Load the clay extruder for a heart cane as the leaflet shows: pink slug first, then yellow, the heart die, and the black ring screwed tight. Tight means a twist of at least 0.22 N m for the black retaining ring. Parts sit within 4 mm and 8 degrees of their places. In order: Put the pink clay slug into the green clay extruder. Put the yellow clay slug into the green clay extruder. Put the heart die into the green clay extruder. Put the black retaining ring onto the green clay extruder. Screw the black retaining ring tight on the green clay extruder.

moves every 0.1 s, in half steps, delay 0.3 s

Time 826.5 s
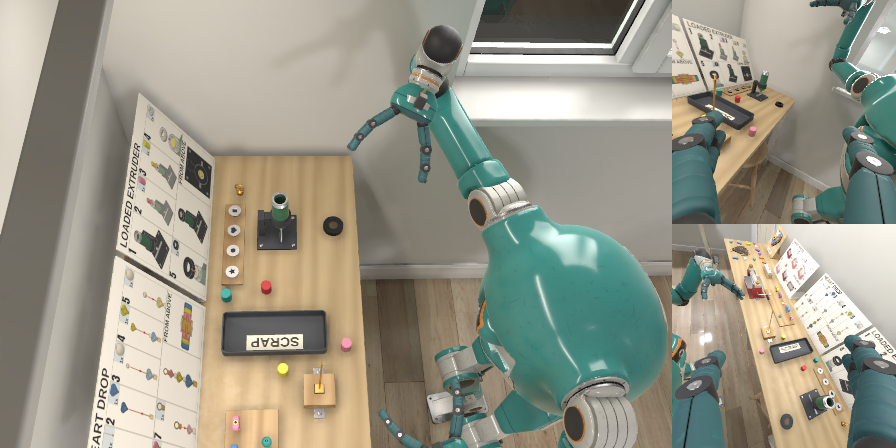C559 R537753446462558428407473527126t500425646i512574647m488574647e565785523 L555813347468514594589472535126t500575645i512426647m488426647e620863288

hold
B501503500
B504509500
B507518500
B509525500
B510528500
B510526501
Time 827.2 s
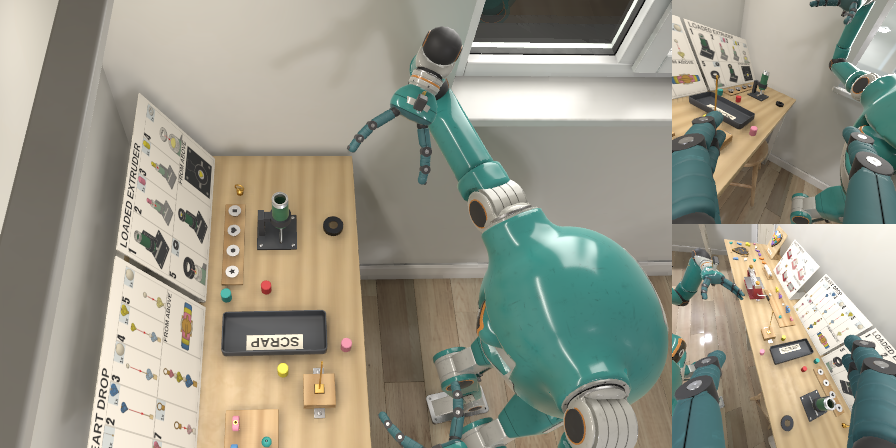C559 R536753444462558427407473527126t500425646i512574647m488574647e565785521 L555812345468515593589472535126t500575645i512426647m488426647e620863286

B508521501
B506514500
hold
hold
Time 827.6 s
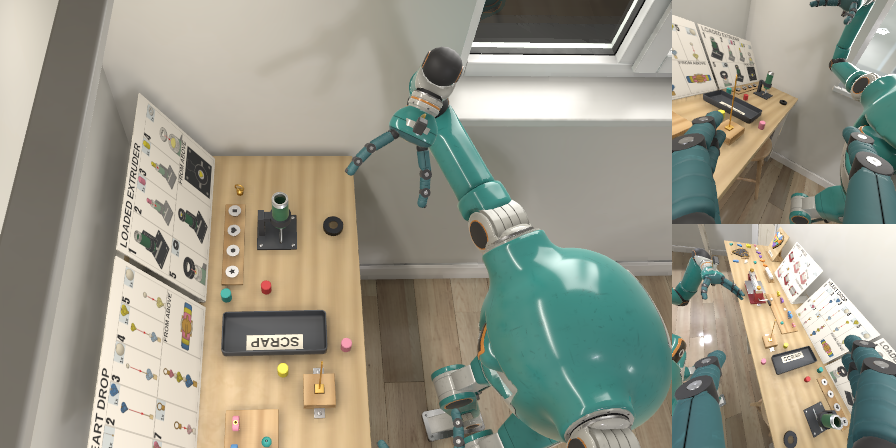C559 R535753430462558428407473527126t500425646i512574647m488574647e564785509 L554813331467514593589472535126t500575645i512426647m488426647e619863274

hold
hold
hold
hold
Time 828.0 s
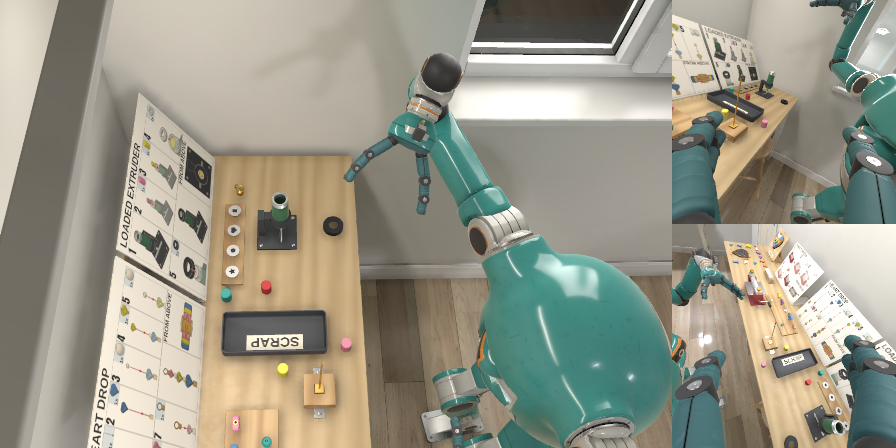C559 R535753428462558428407473527126t500425646i512574647m488574647e563785505 L554813329468514593589472535126t500575645i512426647m488426647e619863270

hold
hold
R502494499 L500494500e503492497
R504480501e500482500 L500480500e507474491
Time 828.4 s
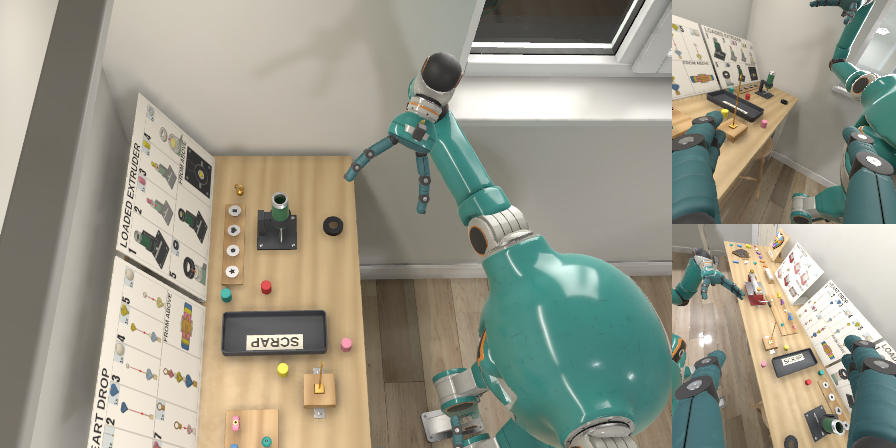C559 R535753428462558428407473527126t500425646i512574647m488574647e563785505 L554813329467514593589472535126t500575645i512426647m488426647e619863270

R505462502499500503500e502468499 L502462499499500503500e511454490
R505450502e506454500 L502450499e509442490
R504442501501500502500e511442500 L503442501e507438489
R503446501e514444503 L503446501501500502500e507440491
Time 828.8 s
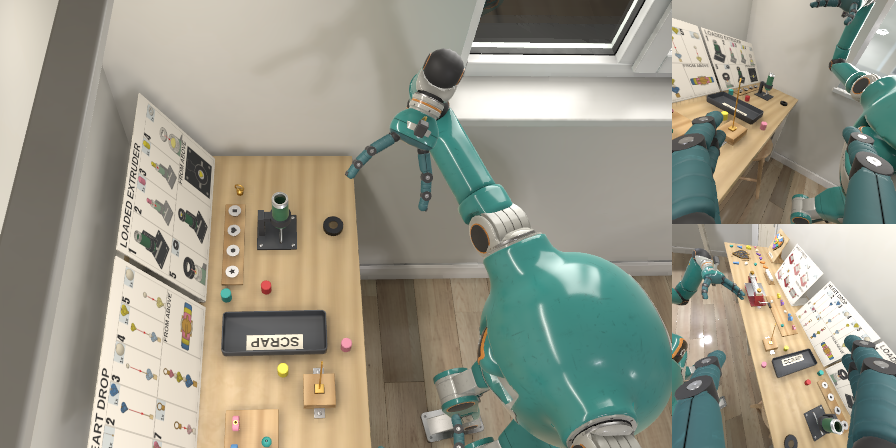C559 R536750428462558427408473527126t500425646i512574647m488574647e563783505 L554809329467514593589472535126t500575645i512426647m488426647e619860269

R503456501e515456505 L500456500e512448498
R502464499e515460507 L500462500500500500500e514450503
R500462500e520456508 L500460500e516446503
R496466499e522456509 L500466500e520446503
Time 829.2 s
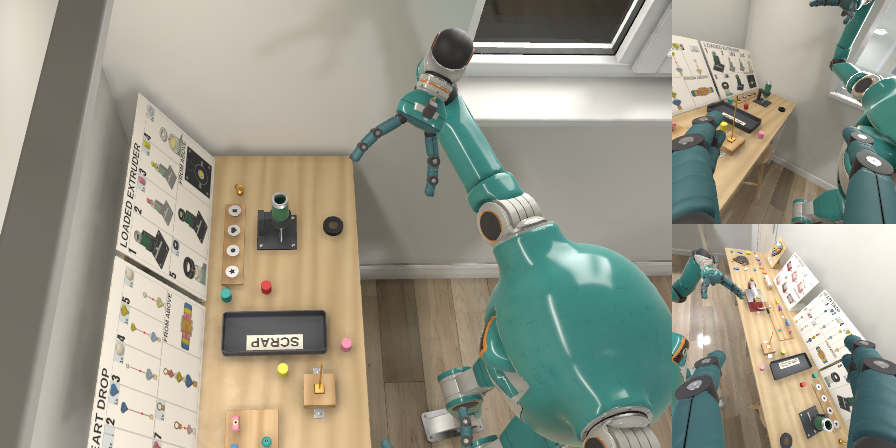C559 R537738429461557427408472527126t500425646i512574647m488574647e565772505 L554797329467514593590474535126t500575645i512426647m488426647e621847267

R493478498499500498500e522466509 L498480501499500498500e526452508
R488496496501500496500 L497500499501500496500e524472506
R490506497 L497508499e513492500
hold
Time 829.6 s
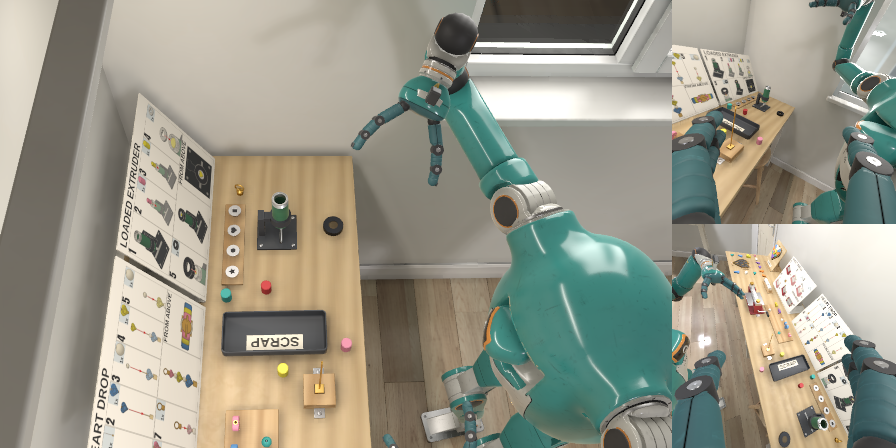C559 R537730429462557427408472527126t500425646i512574647m488574647e570762507 L554789329467514594590474535126t500575645i512426647m488426647e624836267

R503496501
hold
hold
E489510
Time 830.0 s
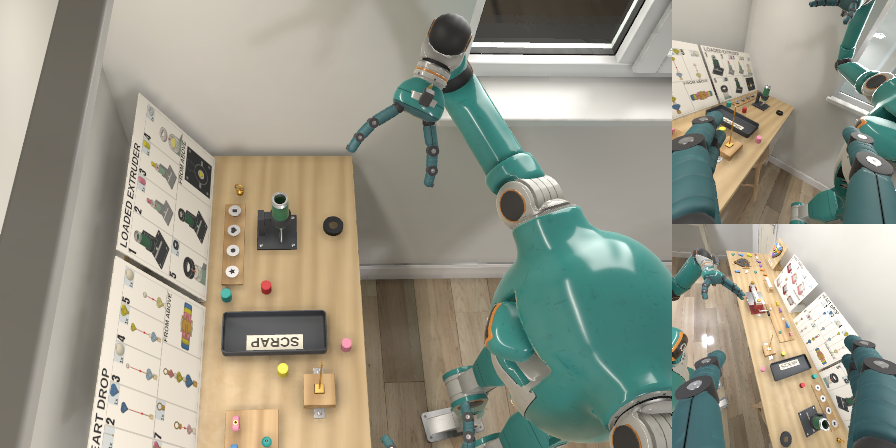C559 R535730428463558428407474527126t500425646i512574647m488574647e572760508 L554790329468514594589471535126t500575645i512426647m488426647e627832268

R500498500 E471525
E459536
E464531
hold
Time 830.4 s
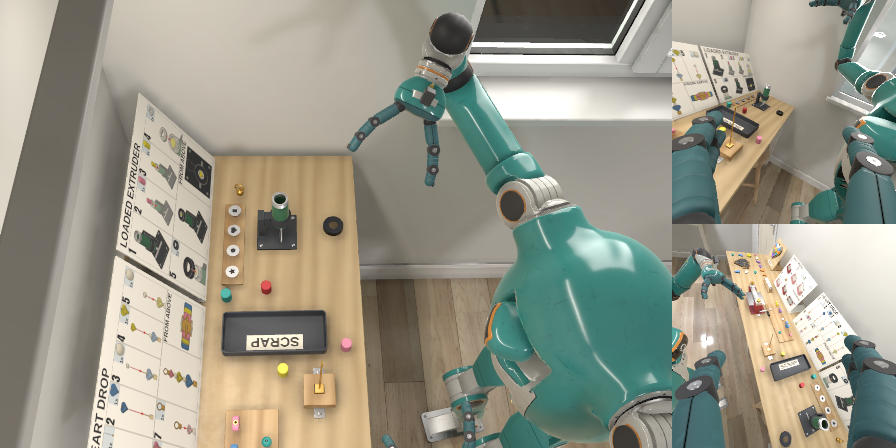C559 R535730428463558428407474527126t500425646i512574647m488574647e572760508 L554790329468514594589472535126t500575645i512426647m488426647e627832268

hold
hold
hold
L500500500
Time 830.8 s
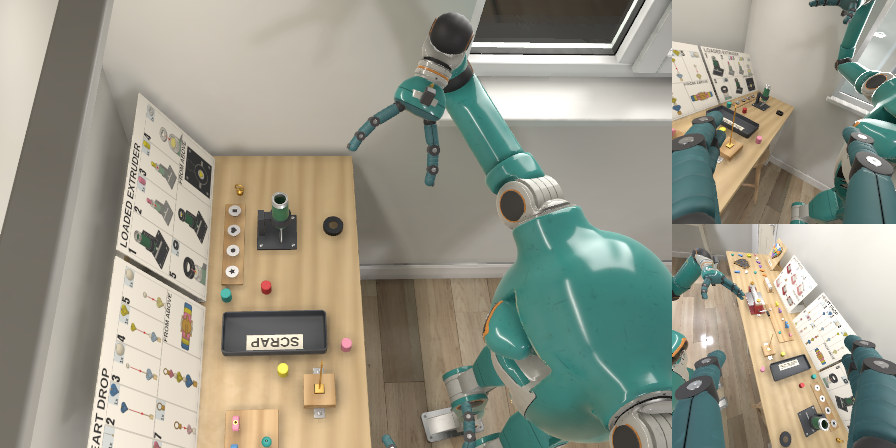C559 R535730428463558428407474527126t500425646i512574647m488574647e572760508 L554790329468514594589472535126t500575645i512426647m488426647e627832268

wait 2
Re492506498
Re480508493
Re474514487
Re471510484
Re471512484
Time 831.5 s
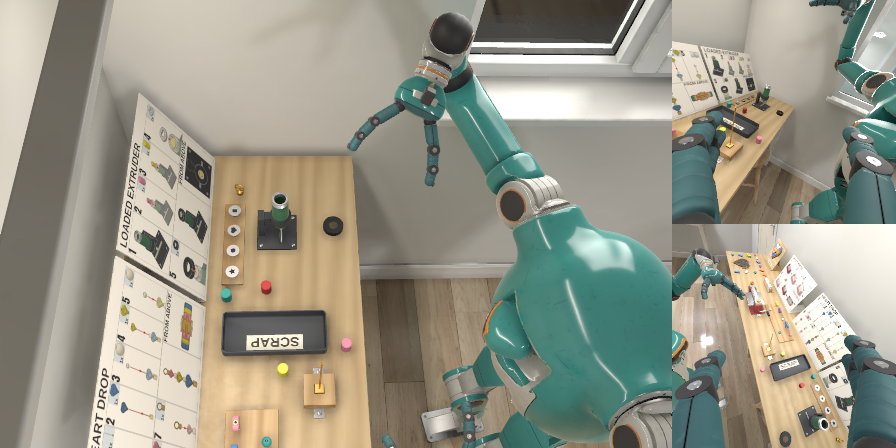C559 R535730428463558428407473527126t500425646i512574647m488574647e571760507 L554790329468514594589472535126t500575645i512426647m488426647e627832268

R499504498t500504500i500496500m500496500e472510484
R491522496502504496500t500512500i500488500m500488500e482514489
R481548495508508491500e491520496
R473572492511512487500t500510499i500490499m500490499
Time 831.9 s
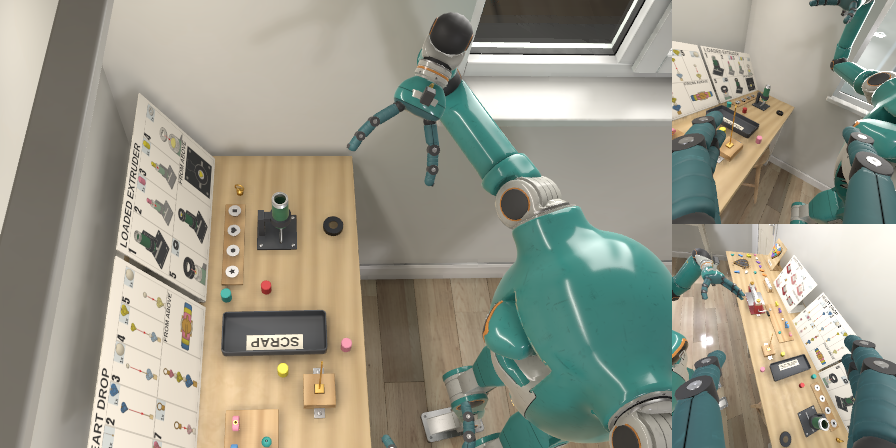C559 R535730428463558428407474527126t500425646i512574647m488574647e565763504 L554790329468514594589472535126t500575645i512426647m488426647e627832268

R468590488514516485500t500507499i500490499m500490499
R471594489516518484500t500506500i500489500m500489500
R474598490516516484500t500506500i500488500m500488500
R478600489516516484500t500506500i500487500m500487500
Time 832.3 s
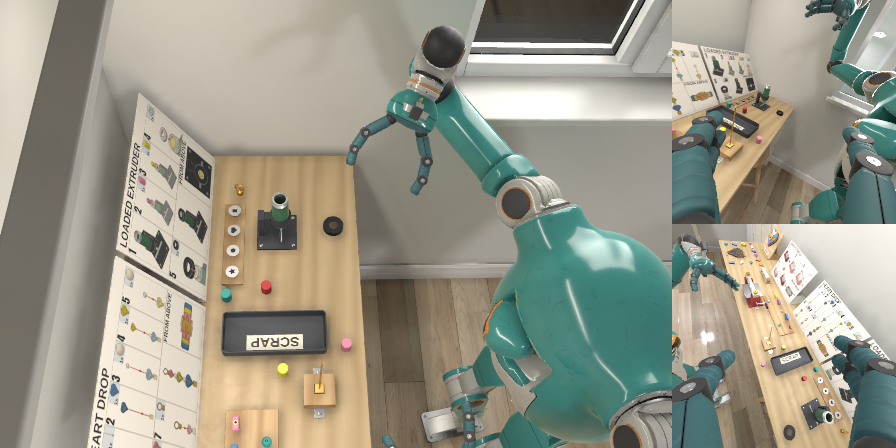C559 R531740427463564433407478531107t500437646i512561647m488561647e562768503 L554790329468514594589472535126t500575645i512426647m488426647e627832268

R481600488515518482500t500507500i500488500m500488500
R487600485513520483500t500508500i500488500m500488500
R495602482514520485500t500509500i500488500m500488500
R502602478513522486500t500509500i500495500m500495500e499502498
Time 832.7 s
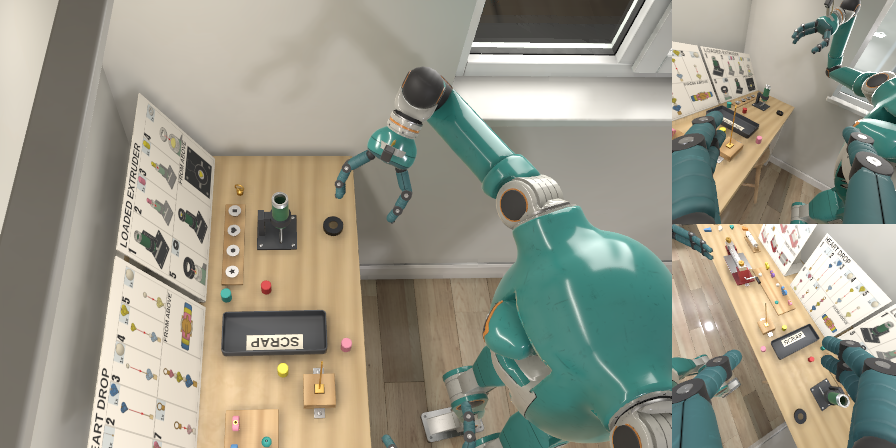C559 R525762425463576446410485540086t500445645i512548647m488548647e564773504 L554790329468514594589472535126t500575645i512426647m488426647e627832268

R505598472510524485500t500509500i500495500m500495500
R510596465507524487500t500509500i500496500m500496500
R512594461503524489500t500504500i500499500m500499500
R513592454501526490500t500508499i500492499m500492499
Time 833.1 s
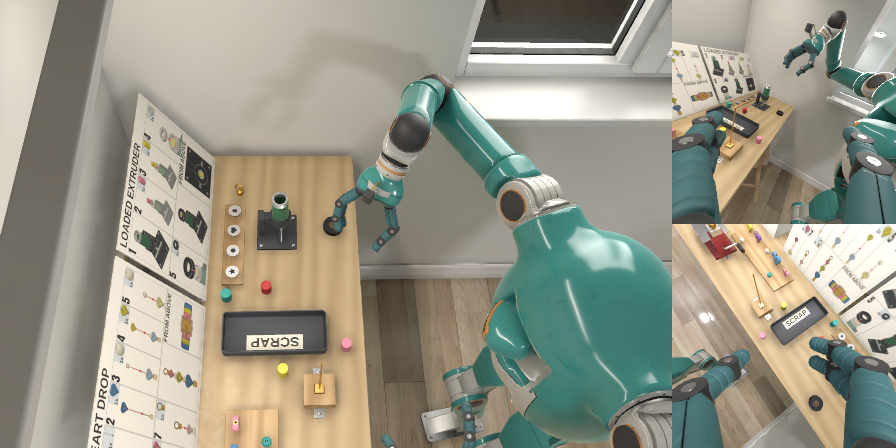C559 R523785421466585461416491553063t500454645i512535647m488535647e565773505 L554790329468514594589472535126t500575645i512426647m488426647e627832268

R513592449498528492500t500503500i500499500m500499500
R511592450496526493500t500505500
R508592454497526495500t500508499i500496499m500496499
R505592456498524497500t500517496i500487497m500487497
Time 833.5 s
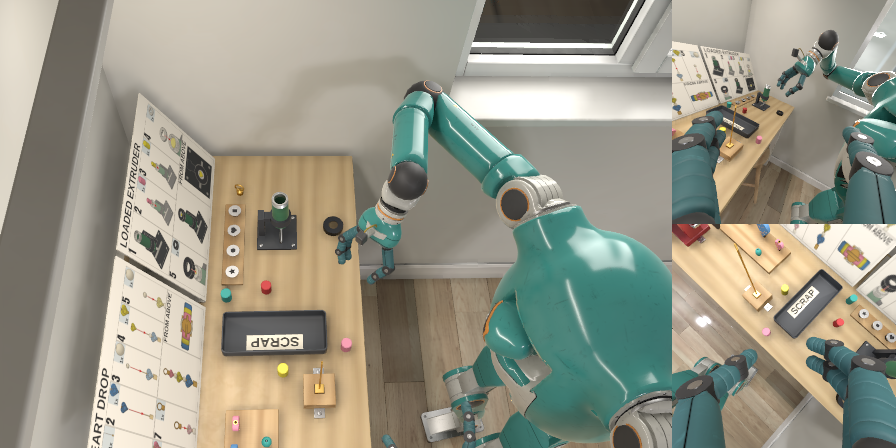C559 R525806413468590470427496568052t500462645i512532646m488532646e558776500 L554790329468514594589472535126t500575645i512426647m488426647e627832268

R503596457499522498500t500501500i500501500m500501500
R502596462500520500500
R502590467499518503500
R501572474499514503500t500496501
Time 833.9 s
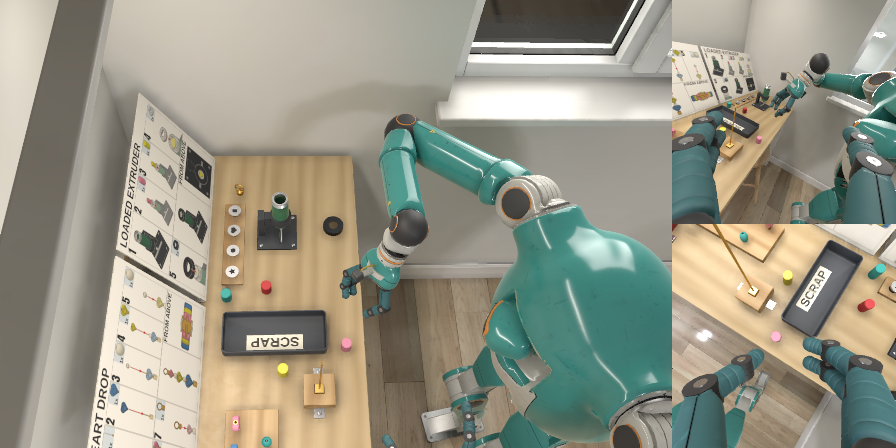C559 R527827403466591475441500581037t500472644i512526645m488526645e550793489 L554790329468514594589472535126t500575645i512426647m488426647e627832268

R500548484501508502500
R501524493500504500500
hold
R500500500
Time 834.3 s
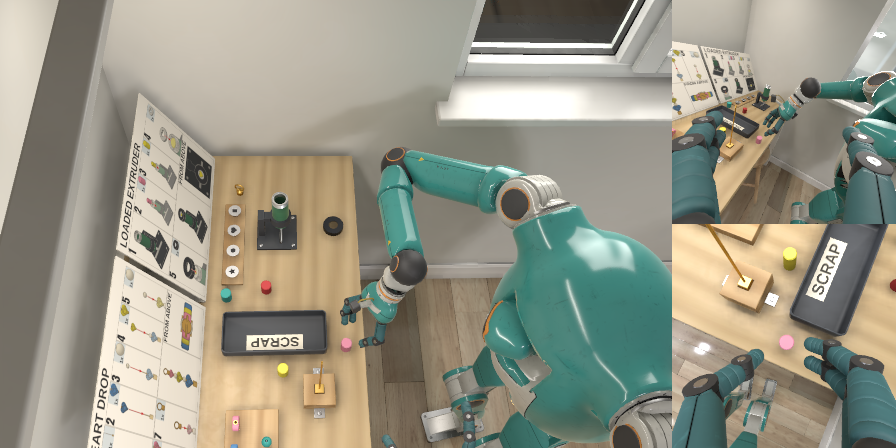C559 R527846395463591480453500588044t500469645i512530646m488530646e551809480 L554790329468514594589472535126t500575645i512426647m488426647e627832268

hold
R498502501t500504500i500496500m500496500
R490516503501500502500t500505500
R484532504t500505500i500496500m500496500
R487540501t500501500i500500501m500500501
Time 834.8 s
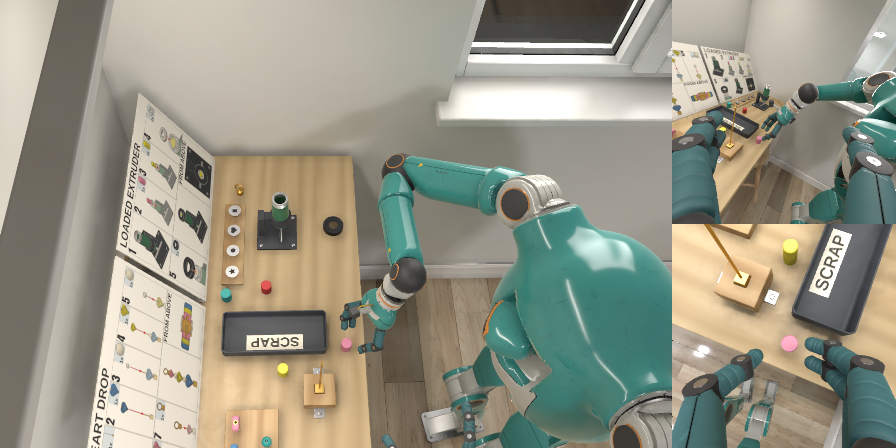C559 R527849394462591480455500589045t500468645i512531646m488531646e551811479 L554790329468514594589472535126t500575645i512426647m488426647e627832268

R489540497t500504499i500497500m500497500
R492534498t500503500i500497500m500497500
R496524498t500505500i500495500m500495500
R497512499i500495500m500495500
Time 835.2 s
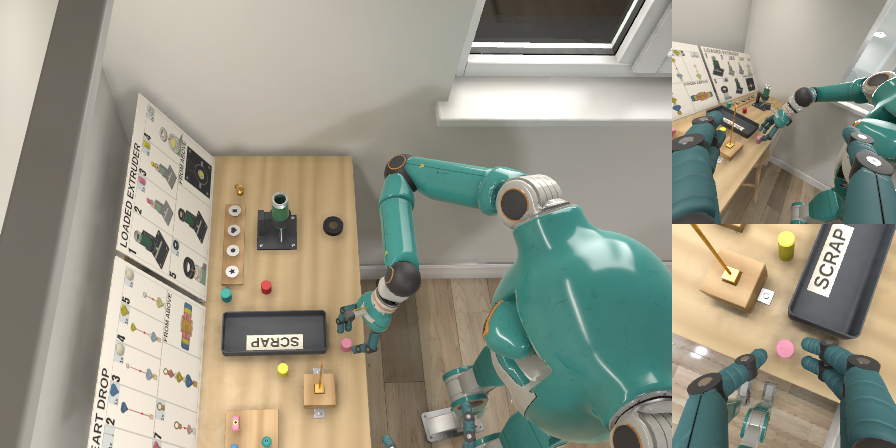C559 R524855395462590481455500589037t500473645i512527646m488527646e553813480 L554790329468514594589472535126t500575645i512426647m488426647e627832268

Rt500504500i500495500m500495500
Rt500504500i500495500m500495500
Rt500504500i500495500m500495500
Rt500504500i500495500m500495500
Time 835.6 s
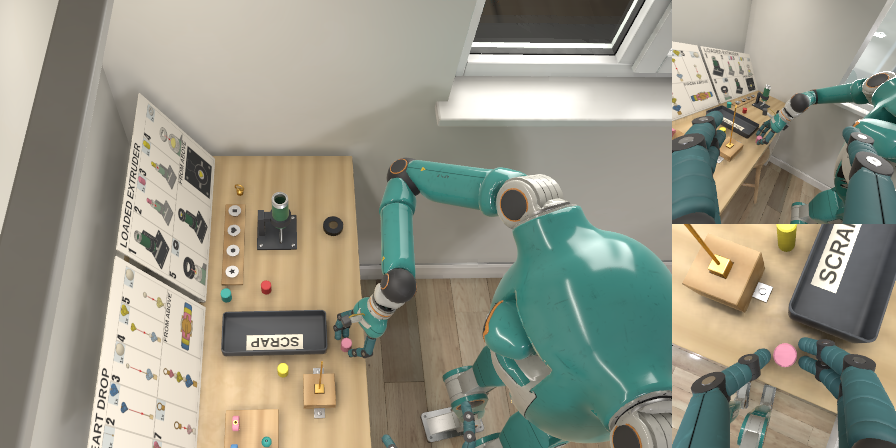C559 R523860394462590481455500589029t500477645i512523647m488523647e555816479 L554790329468514594589472535126t500575645i512426647m488426647e627832268

Rt500504500i500495500m500495500
Rt500501500i500499500m500499500
Rt500504498i500497498m500497498
R500496500t500508497i500495498m500495498
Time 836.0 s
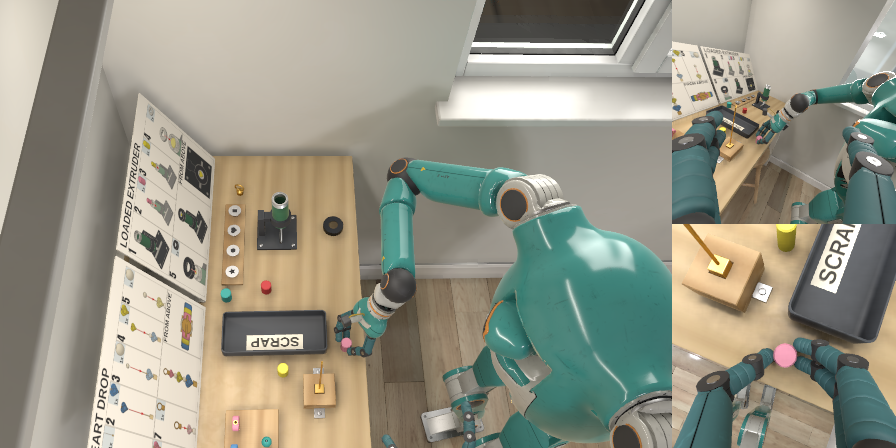C559 R523860394462590481455500589020t500481646i512518647m488518647e555815479 L554790329468514594589472535126t500575645i512426647m488426647e627832268

R498478501500502500500t500509497i500494498m500494498e488488500
R497458506500506500500i500494498m500493498e482478501
R489440525500514500500i500493498e485468511
R480428546500520500500
R473430559500520500500 L500500500
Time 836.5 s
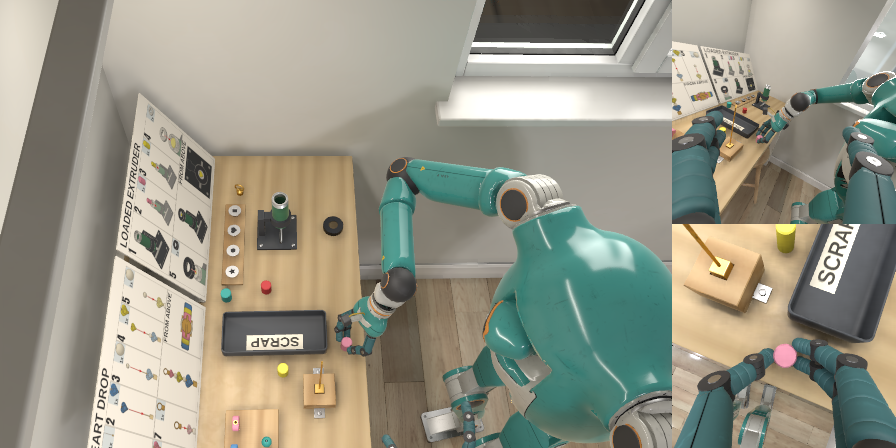C559 R523858395462590481455500589018t500482645i512517646m488517646e554814479 L554790329468514594589472535126t500575645i512426647m488426647e627832268

R469436568500522500500
R466442574502522499500
R464444575502522499500
R464448578500522500500e523438549
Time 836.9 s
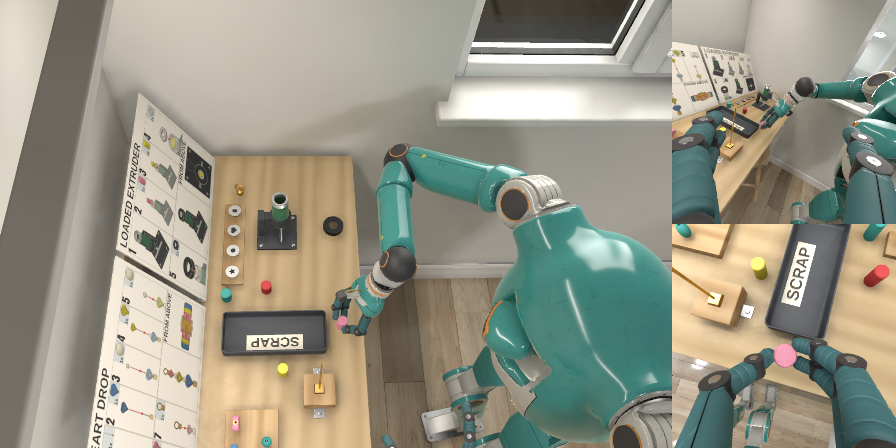C559 R519844403459590486467500594017t500482645i512516646m488517646e552806484 L554790329468514594589472535126t500575645i512426647m488426647e627832268

R465452580500522500500e529436548
R463456581500522500500
R461458582500522500500
R462462583502522499500
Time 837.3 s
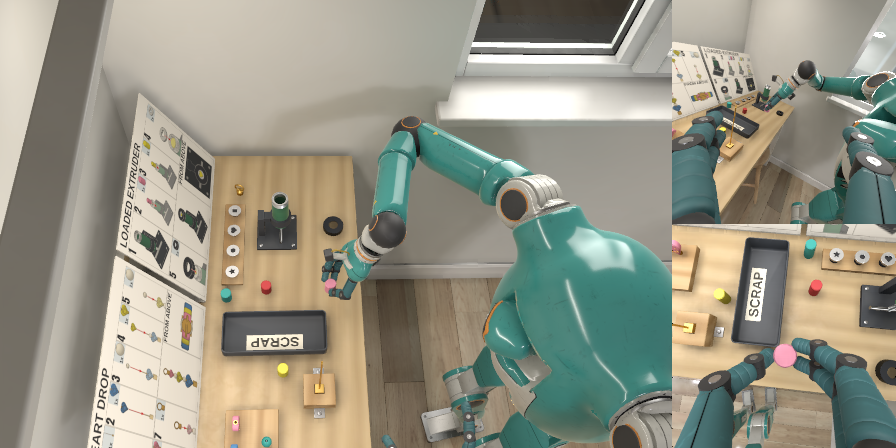C559 R512831420458590493483500599017t500482645i512516646m488517646e556794495 L554790329468514594589472535126t500575645i512426647m488426647e627832268

R460460584501522502500
R461464586501522502500
R461470586500522500500
R460476584502522499500
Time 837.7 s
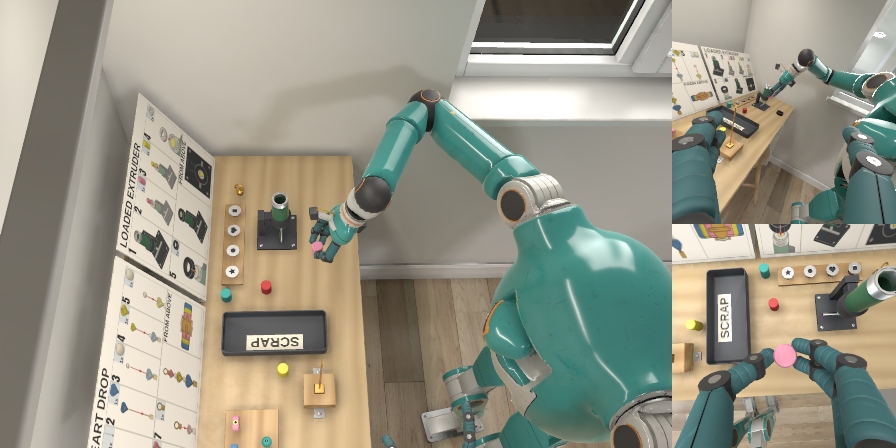C559 R504822438457590500500500600017t500482645i512516646m488517646e563781503 L554790329468514594589472535126t500575645i512426647m488426647e627832268

R460484580503520501500
R469494563501516502500
R480502541500512500500
R489504520
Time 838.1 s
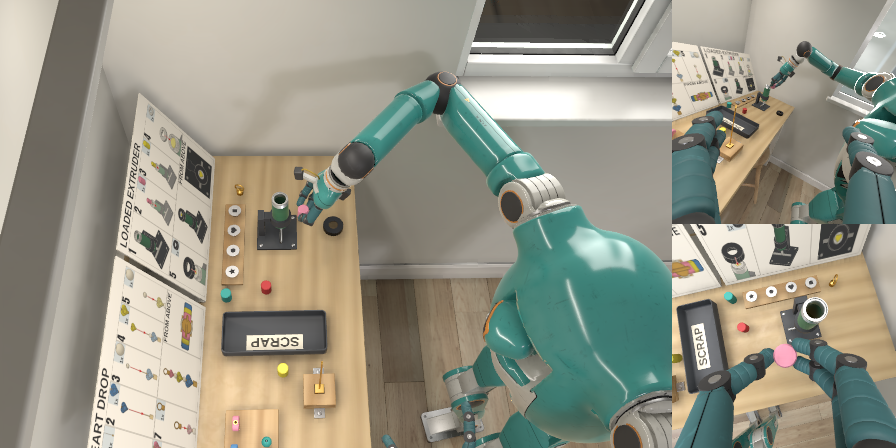C559 R495815457458590507516500599017t500482645i512516646m488517646e570773508 L554790329468514594589472535126t500575645i512426647m488426647e627832268

R496502505
hold
hold
R486506503
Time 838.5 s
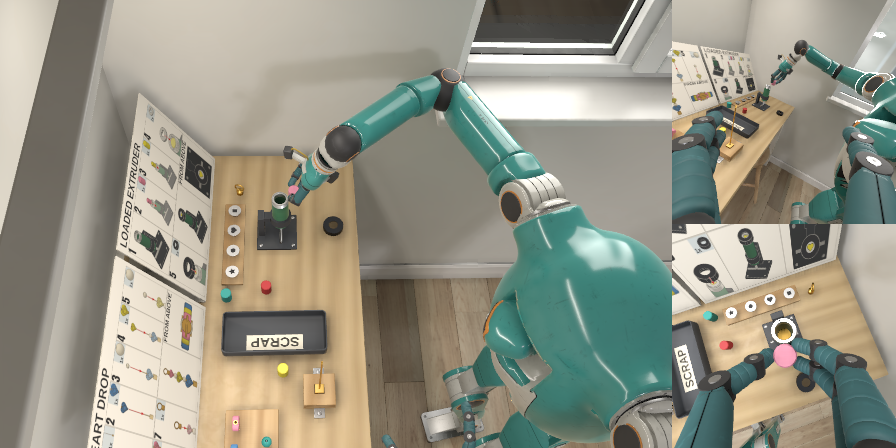C559 R490814467459591510525500597017t500482645i512516646m488517646e571772508 L554790329468514594589472535126t500575645i512426647m488426647e627832268

R471510505498500497500
R464514506495500496500
R469514506496500498500
R482516505
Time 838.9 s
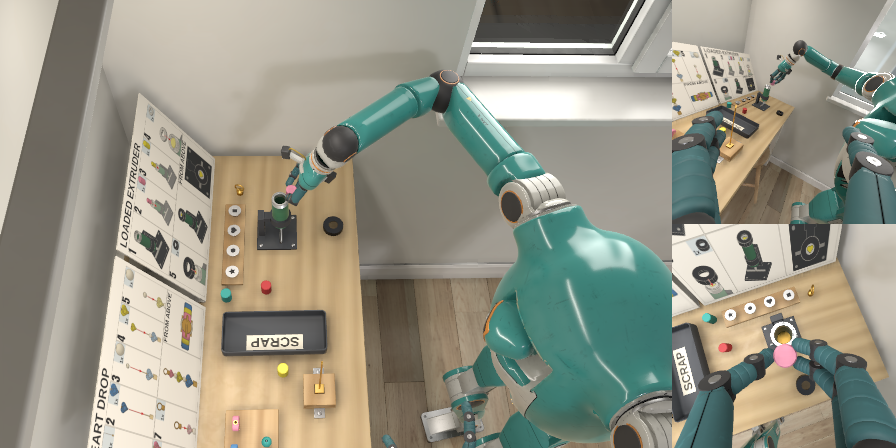C559 R488815468459591511525500597017t500482645i512516646m488517646e570773508 L554790329468514594589472535126t500575645i512426647m488426647e627832268

R492516502
R497516502
R498514501t500506498i500496499m500495499
R500510500t500502499i500499499m500498499
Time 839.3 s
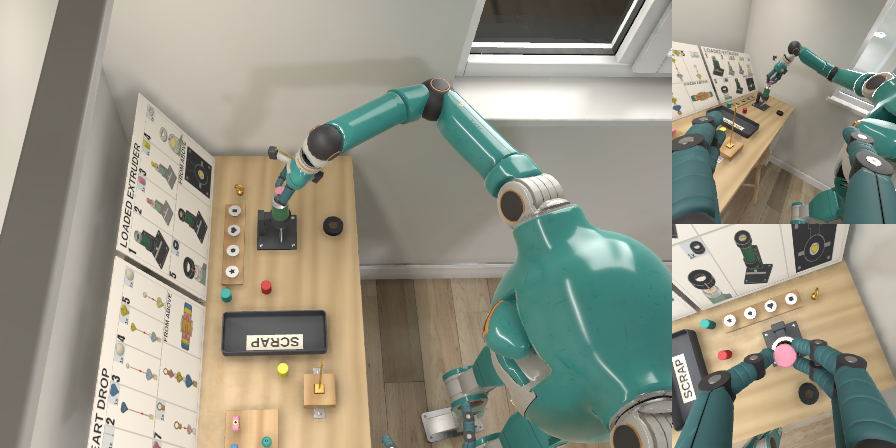C559 R482819469461592508525502597017t500482645i512516646m488517646e566777505 L554790329468514594589472535126t500575645i512426647m488426647e627832268

Rt500499500i500501500m500501500
Rt500498500i500502500m500502500
Rt500497500i500503500m500503500
Rt500496500i500504500m500504500
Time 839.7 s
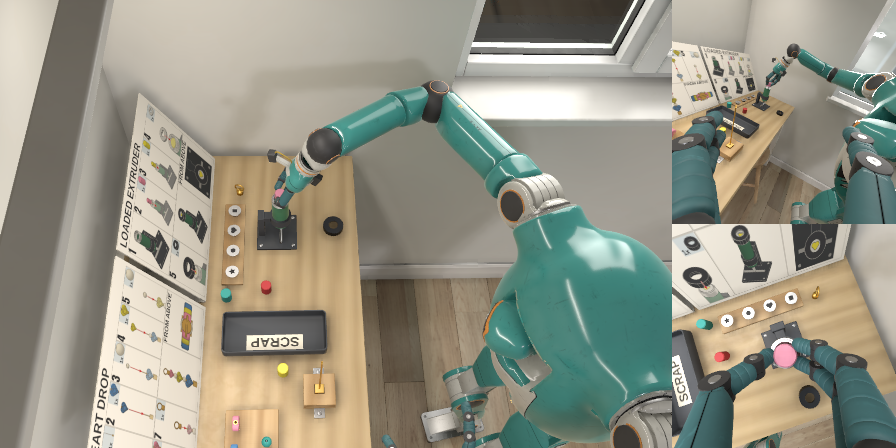C559 R482821469461592509525502597018t500482645i512517646m488517647e566779505 L554790329468514594589472535126t500575645i512426647m488426647e627832268

hold
hold
hold
Ri500501500
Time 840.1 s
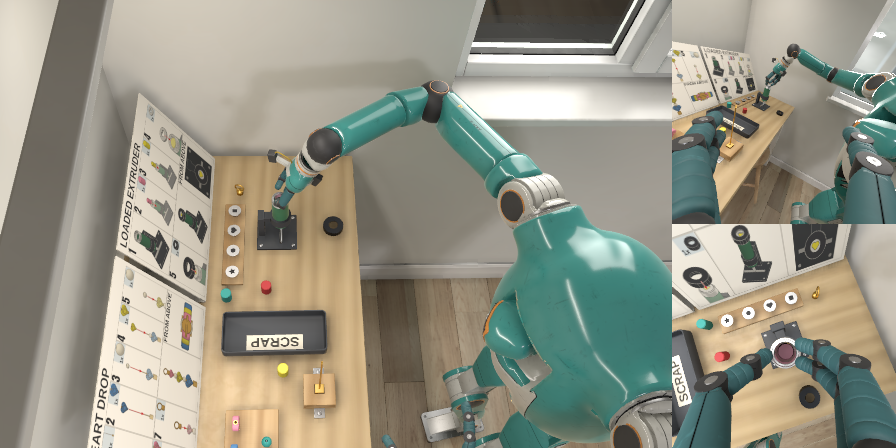C559 R482821469461592509525502597025t500478645i512520646m488521647e566779505 L554790329468514594589472535126t500575645i512426647m488426647e627832268

Rt500499500i500502500m500502500
R502488496500494500500t500492500i500508500m500508500
R506470490500488500500
R517466465500472500500
R532476438500454500500e512480509
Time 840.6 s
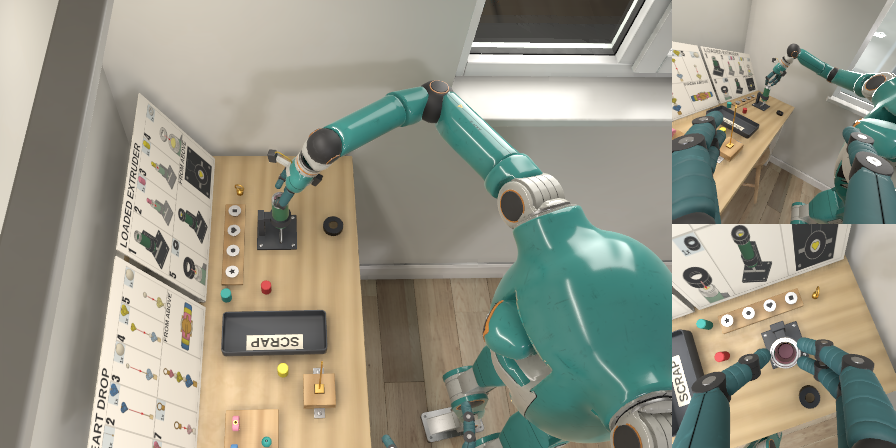C559 R482821469461592508524502597030t500476645i512523647m488523647e566779505 L554790329468514594589472535126t500575645i512426647m488426647e627832268

R541490422498444501500
R544498415498440501500
R544502415498440501500
R544508415500440500500
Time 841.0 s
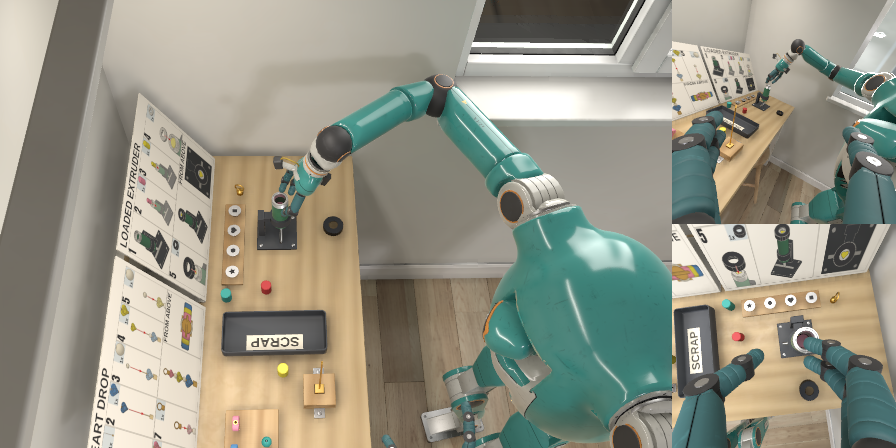C559 R487815459459591498498501600044t500469645i512530647m488530647e568775506 L554790329468514594589472535126t500575645i512426647m488426647e627832268

R543510414498440501500
R543512414497438499500
R542514416498440501500
R541516415498440501500
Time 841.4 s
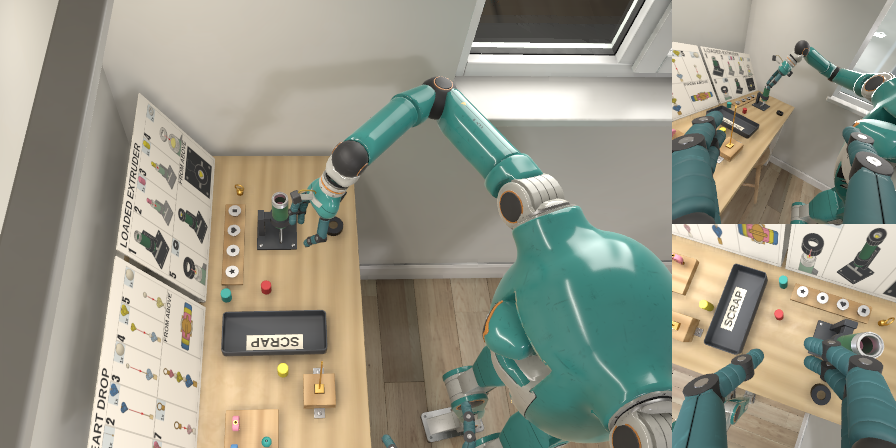C559 R497816440463591480454501589044t500469645i512530647m488530647e568777506 L554790329468514594589472535126t500575645i512426647m488426647e627832268

R541518415498440501500
R541520415500440500500
R541524415500440500500
R541526417498440501500
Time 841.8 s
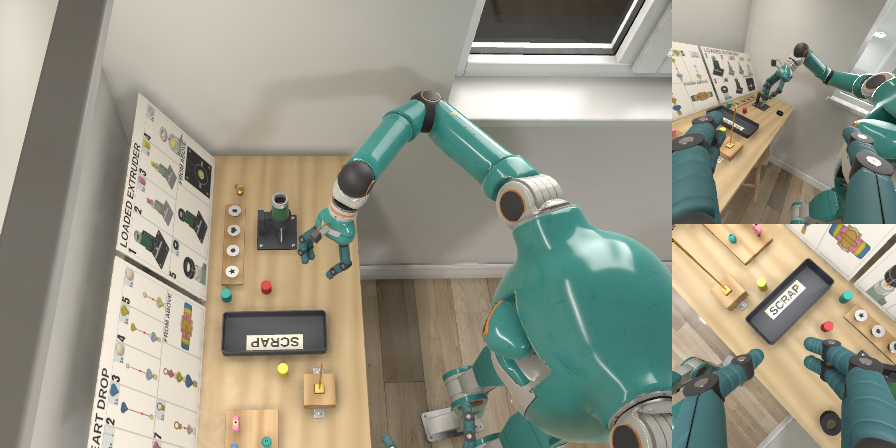C559 R507819421476590465419501559044t500469645i512530647m488530647e562784502 L554790329468514594589472535126t500575645i512426647m488426647e627832268

R540530420498440501500
R537532424498442501500
R529530438500454500500
R519524457500468500500
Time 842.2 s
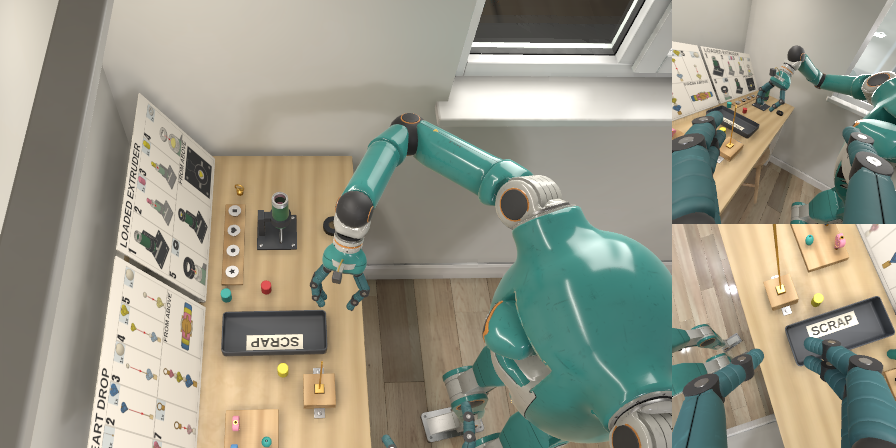C559 R516825402493590457401500517044t500469645i512530647m488530647e553792493 L554790329468514594589472535126t500575645i512426647m488426647e627832268

R511514478500482500500
R503506494
hold
hold
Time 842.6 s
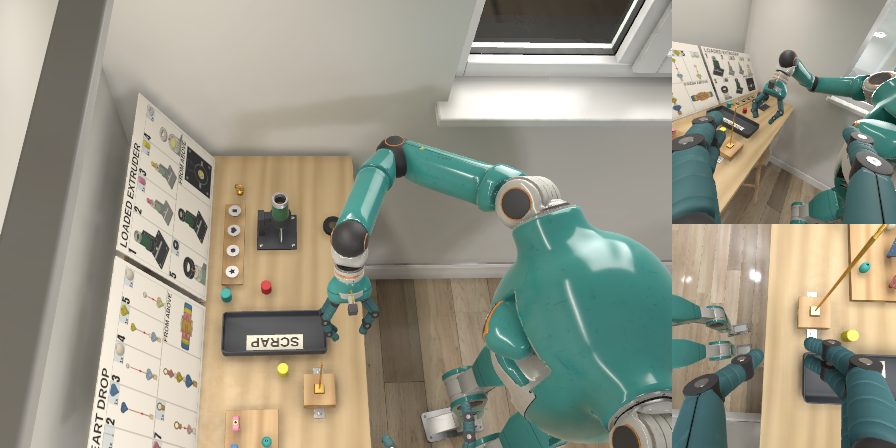C559 R522831390506590457401500486044t500469645i512530647m488530647e546799482 L554790329468514594589472535126t500575645i512426647m488426647e627832268

hold
B506500500
B519500500
B535499499
B546499499
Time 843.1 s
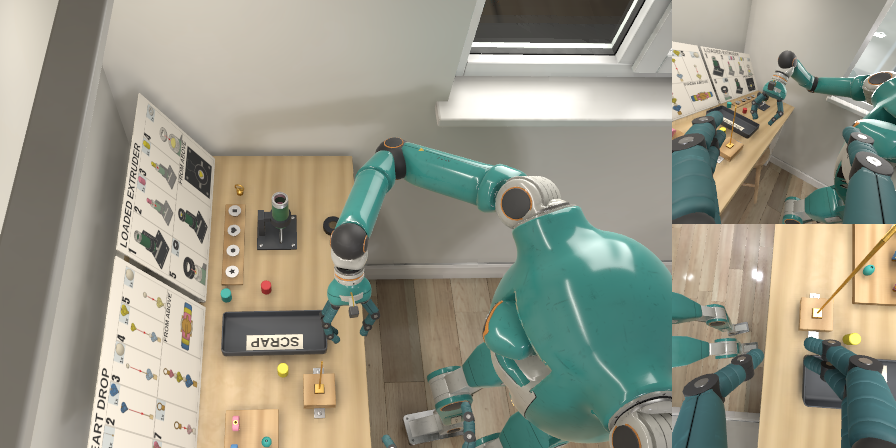C559 R522831389507590457401500485044t500469645i512530647m488530647e546800481 L554790329468514594589472535126t500575645i512426647m488426647e627832268

B550499499
B546500500
L504498500500500500500 B535500500
B520500500
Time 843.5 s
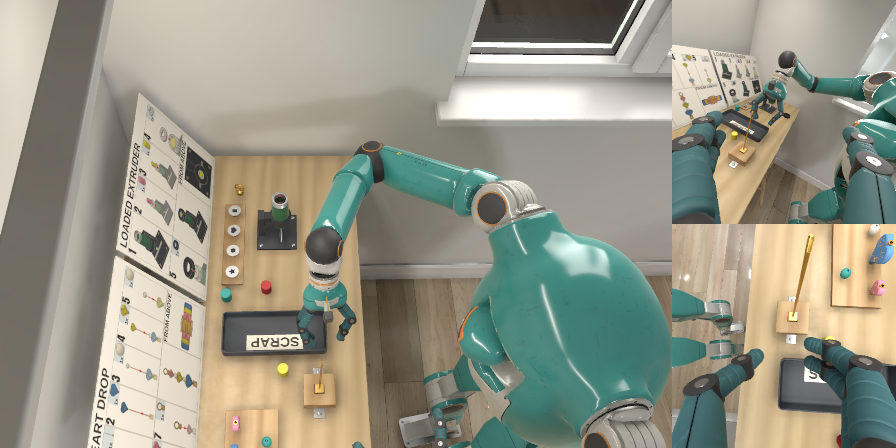C559 R506831386507590457401500485044t500469645i512530647m488530647e533800478 L538790325468514594589472535126t500575645i512426647m488426647e614832264

hold
hold
L506498503
R500500500
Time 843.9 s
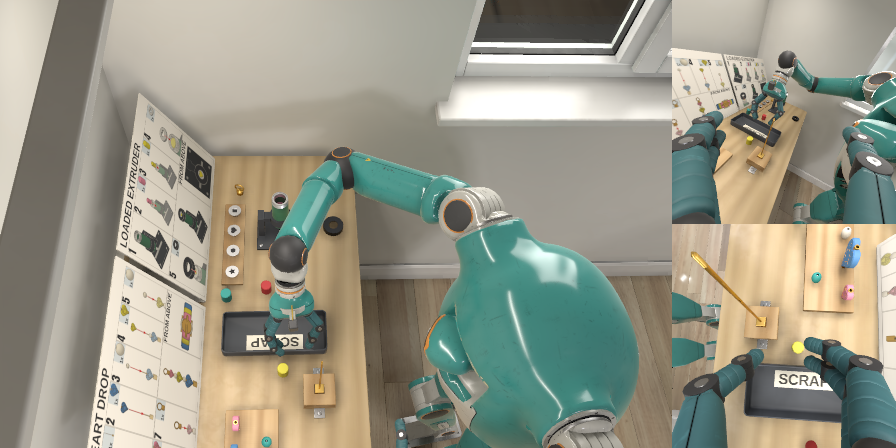C559 R493831382507590457401501485044t500469645i512530647m488530647e518800473 L524790321468514594589471535126t500575645i512426647m488426647e599832260

hold
hold
hold
hold
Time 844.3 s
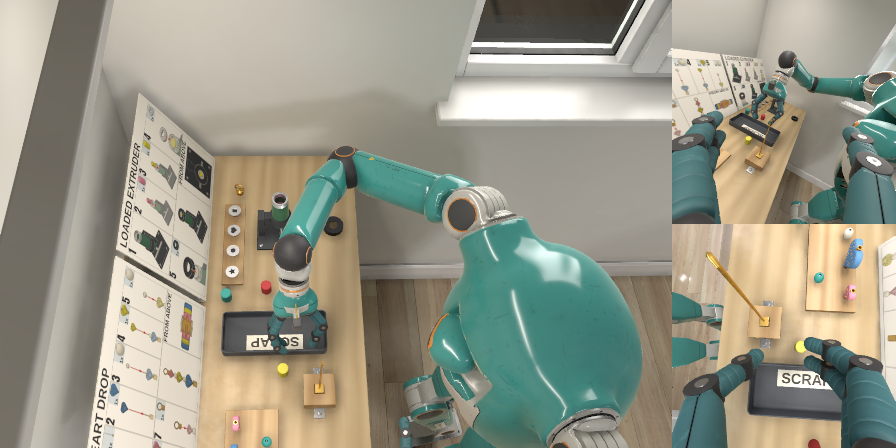C559 R495831382507590457401500485044t500469645i512530647m488530647e519800473 L526790322468514594589472535126t500575645i512426647m488426647e599832260

hold
R488520500
R477540499
R470566496
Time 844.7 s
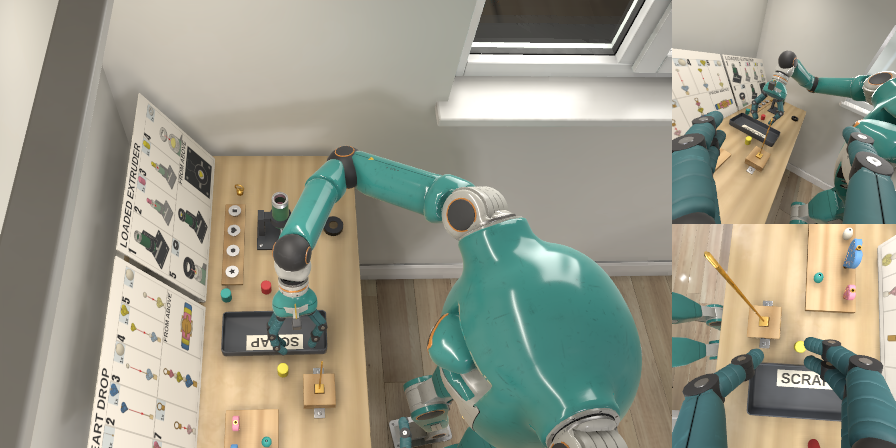C559 R495831382507590457401500485044t500469645i512530647m488530647e518800473 L526790322468514594589472535126t500575645i512426647m488426647e599832260

R469580494
R479572496
R488548495499500503500
R495524499
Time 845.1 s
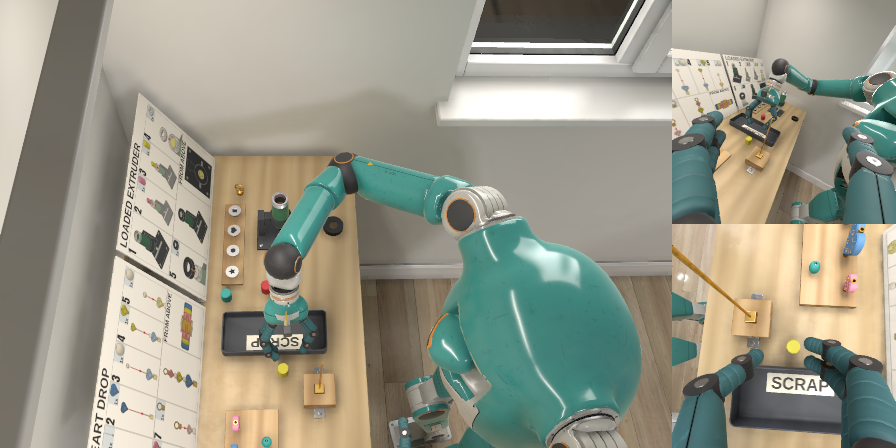C559 R489842382507590457401501485044t500469645i512530647m488530647e519803472 L526790322468514594589472535126t500575645i512426647m488426647e599832260

R500508500
hold
hold
R501514497t500504500i500496500m500495500
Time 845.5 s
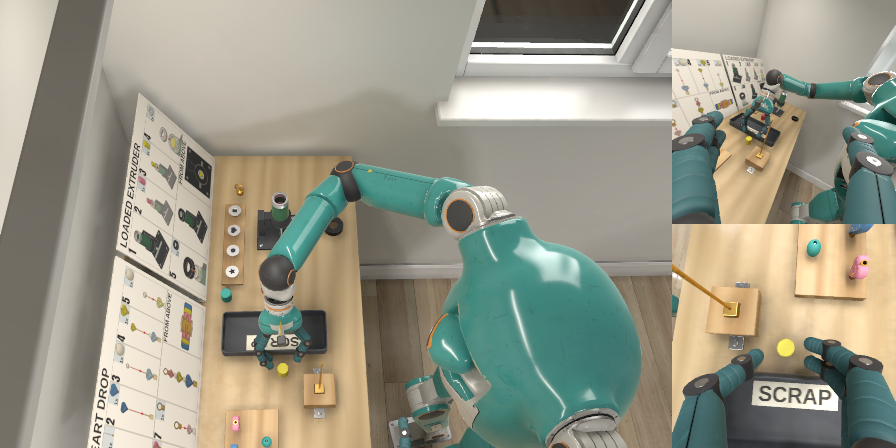C559 R487851381506590457401500485044t500469645i512530647m488530647e521808470 L526790322468514594589472535126t500575645i512426647m488426647e599832260

R499528494t500505500i500495500
R501532493t500505500m500495500
R501530493t500504499m500497499
R501524495t500503500i500497500m500496500
R501518495t500505500i500495500m500495500
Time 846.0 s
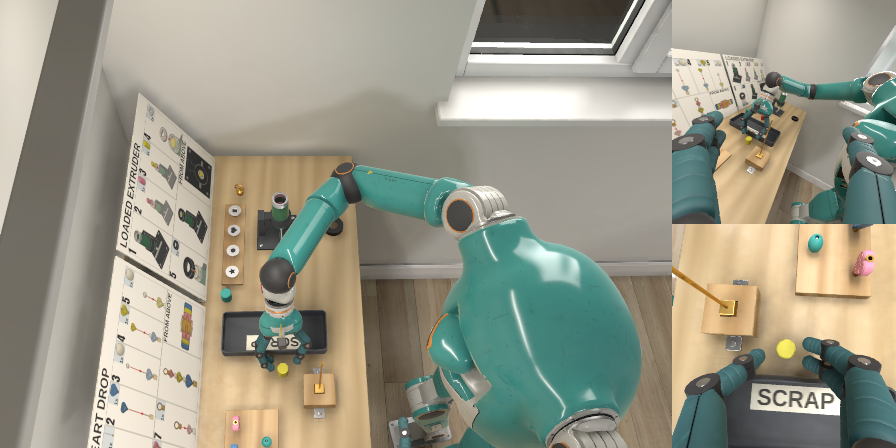C559 R487854380506590457401500485038t500472645i512527647m488527647e521810470 L526790322468514594589472535126t500575645i512426647m488426647e599832260

R501510497
Rt500504500i500495500m500495500
Rt500505500i500495500m500495500
Ri500495500m500495500
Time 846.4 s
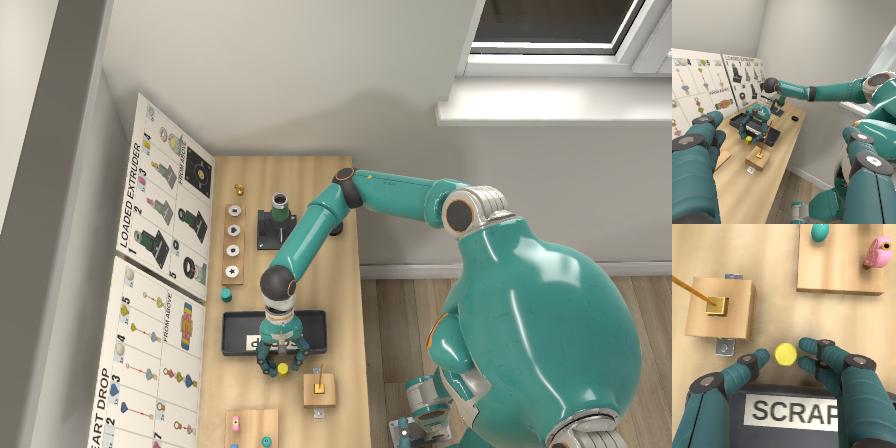C559 R487859379506590457401500485030t500476645i512523647m488523647e522812468 L526790322468514594589472535126t500575645i512426647m488426647e599832260

Rt500504500i500495500m500495500
Rt500501500i500499500m500499500
Rt500504499i500498499m500497499
Rt500508497i500496498m500495498
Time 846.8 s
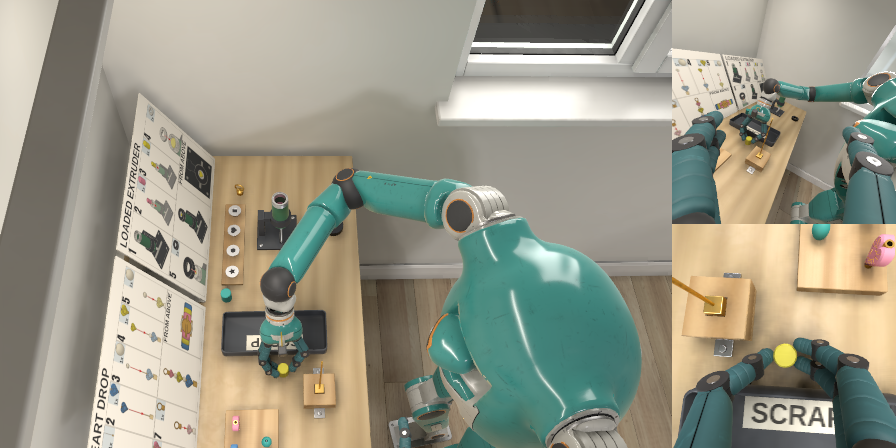C559 R487860379506590457401499485020t500481646i512518647m488518647e522813468 L526790322468514594589472535126t500575645i512426647m488426647e599832260

R500496500t500509496i500494497m500493497
R500478504500506500500i500494498
R500454512500514500500t500509497i500493498m500492497
R503436533499530498500
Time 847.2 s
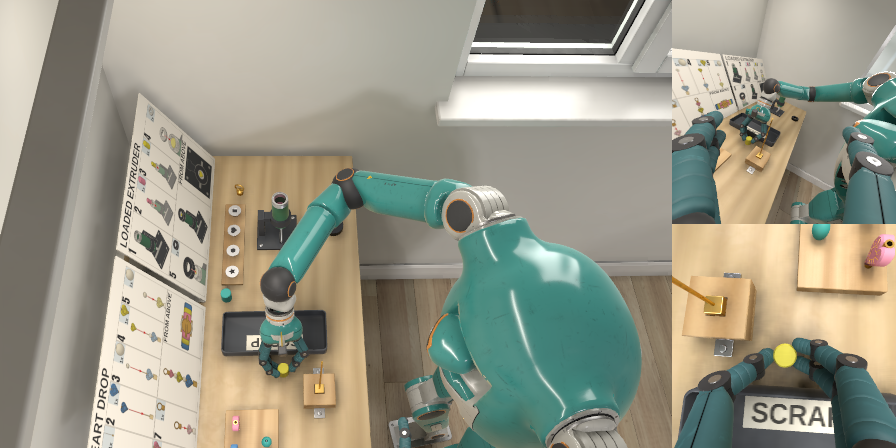C559 R487860379506590457401500485018t500482645i512517646m488517647e522813468 L526790322468514594589472535126t500575645i512426647m488426647e599832260

R505428557499546498500
R506430575500554500500
R505436582500558500500
R506442587499562498500
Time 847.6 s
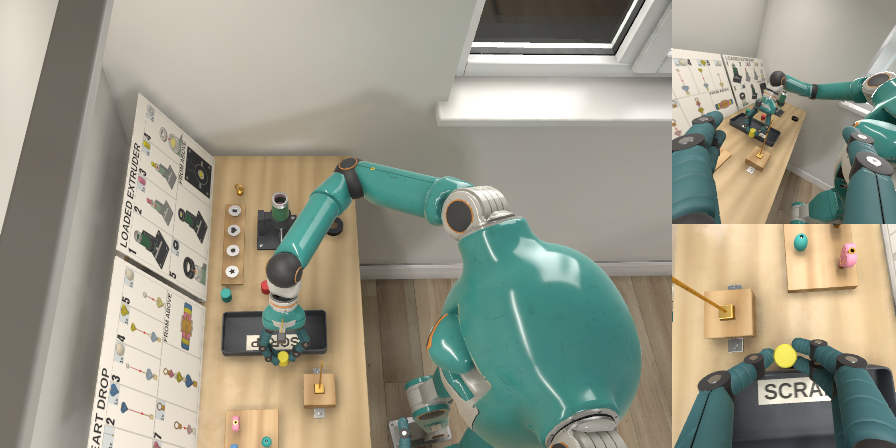C559 R487849384499590456400500502017t500482645i512516646m488517647e523809473 L526790321468514594589472535126t500575645i512426647m488426647e599832260

R505448589499562498500
R504450592500564500500
R504454592500566500500
R504458592501566497500
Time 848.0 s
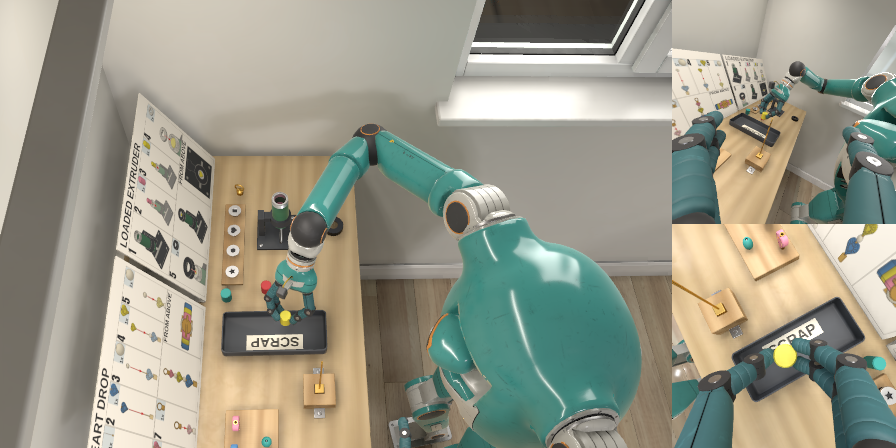C559 R488835403480590461411500546017t500482645i512516646m488517647e533798489 L526790322468514594589472535126t500575645i512426647m488426647e599832260

R505458594501568497500
R504460597500568500500e557470527
R503462597500570500500e551496521
R503468597500570500500
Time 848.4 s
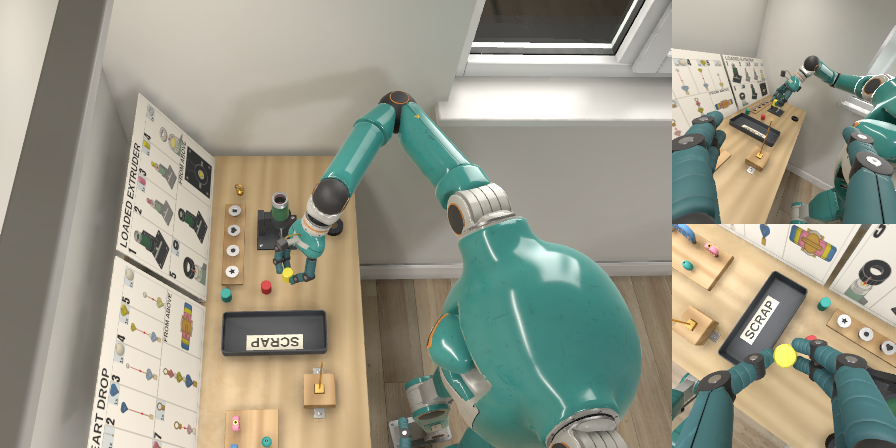C559 R489825423464590475444501583017t500482645i512516646m488517647e546784501 L526790322468514594589472535126t500575645i512426647m488426647e599832260

R501472598502568499500
R501476598502568499500
R501484594502564499500
R499496574502550499500
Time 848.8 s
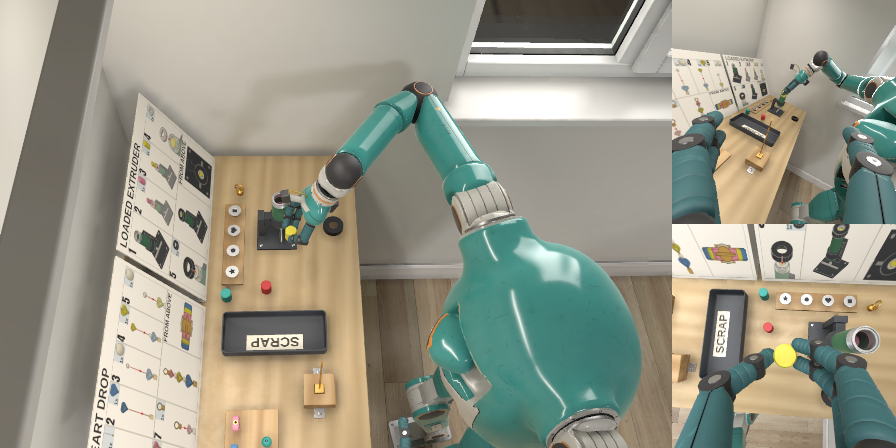C559 R490817445457590496492501600017t500482645i512516646m488517647e557781506 L526790322468514594589472535126t500575645i512426647m488426647e599832260

R499504551500534500500
R499504526501518502500
hold
hold
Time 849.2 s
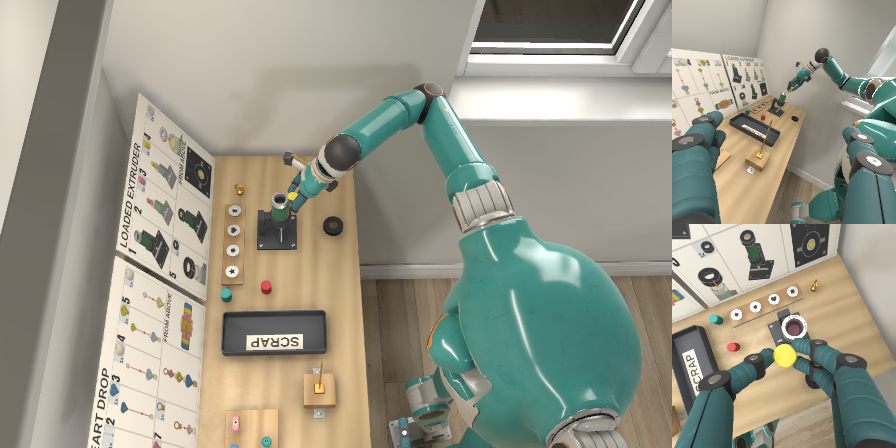C559 R490815464459590514533501594017t500482645i512516646m488517647e563783507 L526790322468514594589472535126t500575645i512426647m488426647e599832260

R500500500502500499500
hold
R498502501
R485506506499500498500
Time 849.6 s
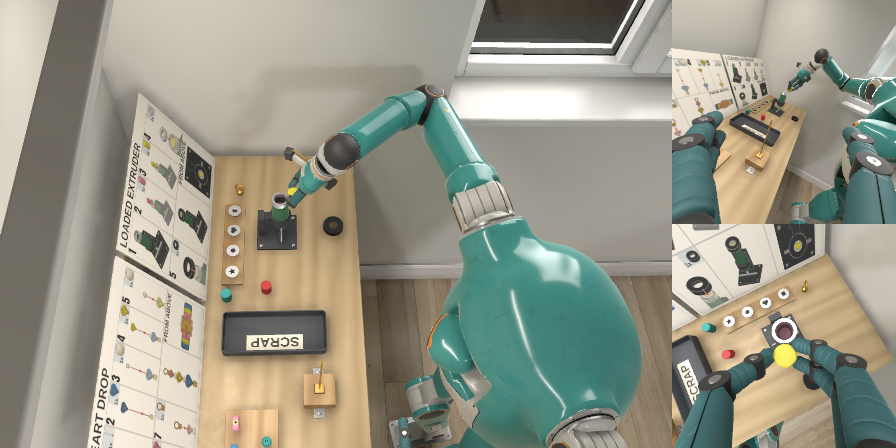C559 R490815466459590516538501592017t500482645i512516646m488517647e564784508 L526790322468514594589472535126t500575645i512426647m488426647e599832260

R472510511498500497500
R466512513499500494500
R468514513
R479514507499500498500
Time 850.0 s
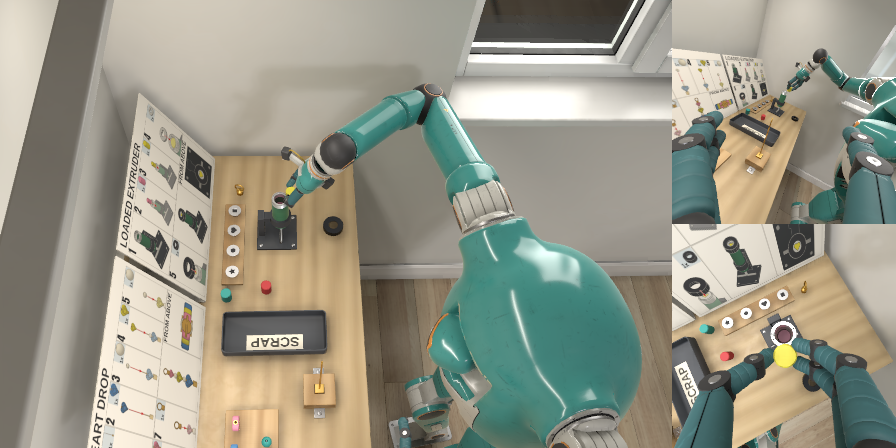C559 R488816467461590516538500592017t500482645i512516646m488517647e563784507 L526790322468514594589472535126t500575645i512426647m488426647e599832260

R490516503
R497516502
R500516500t500507498i500496499m500494499
R502510499t500502499i500498499m500498499
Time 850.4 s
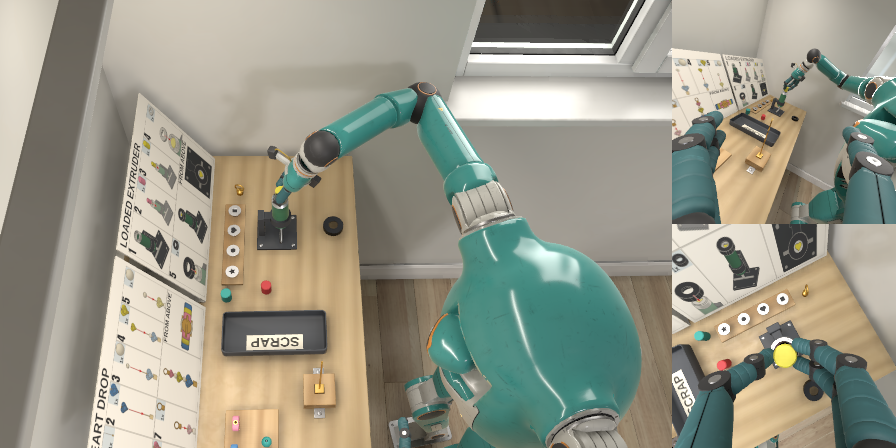C559 R482819469464592515538500592017t500482645i512516646m488517647e560782507 L526790322468514594589472535126t500575645i512426647m488426647e599832260

R500504500t500499500i500501500m500501500
Rt500498500i500502500m500502500
Rt500497500i500503500m500503500
Rt500496500i500504500m500504500
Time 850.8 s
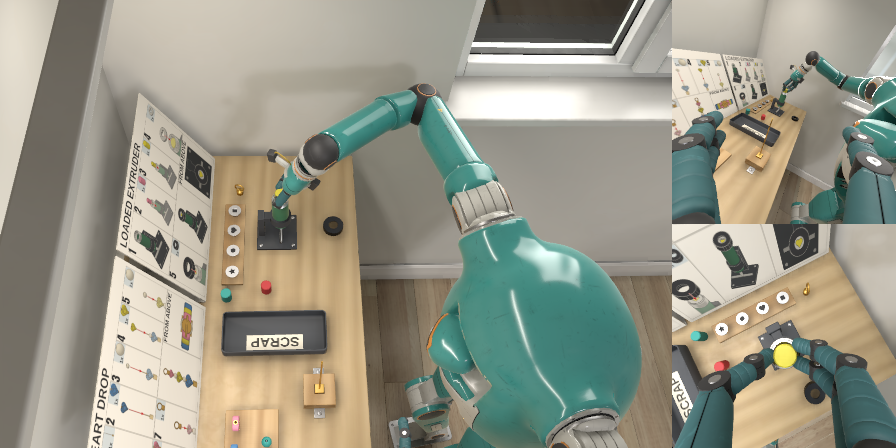C559 R482822469463592515538500592018t500482645i512517646m488517647e560783507 L526790322468514594589472535126t500575645i512426647m488426647e599832260

Rt500497500
hold
hold
R499480498501492497500t500496500i500504500m500504500
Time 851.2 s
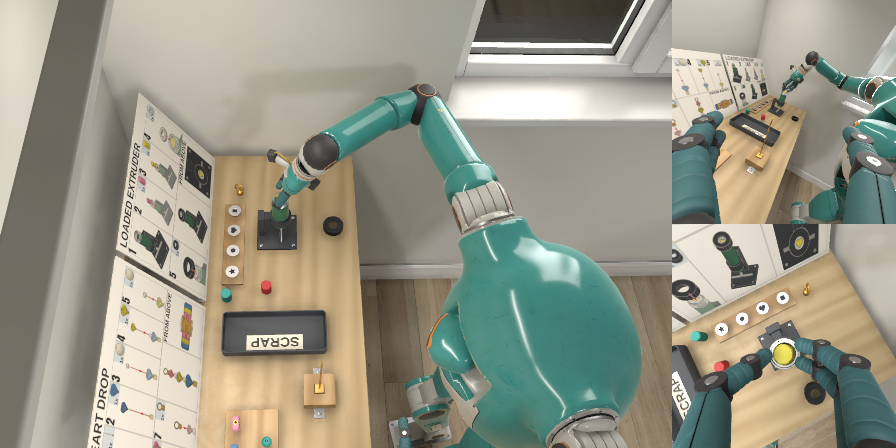C559 R482822469463592515538500592026t500478646i512520646m488520647e560783507 L526790322468514594589472535126t500575645i512426647m488426647e599832260

R493464499501482495500t500492500i500508500m500508500
R469476499503466489500i500508500
R444502499505450481500e456448488
R435530498506440478500
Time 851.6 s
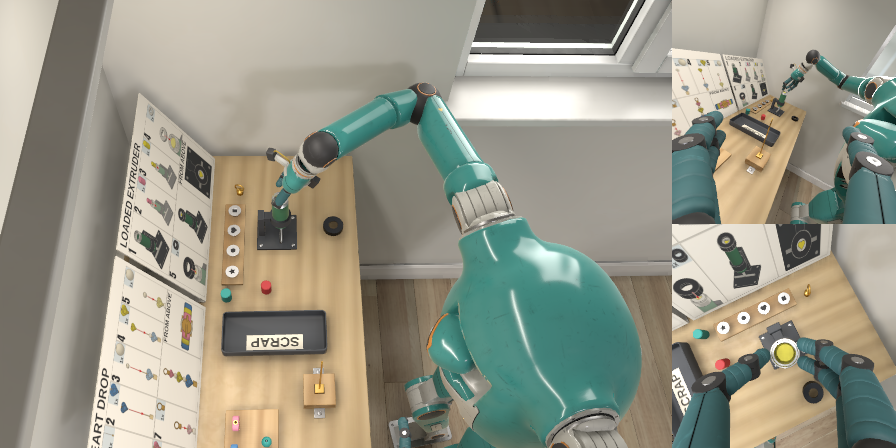C559 R482819469464592514534499594031t500475646i512523647m488523647e560782507 L526790322468514594589472535126t500575645i512426647m488426647e599832260

R437550499505438481500
R442564499505438481500
R446570498505438481500
R450574496505438481500
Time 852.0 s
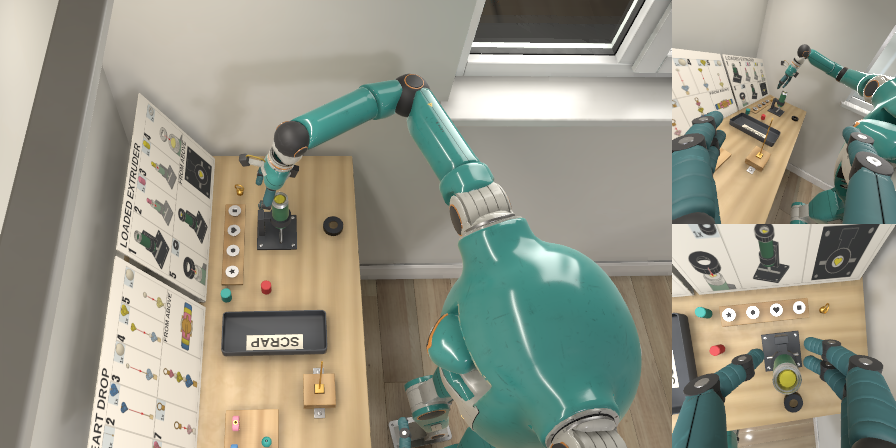C559 R470821468473596505496493600044t500469646i512530647m488530647e551773504 L526790322468514594589472535126t500575645i512426647m488426647e599832260

R453576494505438481500
R460576495505440481500
R466570496505444481500
R478556498505456485500
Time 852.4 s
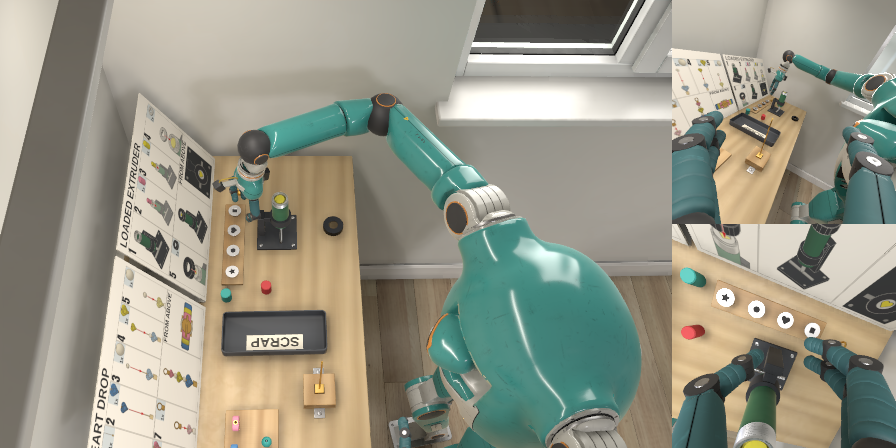C559 R459837468487599499451494587044t500469646i512530647m488530647e538782497 L526790322468514594589472535126t500575645i512426647m488426647e599832260

R490538499504470491500
R497520499502484496500
R500506500
hold
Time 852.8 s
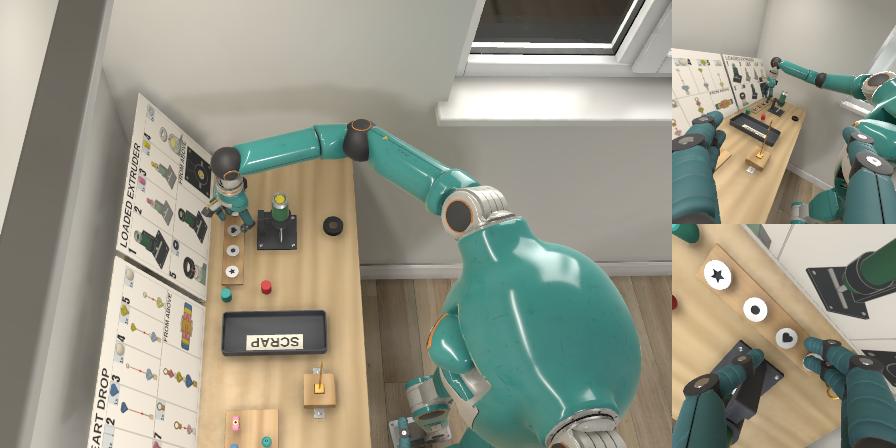C559 R453851467500600499422500563044t500469646i512530647m488530647e526791486 L526790322468514594589472535126t500575645i512426647m488426647e599832260

hold
R497520499499500503500t500503500i500496500m500497500
R495540499t500503499i500498499m500497499
R495540499t500503500i500497500m500496500
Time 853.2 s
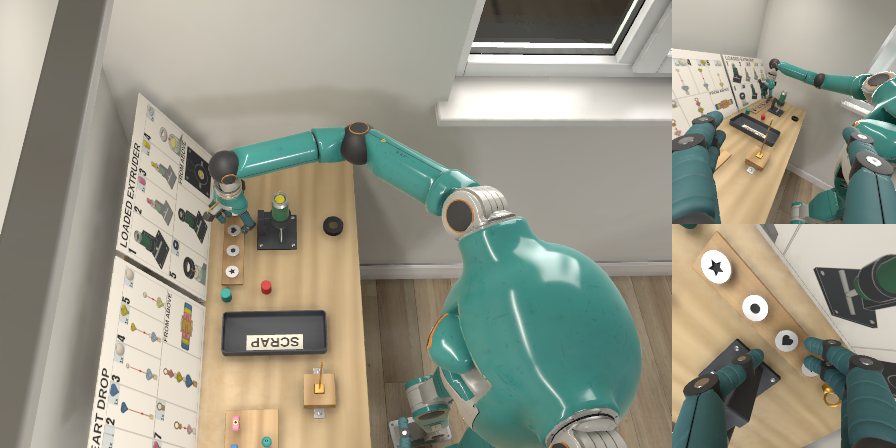C559 R453852467501600500419501559044t500469646i512530647m488530647e525792485 L526790322468514594589472535126t500575645i512426647m488426647e599832260

R497528499t500505500i500495500m500495500
R500514500m500495500
Rt500505500i500496500m500495500
Rt500505500i500495500m500495500
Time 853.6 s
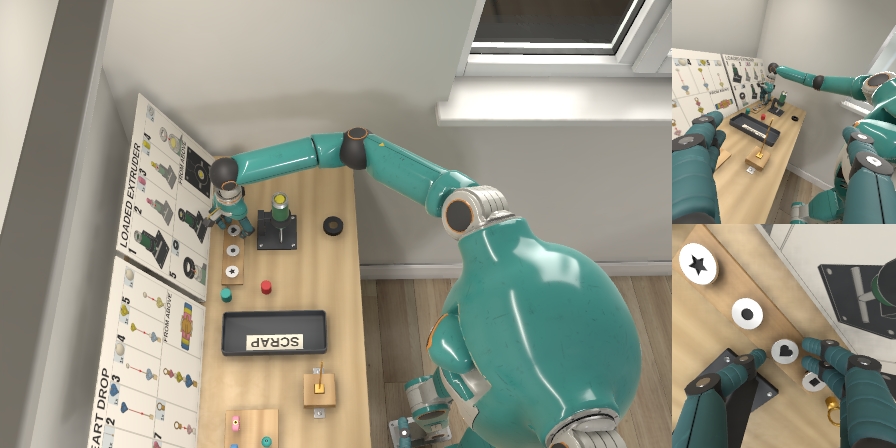C559 R452859467500600500420500559038t500472645i512527646m488527647e525795483 L526790322468514594589472535126t500575645i512426647m488426647e599832260

Rt500505500m500495500
Rt500502500i500496500m500495500
Ri500499499m500498499
Rt500505498i500497499m500497498
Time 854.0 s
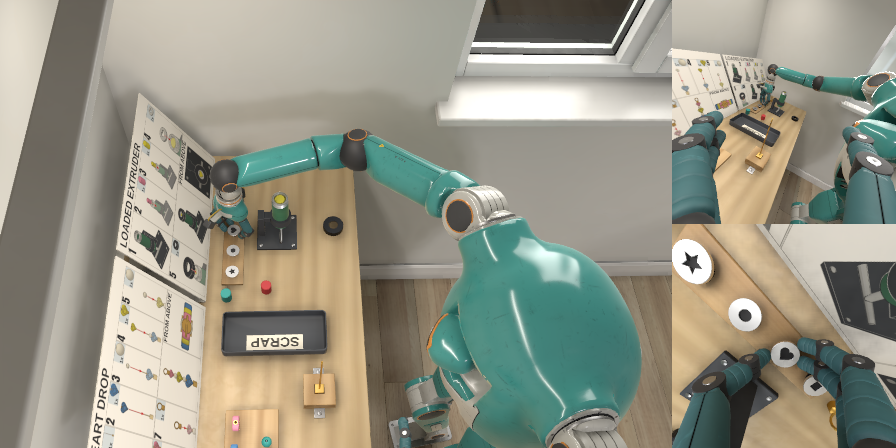C559 R452860467500600500419500559027t500477646i512522646m488521647e525796483 L526790322468514594589472535126t500575645i512426647m488426647e599832260

Rt500509497i500495499m500495498
R499496498t500510497i500494499m500494498
R500478500m500493498
R500452500
R503426501i500493498
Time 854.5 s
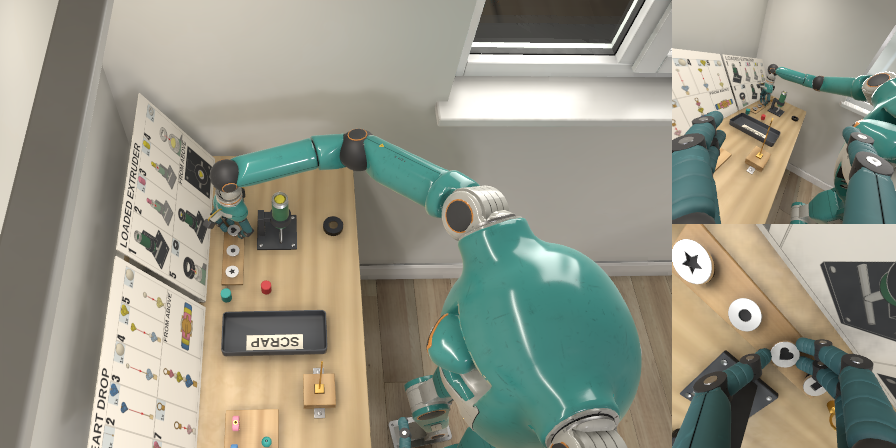C559 R452860467500600500419500559025t500478645i512521646m488520646e525796483 L526790322468514594589472535126t500575645i512426647m488426647e599832260

R507408501
R513400502
R520398503
R529402502
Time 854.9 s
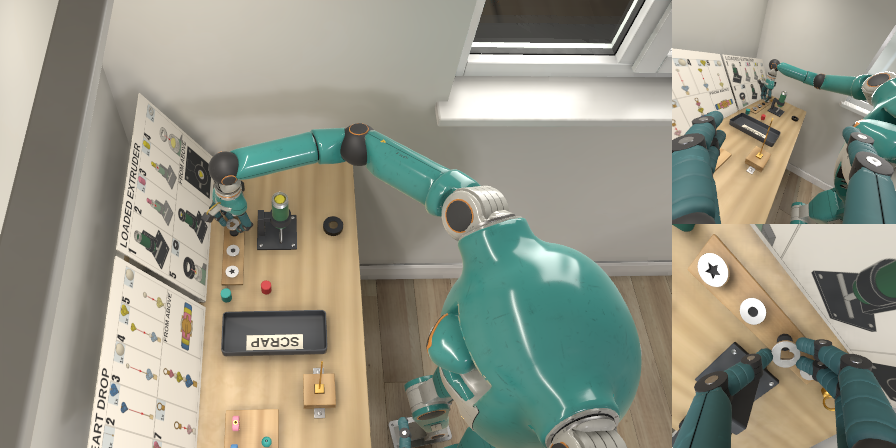C559 R452850467499600500419500559024t500479645i512521647m488520646e525792485 L526790322468514594589472535126t500575645i512426647m488426647e599832260

R539406503
R553414504499502498500
R566428506e550440539
R571456508
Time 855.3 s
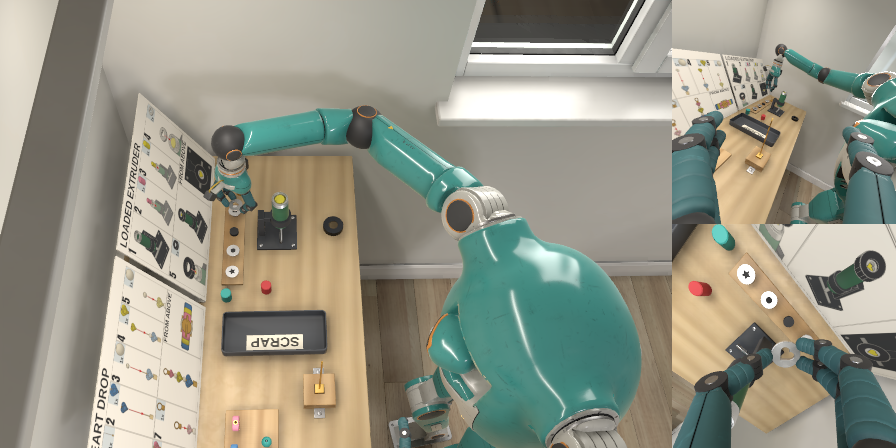C559 R457828467499600500419499559024t500479645i512521647m488520646e528782490 L526790322468514594589472535126t500575645i512426647m488426647e599832260

R569478509e566428536
R564494507e566410522
R550508504e551432512
R534518499e531482510
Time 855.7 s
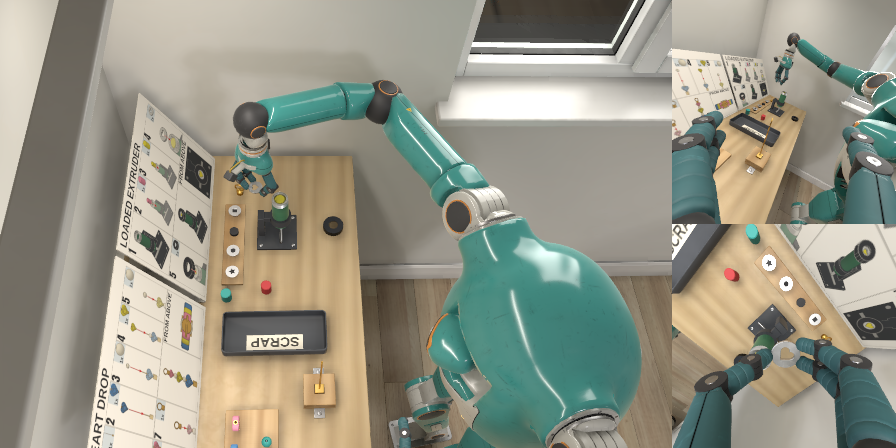C559 R470813469499600500420499560024t500479645i512521647m488520646e538769498 L526789322468514594589472535126t500575645i512426647m488426647e599832260

R516514500
hold
hold
hold
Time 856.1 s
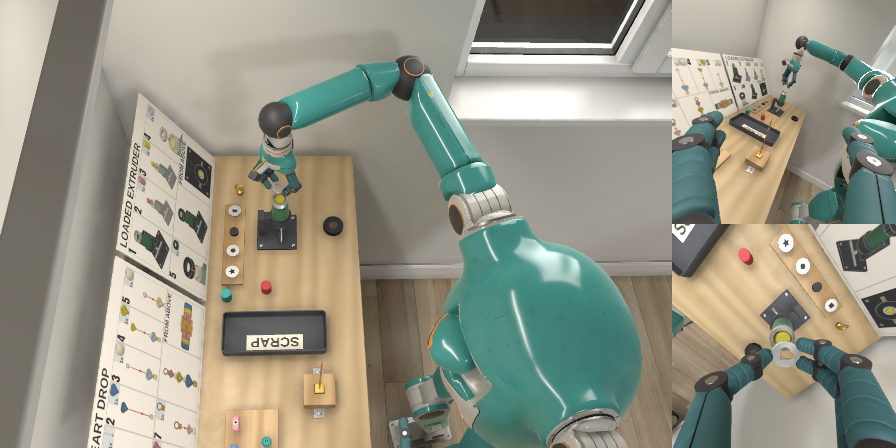C559 R481814469500600500420500560024t500479645i512521647m488520646e549757501 L526790321468514594589471535126t500575645i512426647m488426647e599832260

R500516500
R500532500498498501500
R499536498
R499528498
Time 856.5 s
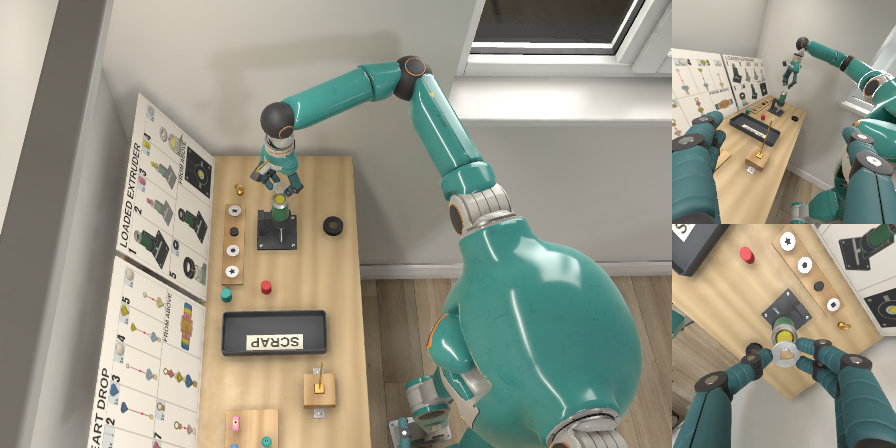C559 R482815469500600500420500560024t500479645i512521647m488520646e549757502 L526790322468514594589472535126t500575645i512426647m488426647e599832260

R499520498
R500516500t500506498i500495498m500495499
R500510500t500502500i500498500m500498500
Rt500499500i500501500m500501500
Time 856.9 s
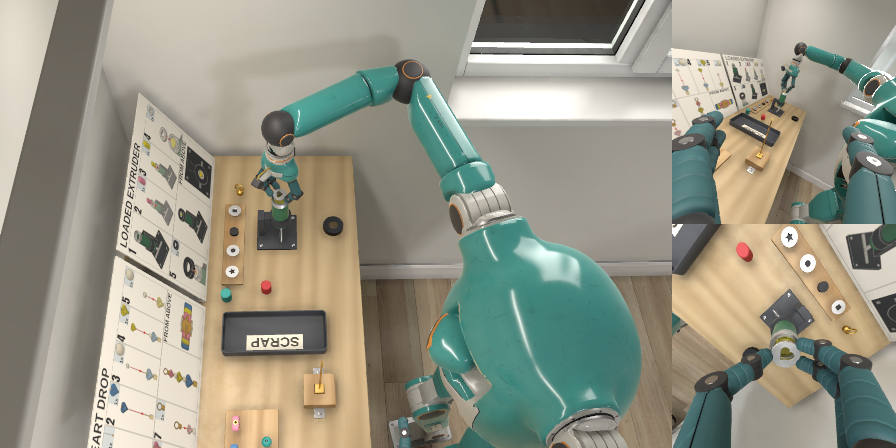C559 R482822469499600499419500559024t500479645i512521647m488520646e549760502 L526790322468514594589472535126t500575645i512426647m488426647e599832260

Rt500498500i500502500m500502500
Rt500497500i500503500m500503500
Ri500503500m500503500
Rt500498500
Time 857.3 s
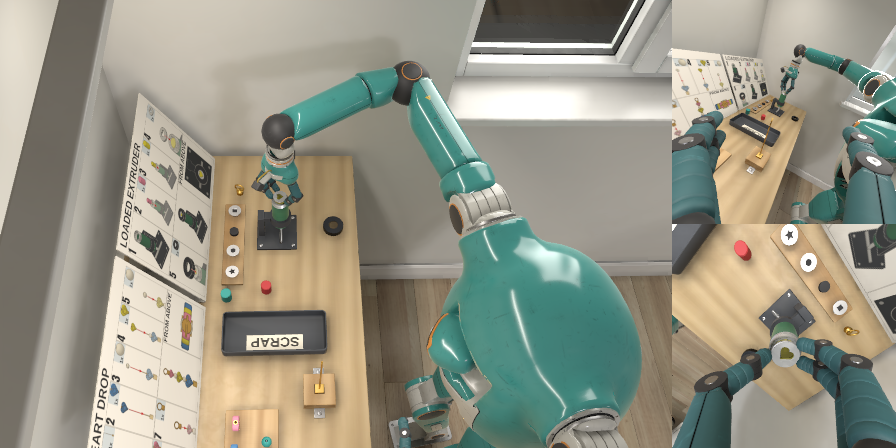C559 R482823469499600499419500559027t500478646i512522647m488521647e549762503 L526790322468514594589472535126t500575645i512426647m488426647e599832260

Rt500498500
hold
hold
hold
R499498498t500505500i500495500m500496500
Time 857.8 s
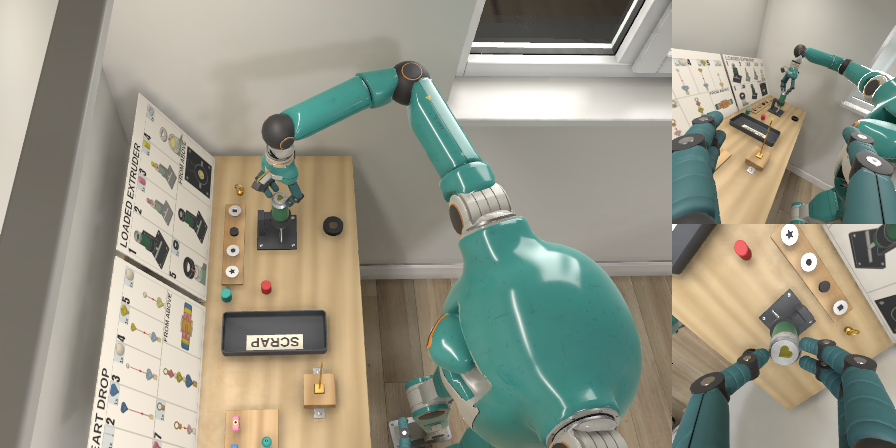C559 R482823469499600499419500559034t500474646i512525647m488525647e549762503 L526790322468514594589472535126t500575645i512426647m488426647e599832260

Rm500495500
Rt500505500i500495500m500495500
Rt500505500i500494500m500495500
Rt500505500i500494500m500495500
Rt500506500i500499500m500499500
Rt500502499i500497499m500497499
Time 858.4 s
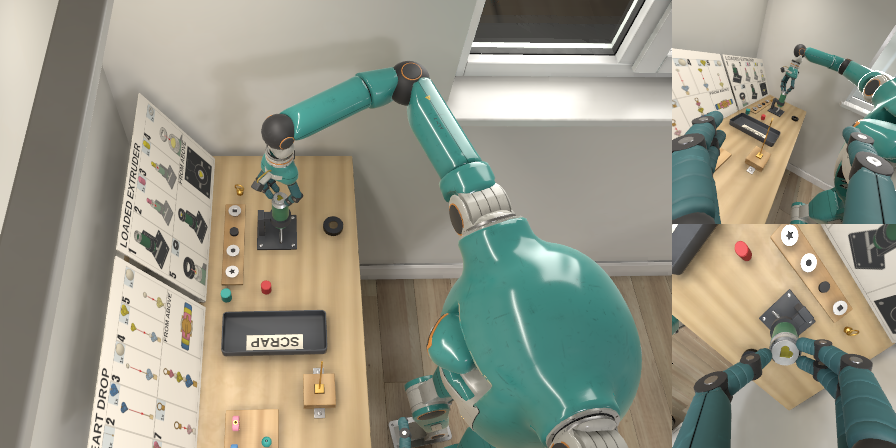C559 R481823469499600499419500559025t500479646i512521647m488521647e549762502 L526790322468514594589472535126t500575645i512426647m488426647e599832260

Rt500505498i500494498m500495498
Rm500493498
Rt500505498m500494498
Ri500494498
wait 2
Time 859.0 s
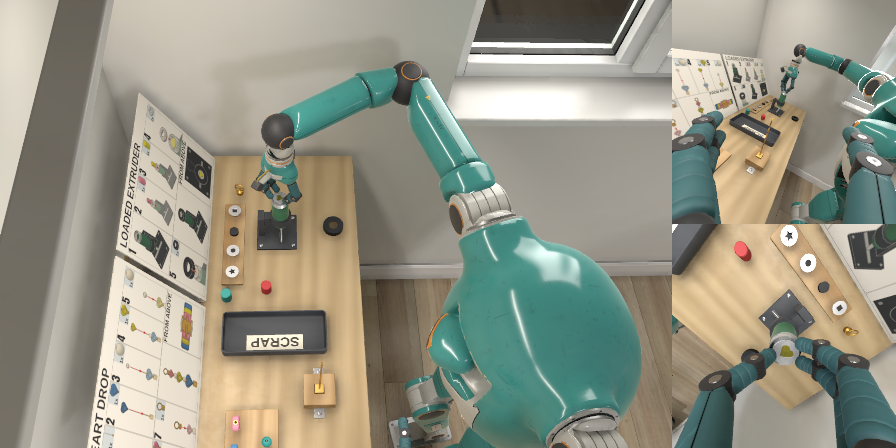C559 R481823469499600499419500559020t500483645i512520647m488520647e549762502 L526790322468514594589472535126t500575645i512426647m488426647e599832260

R500502500500490500500
R500502500500478500500
R502502499500474500500
R502502499500474500500t500503499
R502502499500484500500t500500499i500497499m500497499
Rt500495500i500501499m500502499
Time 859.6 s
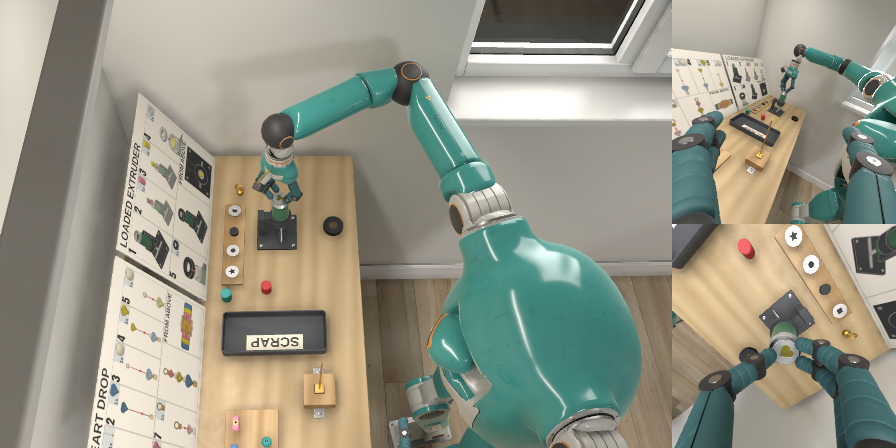C559 R481823469499600499415500553019t500483645i512520647m488520647e549762502 L526790322468514594589472535126t500575645i512426647m488426647e599832260

R501502497500498500500t500491501i500504499m500505500
Rt500490502i500505500m500505500
Rt500493501i500505500m500504500
R498500501t500497500i500502500m500502500
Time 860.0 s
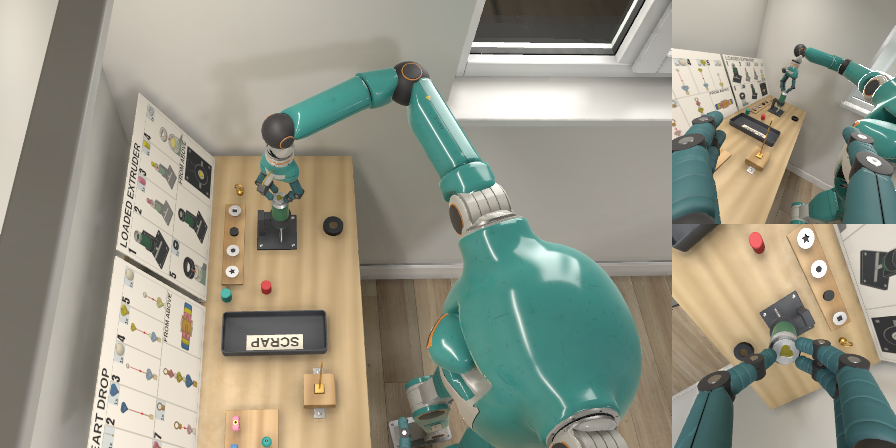C559 R481823469499600499409500543021t500483644i512521647m488520647e549762503 L526790322468514594589472535126t500575645i512426647m488426647e599832260

hold
hold
hold
R508482502500490500500t500492500i500508500m500509500
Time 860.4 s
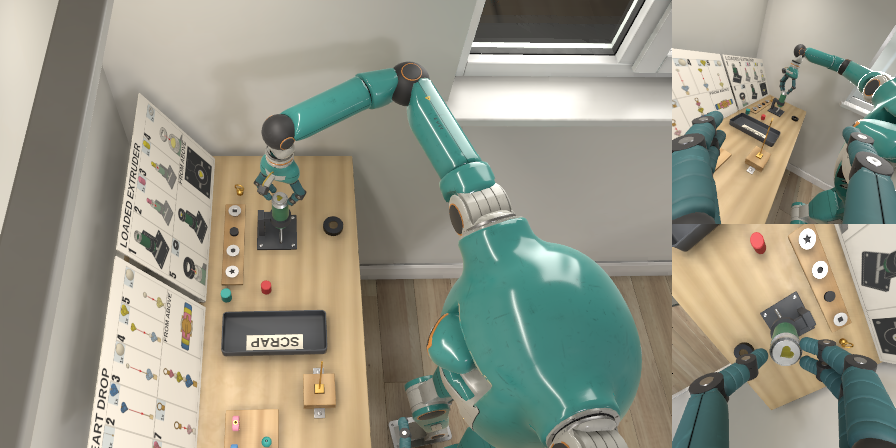C559 R482823469499600499409500542035t500473646i512525647m488525647e549762503 L526790322468514594589472535126t500575645i512426647m488426647e599832260

R518466504500478500500t500485500i500516500m500516500
R537468504500464500500t500486500e529530515 Le499500498
R553478509500450500500
R566490515500442500500
R576502517500434500500e561554523
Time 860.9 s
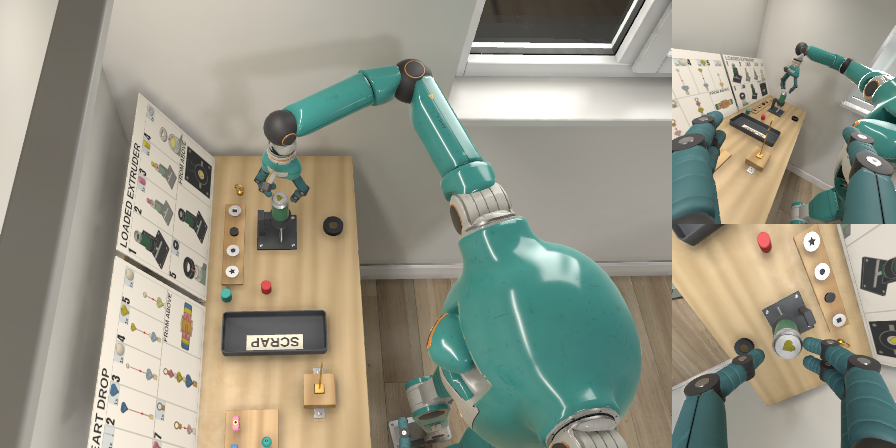C559 R483819469499600499406499534048t500467646i512531647m488532647e551760503 L526790322468514594589472535126t500575645i512426647m488426647e599832260

R577522514502430499500e566532520
R570538511502430499500e566532515
R558554509501430497500e559538510
R548570507501430497500
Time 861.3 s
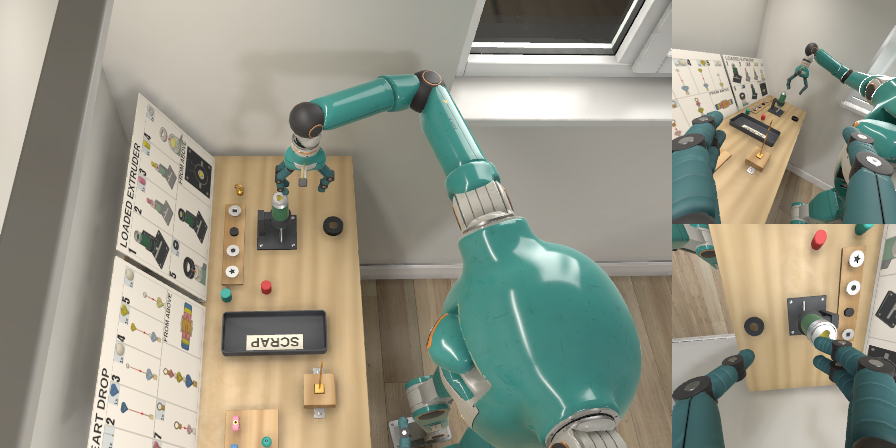C559 R497817472498600498400498492065t500458645i512541647m488541647e562774508 L526789322468514594589472535126t500575645i512426647m488426647e599832260

R535574505500428500500
R525576504500428500500
R517580502502430499500
R512580500500432500500
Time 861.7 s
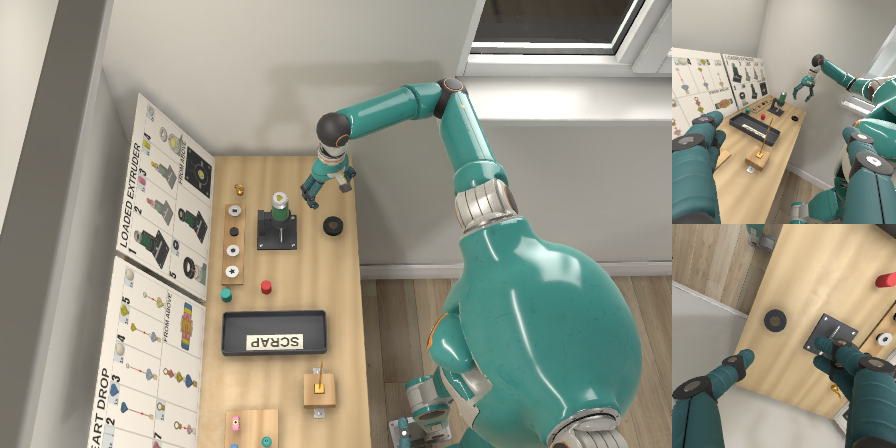C559 R510829474499600499418499442066t500458645i512541647m488541647e576782510 L526790322468514594589471535126t500575645i512426647m488426647e599832260

R507568501500442500500
R503548501501458502500
R500526500501476502500
R500510500
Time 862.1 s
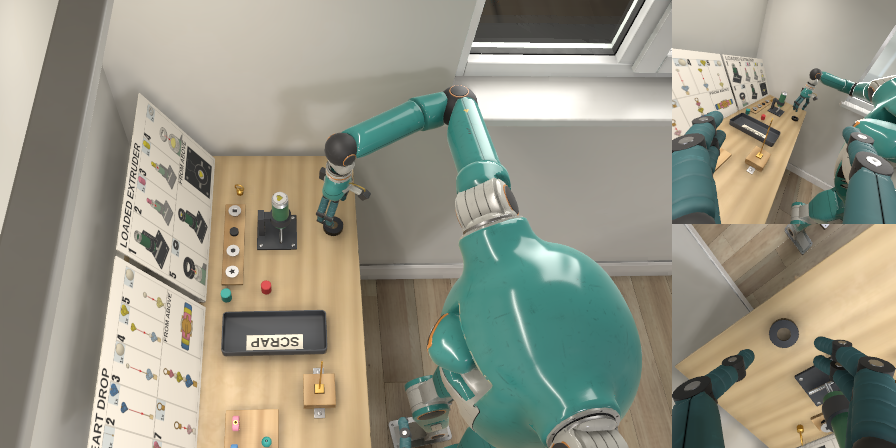C559 R514846475500600499459499409066t500458645i512541647m488541647e581787510 L526790322468514594589472535126t500575645i512426647m488426647e599832260

R500502500
hold
Rt500501500i500499500m500499500
R500510500t500502500i500498500m500498500
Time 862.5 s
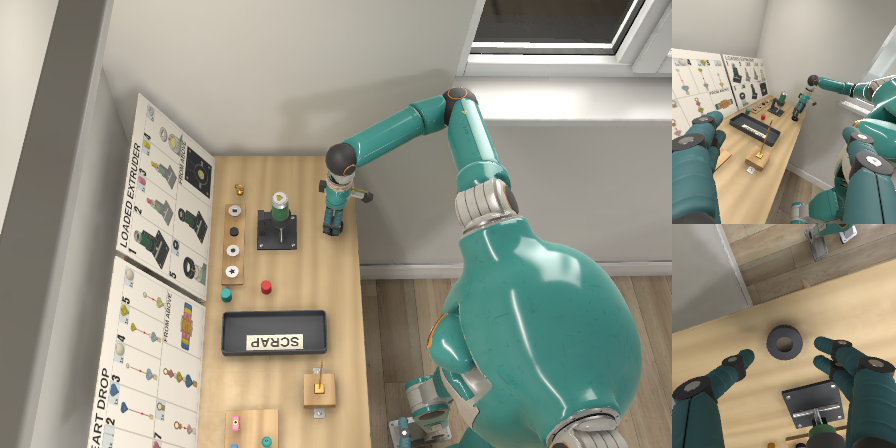C559 R515853475499600499479499402066t500458645i512541647m488541647e581788510 L526790322468514594589472535126t500575645i512426647m488426647e599832260

R498526501t500508499i500494499m500494499
R497534502t500503500i500498500m500498500
R496534500t500509499i500493499m500493499
R497530499t500505500i500495500m500495500
R500522500
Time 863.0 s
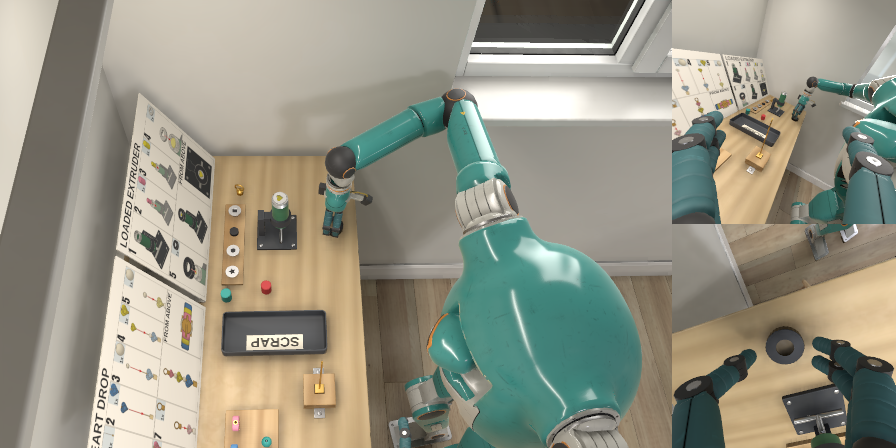C559 R515857475499600499478499402058t500462645i512538646m488538646e581789509 L526790322468514594589472535126t500575645i512426647m488426647e599832260

R500512500t500504501i500496501m500496501
Rt500499501i500496501m500496501
R500502500i500496500m500501500
Rt500504499i500498499m500498499
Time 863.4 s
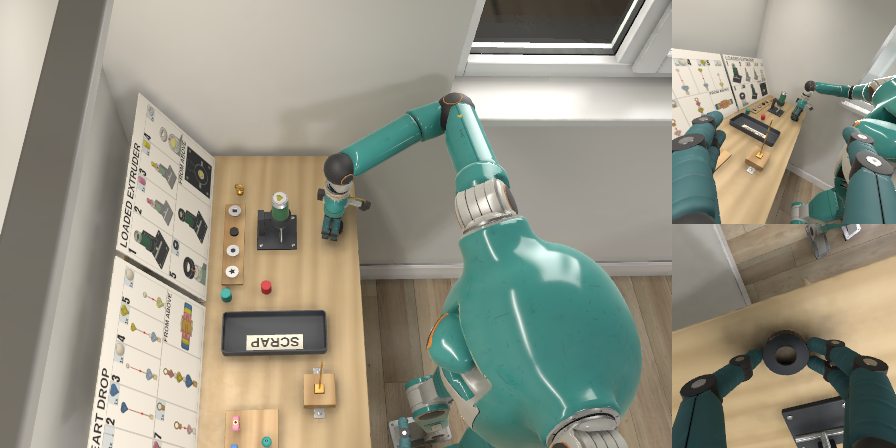C559 R514862475499600499478499402048t500468645i512533646m488533646e581791509 L526790322468514594589472535126t500575645i512426647m488426647e599832260

Rt500512497i500494498m500494498
Rt500518495i500490498m500488498
Rt500516496
Ri500488498m500488498
Rt500515496
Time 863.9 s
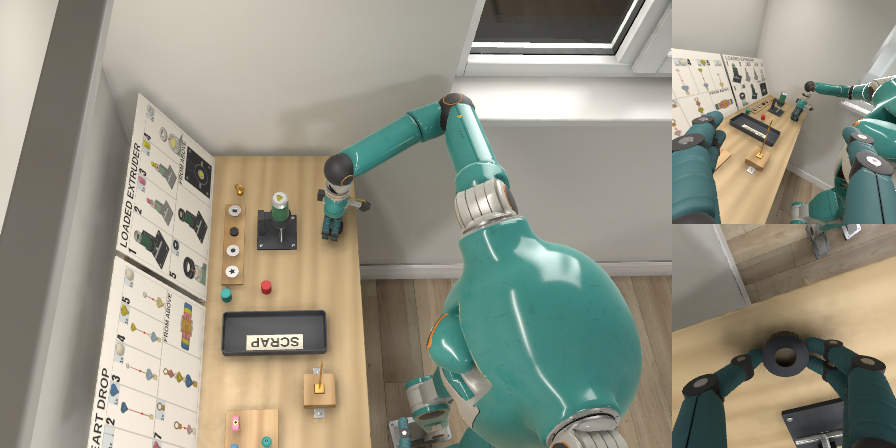C559 R514863475499600499478499402045t500469645i512531646m488531646e581792509 L526790322468514594589472535126t500575645i512426647m488426647e599832260

R500488500500494500500
R500468500500484500500
R497448499500468500500
R493432499500450500500
R487424498500436500500
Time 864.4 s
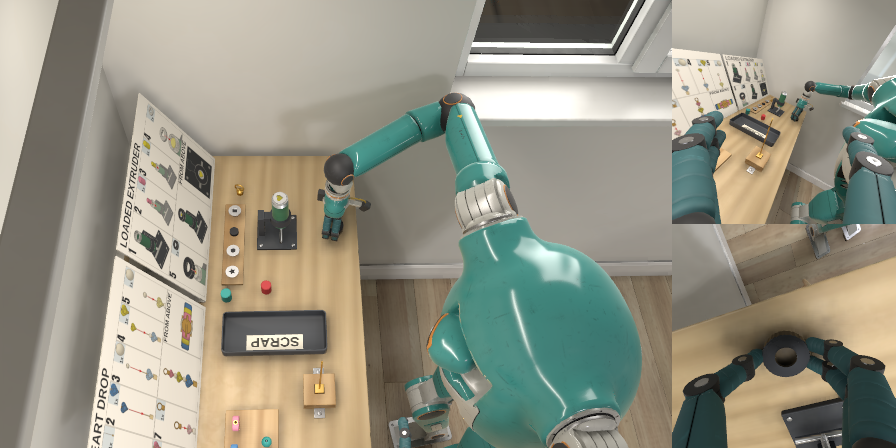C559 R514862475499600499480499402044t500470645i512531646m488531646e581791509 L526790322468514594589472535126t500575645i512426647m488426647e599832260

R485422497500432500500
R479424496500430500500
R473426497502432499500
R465428495502432499500
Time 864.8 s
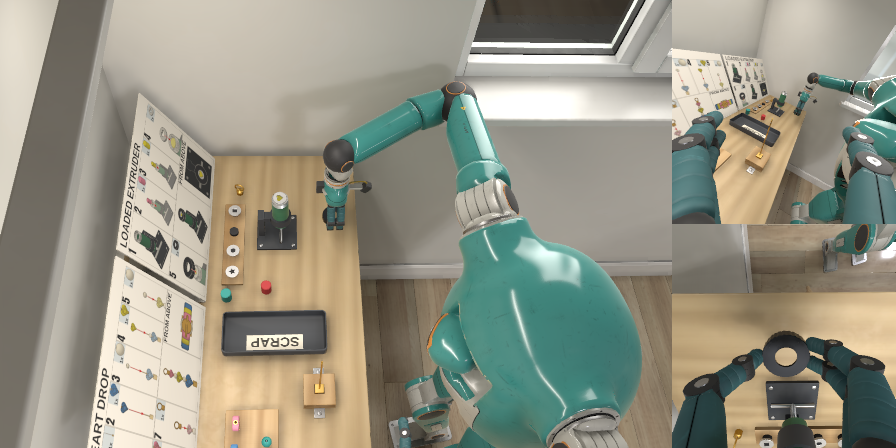C559 R513848475499600499515499401044t500470645i512531646m488531646e579783510 L526790322468514594589472535126t500575645i512426647m488426647e599832260

R461430492500430500500
R457434492500430500500
R451438491500432500500
R444444490500432500500
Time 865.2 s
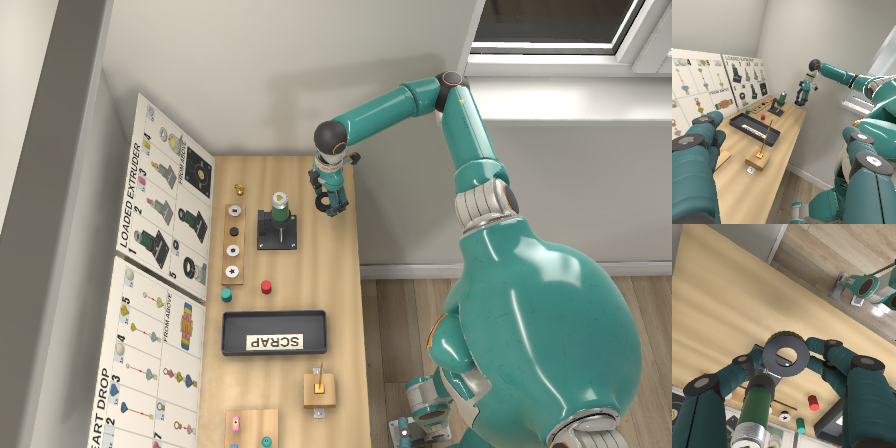C559 R507831474499600499563499422044t500470645i512531646m488531646e573775510 L526790322468514594589472535126t500575645i512426647m488426647e599832260

R439450489501432502500
R433464487501432502500
R432482486500432500500
R446500489501444502500
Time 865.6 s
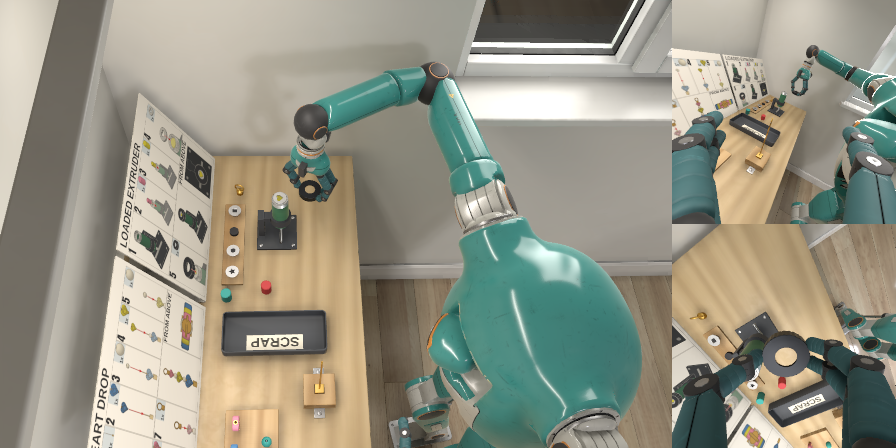C559 R496817472500600498593499464044t500470645i512531646m488531646e562766508 L526790322468514594589472535126t500575645i512426647m488426647e599832260

R468518495501460502500e475454473
R488522500500476500500e489484488
R497510502498490501500e497500499
R499500498
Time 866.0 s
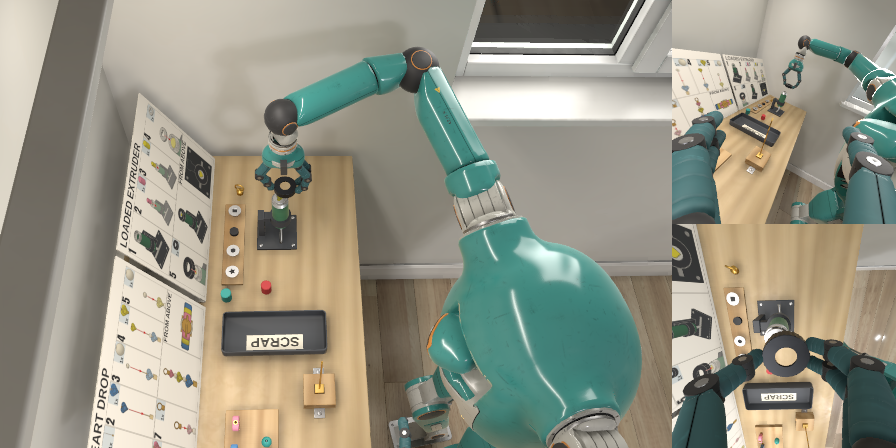C559 R483813469500600499599500512044t500470645i512531646m488531646e551748500 L526790322468514594589472535126t500575645i512426647m488426647e599832260

hold
hold
hold
R498514501502500499500
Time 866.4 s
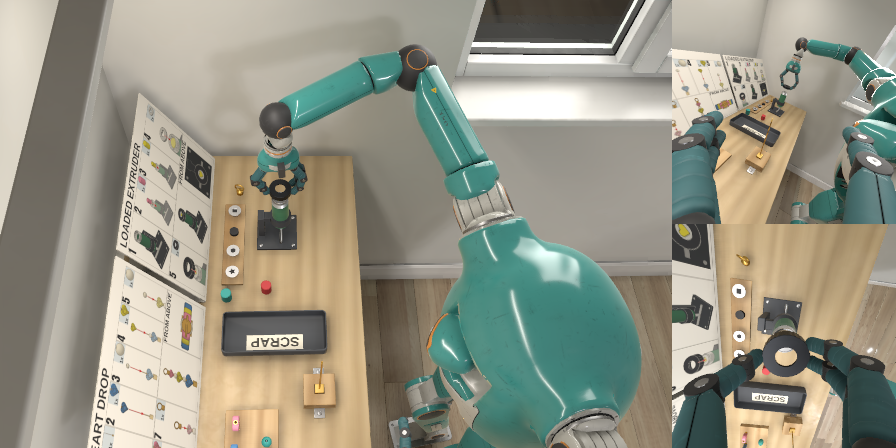C559 R481815469499600498597501522044t500470645i512531646m488531646e550746498 L526789322468514594589472535126t500575645i512426647m488426647e599832260

R497530502
R497532502502500499500e489486488
R498526501
R500522500
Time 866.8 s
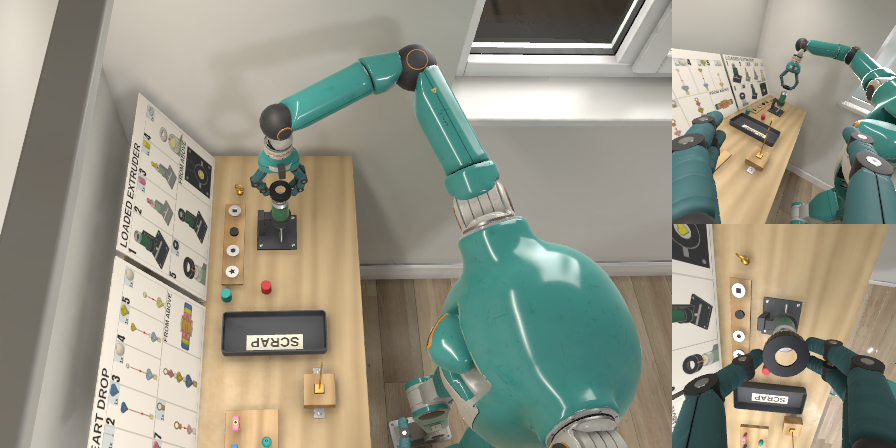C559 R481817468500600499597501522044t500470645i512531646m488531646e549745498 L526790322468514594589472535126t500575645i512426647m488426647e599832260

R500516500
hold
R500502500
hold
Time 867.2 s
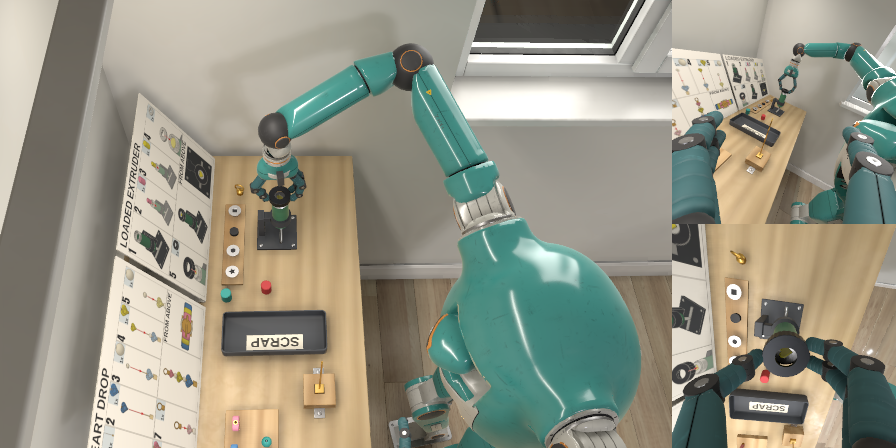C559 R480823469500600500597500522044t500470645i512531646m488531646e547742495 L526790322468514594589472535126t500575645i512426647m488426647e599832260

hold
R500502500500530500500
R501502502501564502500
R501502502501588502500
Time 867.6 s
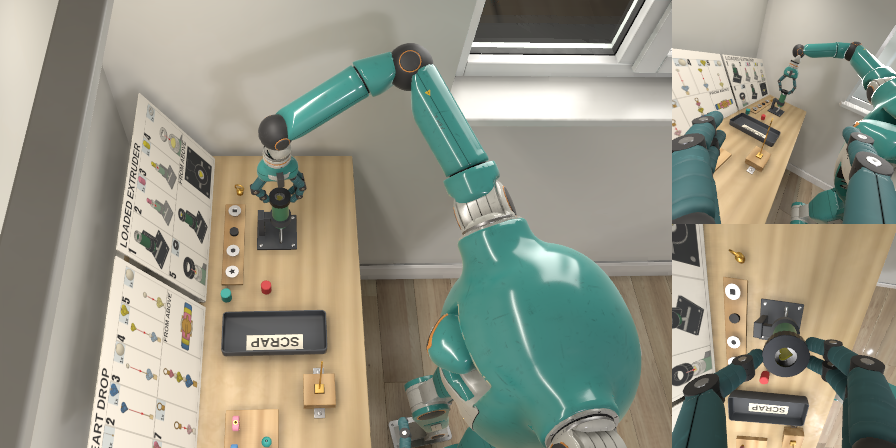C559 R480824469500600499597500522044t500470645i512531646m488531646e546742495 L526790322468514594589472535126t500575645i512426647m488426647e599832260

R501502502500600500500
R501502502500606500500
R501502502501606502500
R502502499501606502500
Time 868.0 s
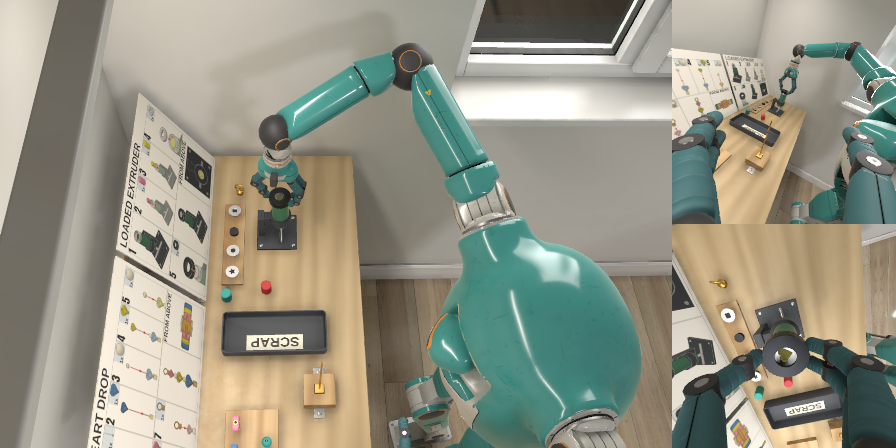C559 R480824469500600500596500472044t500470645i512531646m488531646e547742495 L526790322468514594589472535126t500575645i512426647m488426647e599832260

R502502499501606502500e500504504
R502500499501606502500
R503500501501606502500
R502502499500606500500
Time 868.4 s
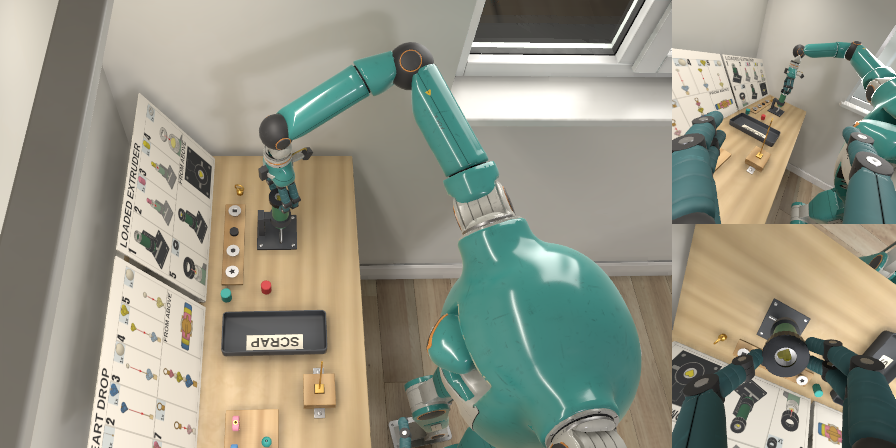C559 R481824469500600500547500412044t500470645i512531646m488531646e547741494 L526790322468514594589472535126t500575645i512426647m488426647e599832260

R500502500500606500500
R502500499501606502500
R502500499501606502500
R500502500500606500500
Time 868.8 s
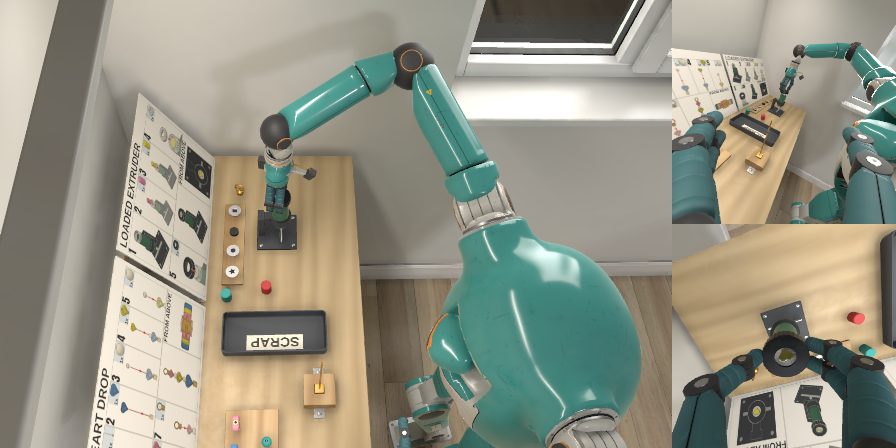C559 R481824469500600499469499405044t500470645i512531646m488531646e547742495 L526790322468514594589472535126t500575645i512426647m488426647e599832260

R499500498502606499500
R499500498502606499500
R499500498500606500500
R500500500500606500500
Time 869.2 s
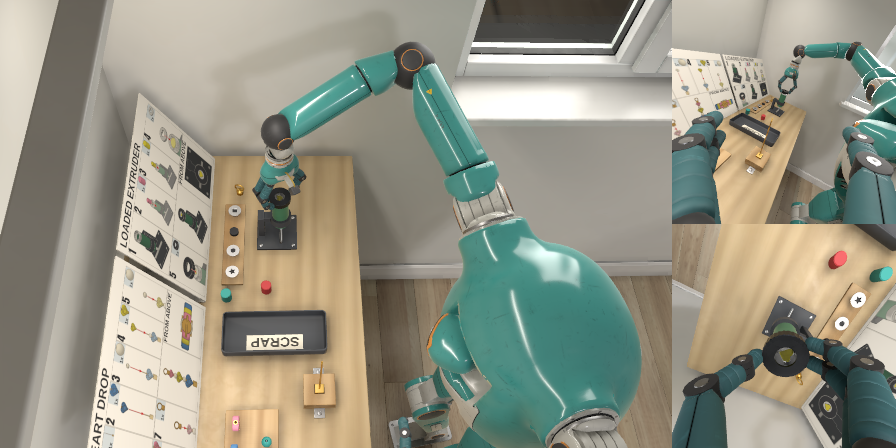C559 R481824469500600499410499456044t500470645i512531646m488531646e547741495 L526790322468514594589472535126t500575645i512426647m488426647e599832260

R500500500500606500500e497486490
R499500498500606500500
R500500500500606500500
R500500500500606500500
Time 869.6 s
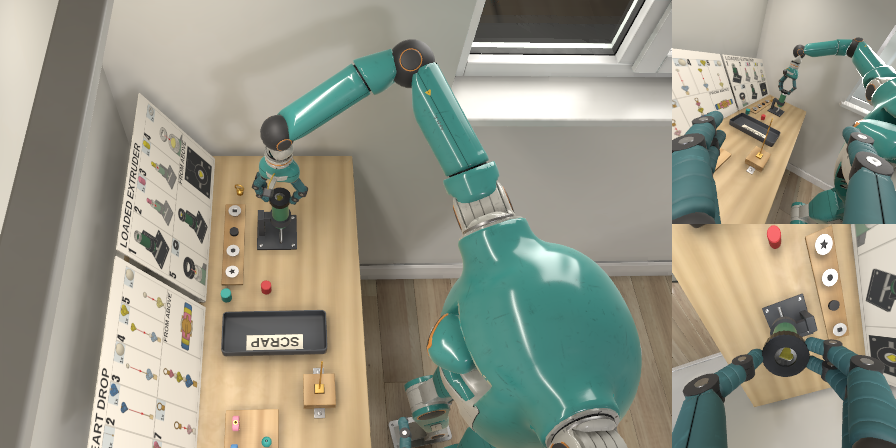C559 R481824468500600499406500534044t500470645i512531646m488531646e546737492 L526790322468514594589472535126t500575645i512426647m488426647e599832260

R500500500502606499500
R500500500502604499500e487466466
R498500501500606500500
R499500503500606500500
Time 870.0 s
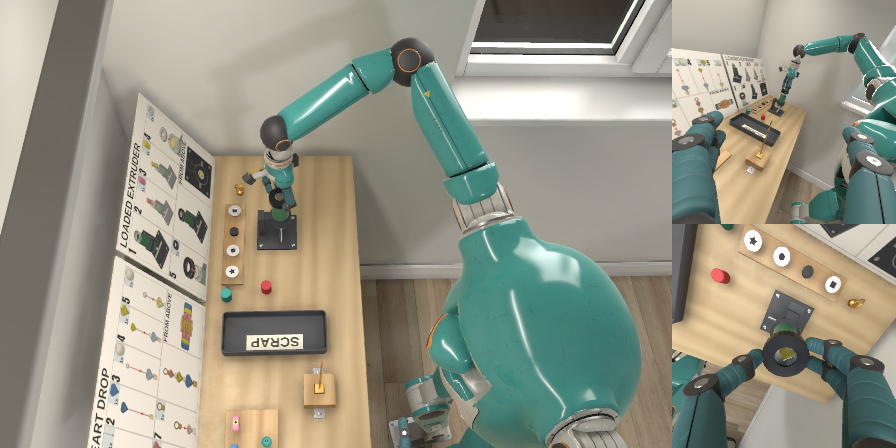C559 R481824468500600499458500591044t500470645i512531646m488531646e545733489 L526790322468514594589472535126t500575645i512426647m488426647e599832260

R499500503501604502500e495484482
R501498502501592502500
R501498502500576500500t500512497i500491498m500492498
R501500502500550500500t500504499i500497499m500497499
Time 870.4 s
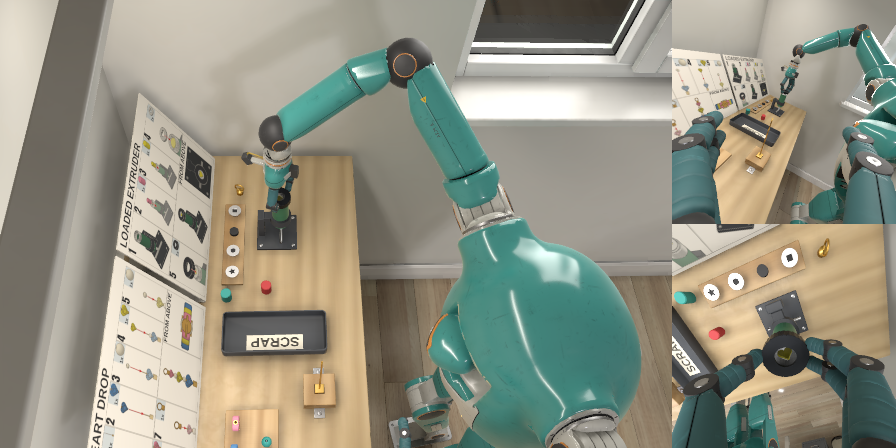C559 R481824468500600500536500593044t500470645i512530646m488530646e543727482 L526790322468514594589472535126t500575645i512426647m488426647e599832260

R501498502500526500500t500499500i500501500m500501500
Rt500498500i500502500m500502500
R500500500500502500500t500498500i500504500m500504500
Rt500497500i500505500m500504500
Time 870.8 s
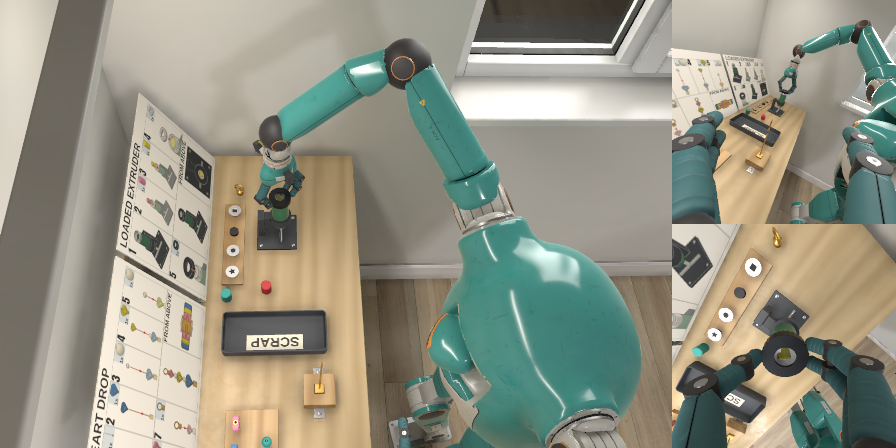C559 R480824468500600500575500566045t500468645i512531646m488531646e542724479 L526790322468514594589472535126t500575645i512426647m488426647e599832260

Ri500503500
R500500500500494500500i500502500
R500500500500468500500
R502500499500440500500t500499500
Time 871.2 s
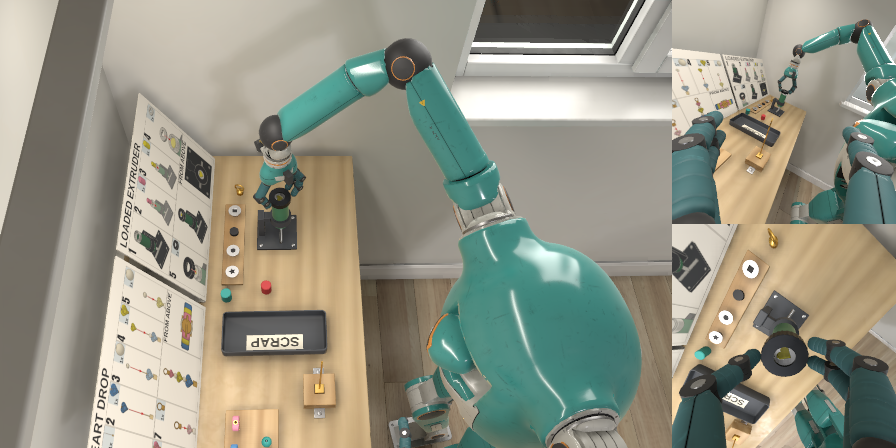C559 R480824468500600500577500564052t500465645i512535646m488534646e542724478 L526790322468514594589472535126t500575645i512426647m488426647e599832260

R501500497500416500500
R501500497499400498500e511526531
R500502500499396498500
R500502500500396500500
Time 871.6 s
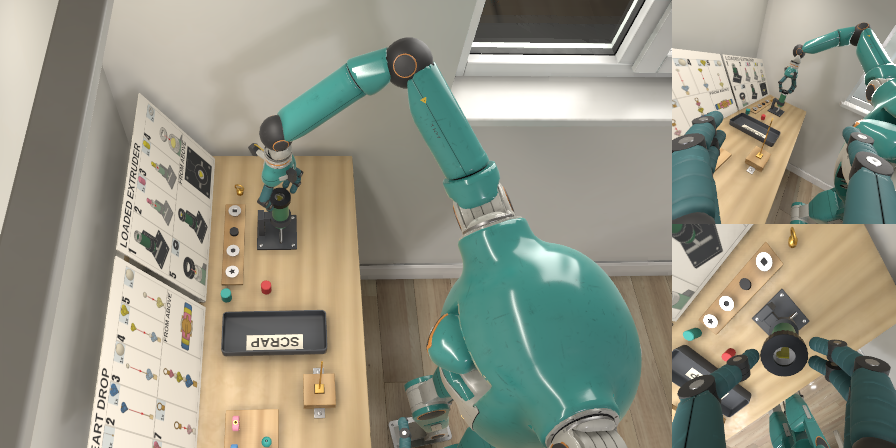C559 R481824468500600500553500585055t500464645i512535646m488535646e543725481 L526790322468514594589472535126t500575645i512426647m488426647e599832260

R502500499500396500500
R502500499499394498500
R501500502499394498500
R501500502500394500500
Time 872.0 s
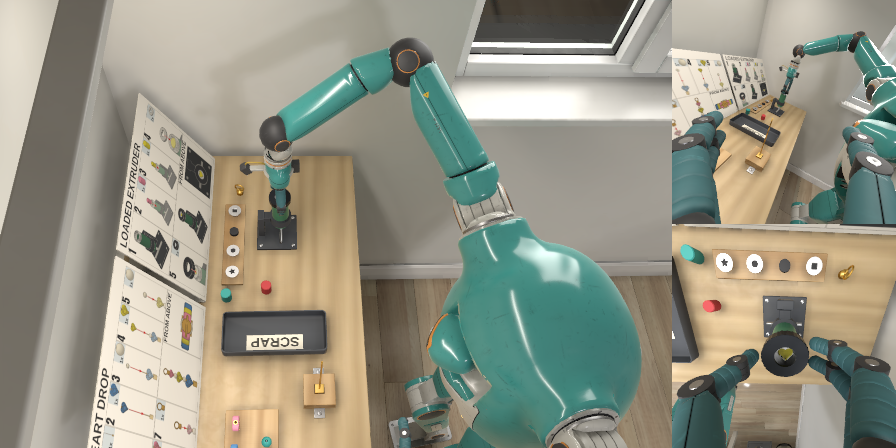C559 R481824468500600500478500597055t500463645i512535646m488535646e545732488 L526790322468514594589472535126t500575645i512426647m488426647e599832260

R500500500500394500500
R503500501499394498500
R501500502499394498500
R501500502500394500500
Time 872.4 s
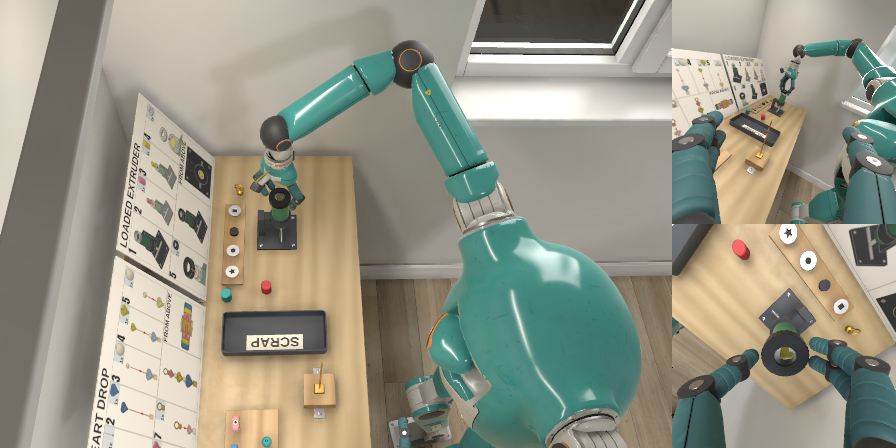C559 R481824468500600500414500552055t500463645i512535646m488535646e546738493 L526790322468514594589472535126t500575645i512426647m488426647e599832260

R501500502500394500500
R498500501499394498500
R498500501499394498500
R498500501500394500500
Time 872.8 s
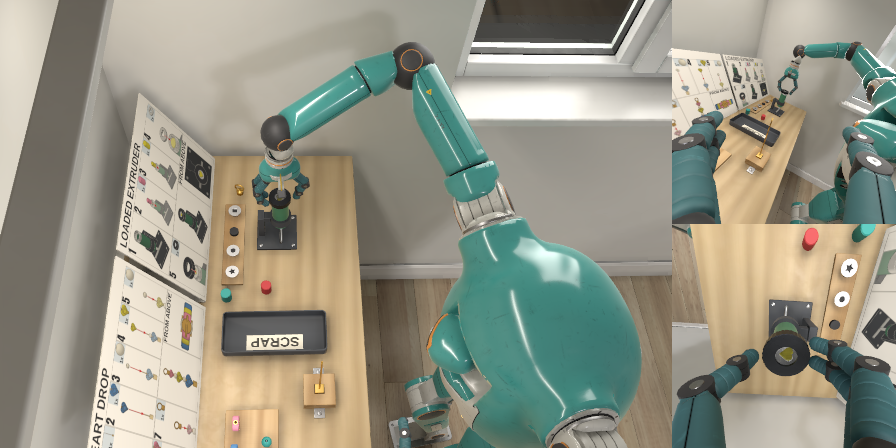C559 R482824469500600500403500475055t500463645i512535646m488535646e547741495 L526790322468514594589472535126t500575645i512426647m488426647e599832260

R498500501500394500500
R499500503499396498500
R498500501499394498500
R499500498500396500500
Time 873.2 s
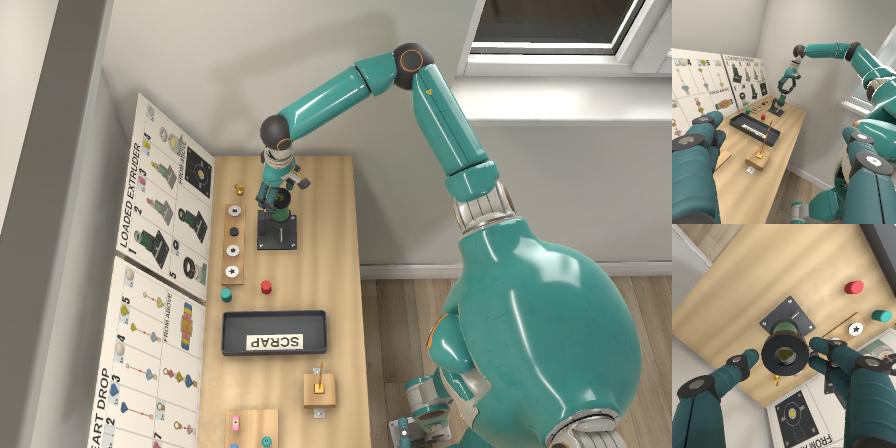C559 R481824469500600500451500413055t500463645i512535646m488535646e547742495 L526790322468514594589472535126t500575645i512426647m488426647e599832260

R499500498500408500500
R500500500500424500500t500504500i500496500m500496500
R498500501500450500500t500505500
R500502500500474500500t500505500i500495500m500496500
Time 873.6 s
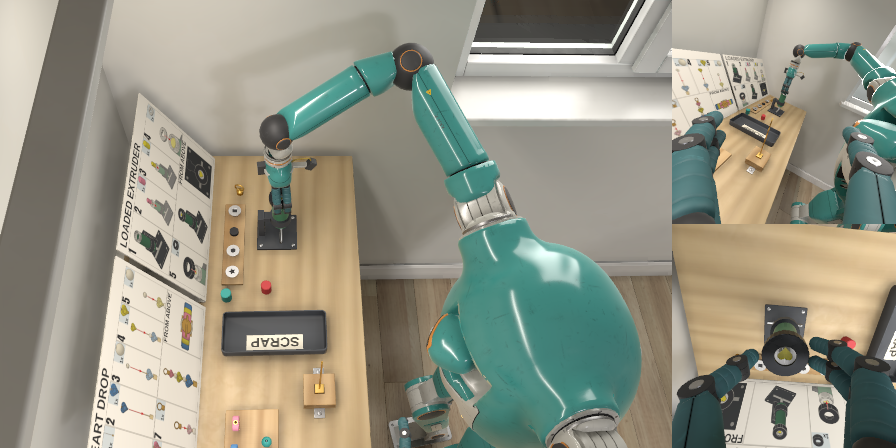C559 R481824469500600500526500403055t500463645i512535646m488535646e547742495 L526790322468514594589472535126t500575645i512426647m488426647e599832260

R500502500500490500500t500505500i500495500m500496500
Rt500505500m500501500
Rt500502499i500499500m500499500
R500502500500506500500t500508498i500495499m500494499
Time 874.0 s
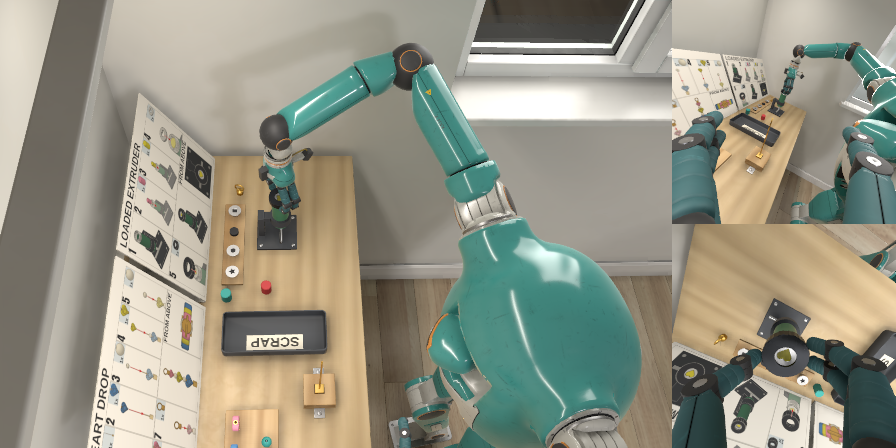C559 R481824469500600500556500417047t500468646i512532646m488532646e547742495 L526790322468514594589472535126t500575645i512426647m488426647e599832260

R500502500500532500500t500513496i500490498m500488498
R500502500500564500500t500515496i500488498m500487498
R500500500500588500500t500515496i500488498
R500500500500602500500t500515496
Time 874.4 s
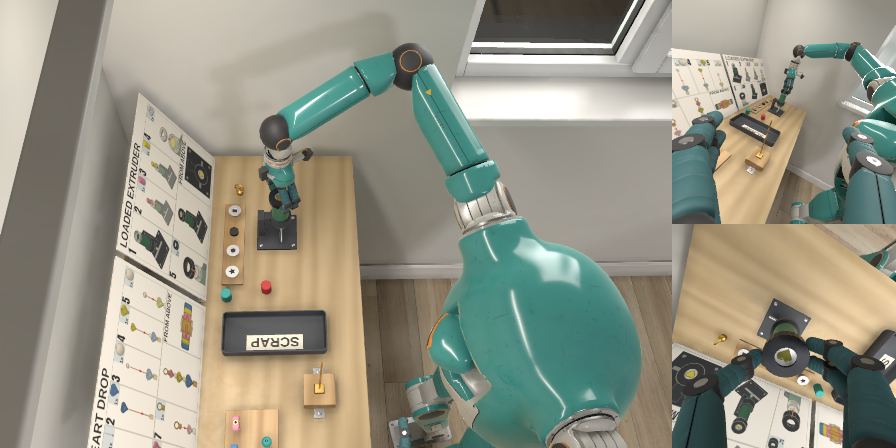C559 R481824469500600500552500414045t500469645i512531646m488532646e547742495 L526790322468514594589472535126t500575645i512426647m488426647e599832260

R502500499501608502500
R502500499501610502500
R500500500500610500500
R502500499500610500500
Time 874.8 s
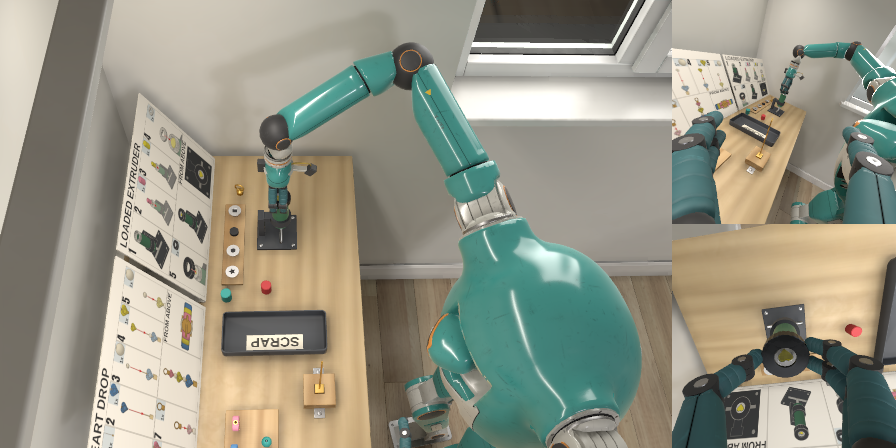C559 R481824469500600499486499401044t500470645i512530646m488531646e547741495 L526790322468514594589472535126t500575645i512426647m488426647e599832260

R502500499502610499500e499498498
R500500500500608500500
R500500500500610500500
R502500499500610500500
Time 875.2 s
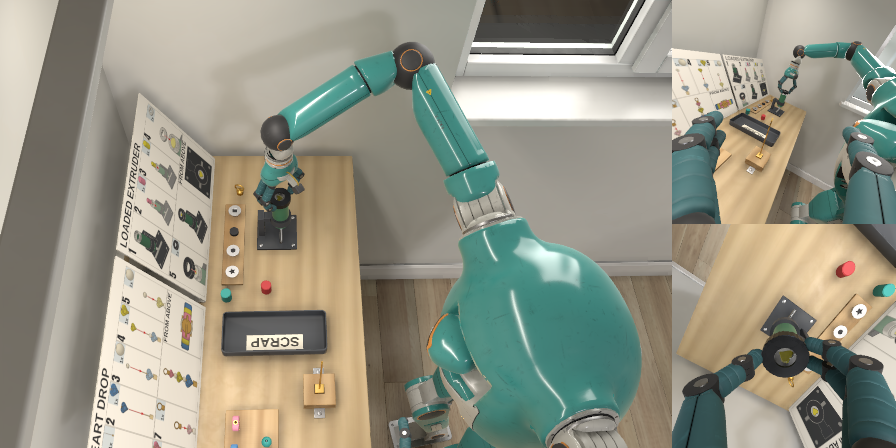C559 R481824469500600499418499443044t500470645i512530646m488531646e547741495 L526790322468514594589472535126t500575645i512426647m488426647e599832260

R500500500502610499500
R499500498502608499500
R500500500501608502500
R500500500501610502500e494474481
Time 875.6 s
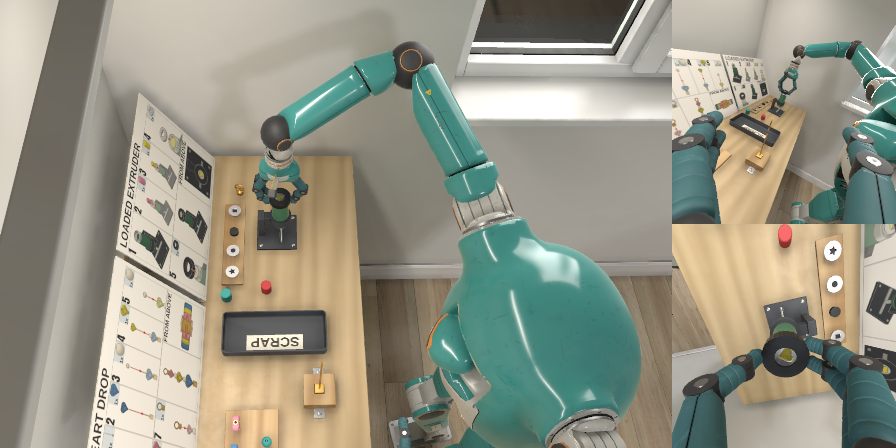C559 R481824469500600499403500522044t500470645i512530646m488531646e547740494 L526790322468514594589472535126t500575645i512426647m488426647e599832260

R500500500500610500500
R500500500500610500500
R500500500500610500500
R500500500500610500500e490466466
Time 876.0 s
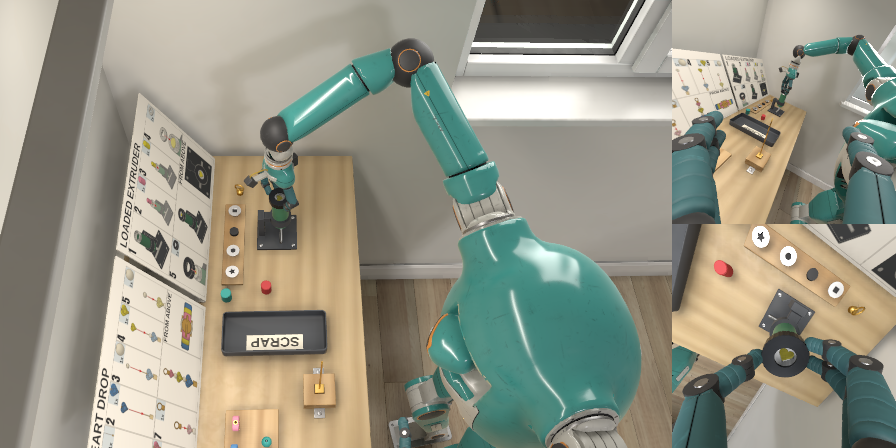C559 R481824468500600500450500587044t500470645i512530646m488531647e546735490 L526789322468514594589472535126t500575645i512426647m488426647e599832260

R501498502500610500500
R501498502500606500500e491476473
R501498502500594500500e493488483
R501498502502580499500t500512497i500492498m500491498
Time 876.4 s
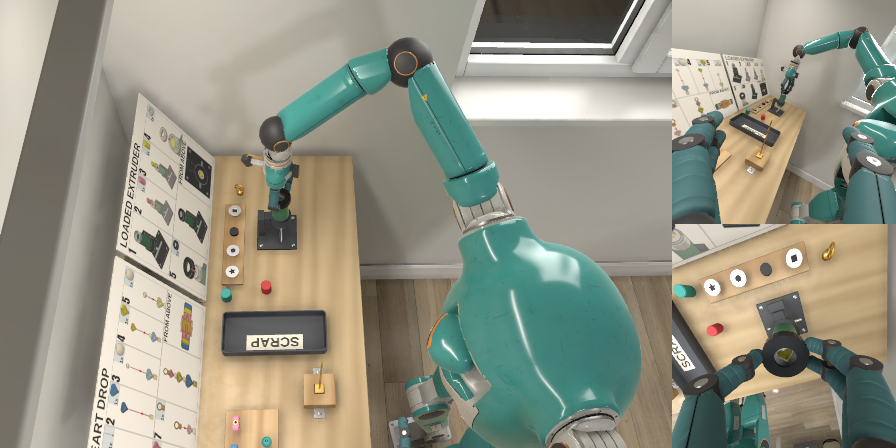C559 R481825468500600499530501595044t500470645i512530646m488531647e543728484 L526790322468514594589472535126t500575645i512426647m488426647e599832260

R501498502502552499500t500504499i500497499m500497499
R500498500500526500500t500499500i500501500m500501500
Rt500498500i500502500m500502500
Rt500497500i500504500m500503500
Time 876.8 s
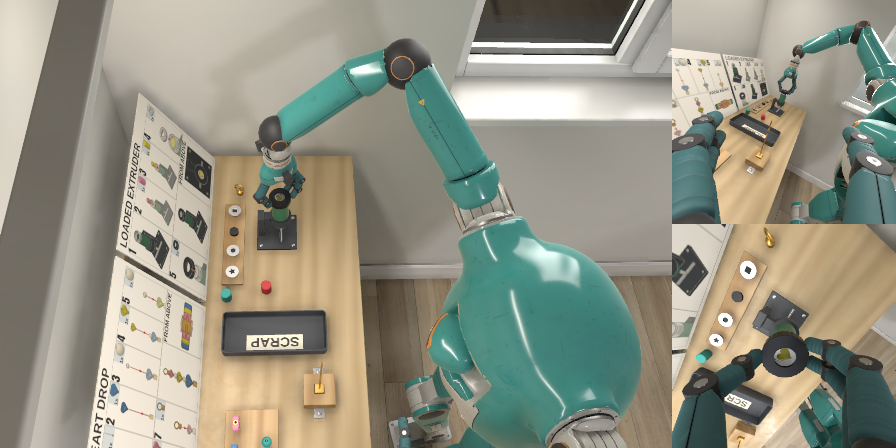C559 R480825468500600500582500557044t500469645i512530646m488531647e541724479 L526790322468514594589472535126t500575645i512426647m488426647e599832260

Rt500497500i500505500m500504500
R500500500t500497500i500504500
R500500500500494500500
R500500500500468500500
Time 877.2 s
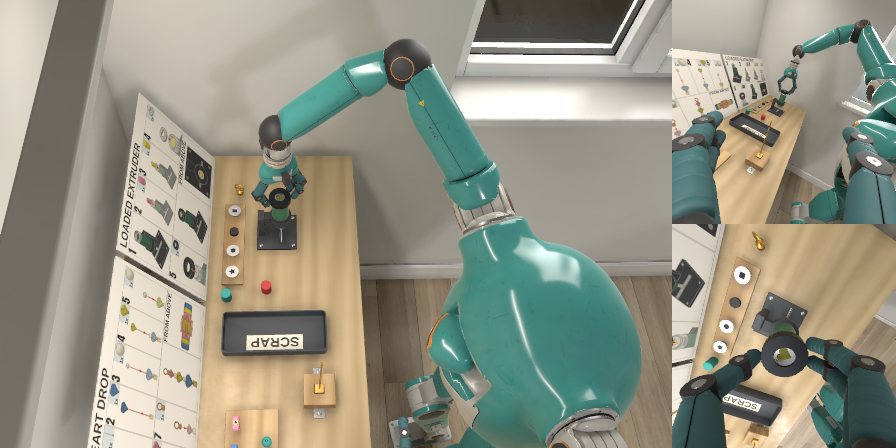C559 R480824469500600499586500551050t500466645i512532646m488533647e541724478 L526790322468514594589472535126t500575645i512426647m488426647e599832260

R501500497500438500500t500499500i500501500
R502502499500412500500
R502502499500398500500
R500500500500392500500
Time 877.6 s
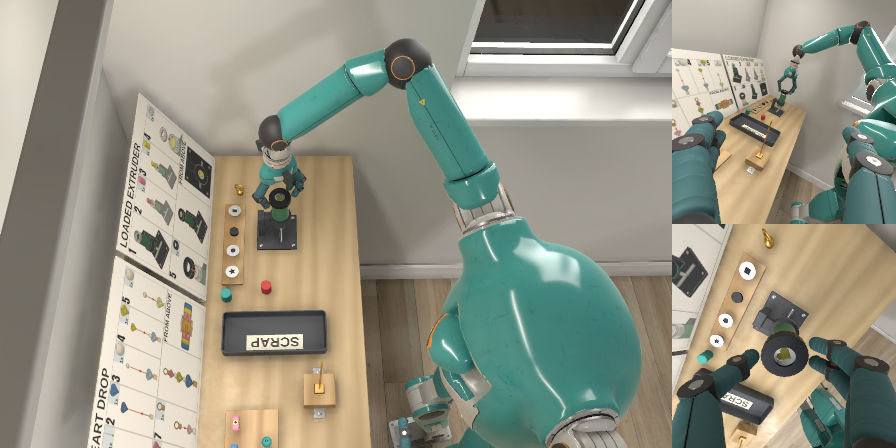C559 R480824468500600499576500565055t500464645i512535646m488536647e542724479 L526790322468514594589472535126t500575645i512426647m488426647e599832260

R500500500500392500500e509528527
R502500499499392498500
R502500499499390498500
R500502500500390500500
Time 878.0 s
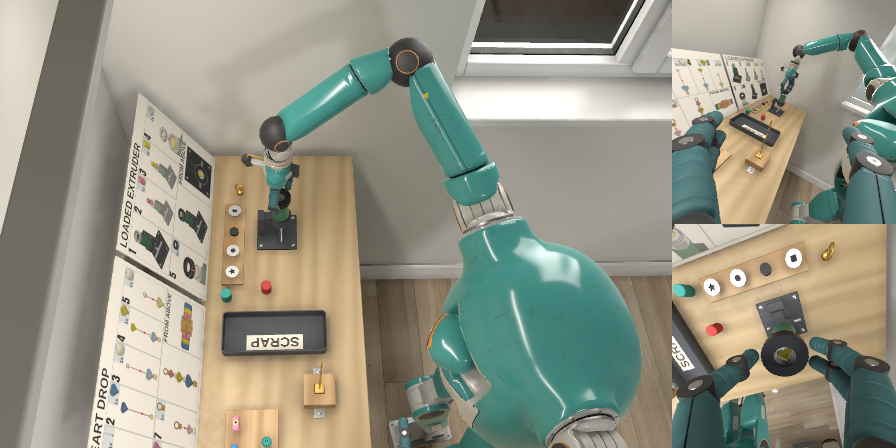C559 R481824468500600500510500600055t500463645i512536646m488536647e544731487 L526790322468514594589472535126t500575645i512426647m488426647e599832260

R501500502500390500500
R503500501499392498500
R502500499499392498500
R501500502500390500500
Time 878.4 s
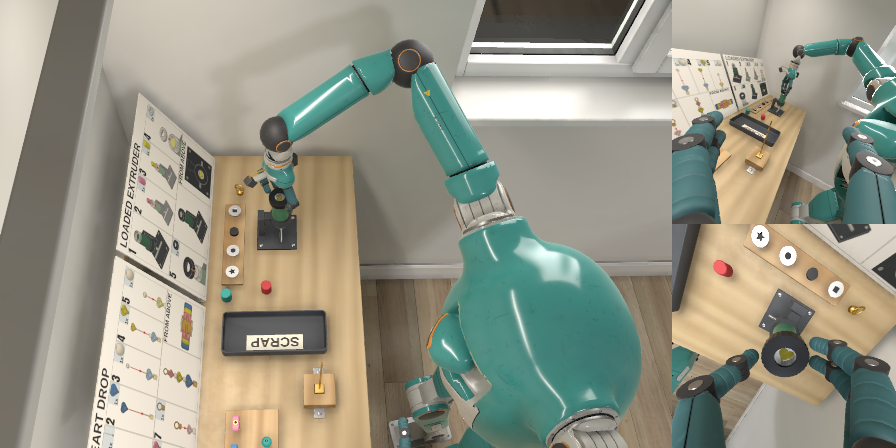C559 R481825468500600500434500575055t500463645i512536646m488536647e546737492 L526790322468514594589472535126t500575645i512426647m488426647e599832260

R501500502500390500500
R499500503499390498500
R499500503499392498500
R498500501500392500500
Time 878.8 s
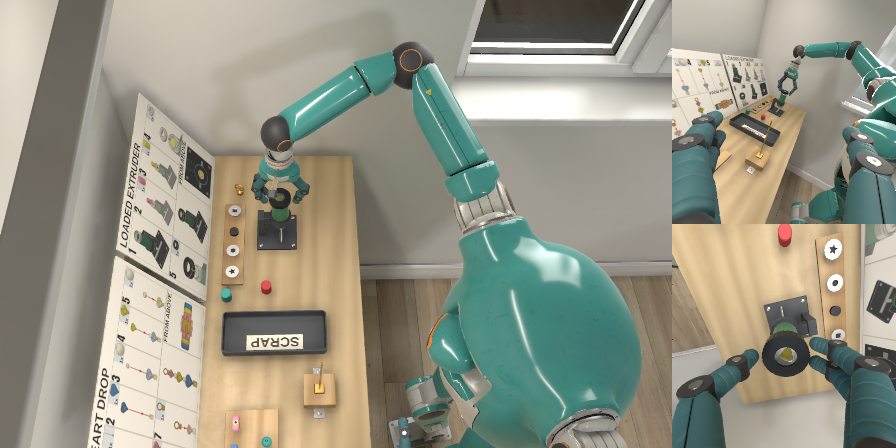C559 R481824469500600500400500502055t500463645i512536646m488536647e547740494 L526790322468514594589472535126t500575645i512426647m488426647e599832260

R500500500500392500500
R500500500499390498500
R498500501499390498500
R498500501500392500500
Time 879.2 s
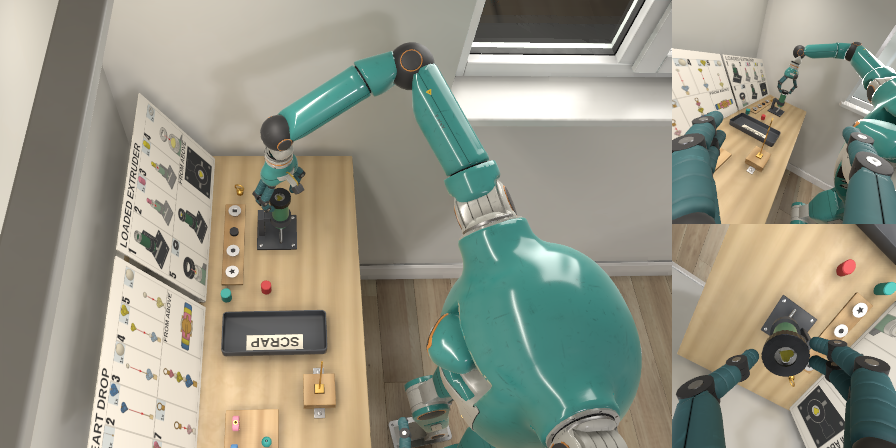C559 R481825469500600500430500428055t500463645i512536646m488536647e547742495 L526790322468514594589472535126t500575645i512426647m488426647e599832260

R498500501500394500500
R497500499500404500500
R497500499500420500500t500504500i500496500m500496500
R500500500500450500500t500505500i500495500m500495500
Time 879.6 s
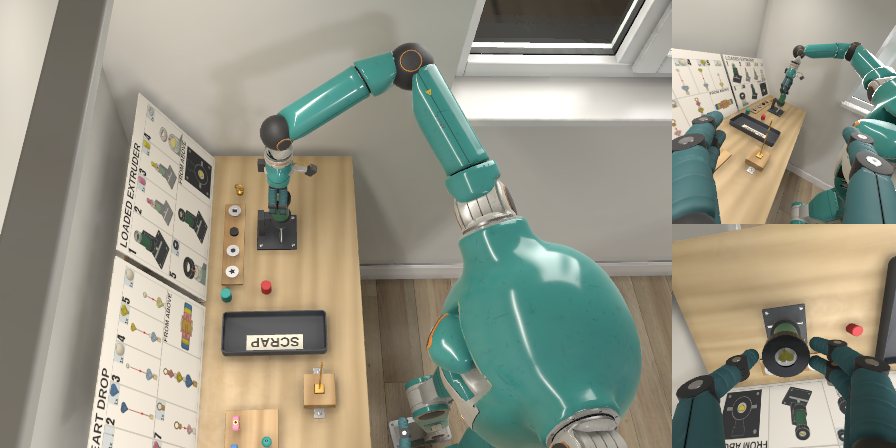C559 R481825469500600500505500400055t500463645i512536646m488536647e547742495 L526790322468514594589472535126t500575645i512426647m488426647e599832260

R500500500500476500500m500495500
R500502500500490500500t500505500i500495500m500495500
Rt500505500i500495500m500501500
Rt500503500i500497500m500497500
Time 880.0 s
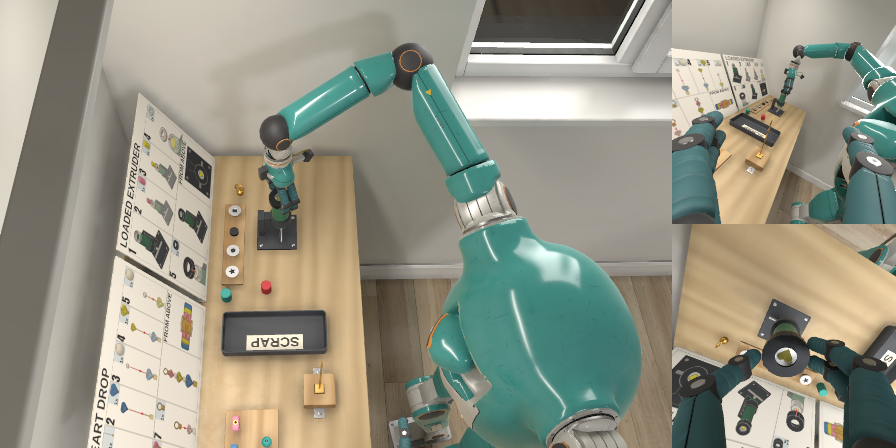C559 R481824469500600500553500415049t500467645i512533647m488533647e547742495 L526790322468514594589472535126t500575645i512426647m488426647e599832260

R500502500500506500500t500508498i500493499m500493499
R500502500500532500500t500514496i500489497m500487497
R501502502500562500500t500515496i500488497
R501500502500588500500t500516496i500487497m500486497
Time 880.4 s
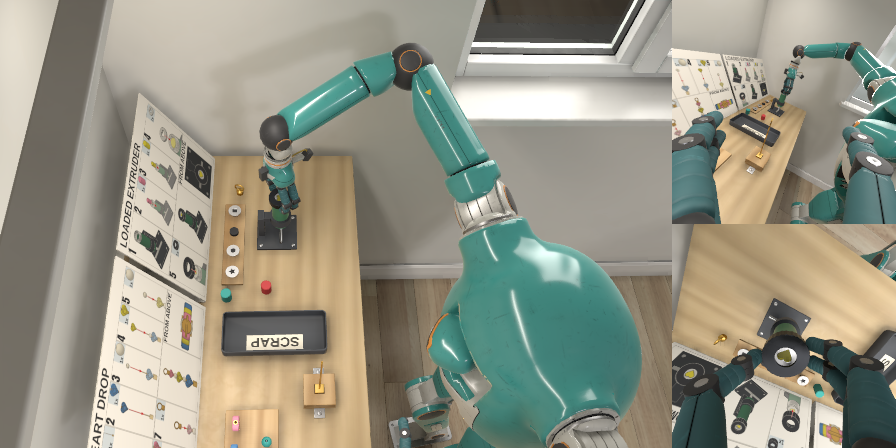C559 R481825469500600500554500416046t500469646i512531647m488532647e547742495 L526790322468514594589472535126t500575645i512426647m488426647e599832260

R502500499500602500500t500515496e501504502
R502500499500608500500
R502500499500610500500
R502500499501610502500
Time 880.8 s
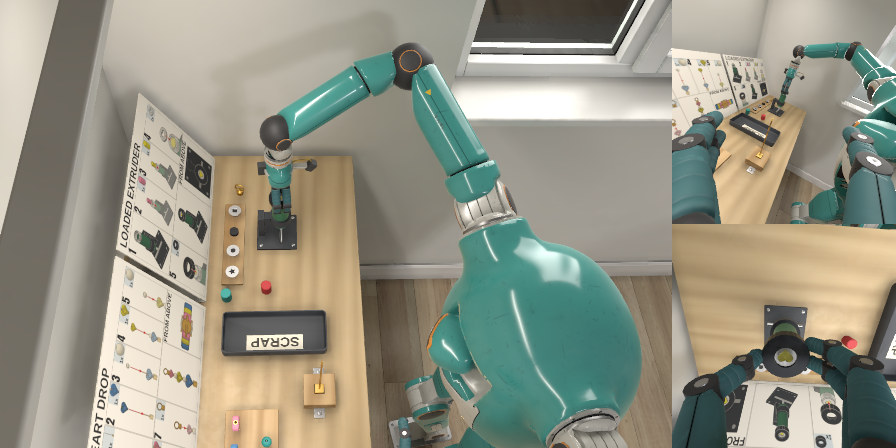C559 R481825469500600500506500400044t500470645i512530646m488531646e547741495 L526790322468514594589472535126t500575645i512426647m488426647e599832260

R502500499501610502500
R502500499500610500500
R502500499500610500500
R499500498500610500500
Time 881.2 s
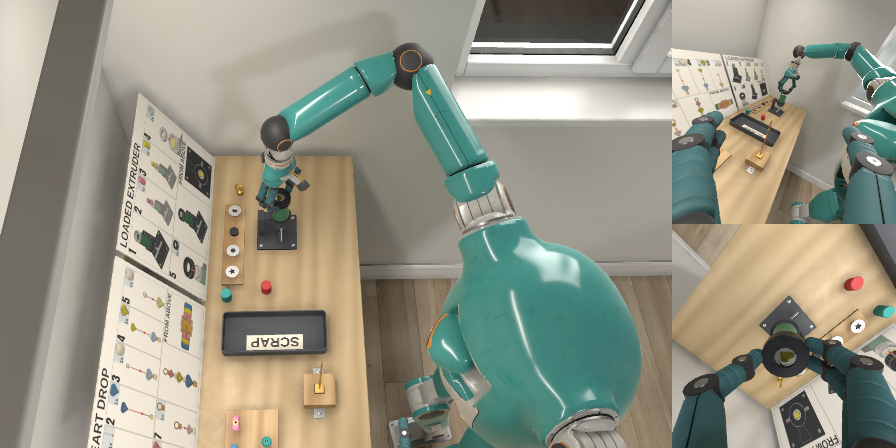C559 R481825469500600500431500428044t500470645i512530646m488531646e547742495 L526790322468514594589472535126t500575645i512426647m488426647e599832260

R499500498500610500500
R499500498501610502500
R499500498501610502500
R499500498500610500500
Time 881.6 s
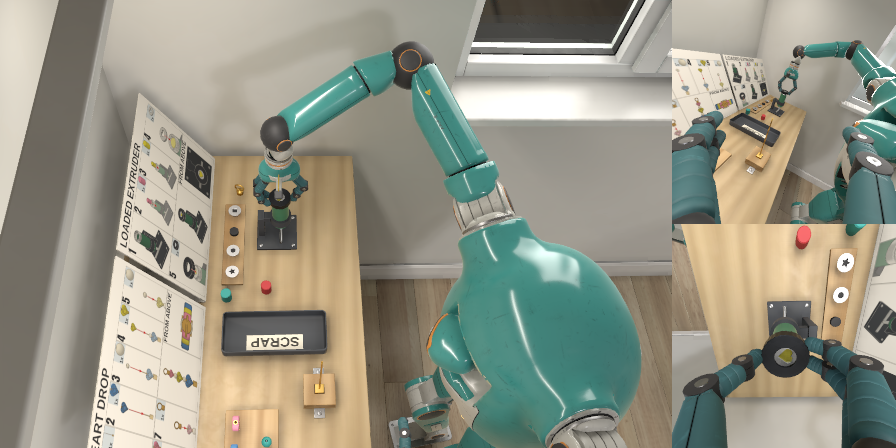C559 R481825469500600500400500503044t500470645i512530646m488531646e547740494 L526790322468514594589472535126t500575645i512426647m488426647e599832260

R500498500500608500500
R500498500500608500500
R500498500501610502500
R500498500501610502500
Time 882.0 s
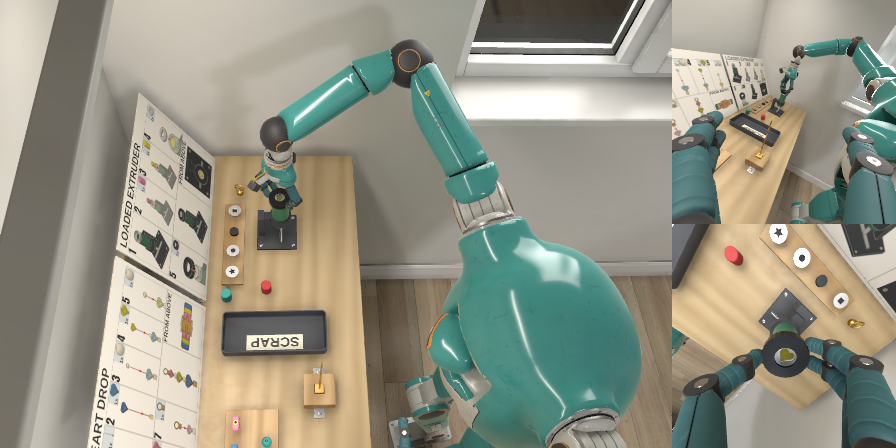C559 R481825468500600500434501575044t500470645i512530646m488531647e546737492 L526790322468514594589472535126t500575645i512426647m488426647e599832260

R498498501502608499500
R498498501502610499500
R500498500501608502500
R501498502501596502500e490470466
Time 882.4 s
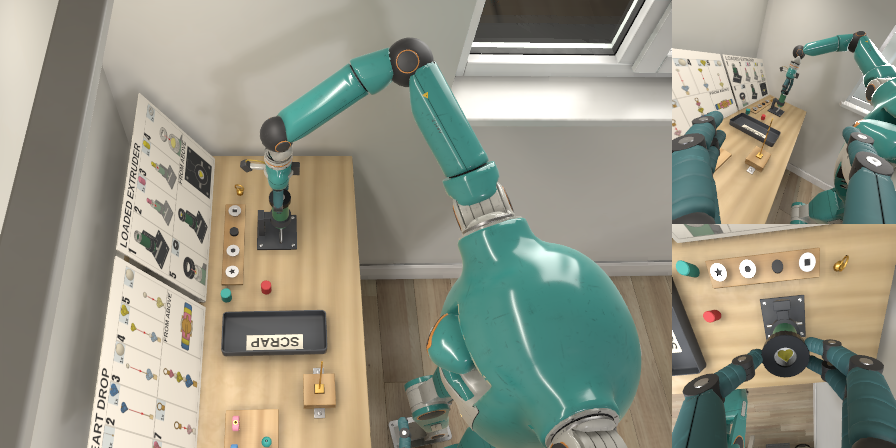C559 R481825468500600499511501599044t500470645i512530646m488531647e545732488 L526790322468514594589472535126t500575645i512426647m488426647e599832260

R501498502500578500500t500512497i500491498m500490498
R501498502502550499500t500504499i500497499m500497499
R501498502502526499500t500499500i500501500m500501500
R500498500500510500500t500498500i500503500m500503500
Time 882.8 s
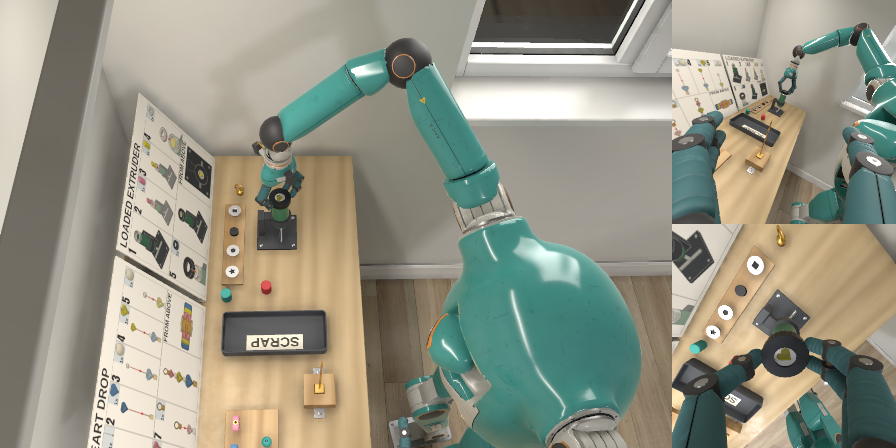C559 R480825468500600499576501565044t500469645i512530646m488530647e542726481 L526789322468514594589472535126t500575645i512426647m488426647e599832260

Rt500498500i500504500m500504500
Rt500497500i500505500m500504500
R500500500t500497500
R500500500500494500500i500502500
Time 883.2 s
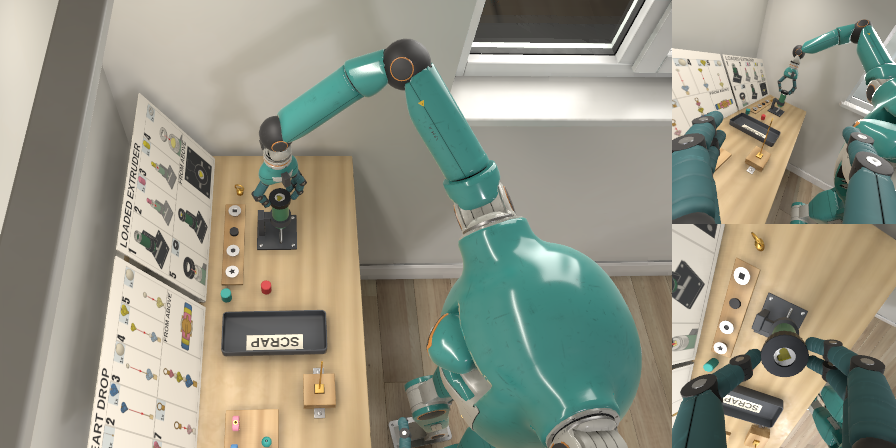C559 R480825468500600500587500550048t500467645i512532646m488532647e541724478 L526790322468514594589472535126t500575645i512426647m488426647e599832260

R500500500500470500500i500501500
R499500498500442500500t500499500
R502500499500418500500
R502500499499404498500e510526529
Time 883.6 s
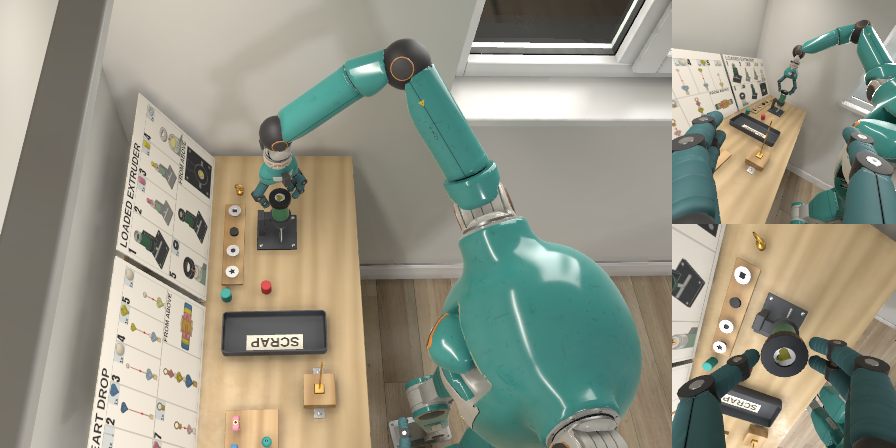C559 R480825469500600500584500554054t500464645i512535646m488535647e541724478 L526790322468514594589472535126t500575645i512426647m488426647e599832260

R502502499499398498500
R499500498500398500500
R500498500500398500500
R503502501500398500500e507524521
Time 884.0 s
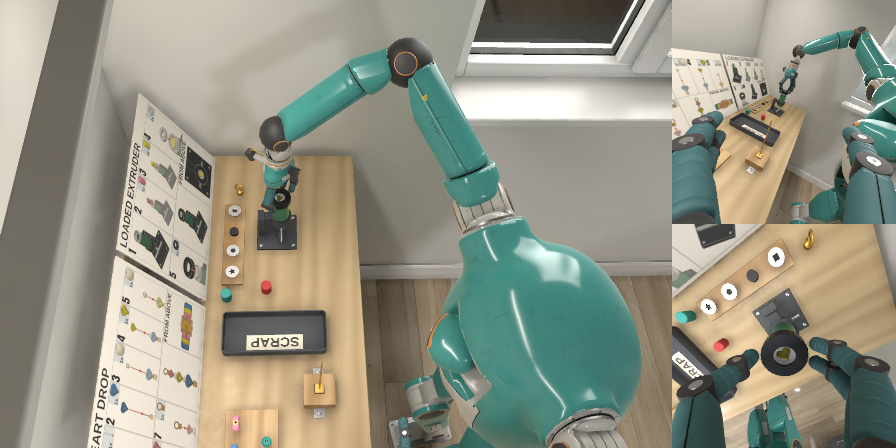C559 R481825468501600500535500594055t500463645i512535646m488536647e543728484 L526790322468514594589472535126t500575645i512426647m488426647e599832260

R503502501499398498500
R502500499499398498500
R501500502500398500500
R501500502500398500500
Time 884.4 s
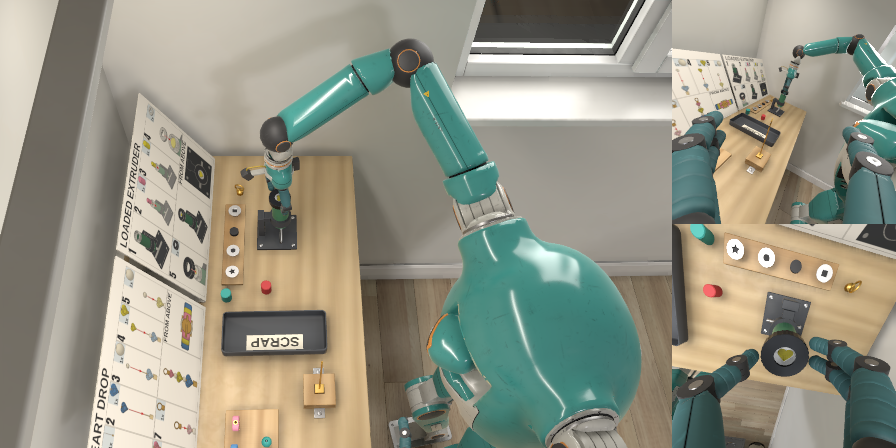C559 R481825468500600500459500591055t500463645i512535646m488536647e545735490 L526790322468514594589472535126t500575645i512426647m488426647e599832260

R500500500499398498500
R500500500499398498500
R501500502500398500500
R501500502500398500500
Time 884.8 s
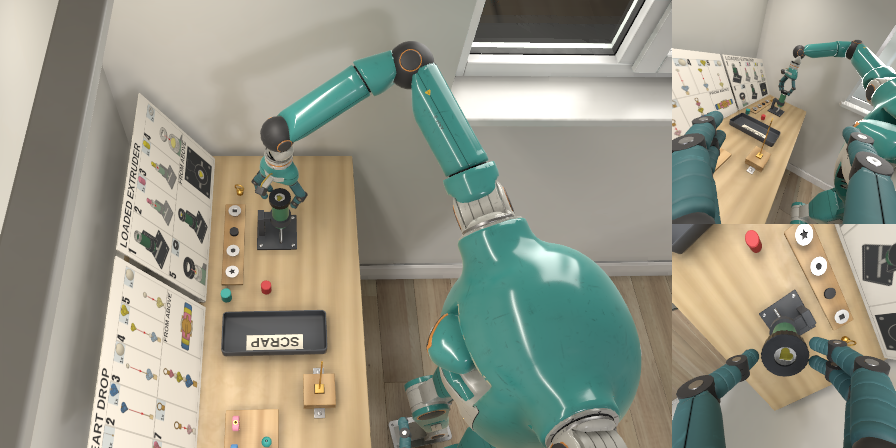C559 R481825469500600500407500537055t500463645i512535646m488536647e547740494 L526790322468514594589472535126t500575645i512426647m488426647e599832260

R501500502499398498500
R498500501499398498500
R498500501500398500500
R498500501500398500500
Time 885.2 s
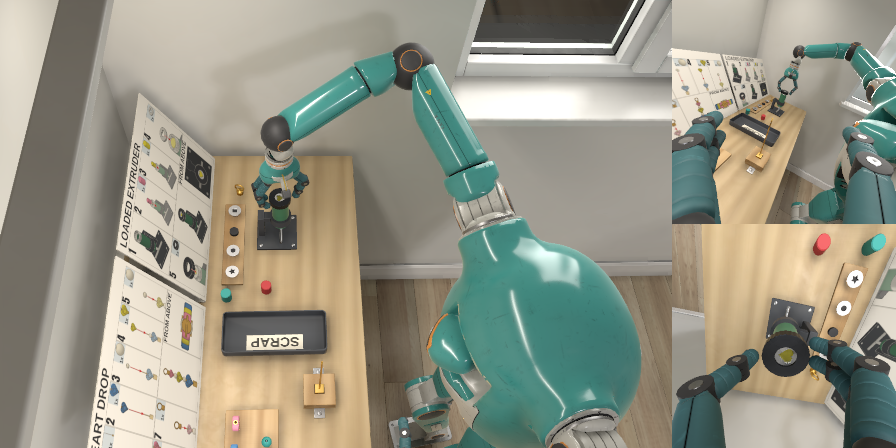C559 R481825469500600500408500462055t500463645i512535646m488536647e547742495 L526790322468514594589472535126t500575645i512426647m488426647e599832260

R498500501499398498500
R498500501499398498500
R498500501500398500500
R500500500500400500500
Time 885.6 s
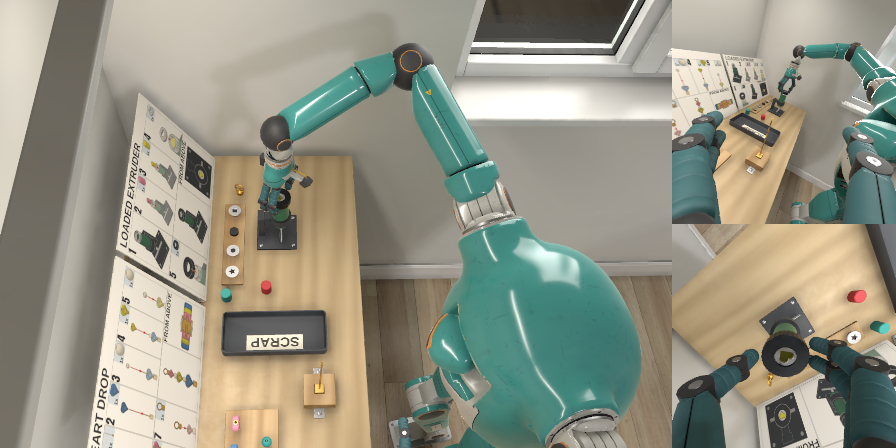C559 R481825469500600500461500408055t500463645i512535646m488536647e547742495 L526790322468514594589472535126t500575645i512426647m488426647e599832260

R500500500500410500500
R500500500500424500500t500504500i500496500m500496500
R499500498500452500500t500505500i500495500m500495500
R499502498500476500500m500495500
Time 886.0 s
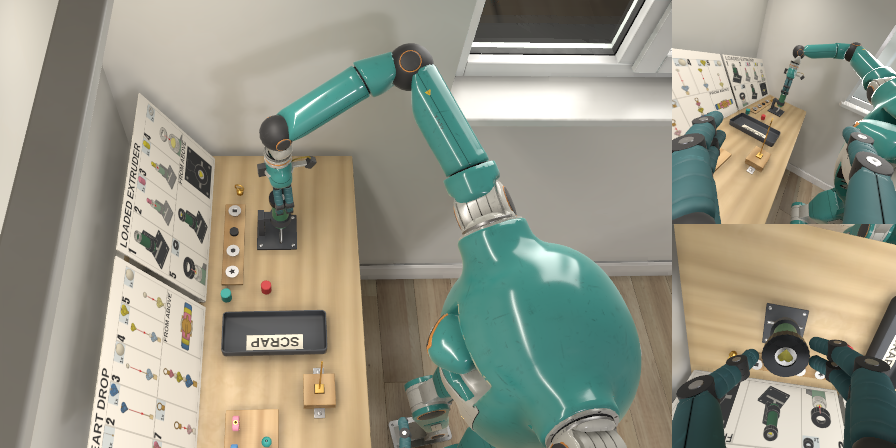C559 R481825469500600500535500406055t500463645i512535646m488536647e547742495 L526790322468514594589472535126t500575645i512426647m488426647e599832260

R498502501500490500500t500505500i500495500m500495500
Rt500500501i500500501m500495500
Rt500505499i500496499m500496499
R500500500500506500500t500510497i500491498m500492498
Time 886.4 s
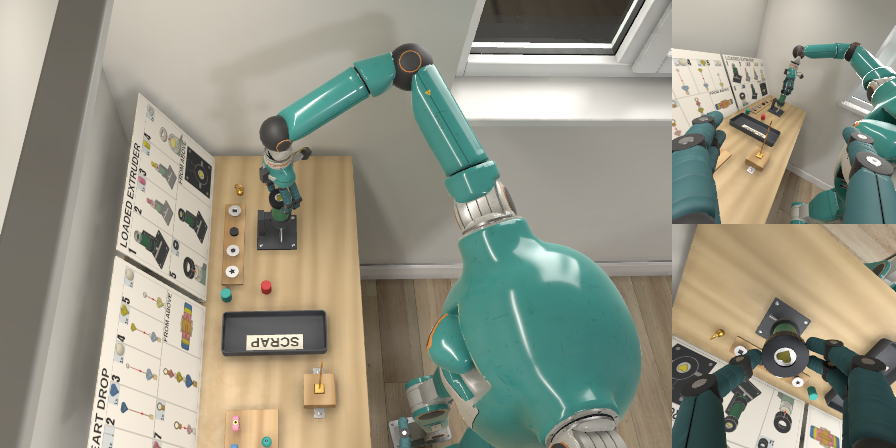C559 R481825469500600500562500422047t500467645i512532646m488532647e547742495 L526790322468514594589472535126t500575645i512426647m488426647e599832260

R500502500500532500500t500516496i500487497m500488497
R501500502500564500500
R501500502500588500500t500515496i500487497m500487497
R503500501500602500500
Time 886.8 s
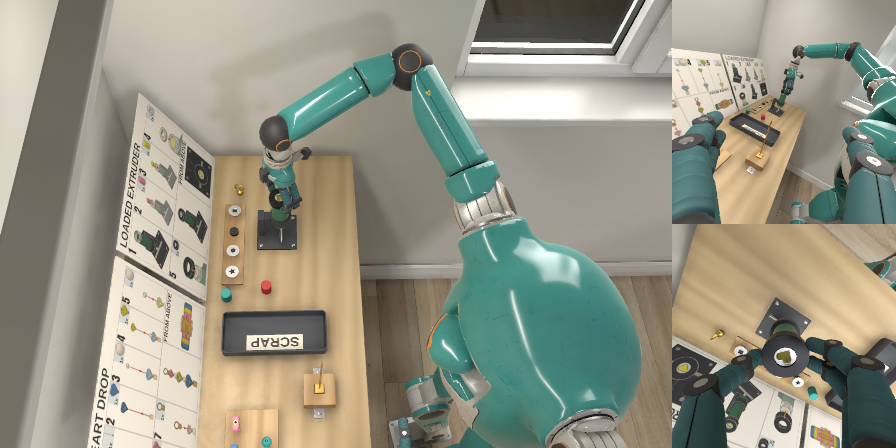C559 R481825469500600500559500419045t500469645i512531646m488531647e547742495 L526790322468514594589472535126t500575645i512426647m488426647e599832260

R503500501501608502500
R502500499501610502500
R502500499500610500500
R502500499500610500500
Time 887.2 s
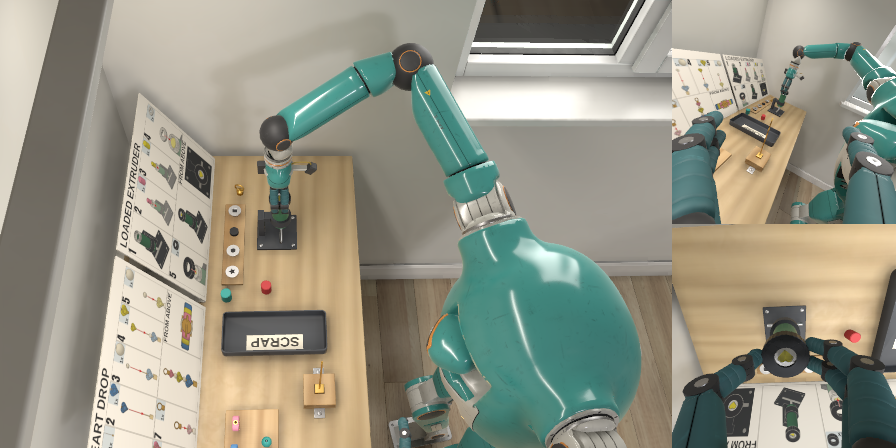C559 R481825469500600499495499400044t500470645i512531646m488530646e547742495 L526790322468514594589472535126t500575645i512426647m488426647e599832260

R502500499500610500500
R502500499500610500500
R501500497500608500500e499496498
R501500497500608500500
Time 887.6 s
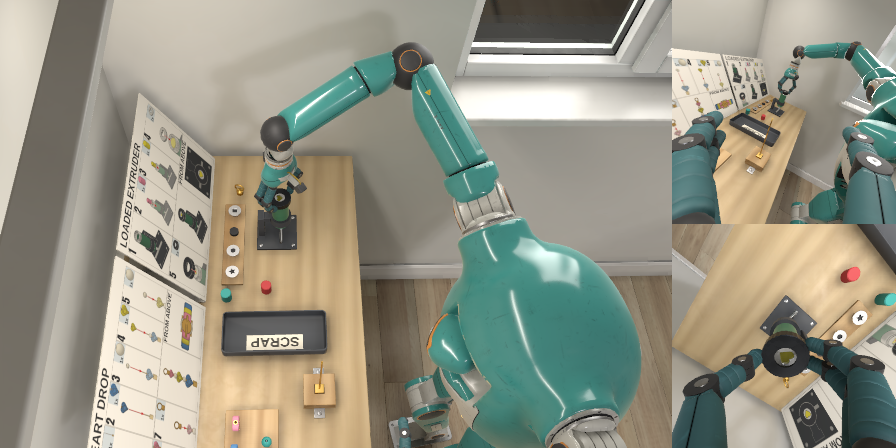C559 R481825469500600500423500436044t500470645i512531646m488530646e547741495 L526790322468514594589472535126t500575645i512426647m488426647e599832260

R499498498500610500500
R499498498501610502500
R499498498501610502500
R499498498500610500500
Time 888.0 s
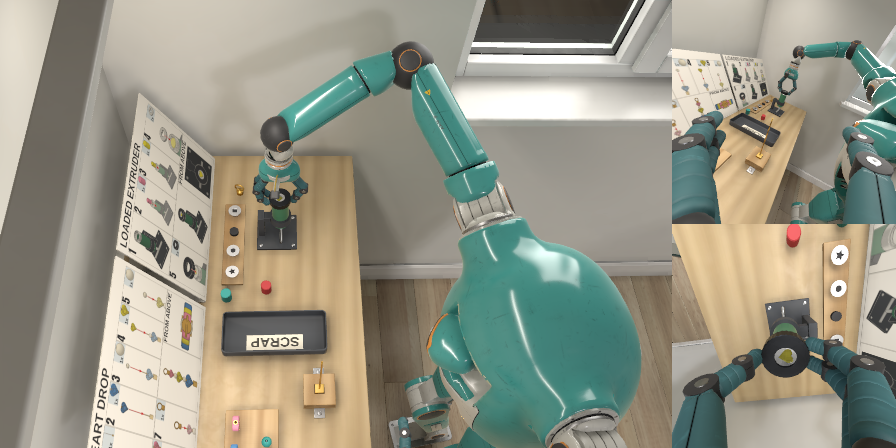C559 R481825469500600499401500513044t500470645i512531646m488530646e547740494 L526790322468514594589472535126t500575645i512426647m488426647e599832260

R499498498500610500500
R499498498503608501500
R498498501501610502500
R498498501500610500500e491470473
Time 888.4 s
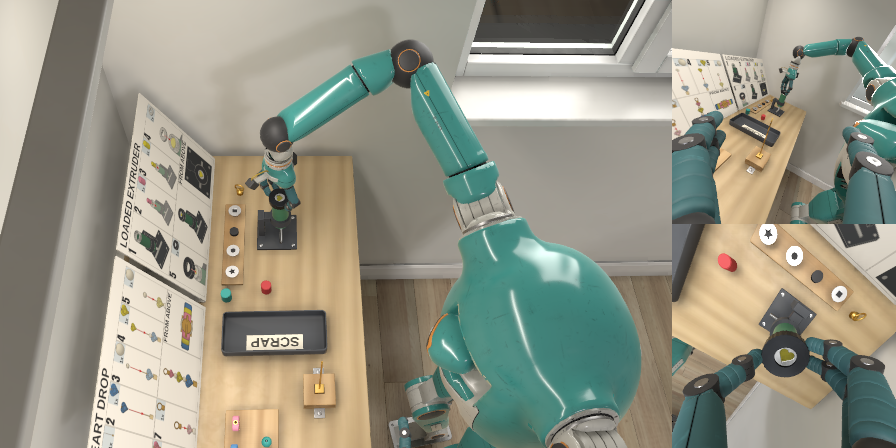C559 R481825468500600499443501582044t500470645i512531646m488530646e546737492 L526790322468514594589472535126t500575645i512426647m488426647e599832260

R498498501500610500500
R498498501503608501500
R499498503503596501500
R501498502500580500500e490476471
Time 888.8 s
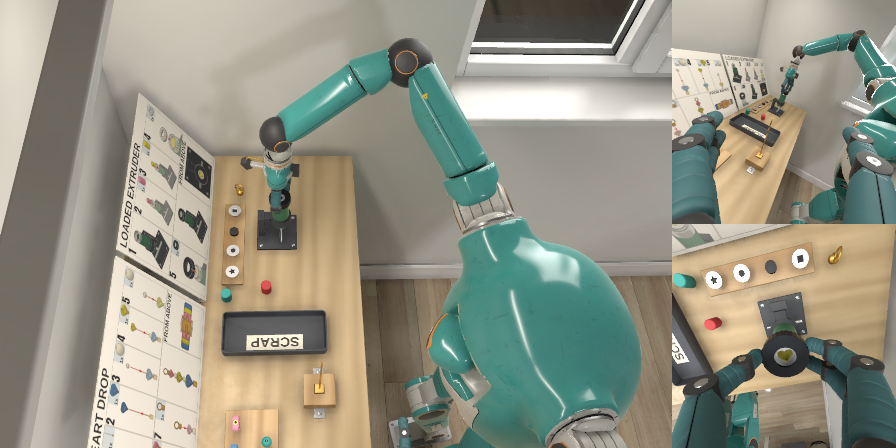C559 R481825468500600499522501598044t500470645i512530646m488530646e544731487 L526790322468514594589472535126t500575645i512426647m488426647e599832260

R502498499500552500500i500490498
R502498499500528500500
hold
hold
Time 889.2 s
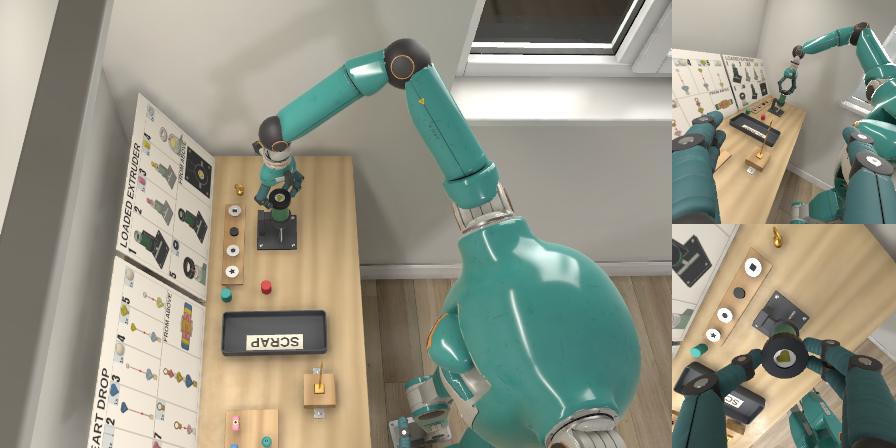C559 R480825469500600500577500564043t500469645i512528646m488531646e542725480 L526789322468514594589472535126t500575645i512426647m488426647e599832260

R503498498500500500500t500512497i500493499m500490498
R503498498500496500500t500504499i500498499m500496499
Rt500499500i500501500m500501500
R501496497500498500500t500498500i500502500m500502500
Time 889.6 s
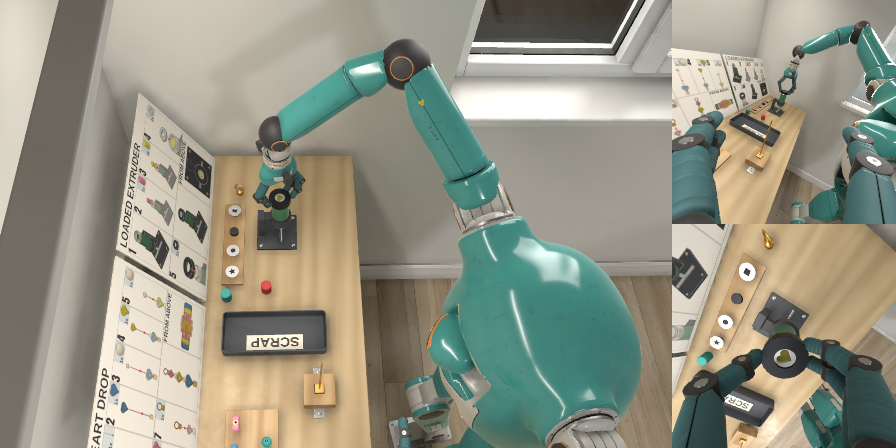C559 R480825469500600500580500559043t500469645i512528646m488531646e541724479 L526790322468514594589472535126t500575645i512426647m488426647e599832260

R501478497500490500500t500497500i500503500m500504500
R502460499500478500500t500496500i500504500m500505500
R505454497505468504500t500488500i500513500m500512500
R510460497510462510500t500481500i500520500m500519500
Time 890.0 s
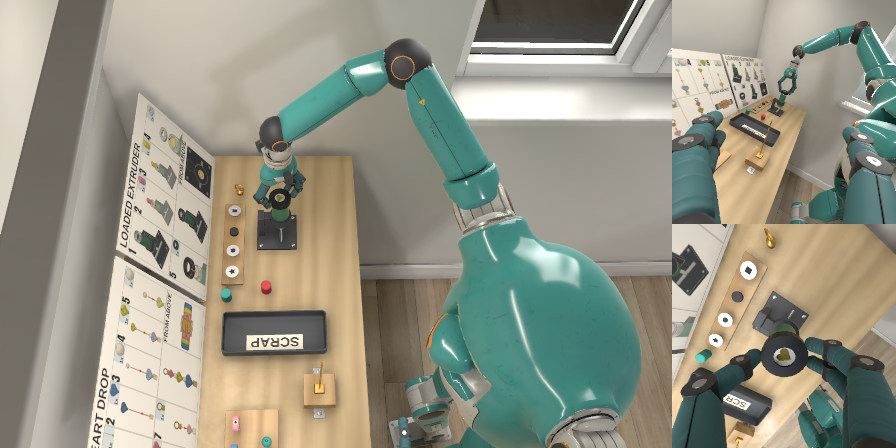C559 R481824469500600500578500562048t500467645i512531646m488532647e542724479 L526790322468514594589472535126t500575645i512426647m488426647e599832260

R510466494514460517500t500483500i500518500e541474504
R510474494517460522500e544476505
R511480496517462522500e545480507
R513482495517462522500e545488511
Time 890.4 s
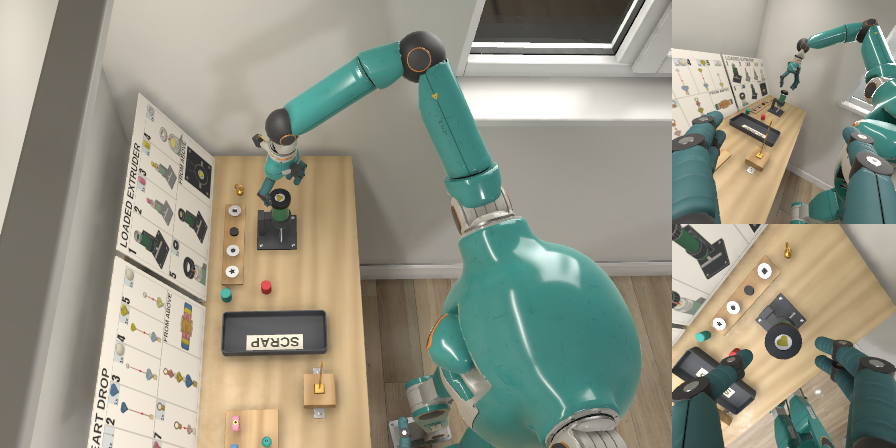C559 R482815468494600504561500580076t500453646i512545647m488546647e548721480 L526790322468514594589472535126t500575645i512426647m488426647e599832260

R512482493517464522500e547494514
R512482493516466521500e545496514
R509488495513474515500e535502512
R505490497508482509500e524506514
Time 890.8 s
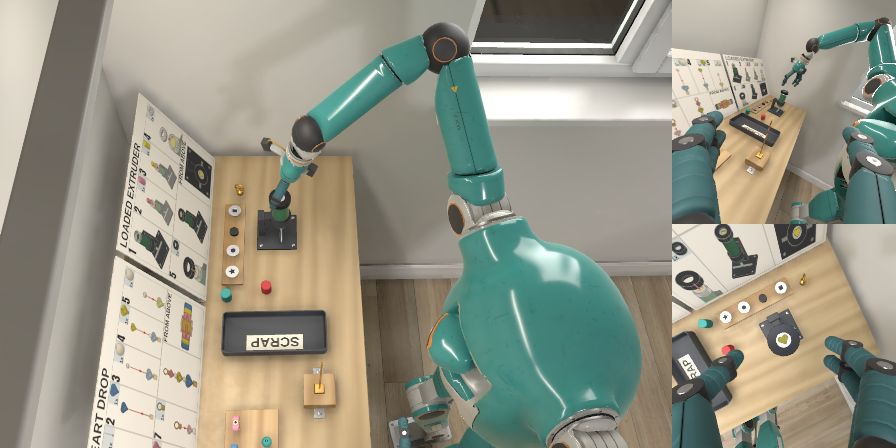C559 R484810467474596513535497594089t500446645i512552646m488553647e558716482 L526790322468514594589472535126t500575645i512426647m488426647e599832260

R502498499505490504500e512506509
hold
hold
R500498500
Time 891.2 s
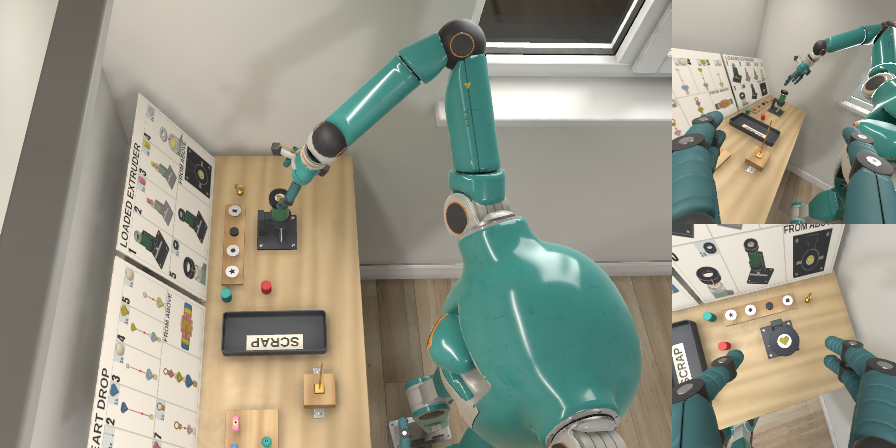C559 R485808466461591515518492598090t500446645i512552646m488553647e566717485 L526790322468514594589472535126t500575645i512426647m488426647e599832260

hold
hold
hold
hold
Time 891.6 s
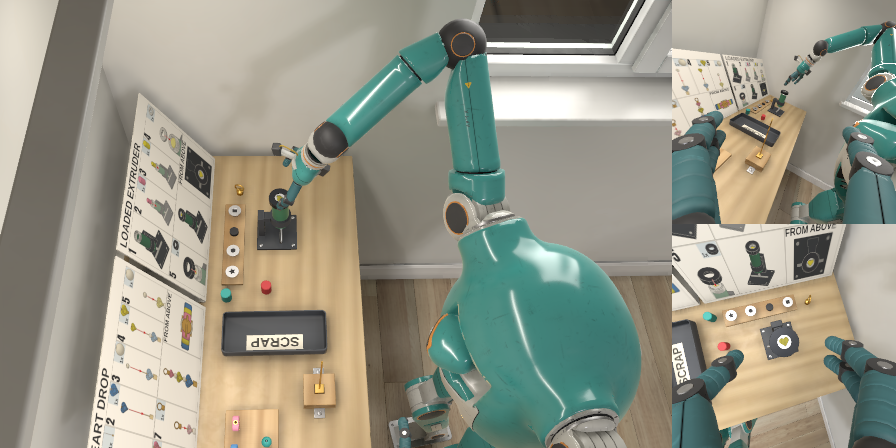C559 R485808466461591516518491598090t500446645i512552646m488553647e566717486 L526790322468514594589472535126t500575645i512426647m488426647e599832260

hold
hold
hold
hold
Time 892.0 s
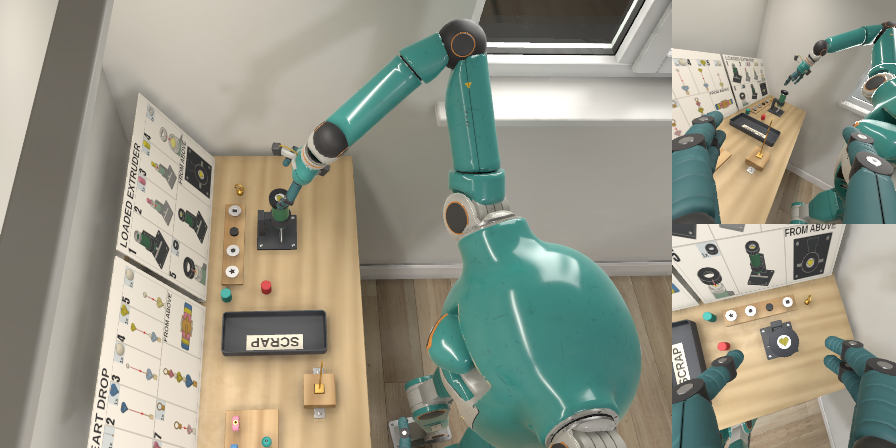C559 R485808467461591516518491598090t500446645i512552646m488553647e566717486 L526790322468514594589472535126t500575645i512426647m488426647e599832260

hold
hold
hold
hold
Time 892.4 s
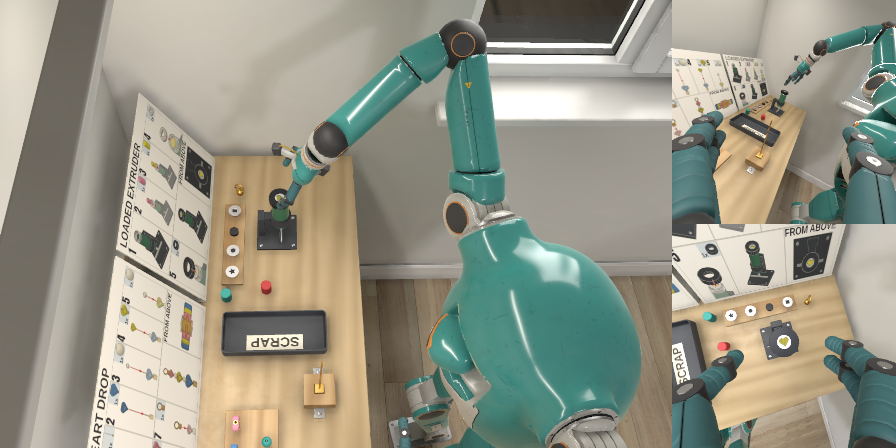C559 R485808467461591516518491598090t500446645i512552646m488553647e566717486 L526790322468514594589472535126t500575645i512426647m488426647e599832260

done
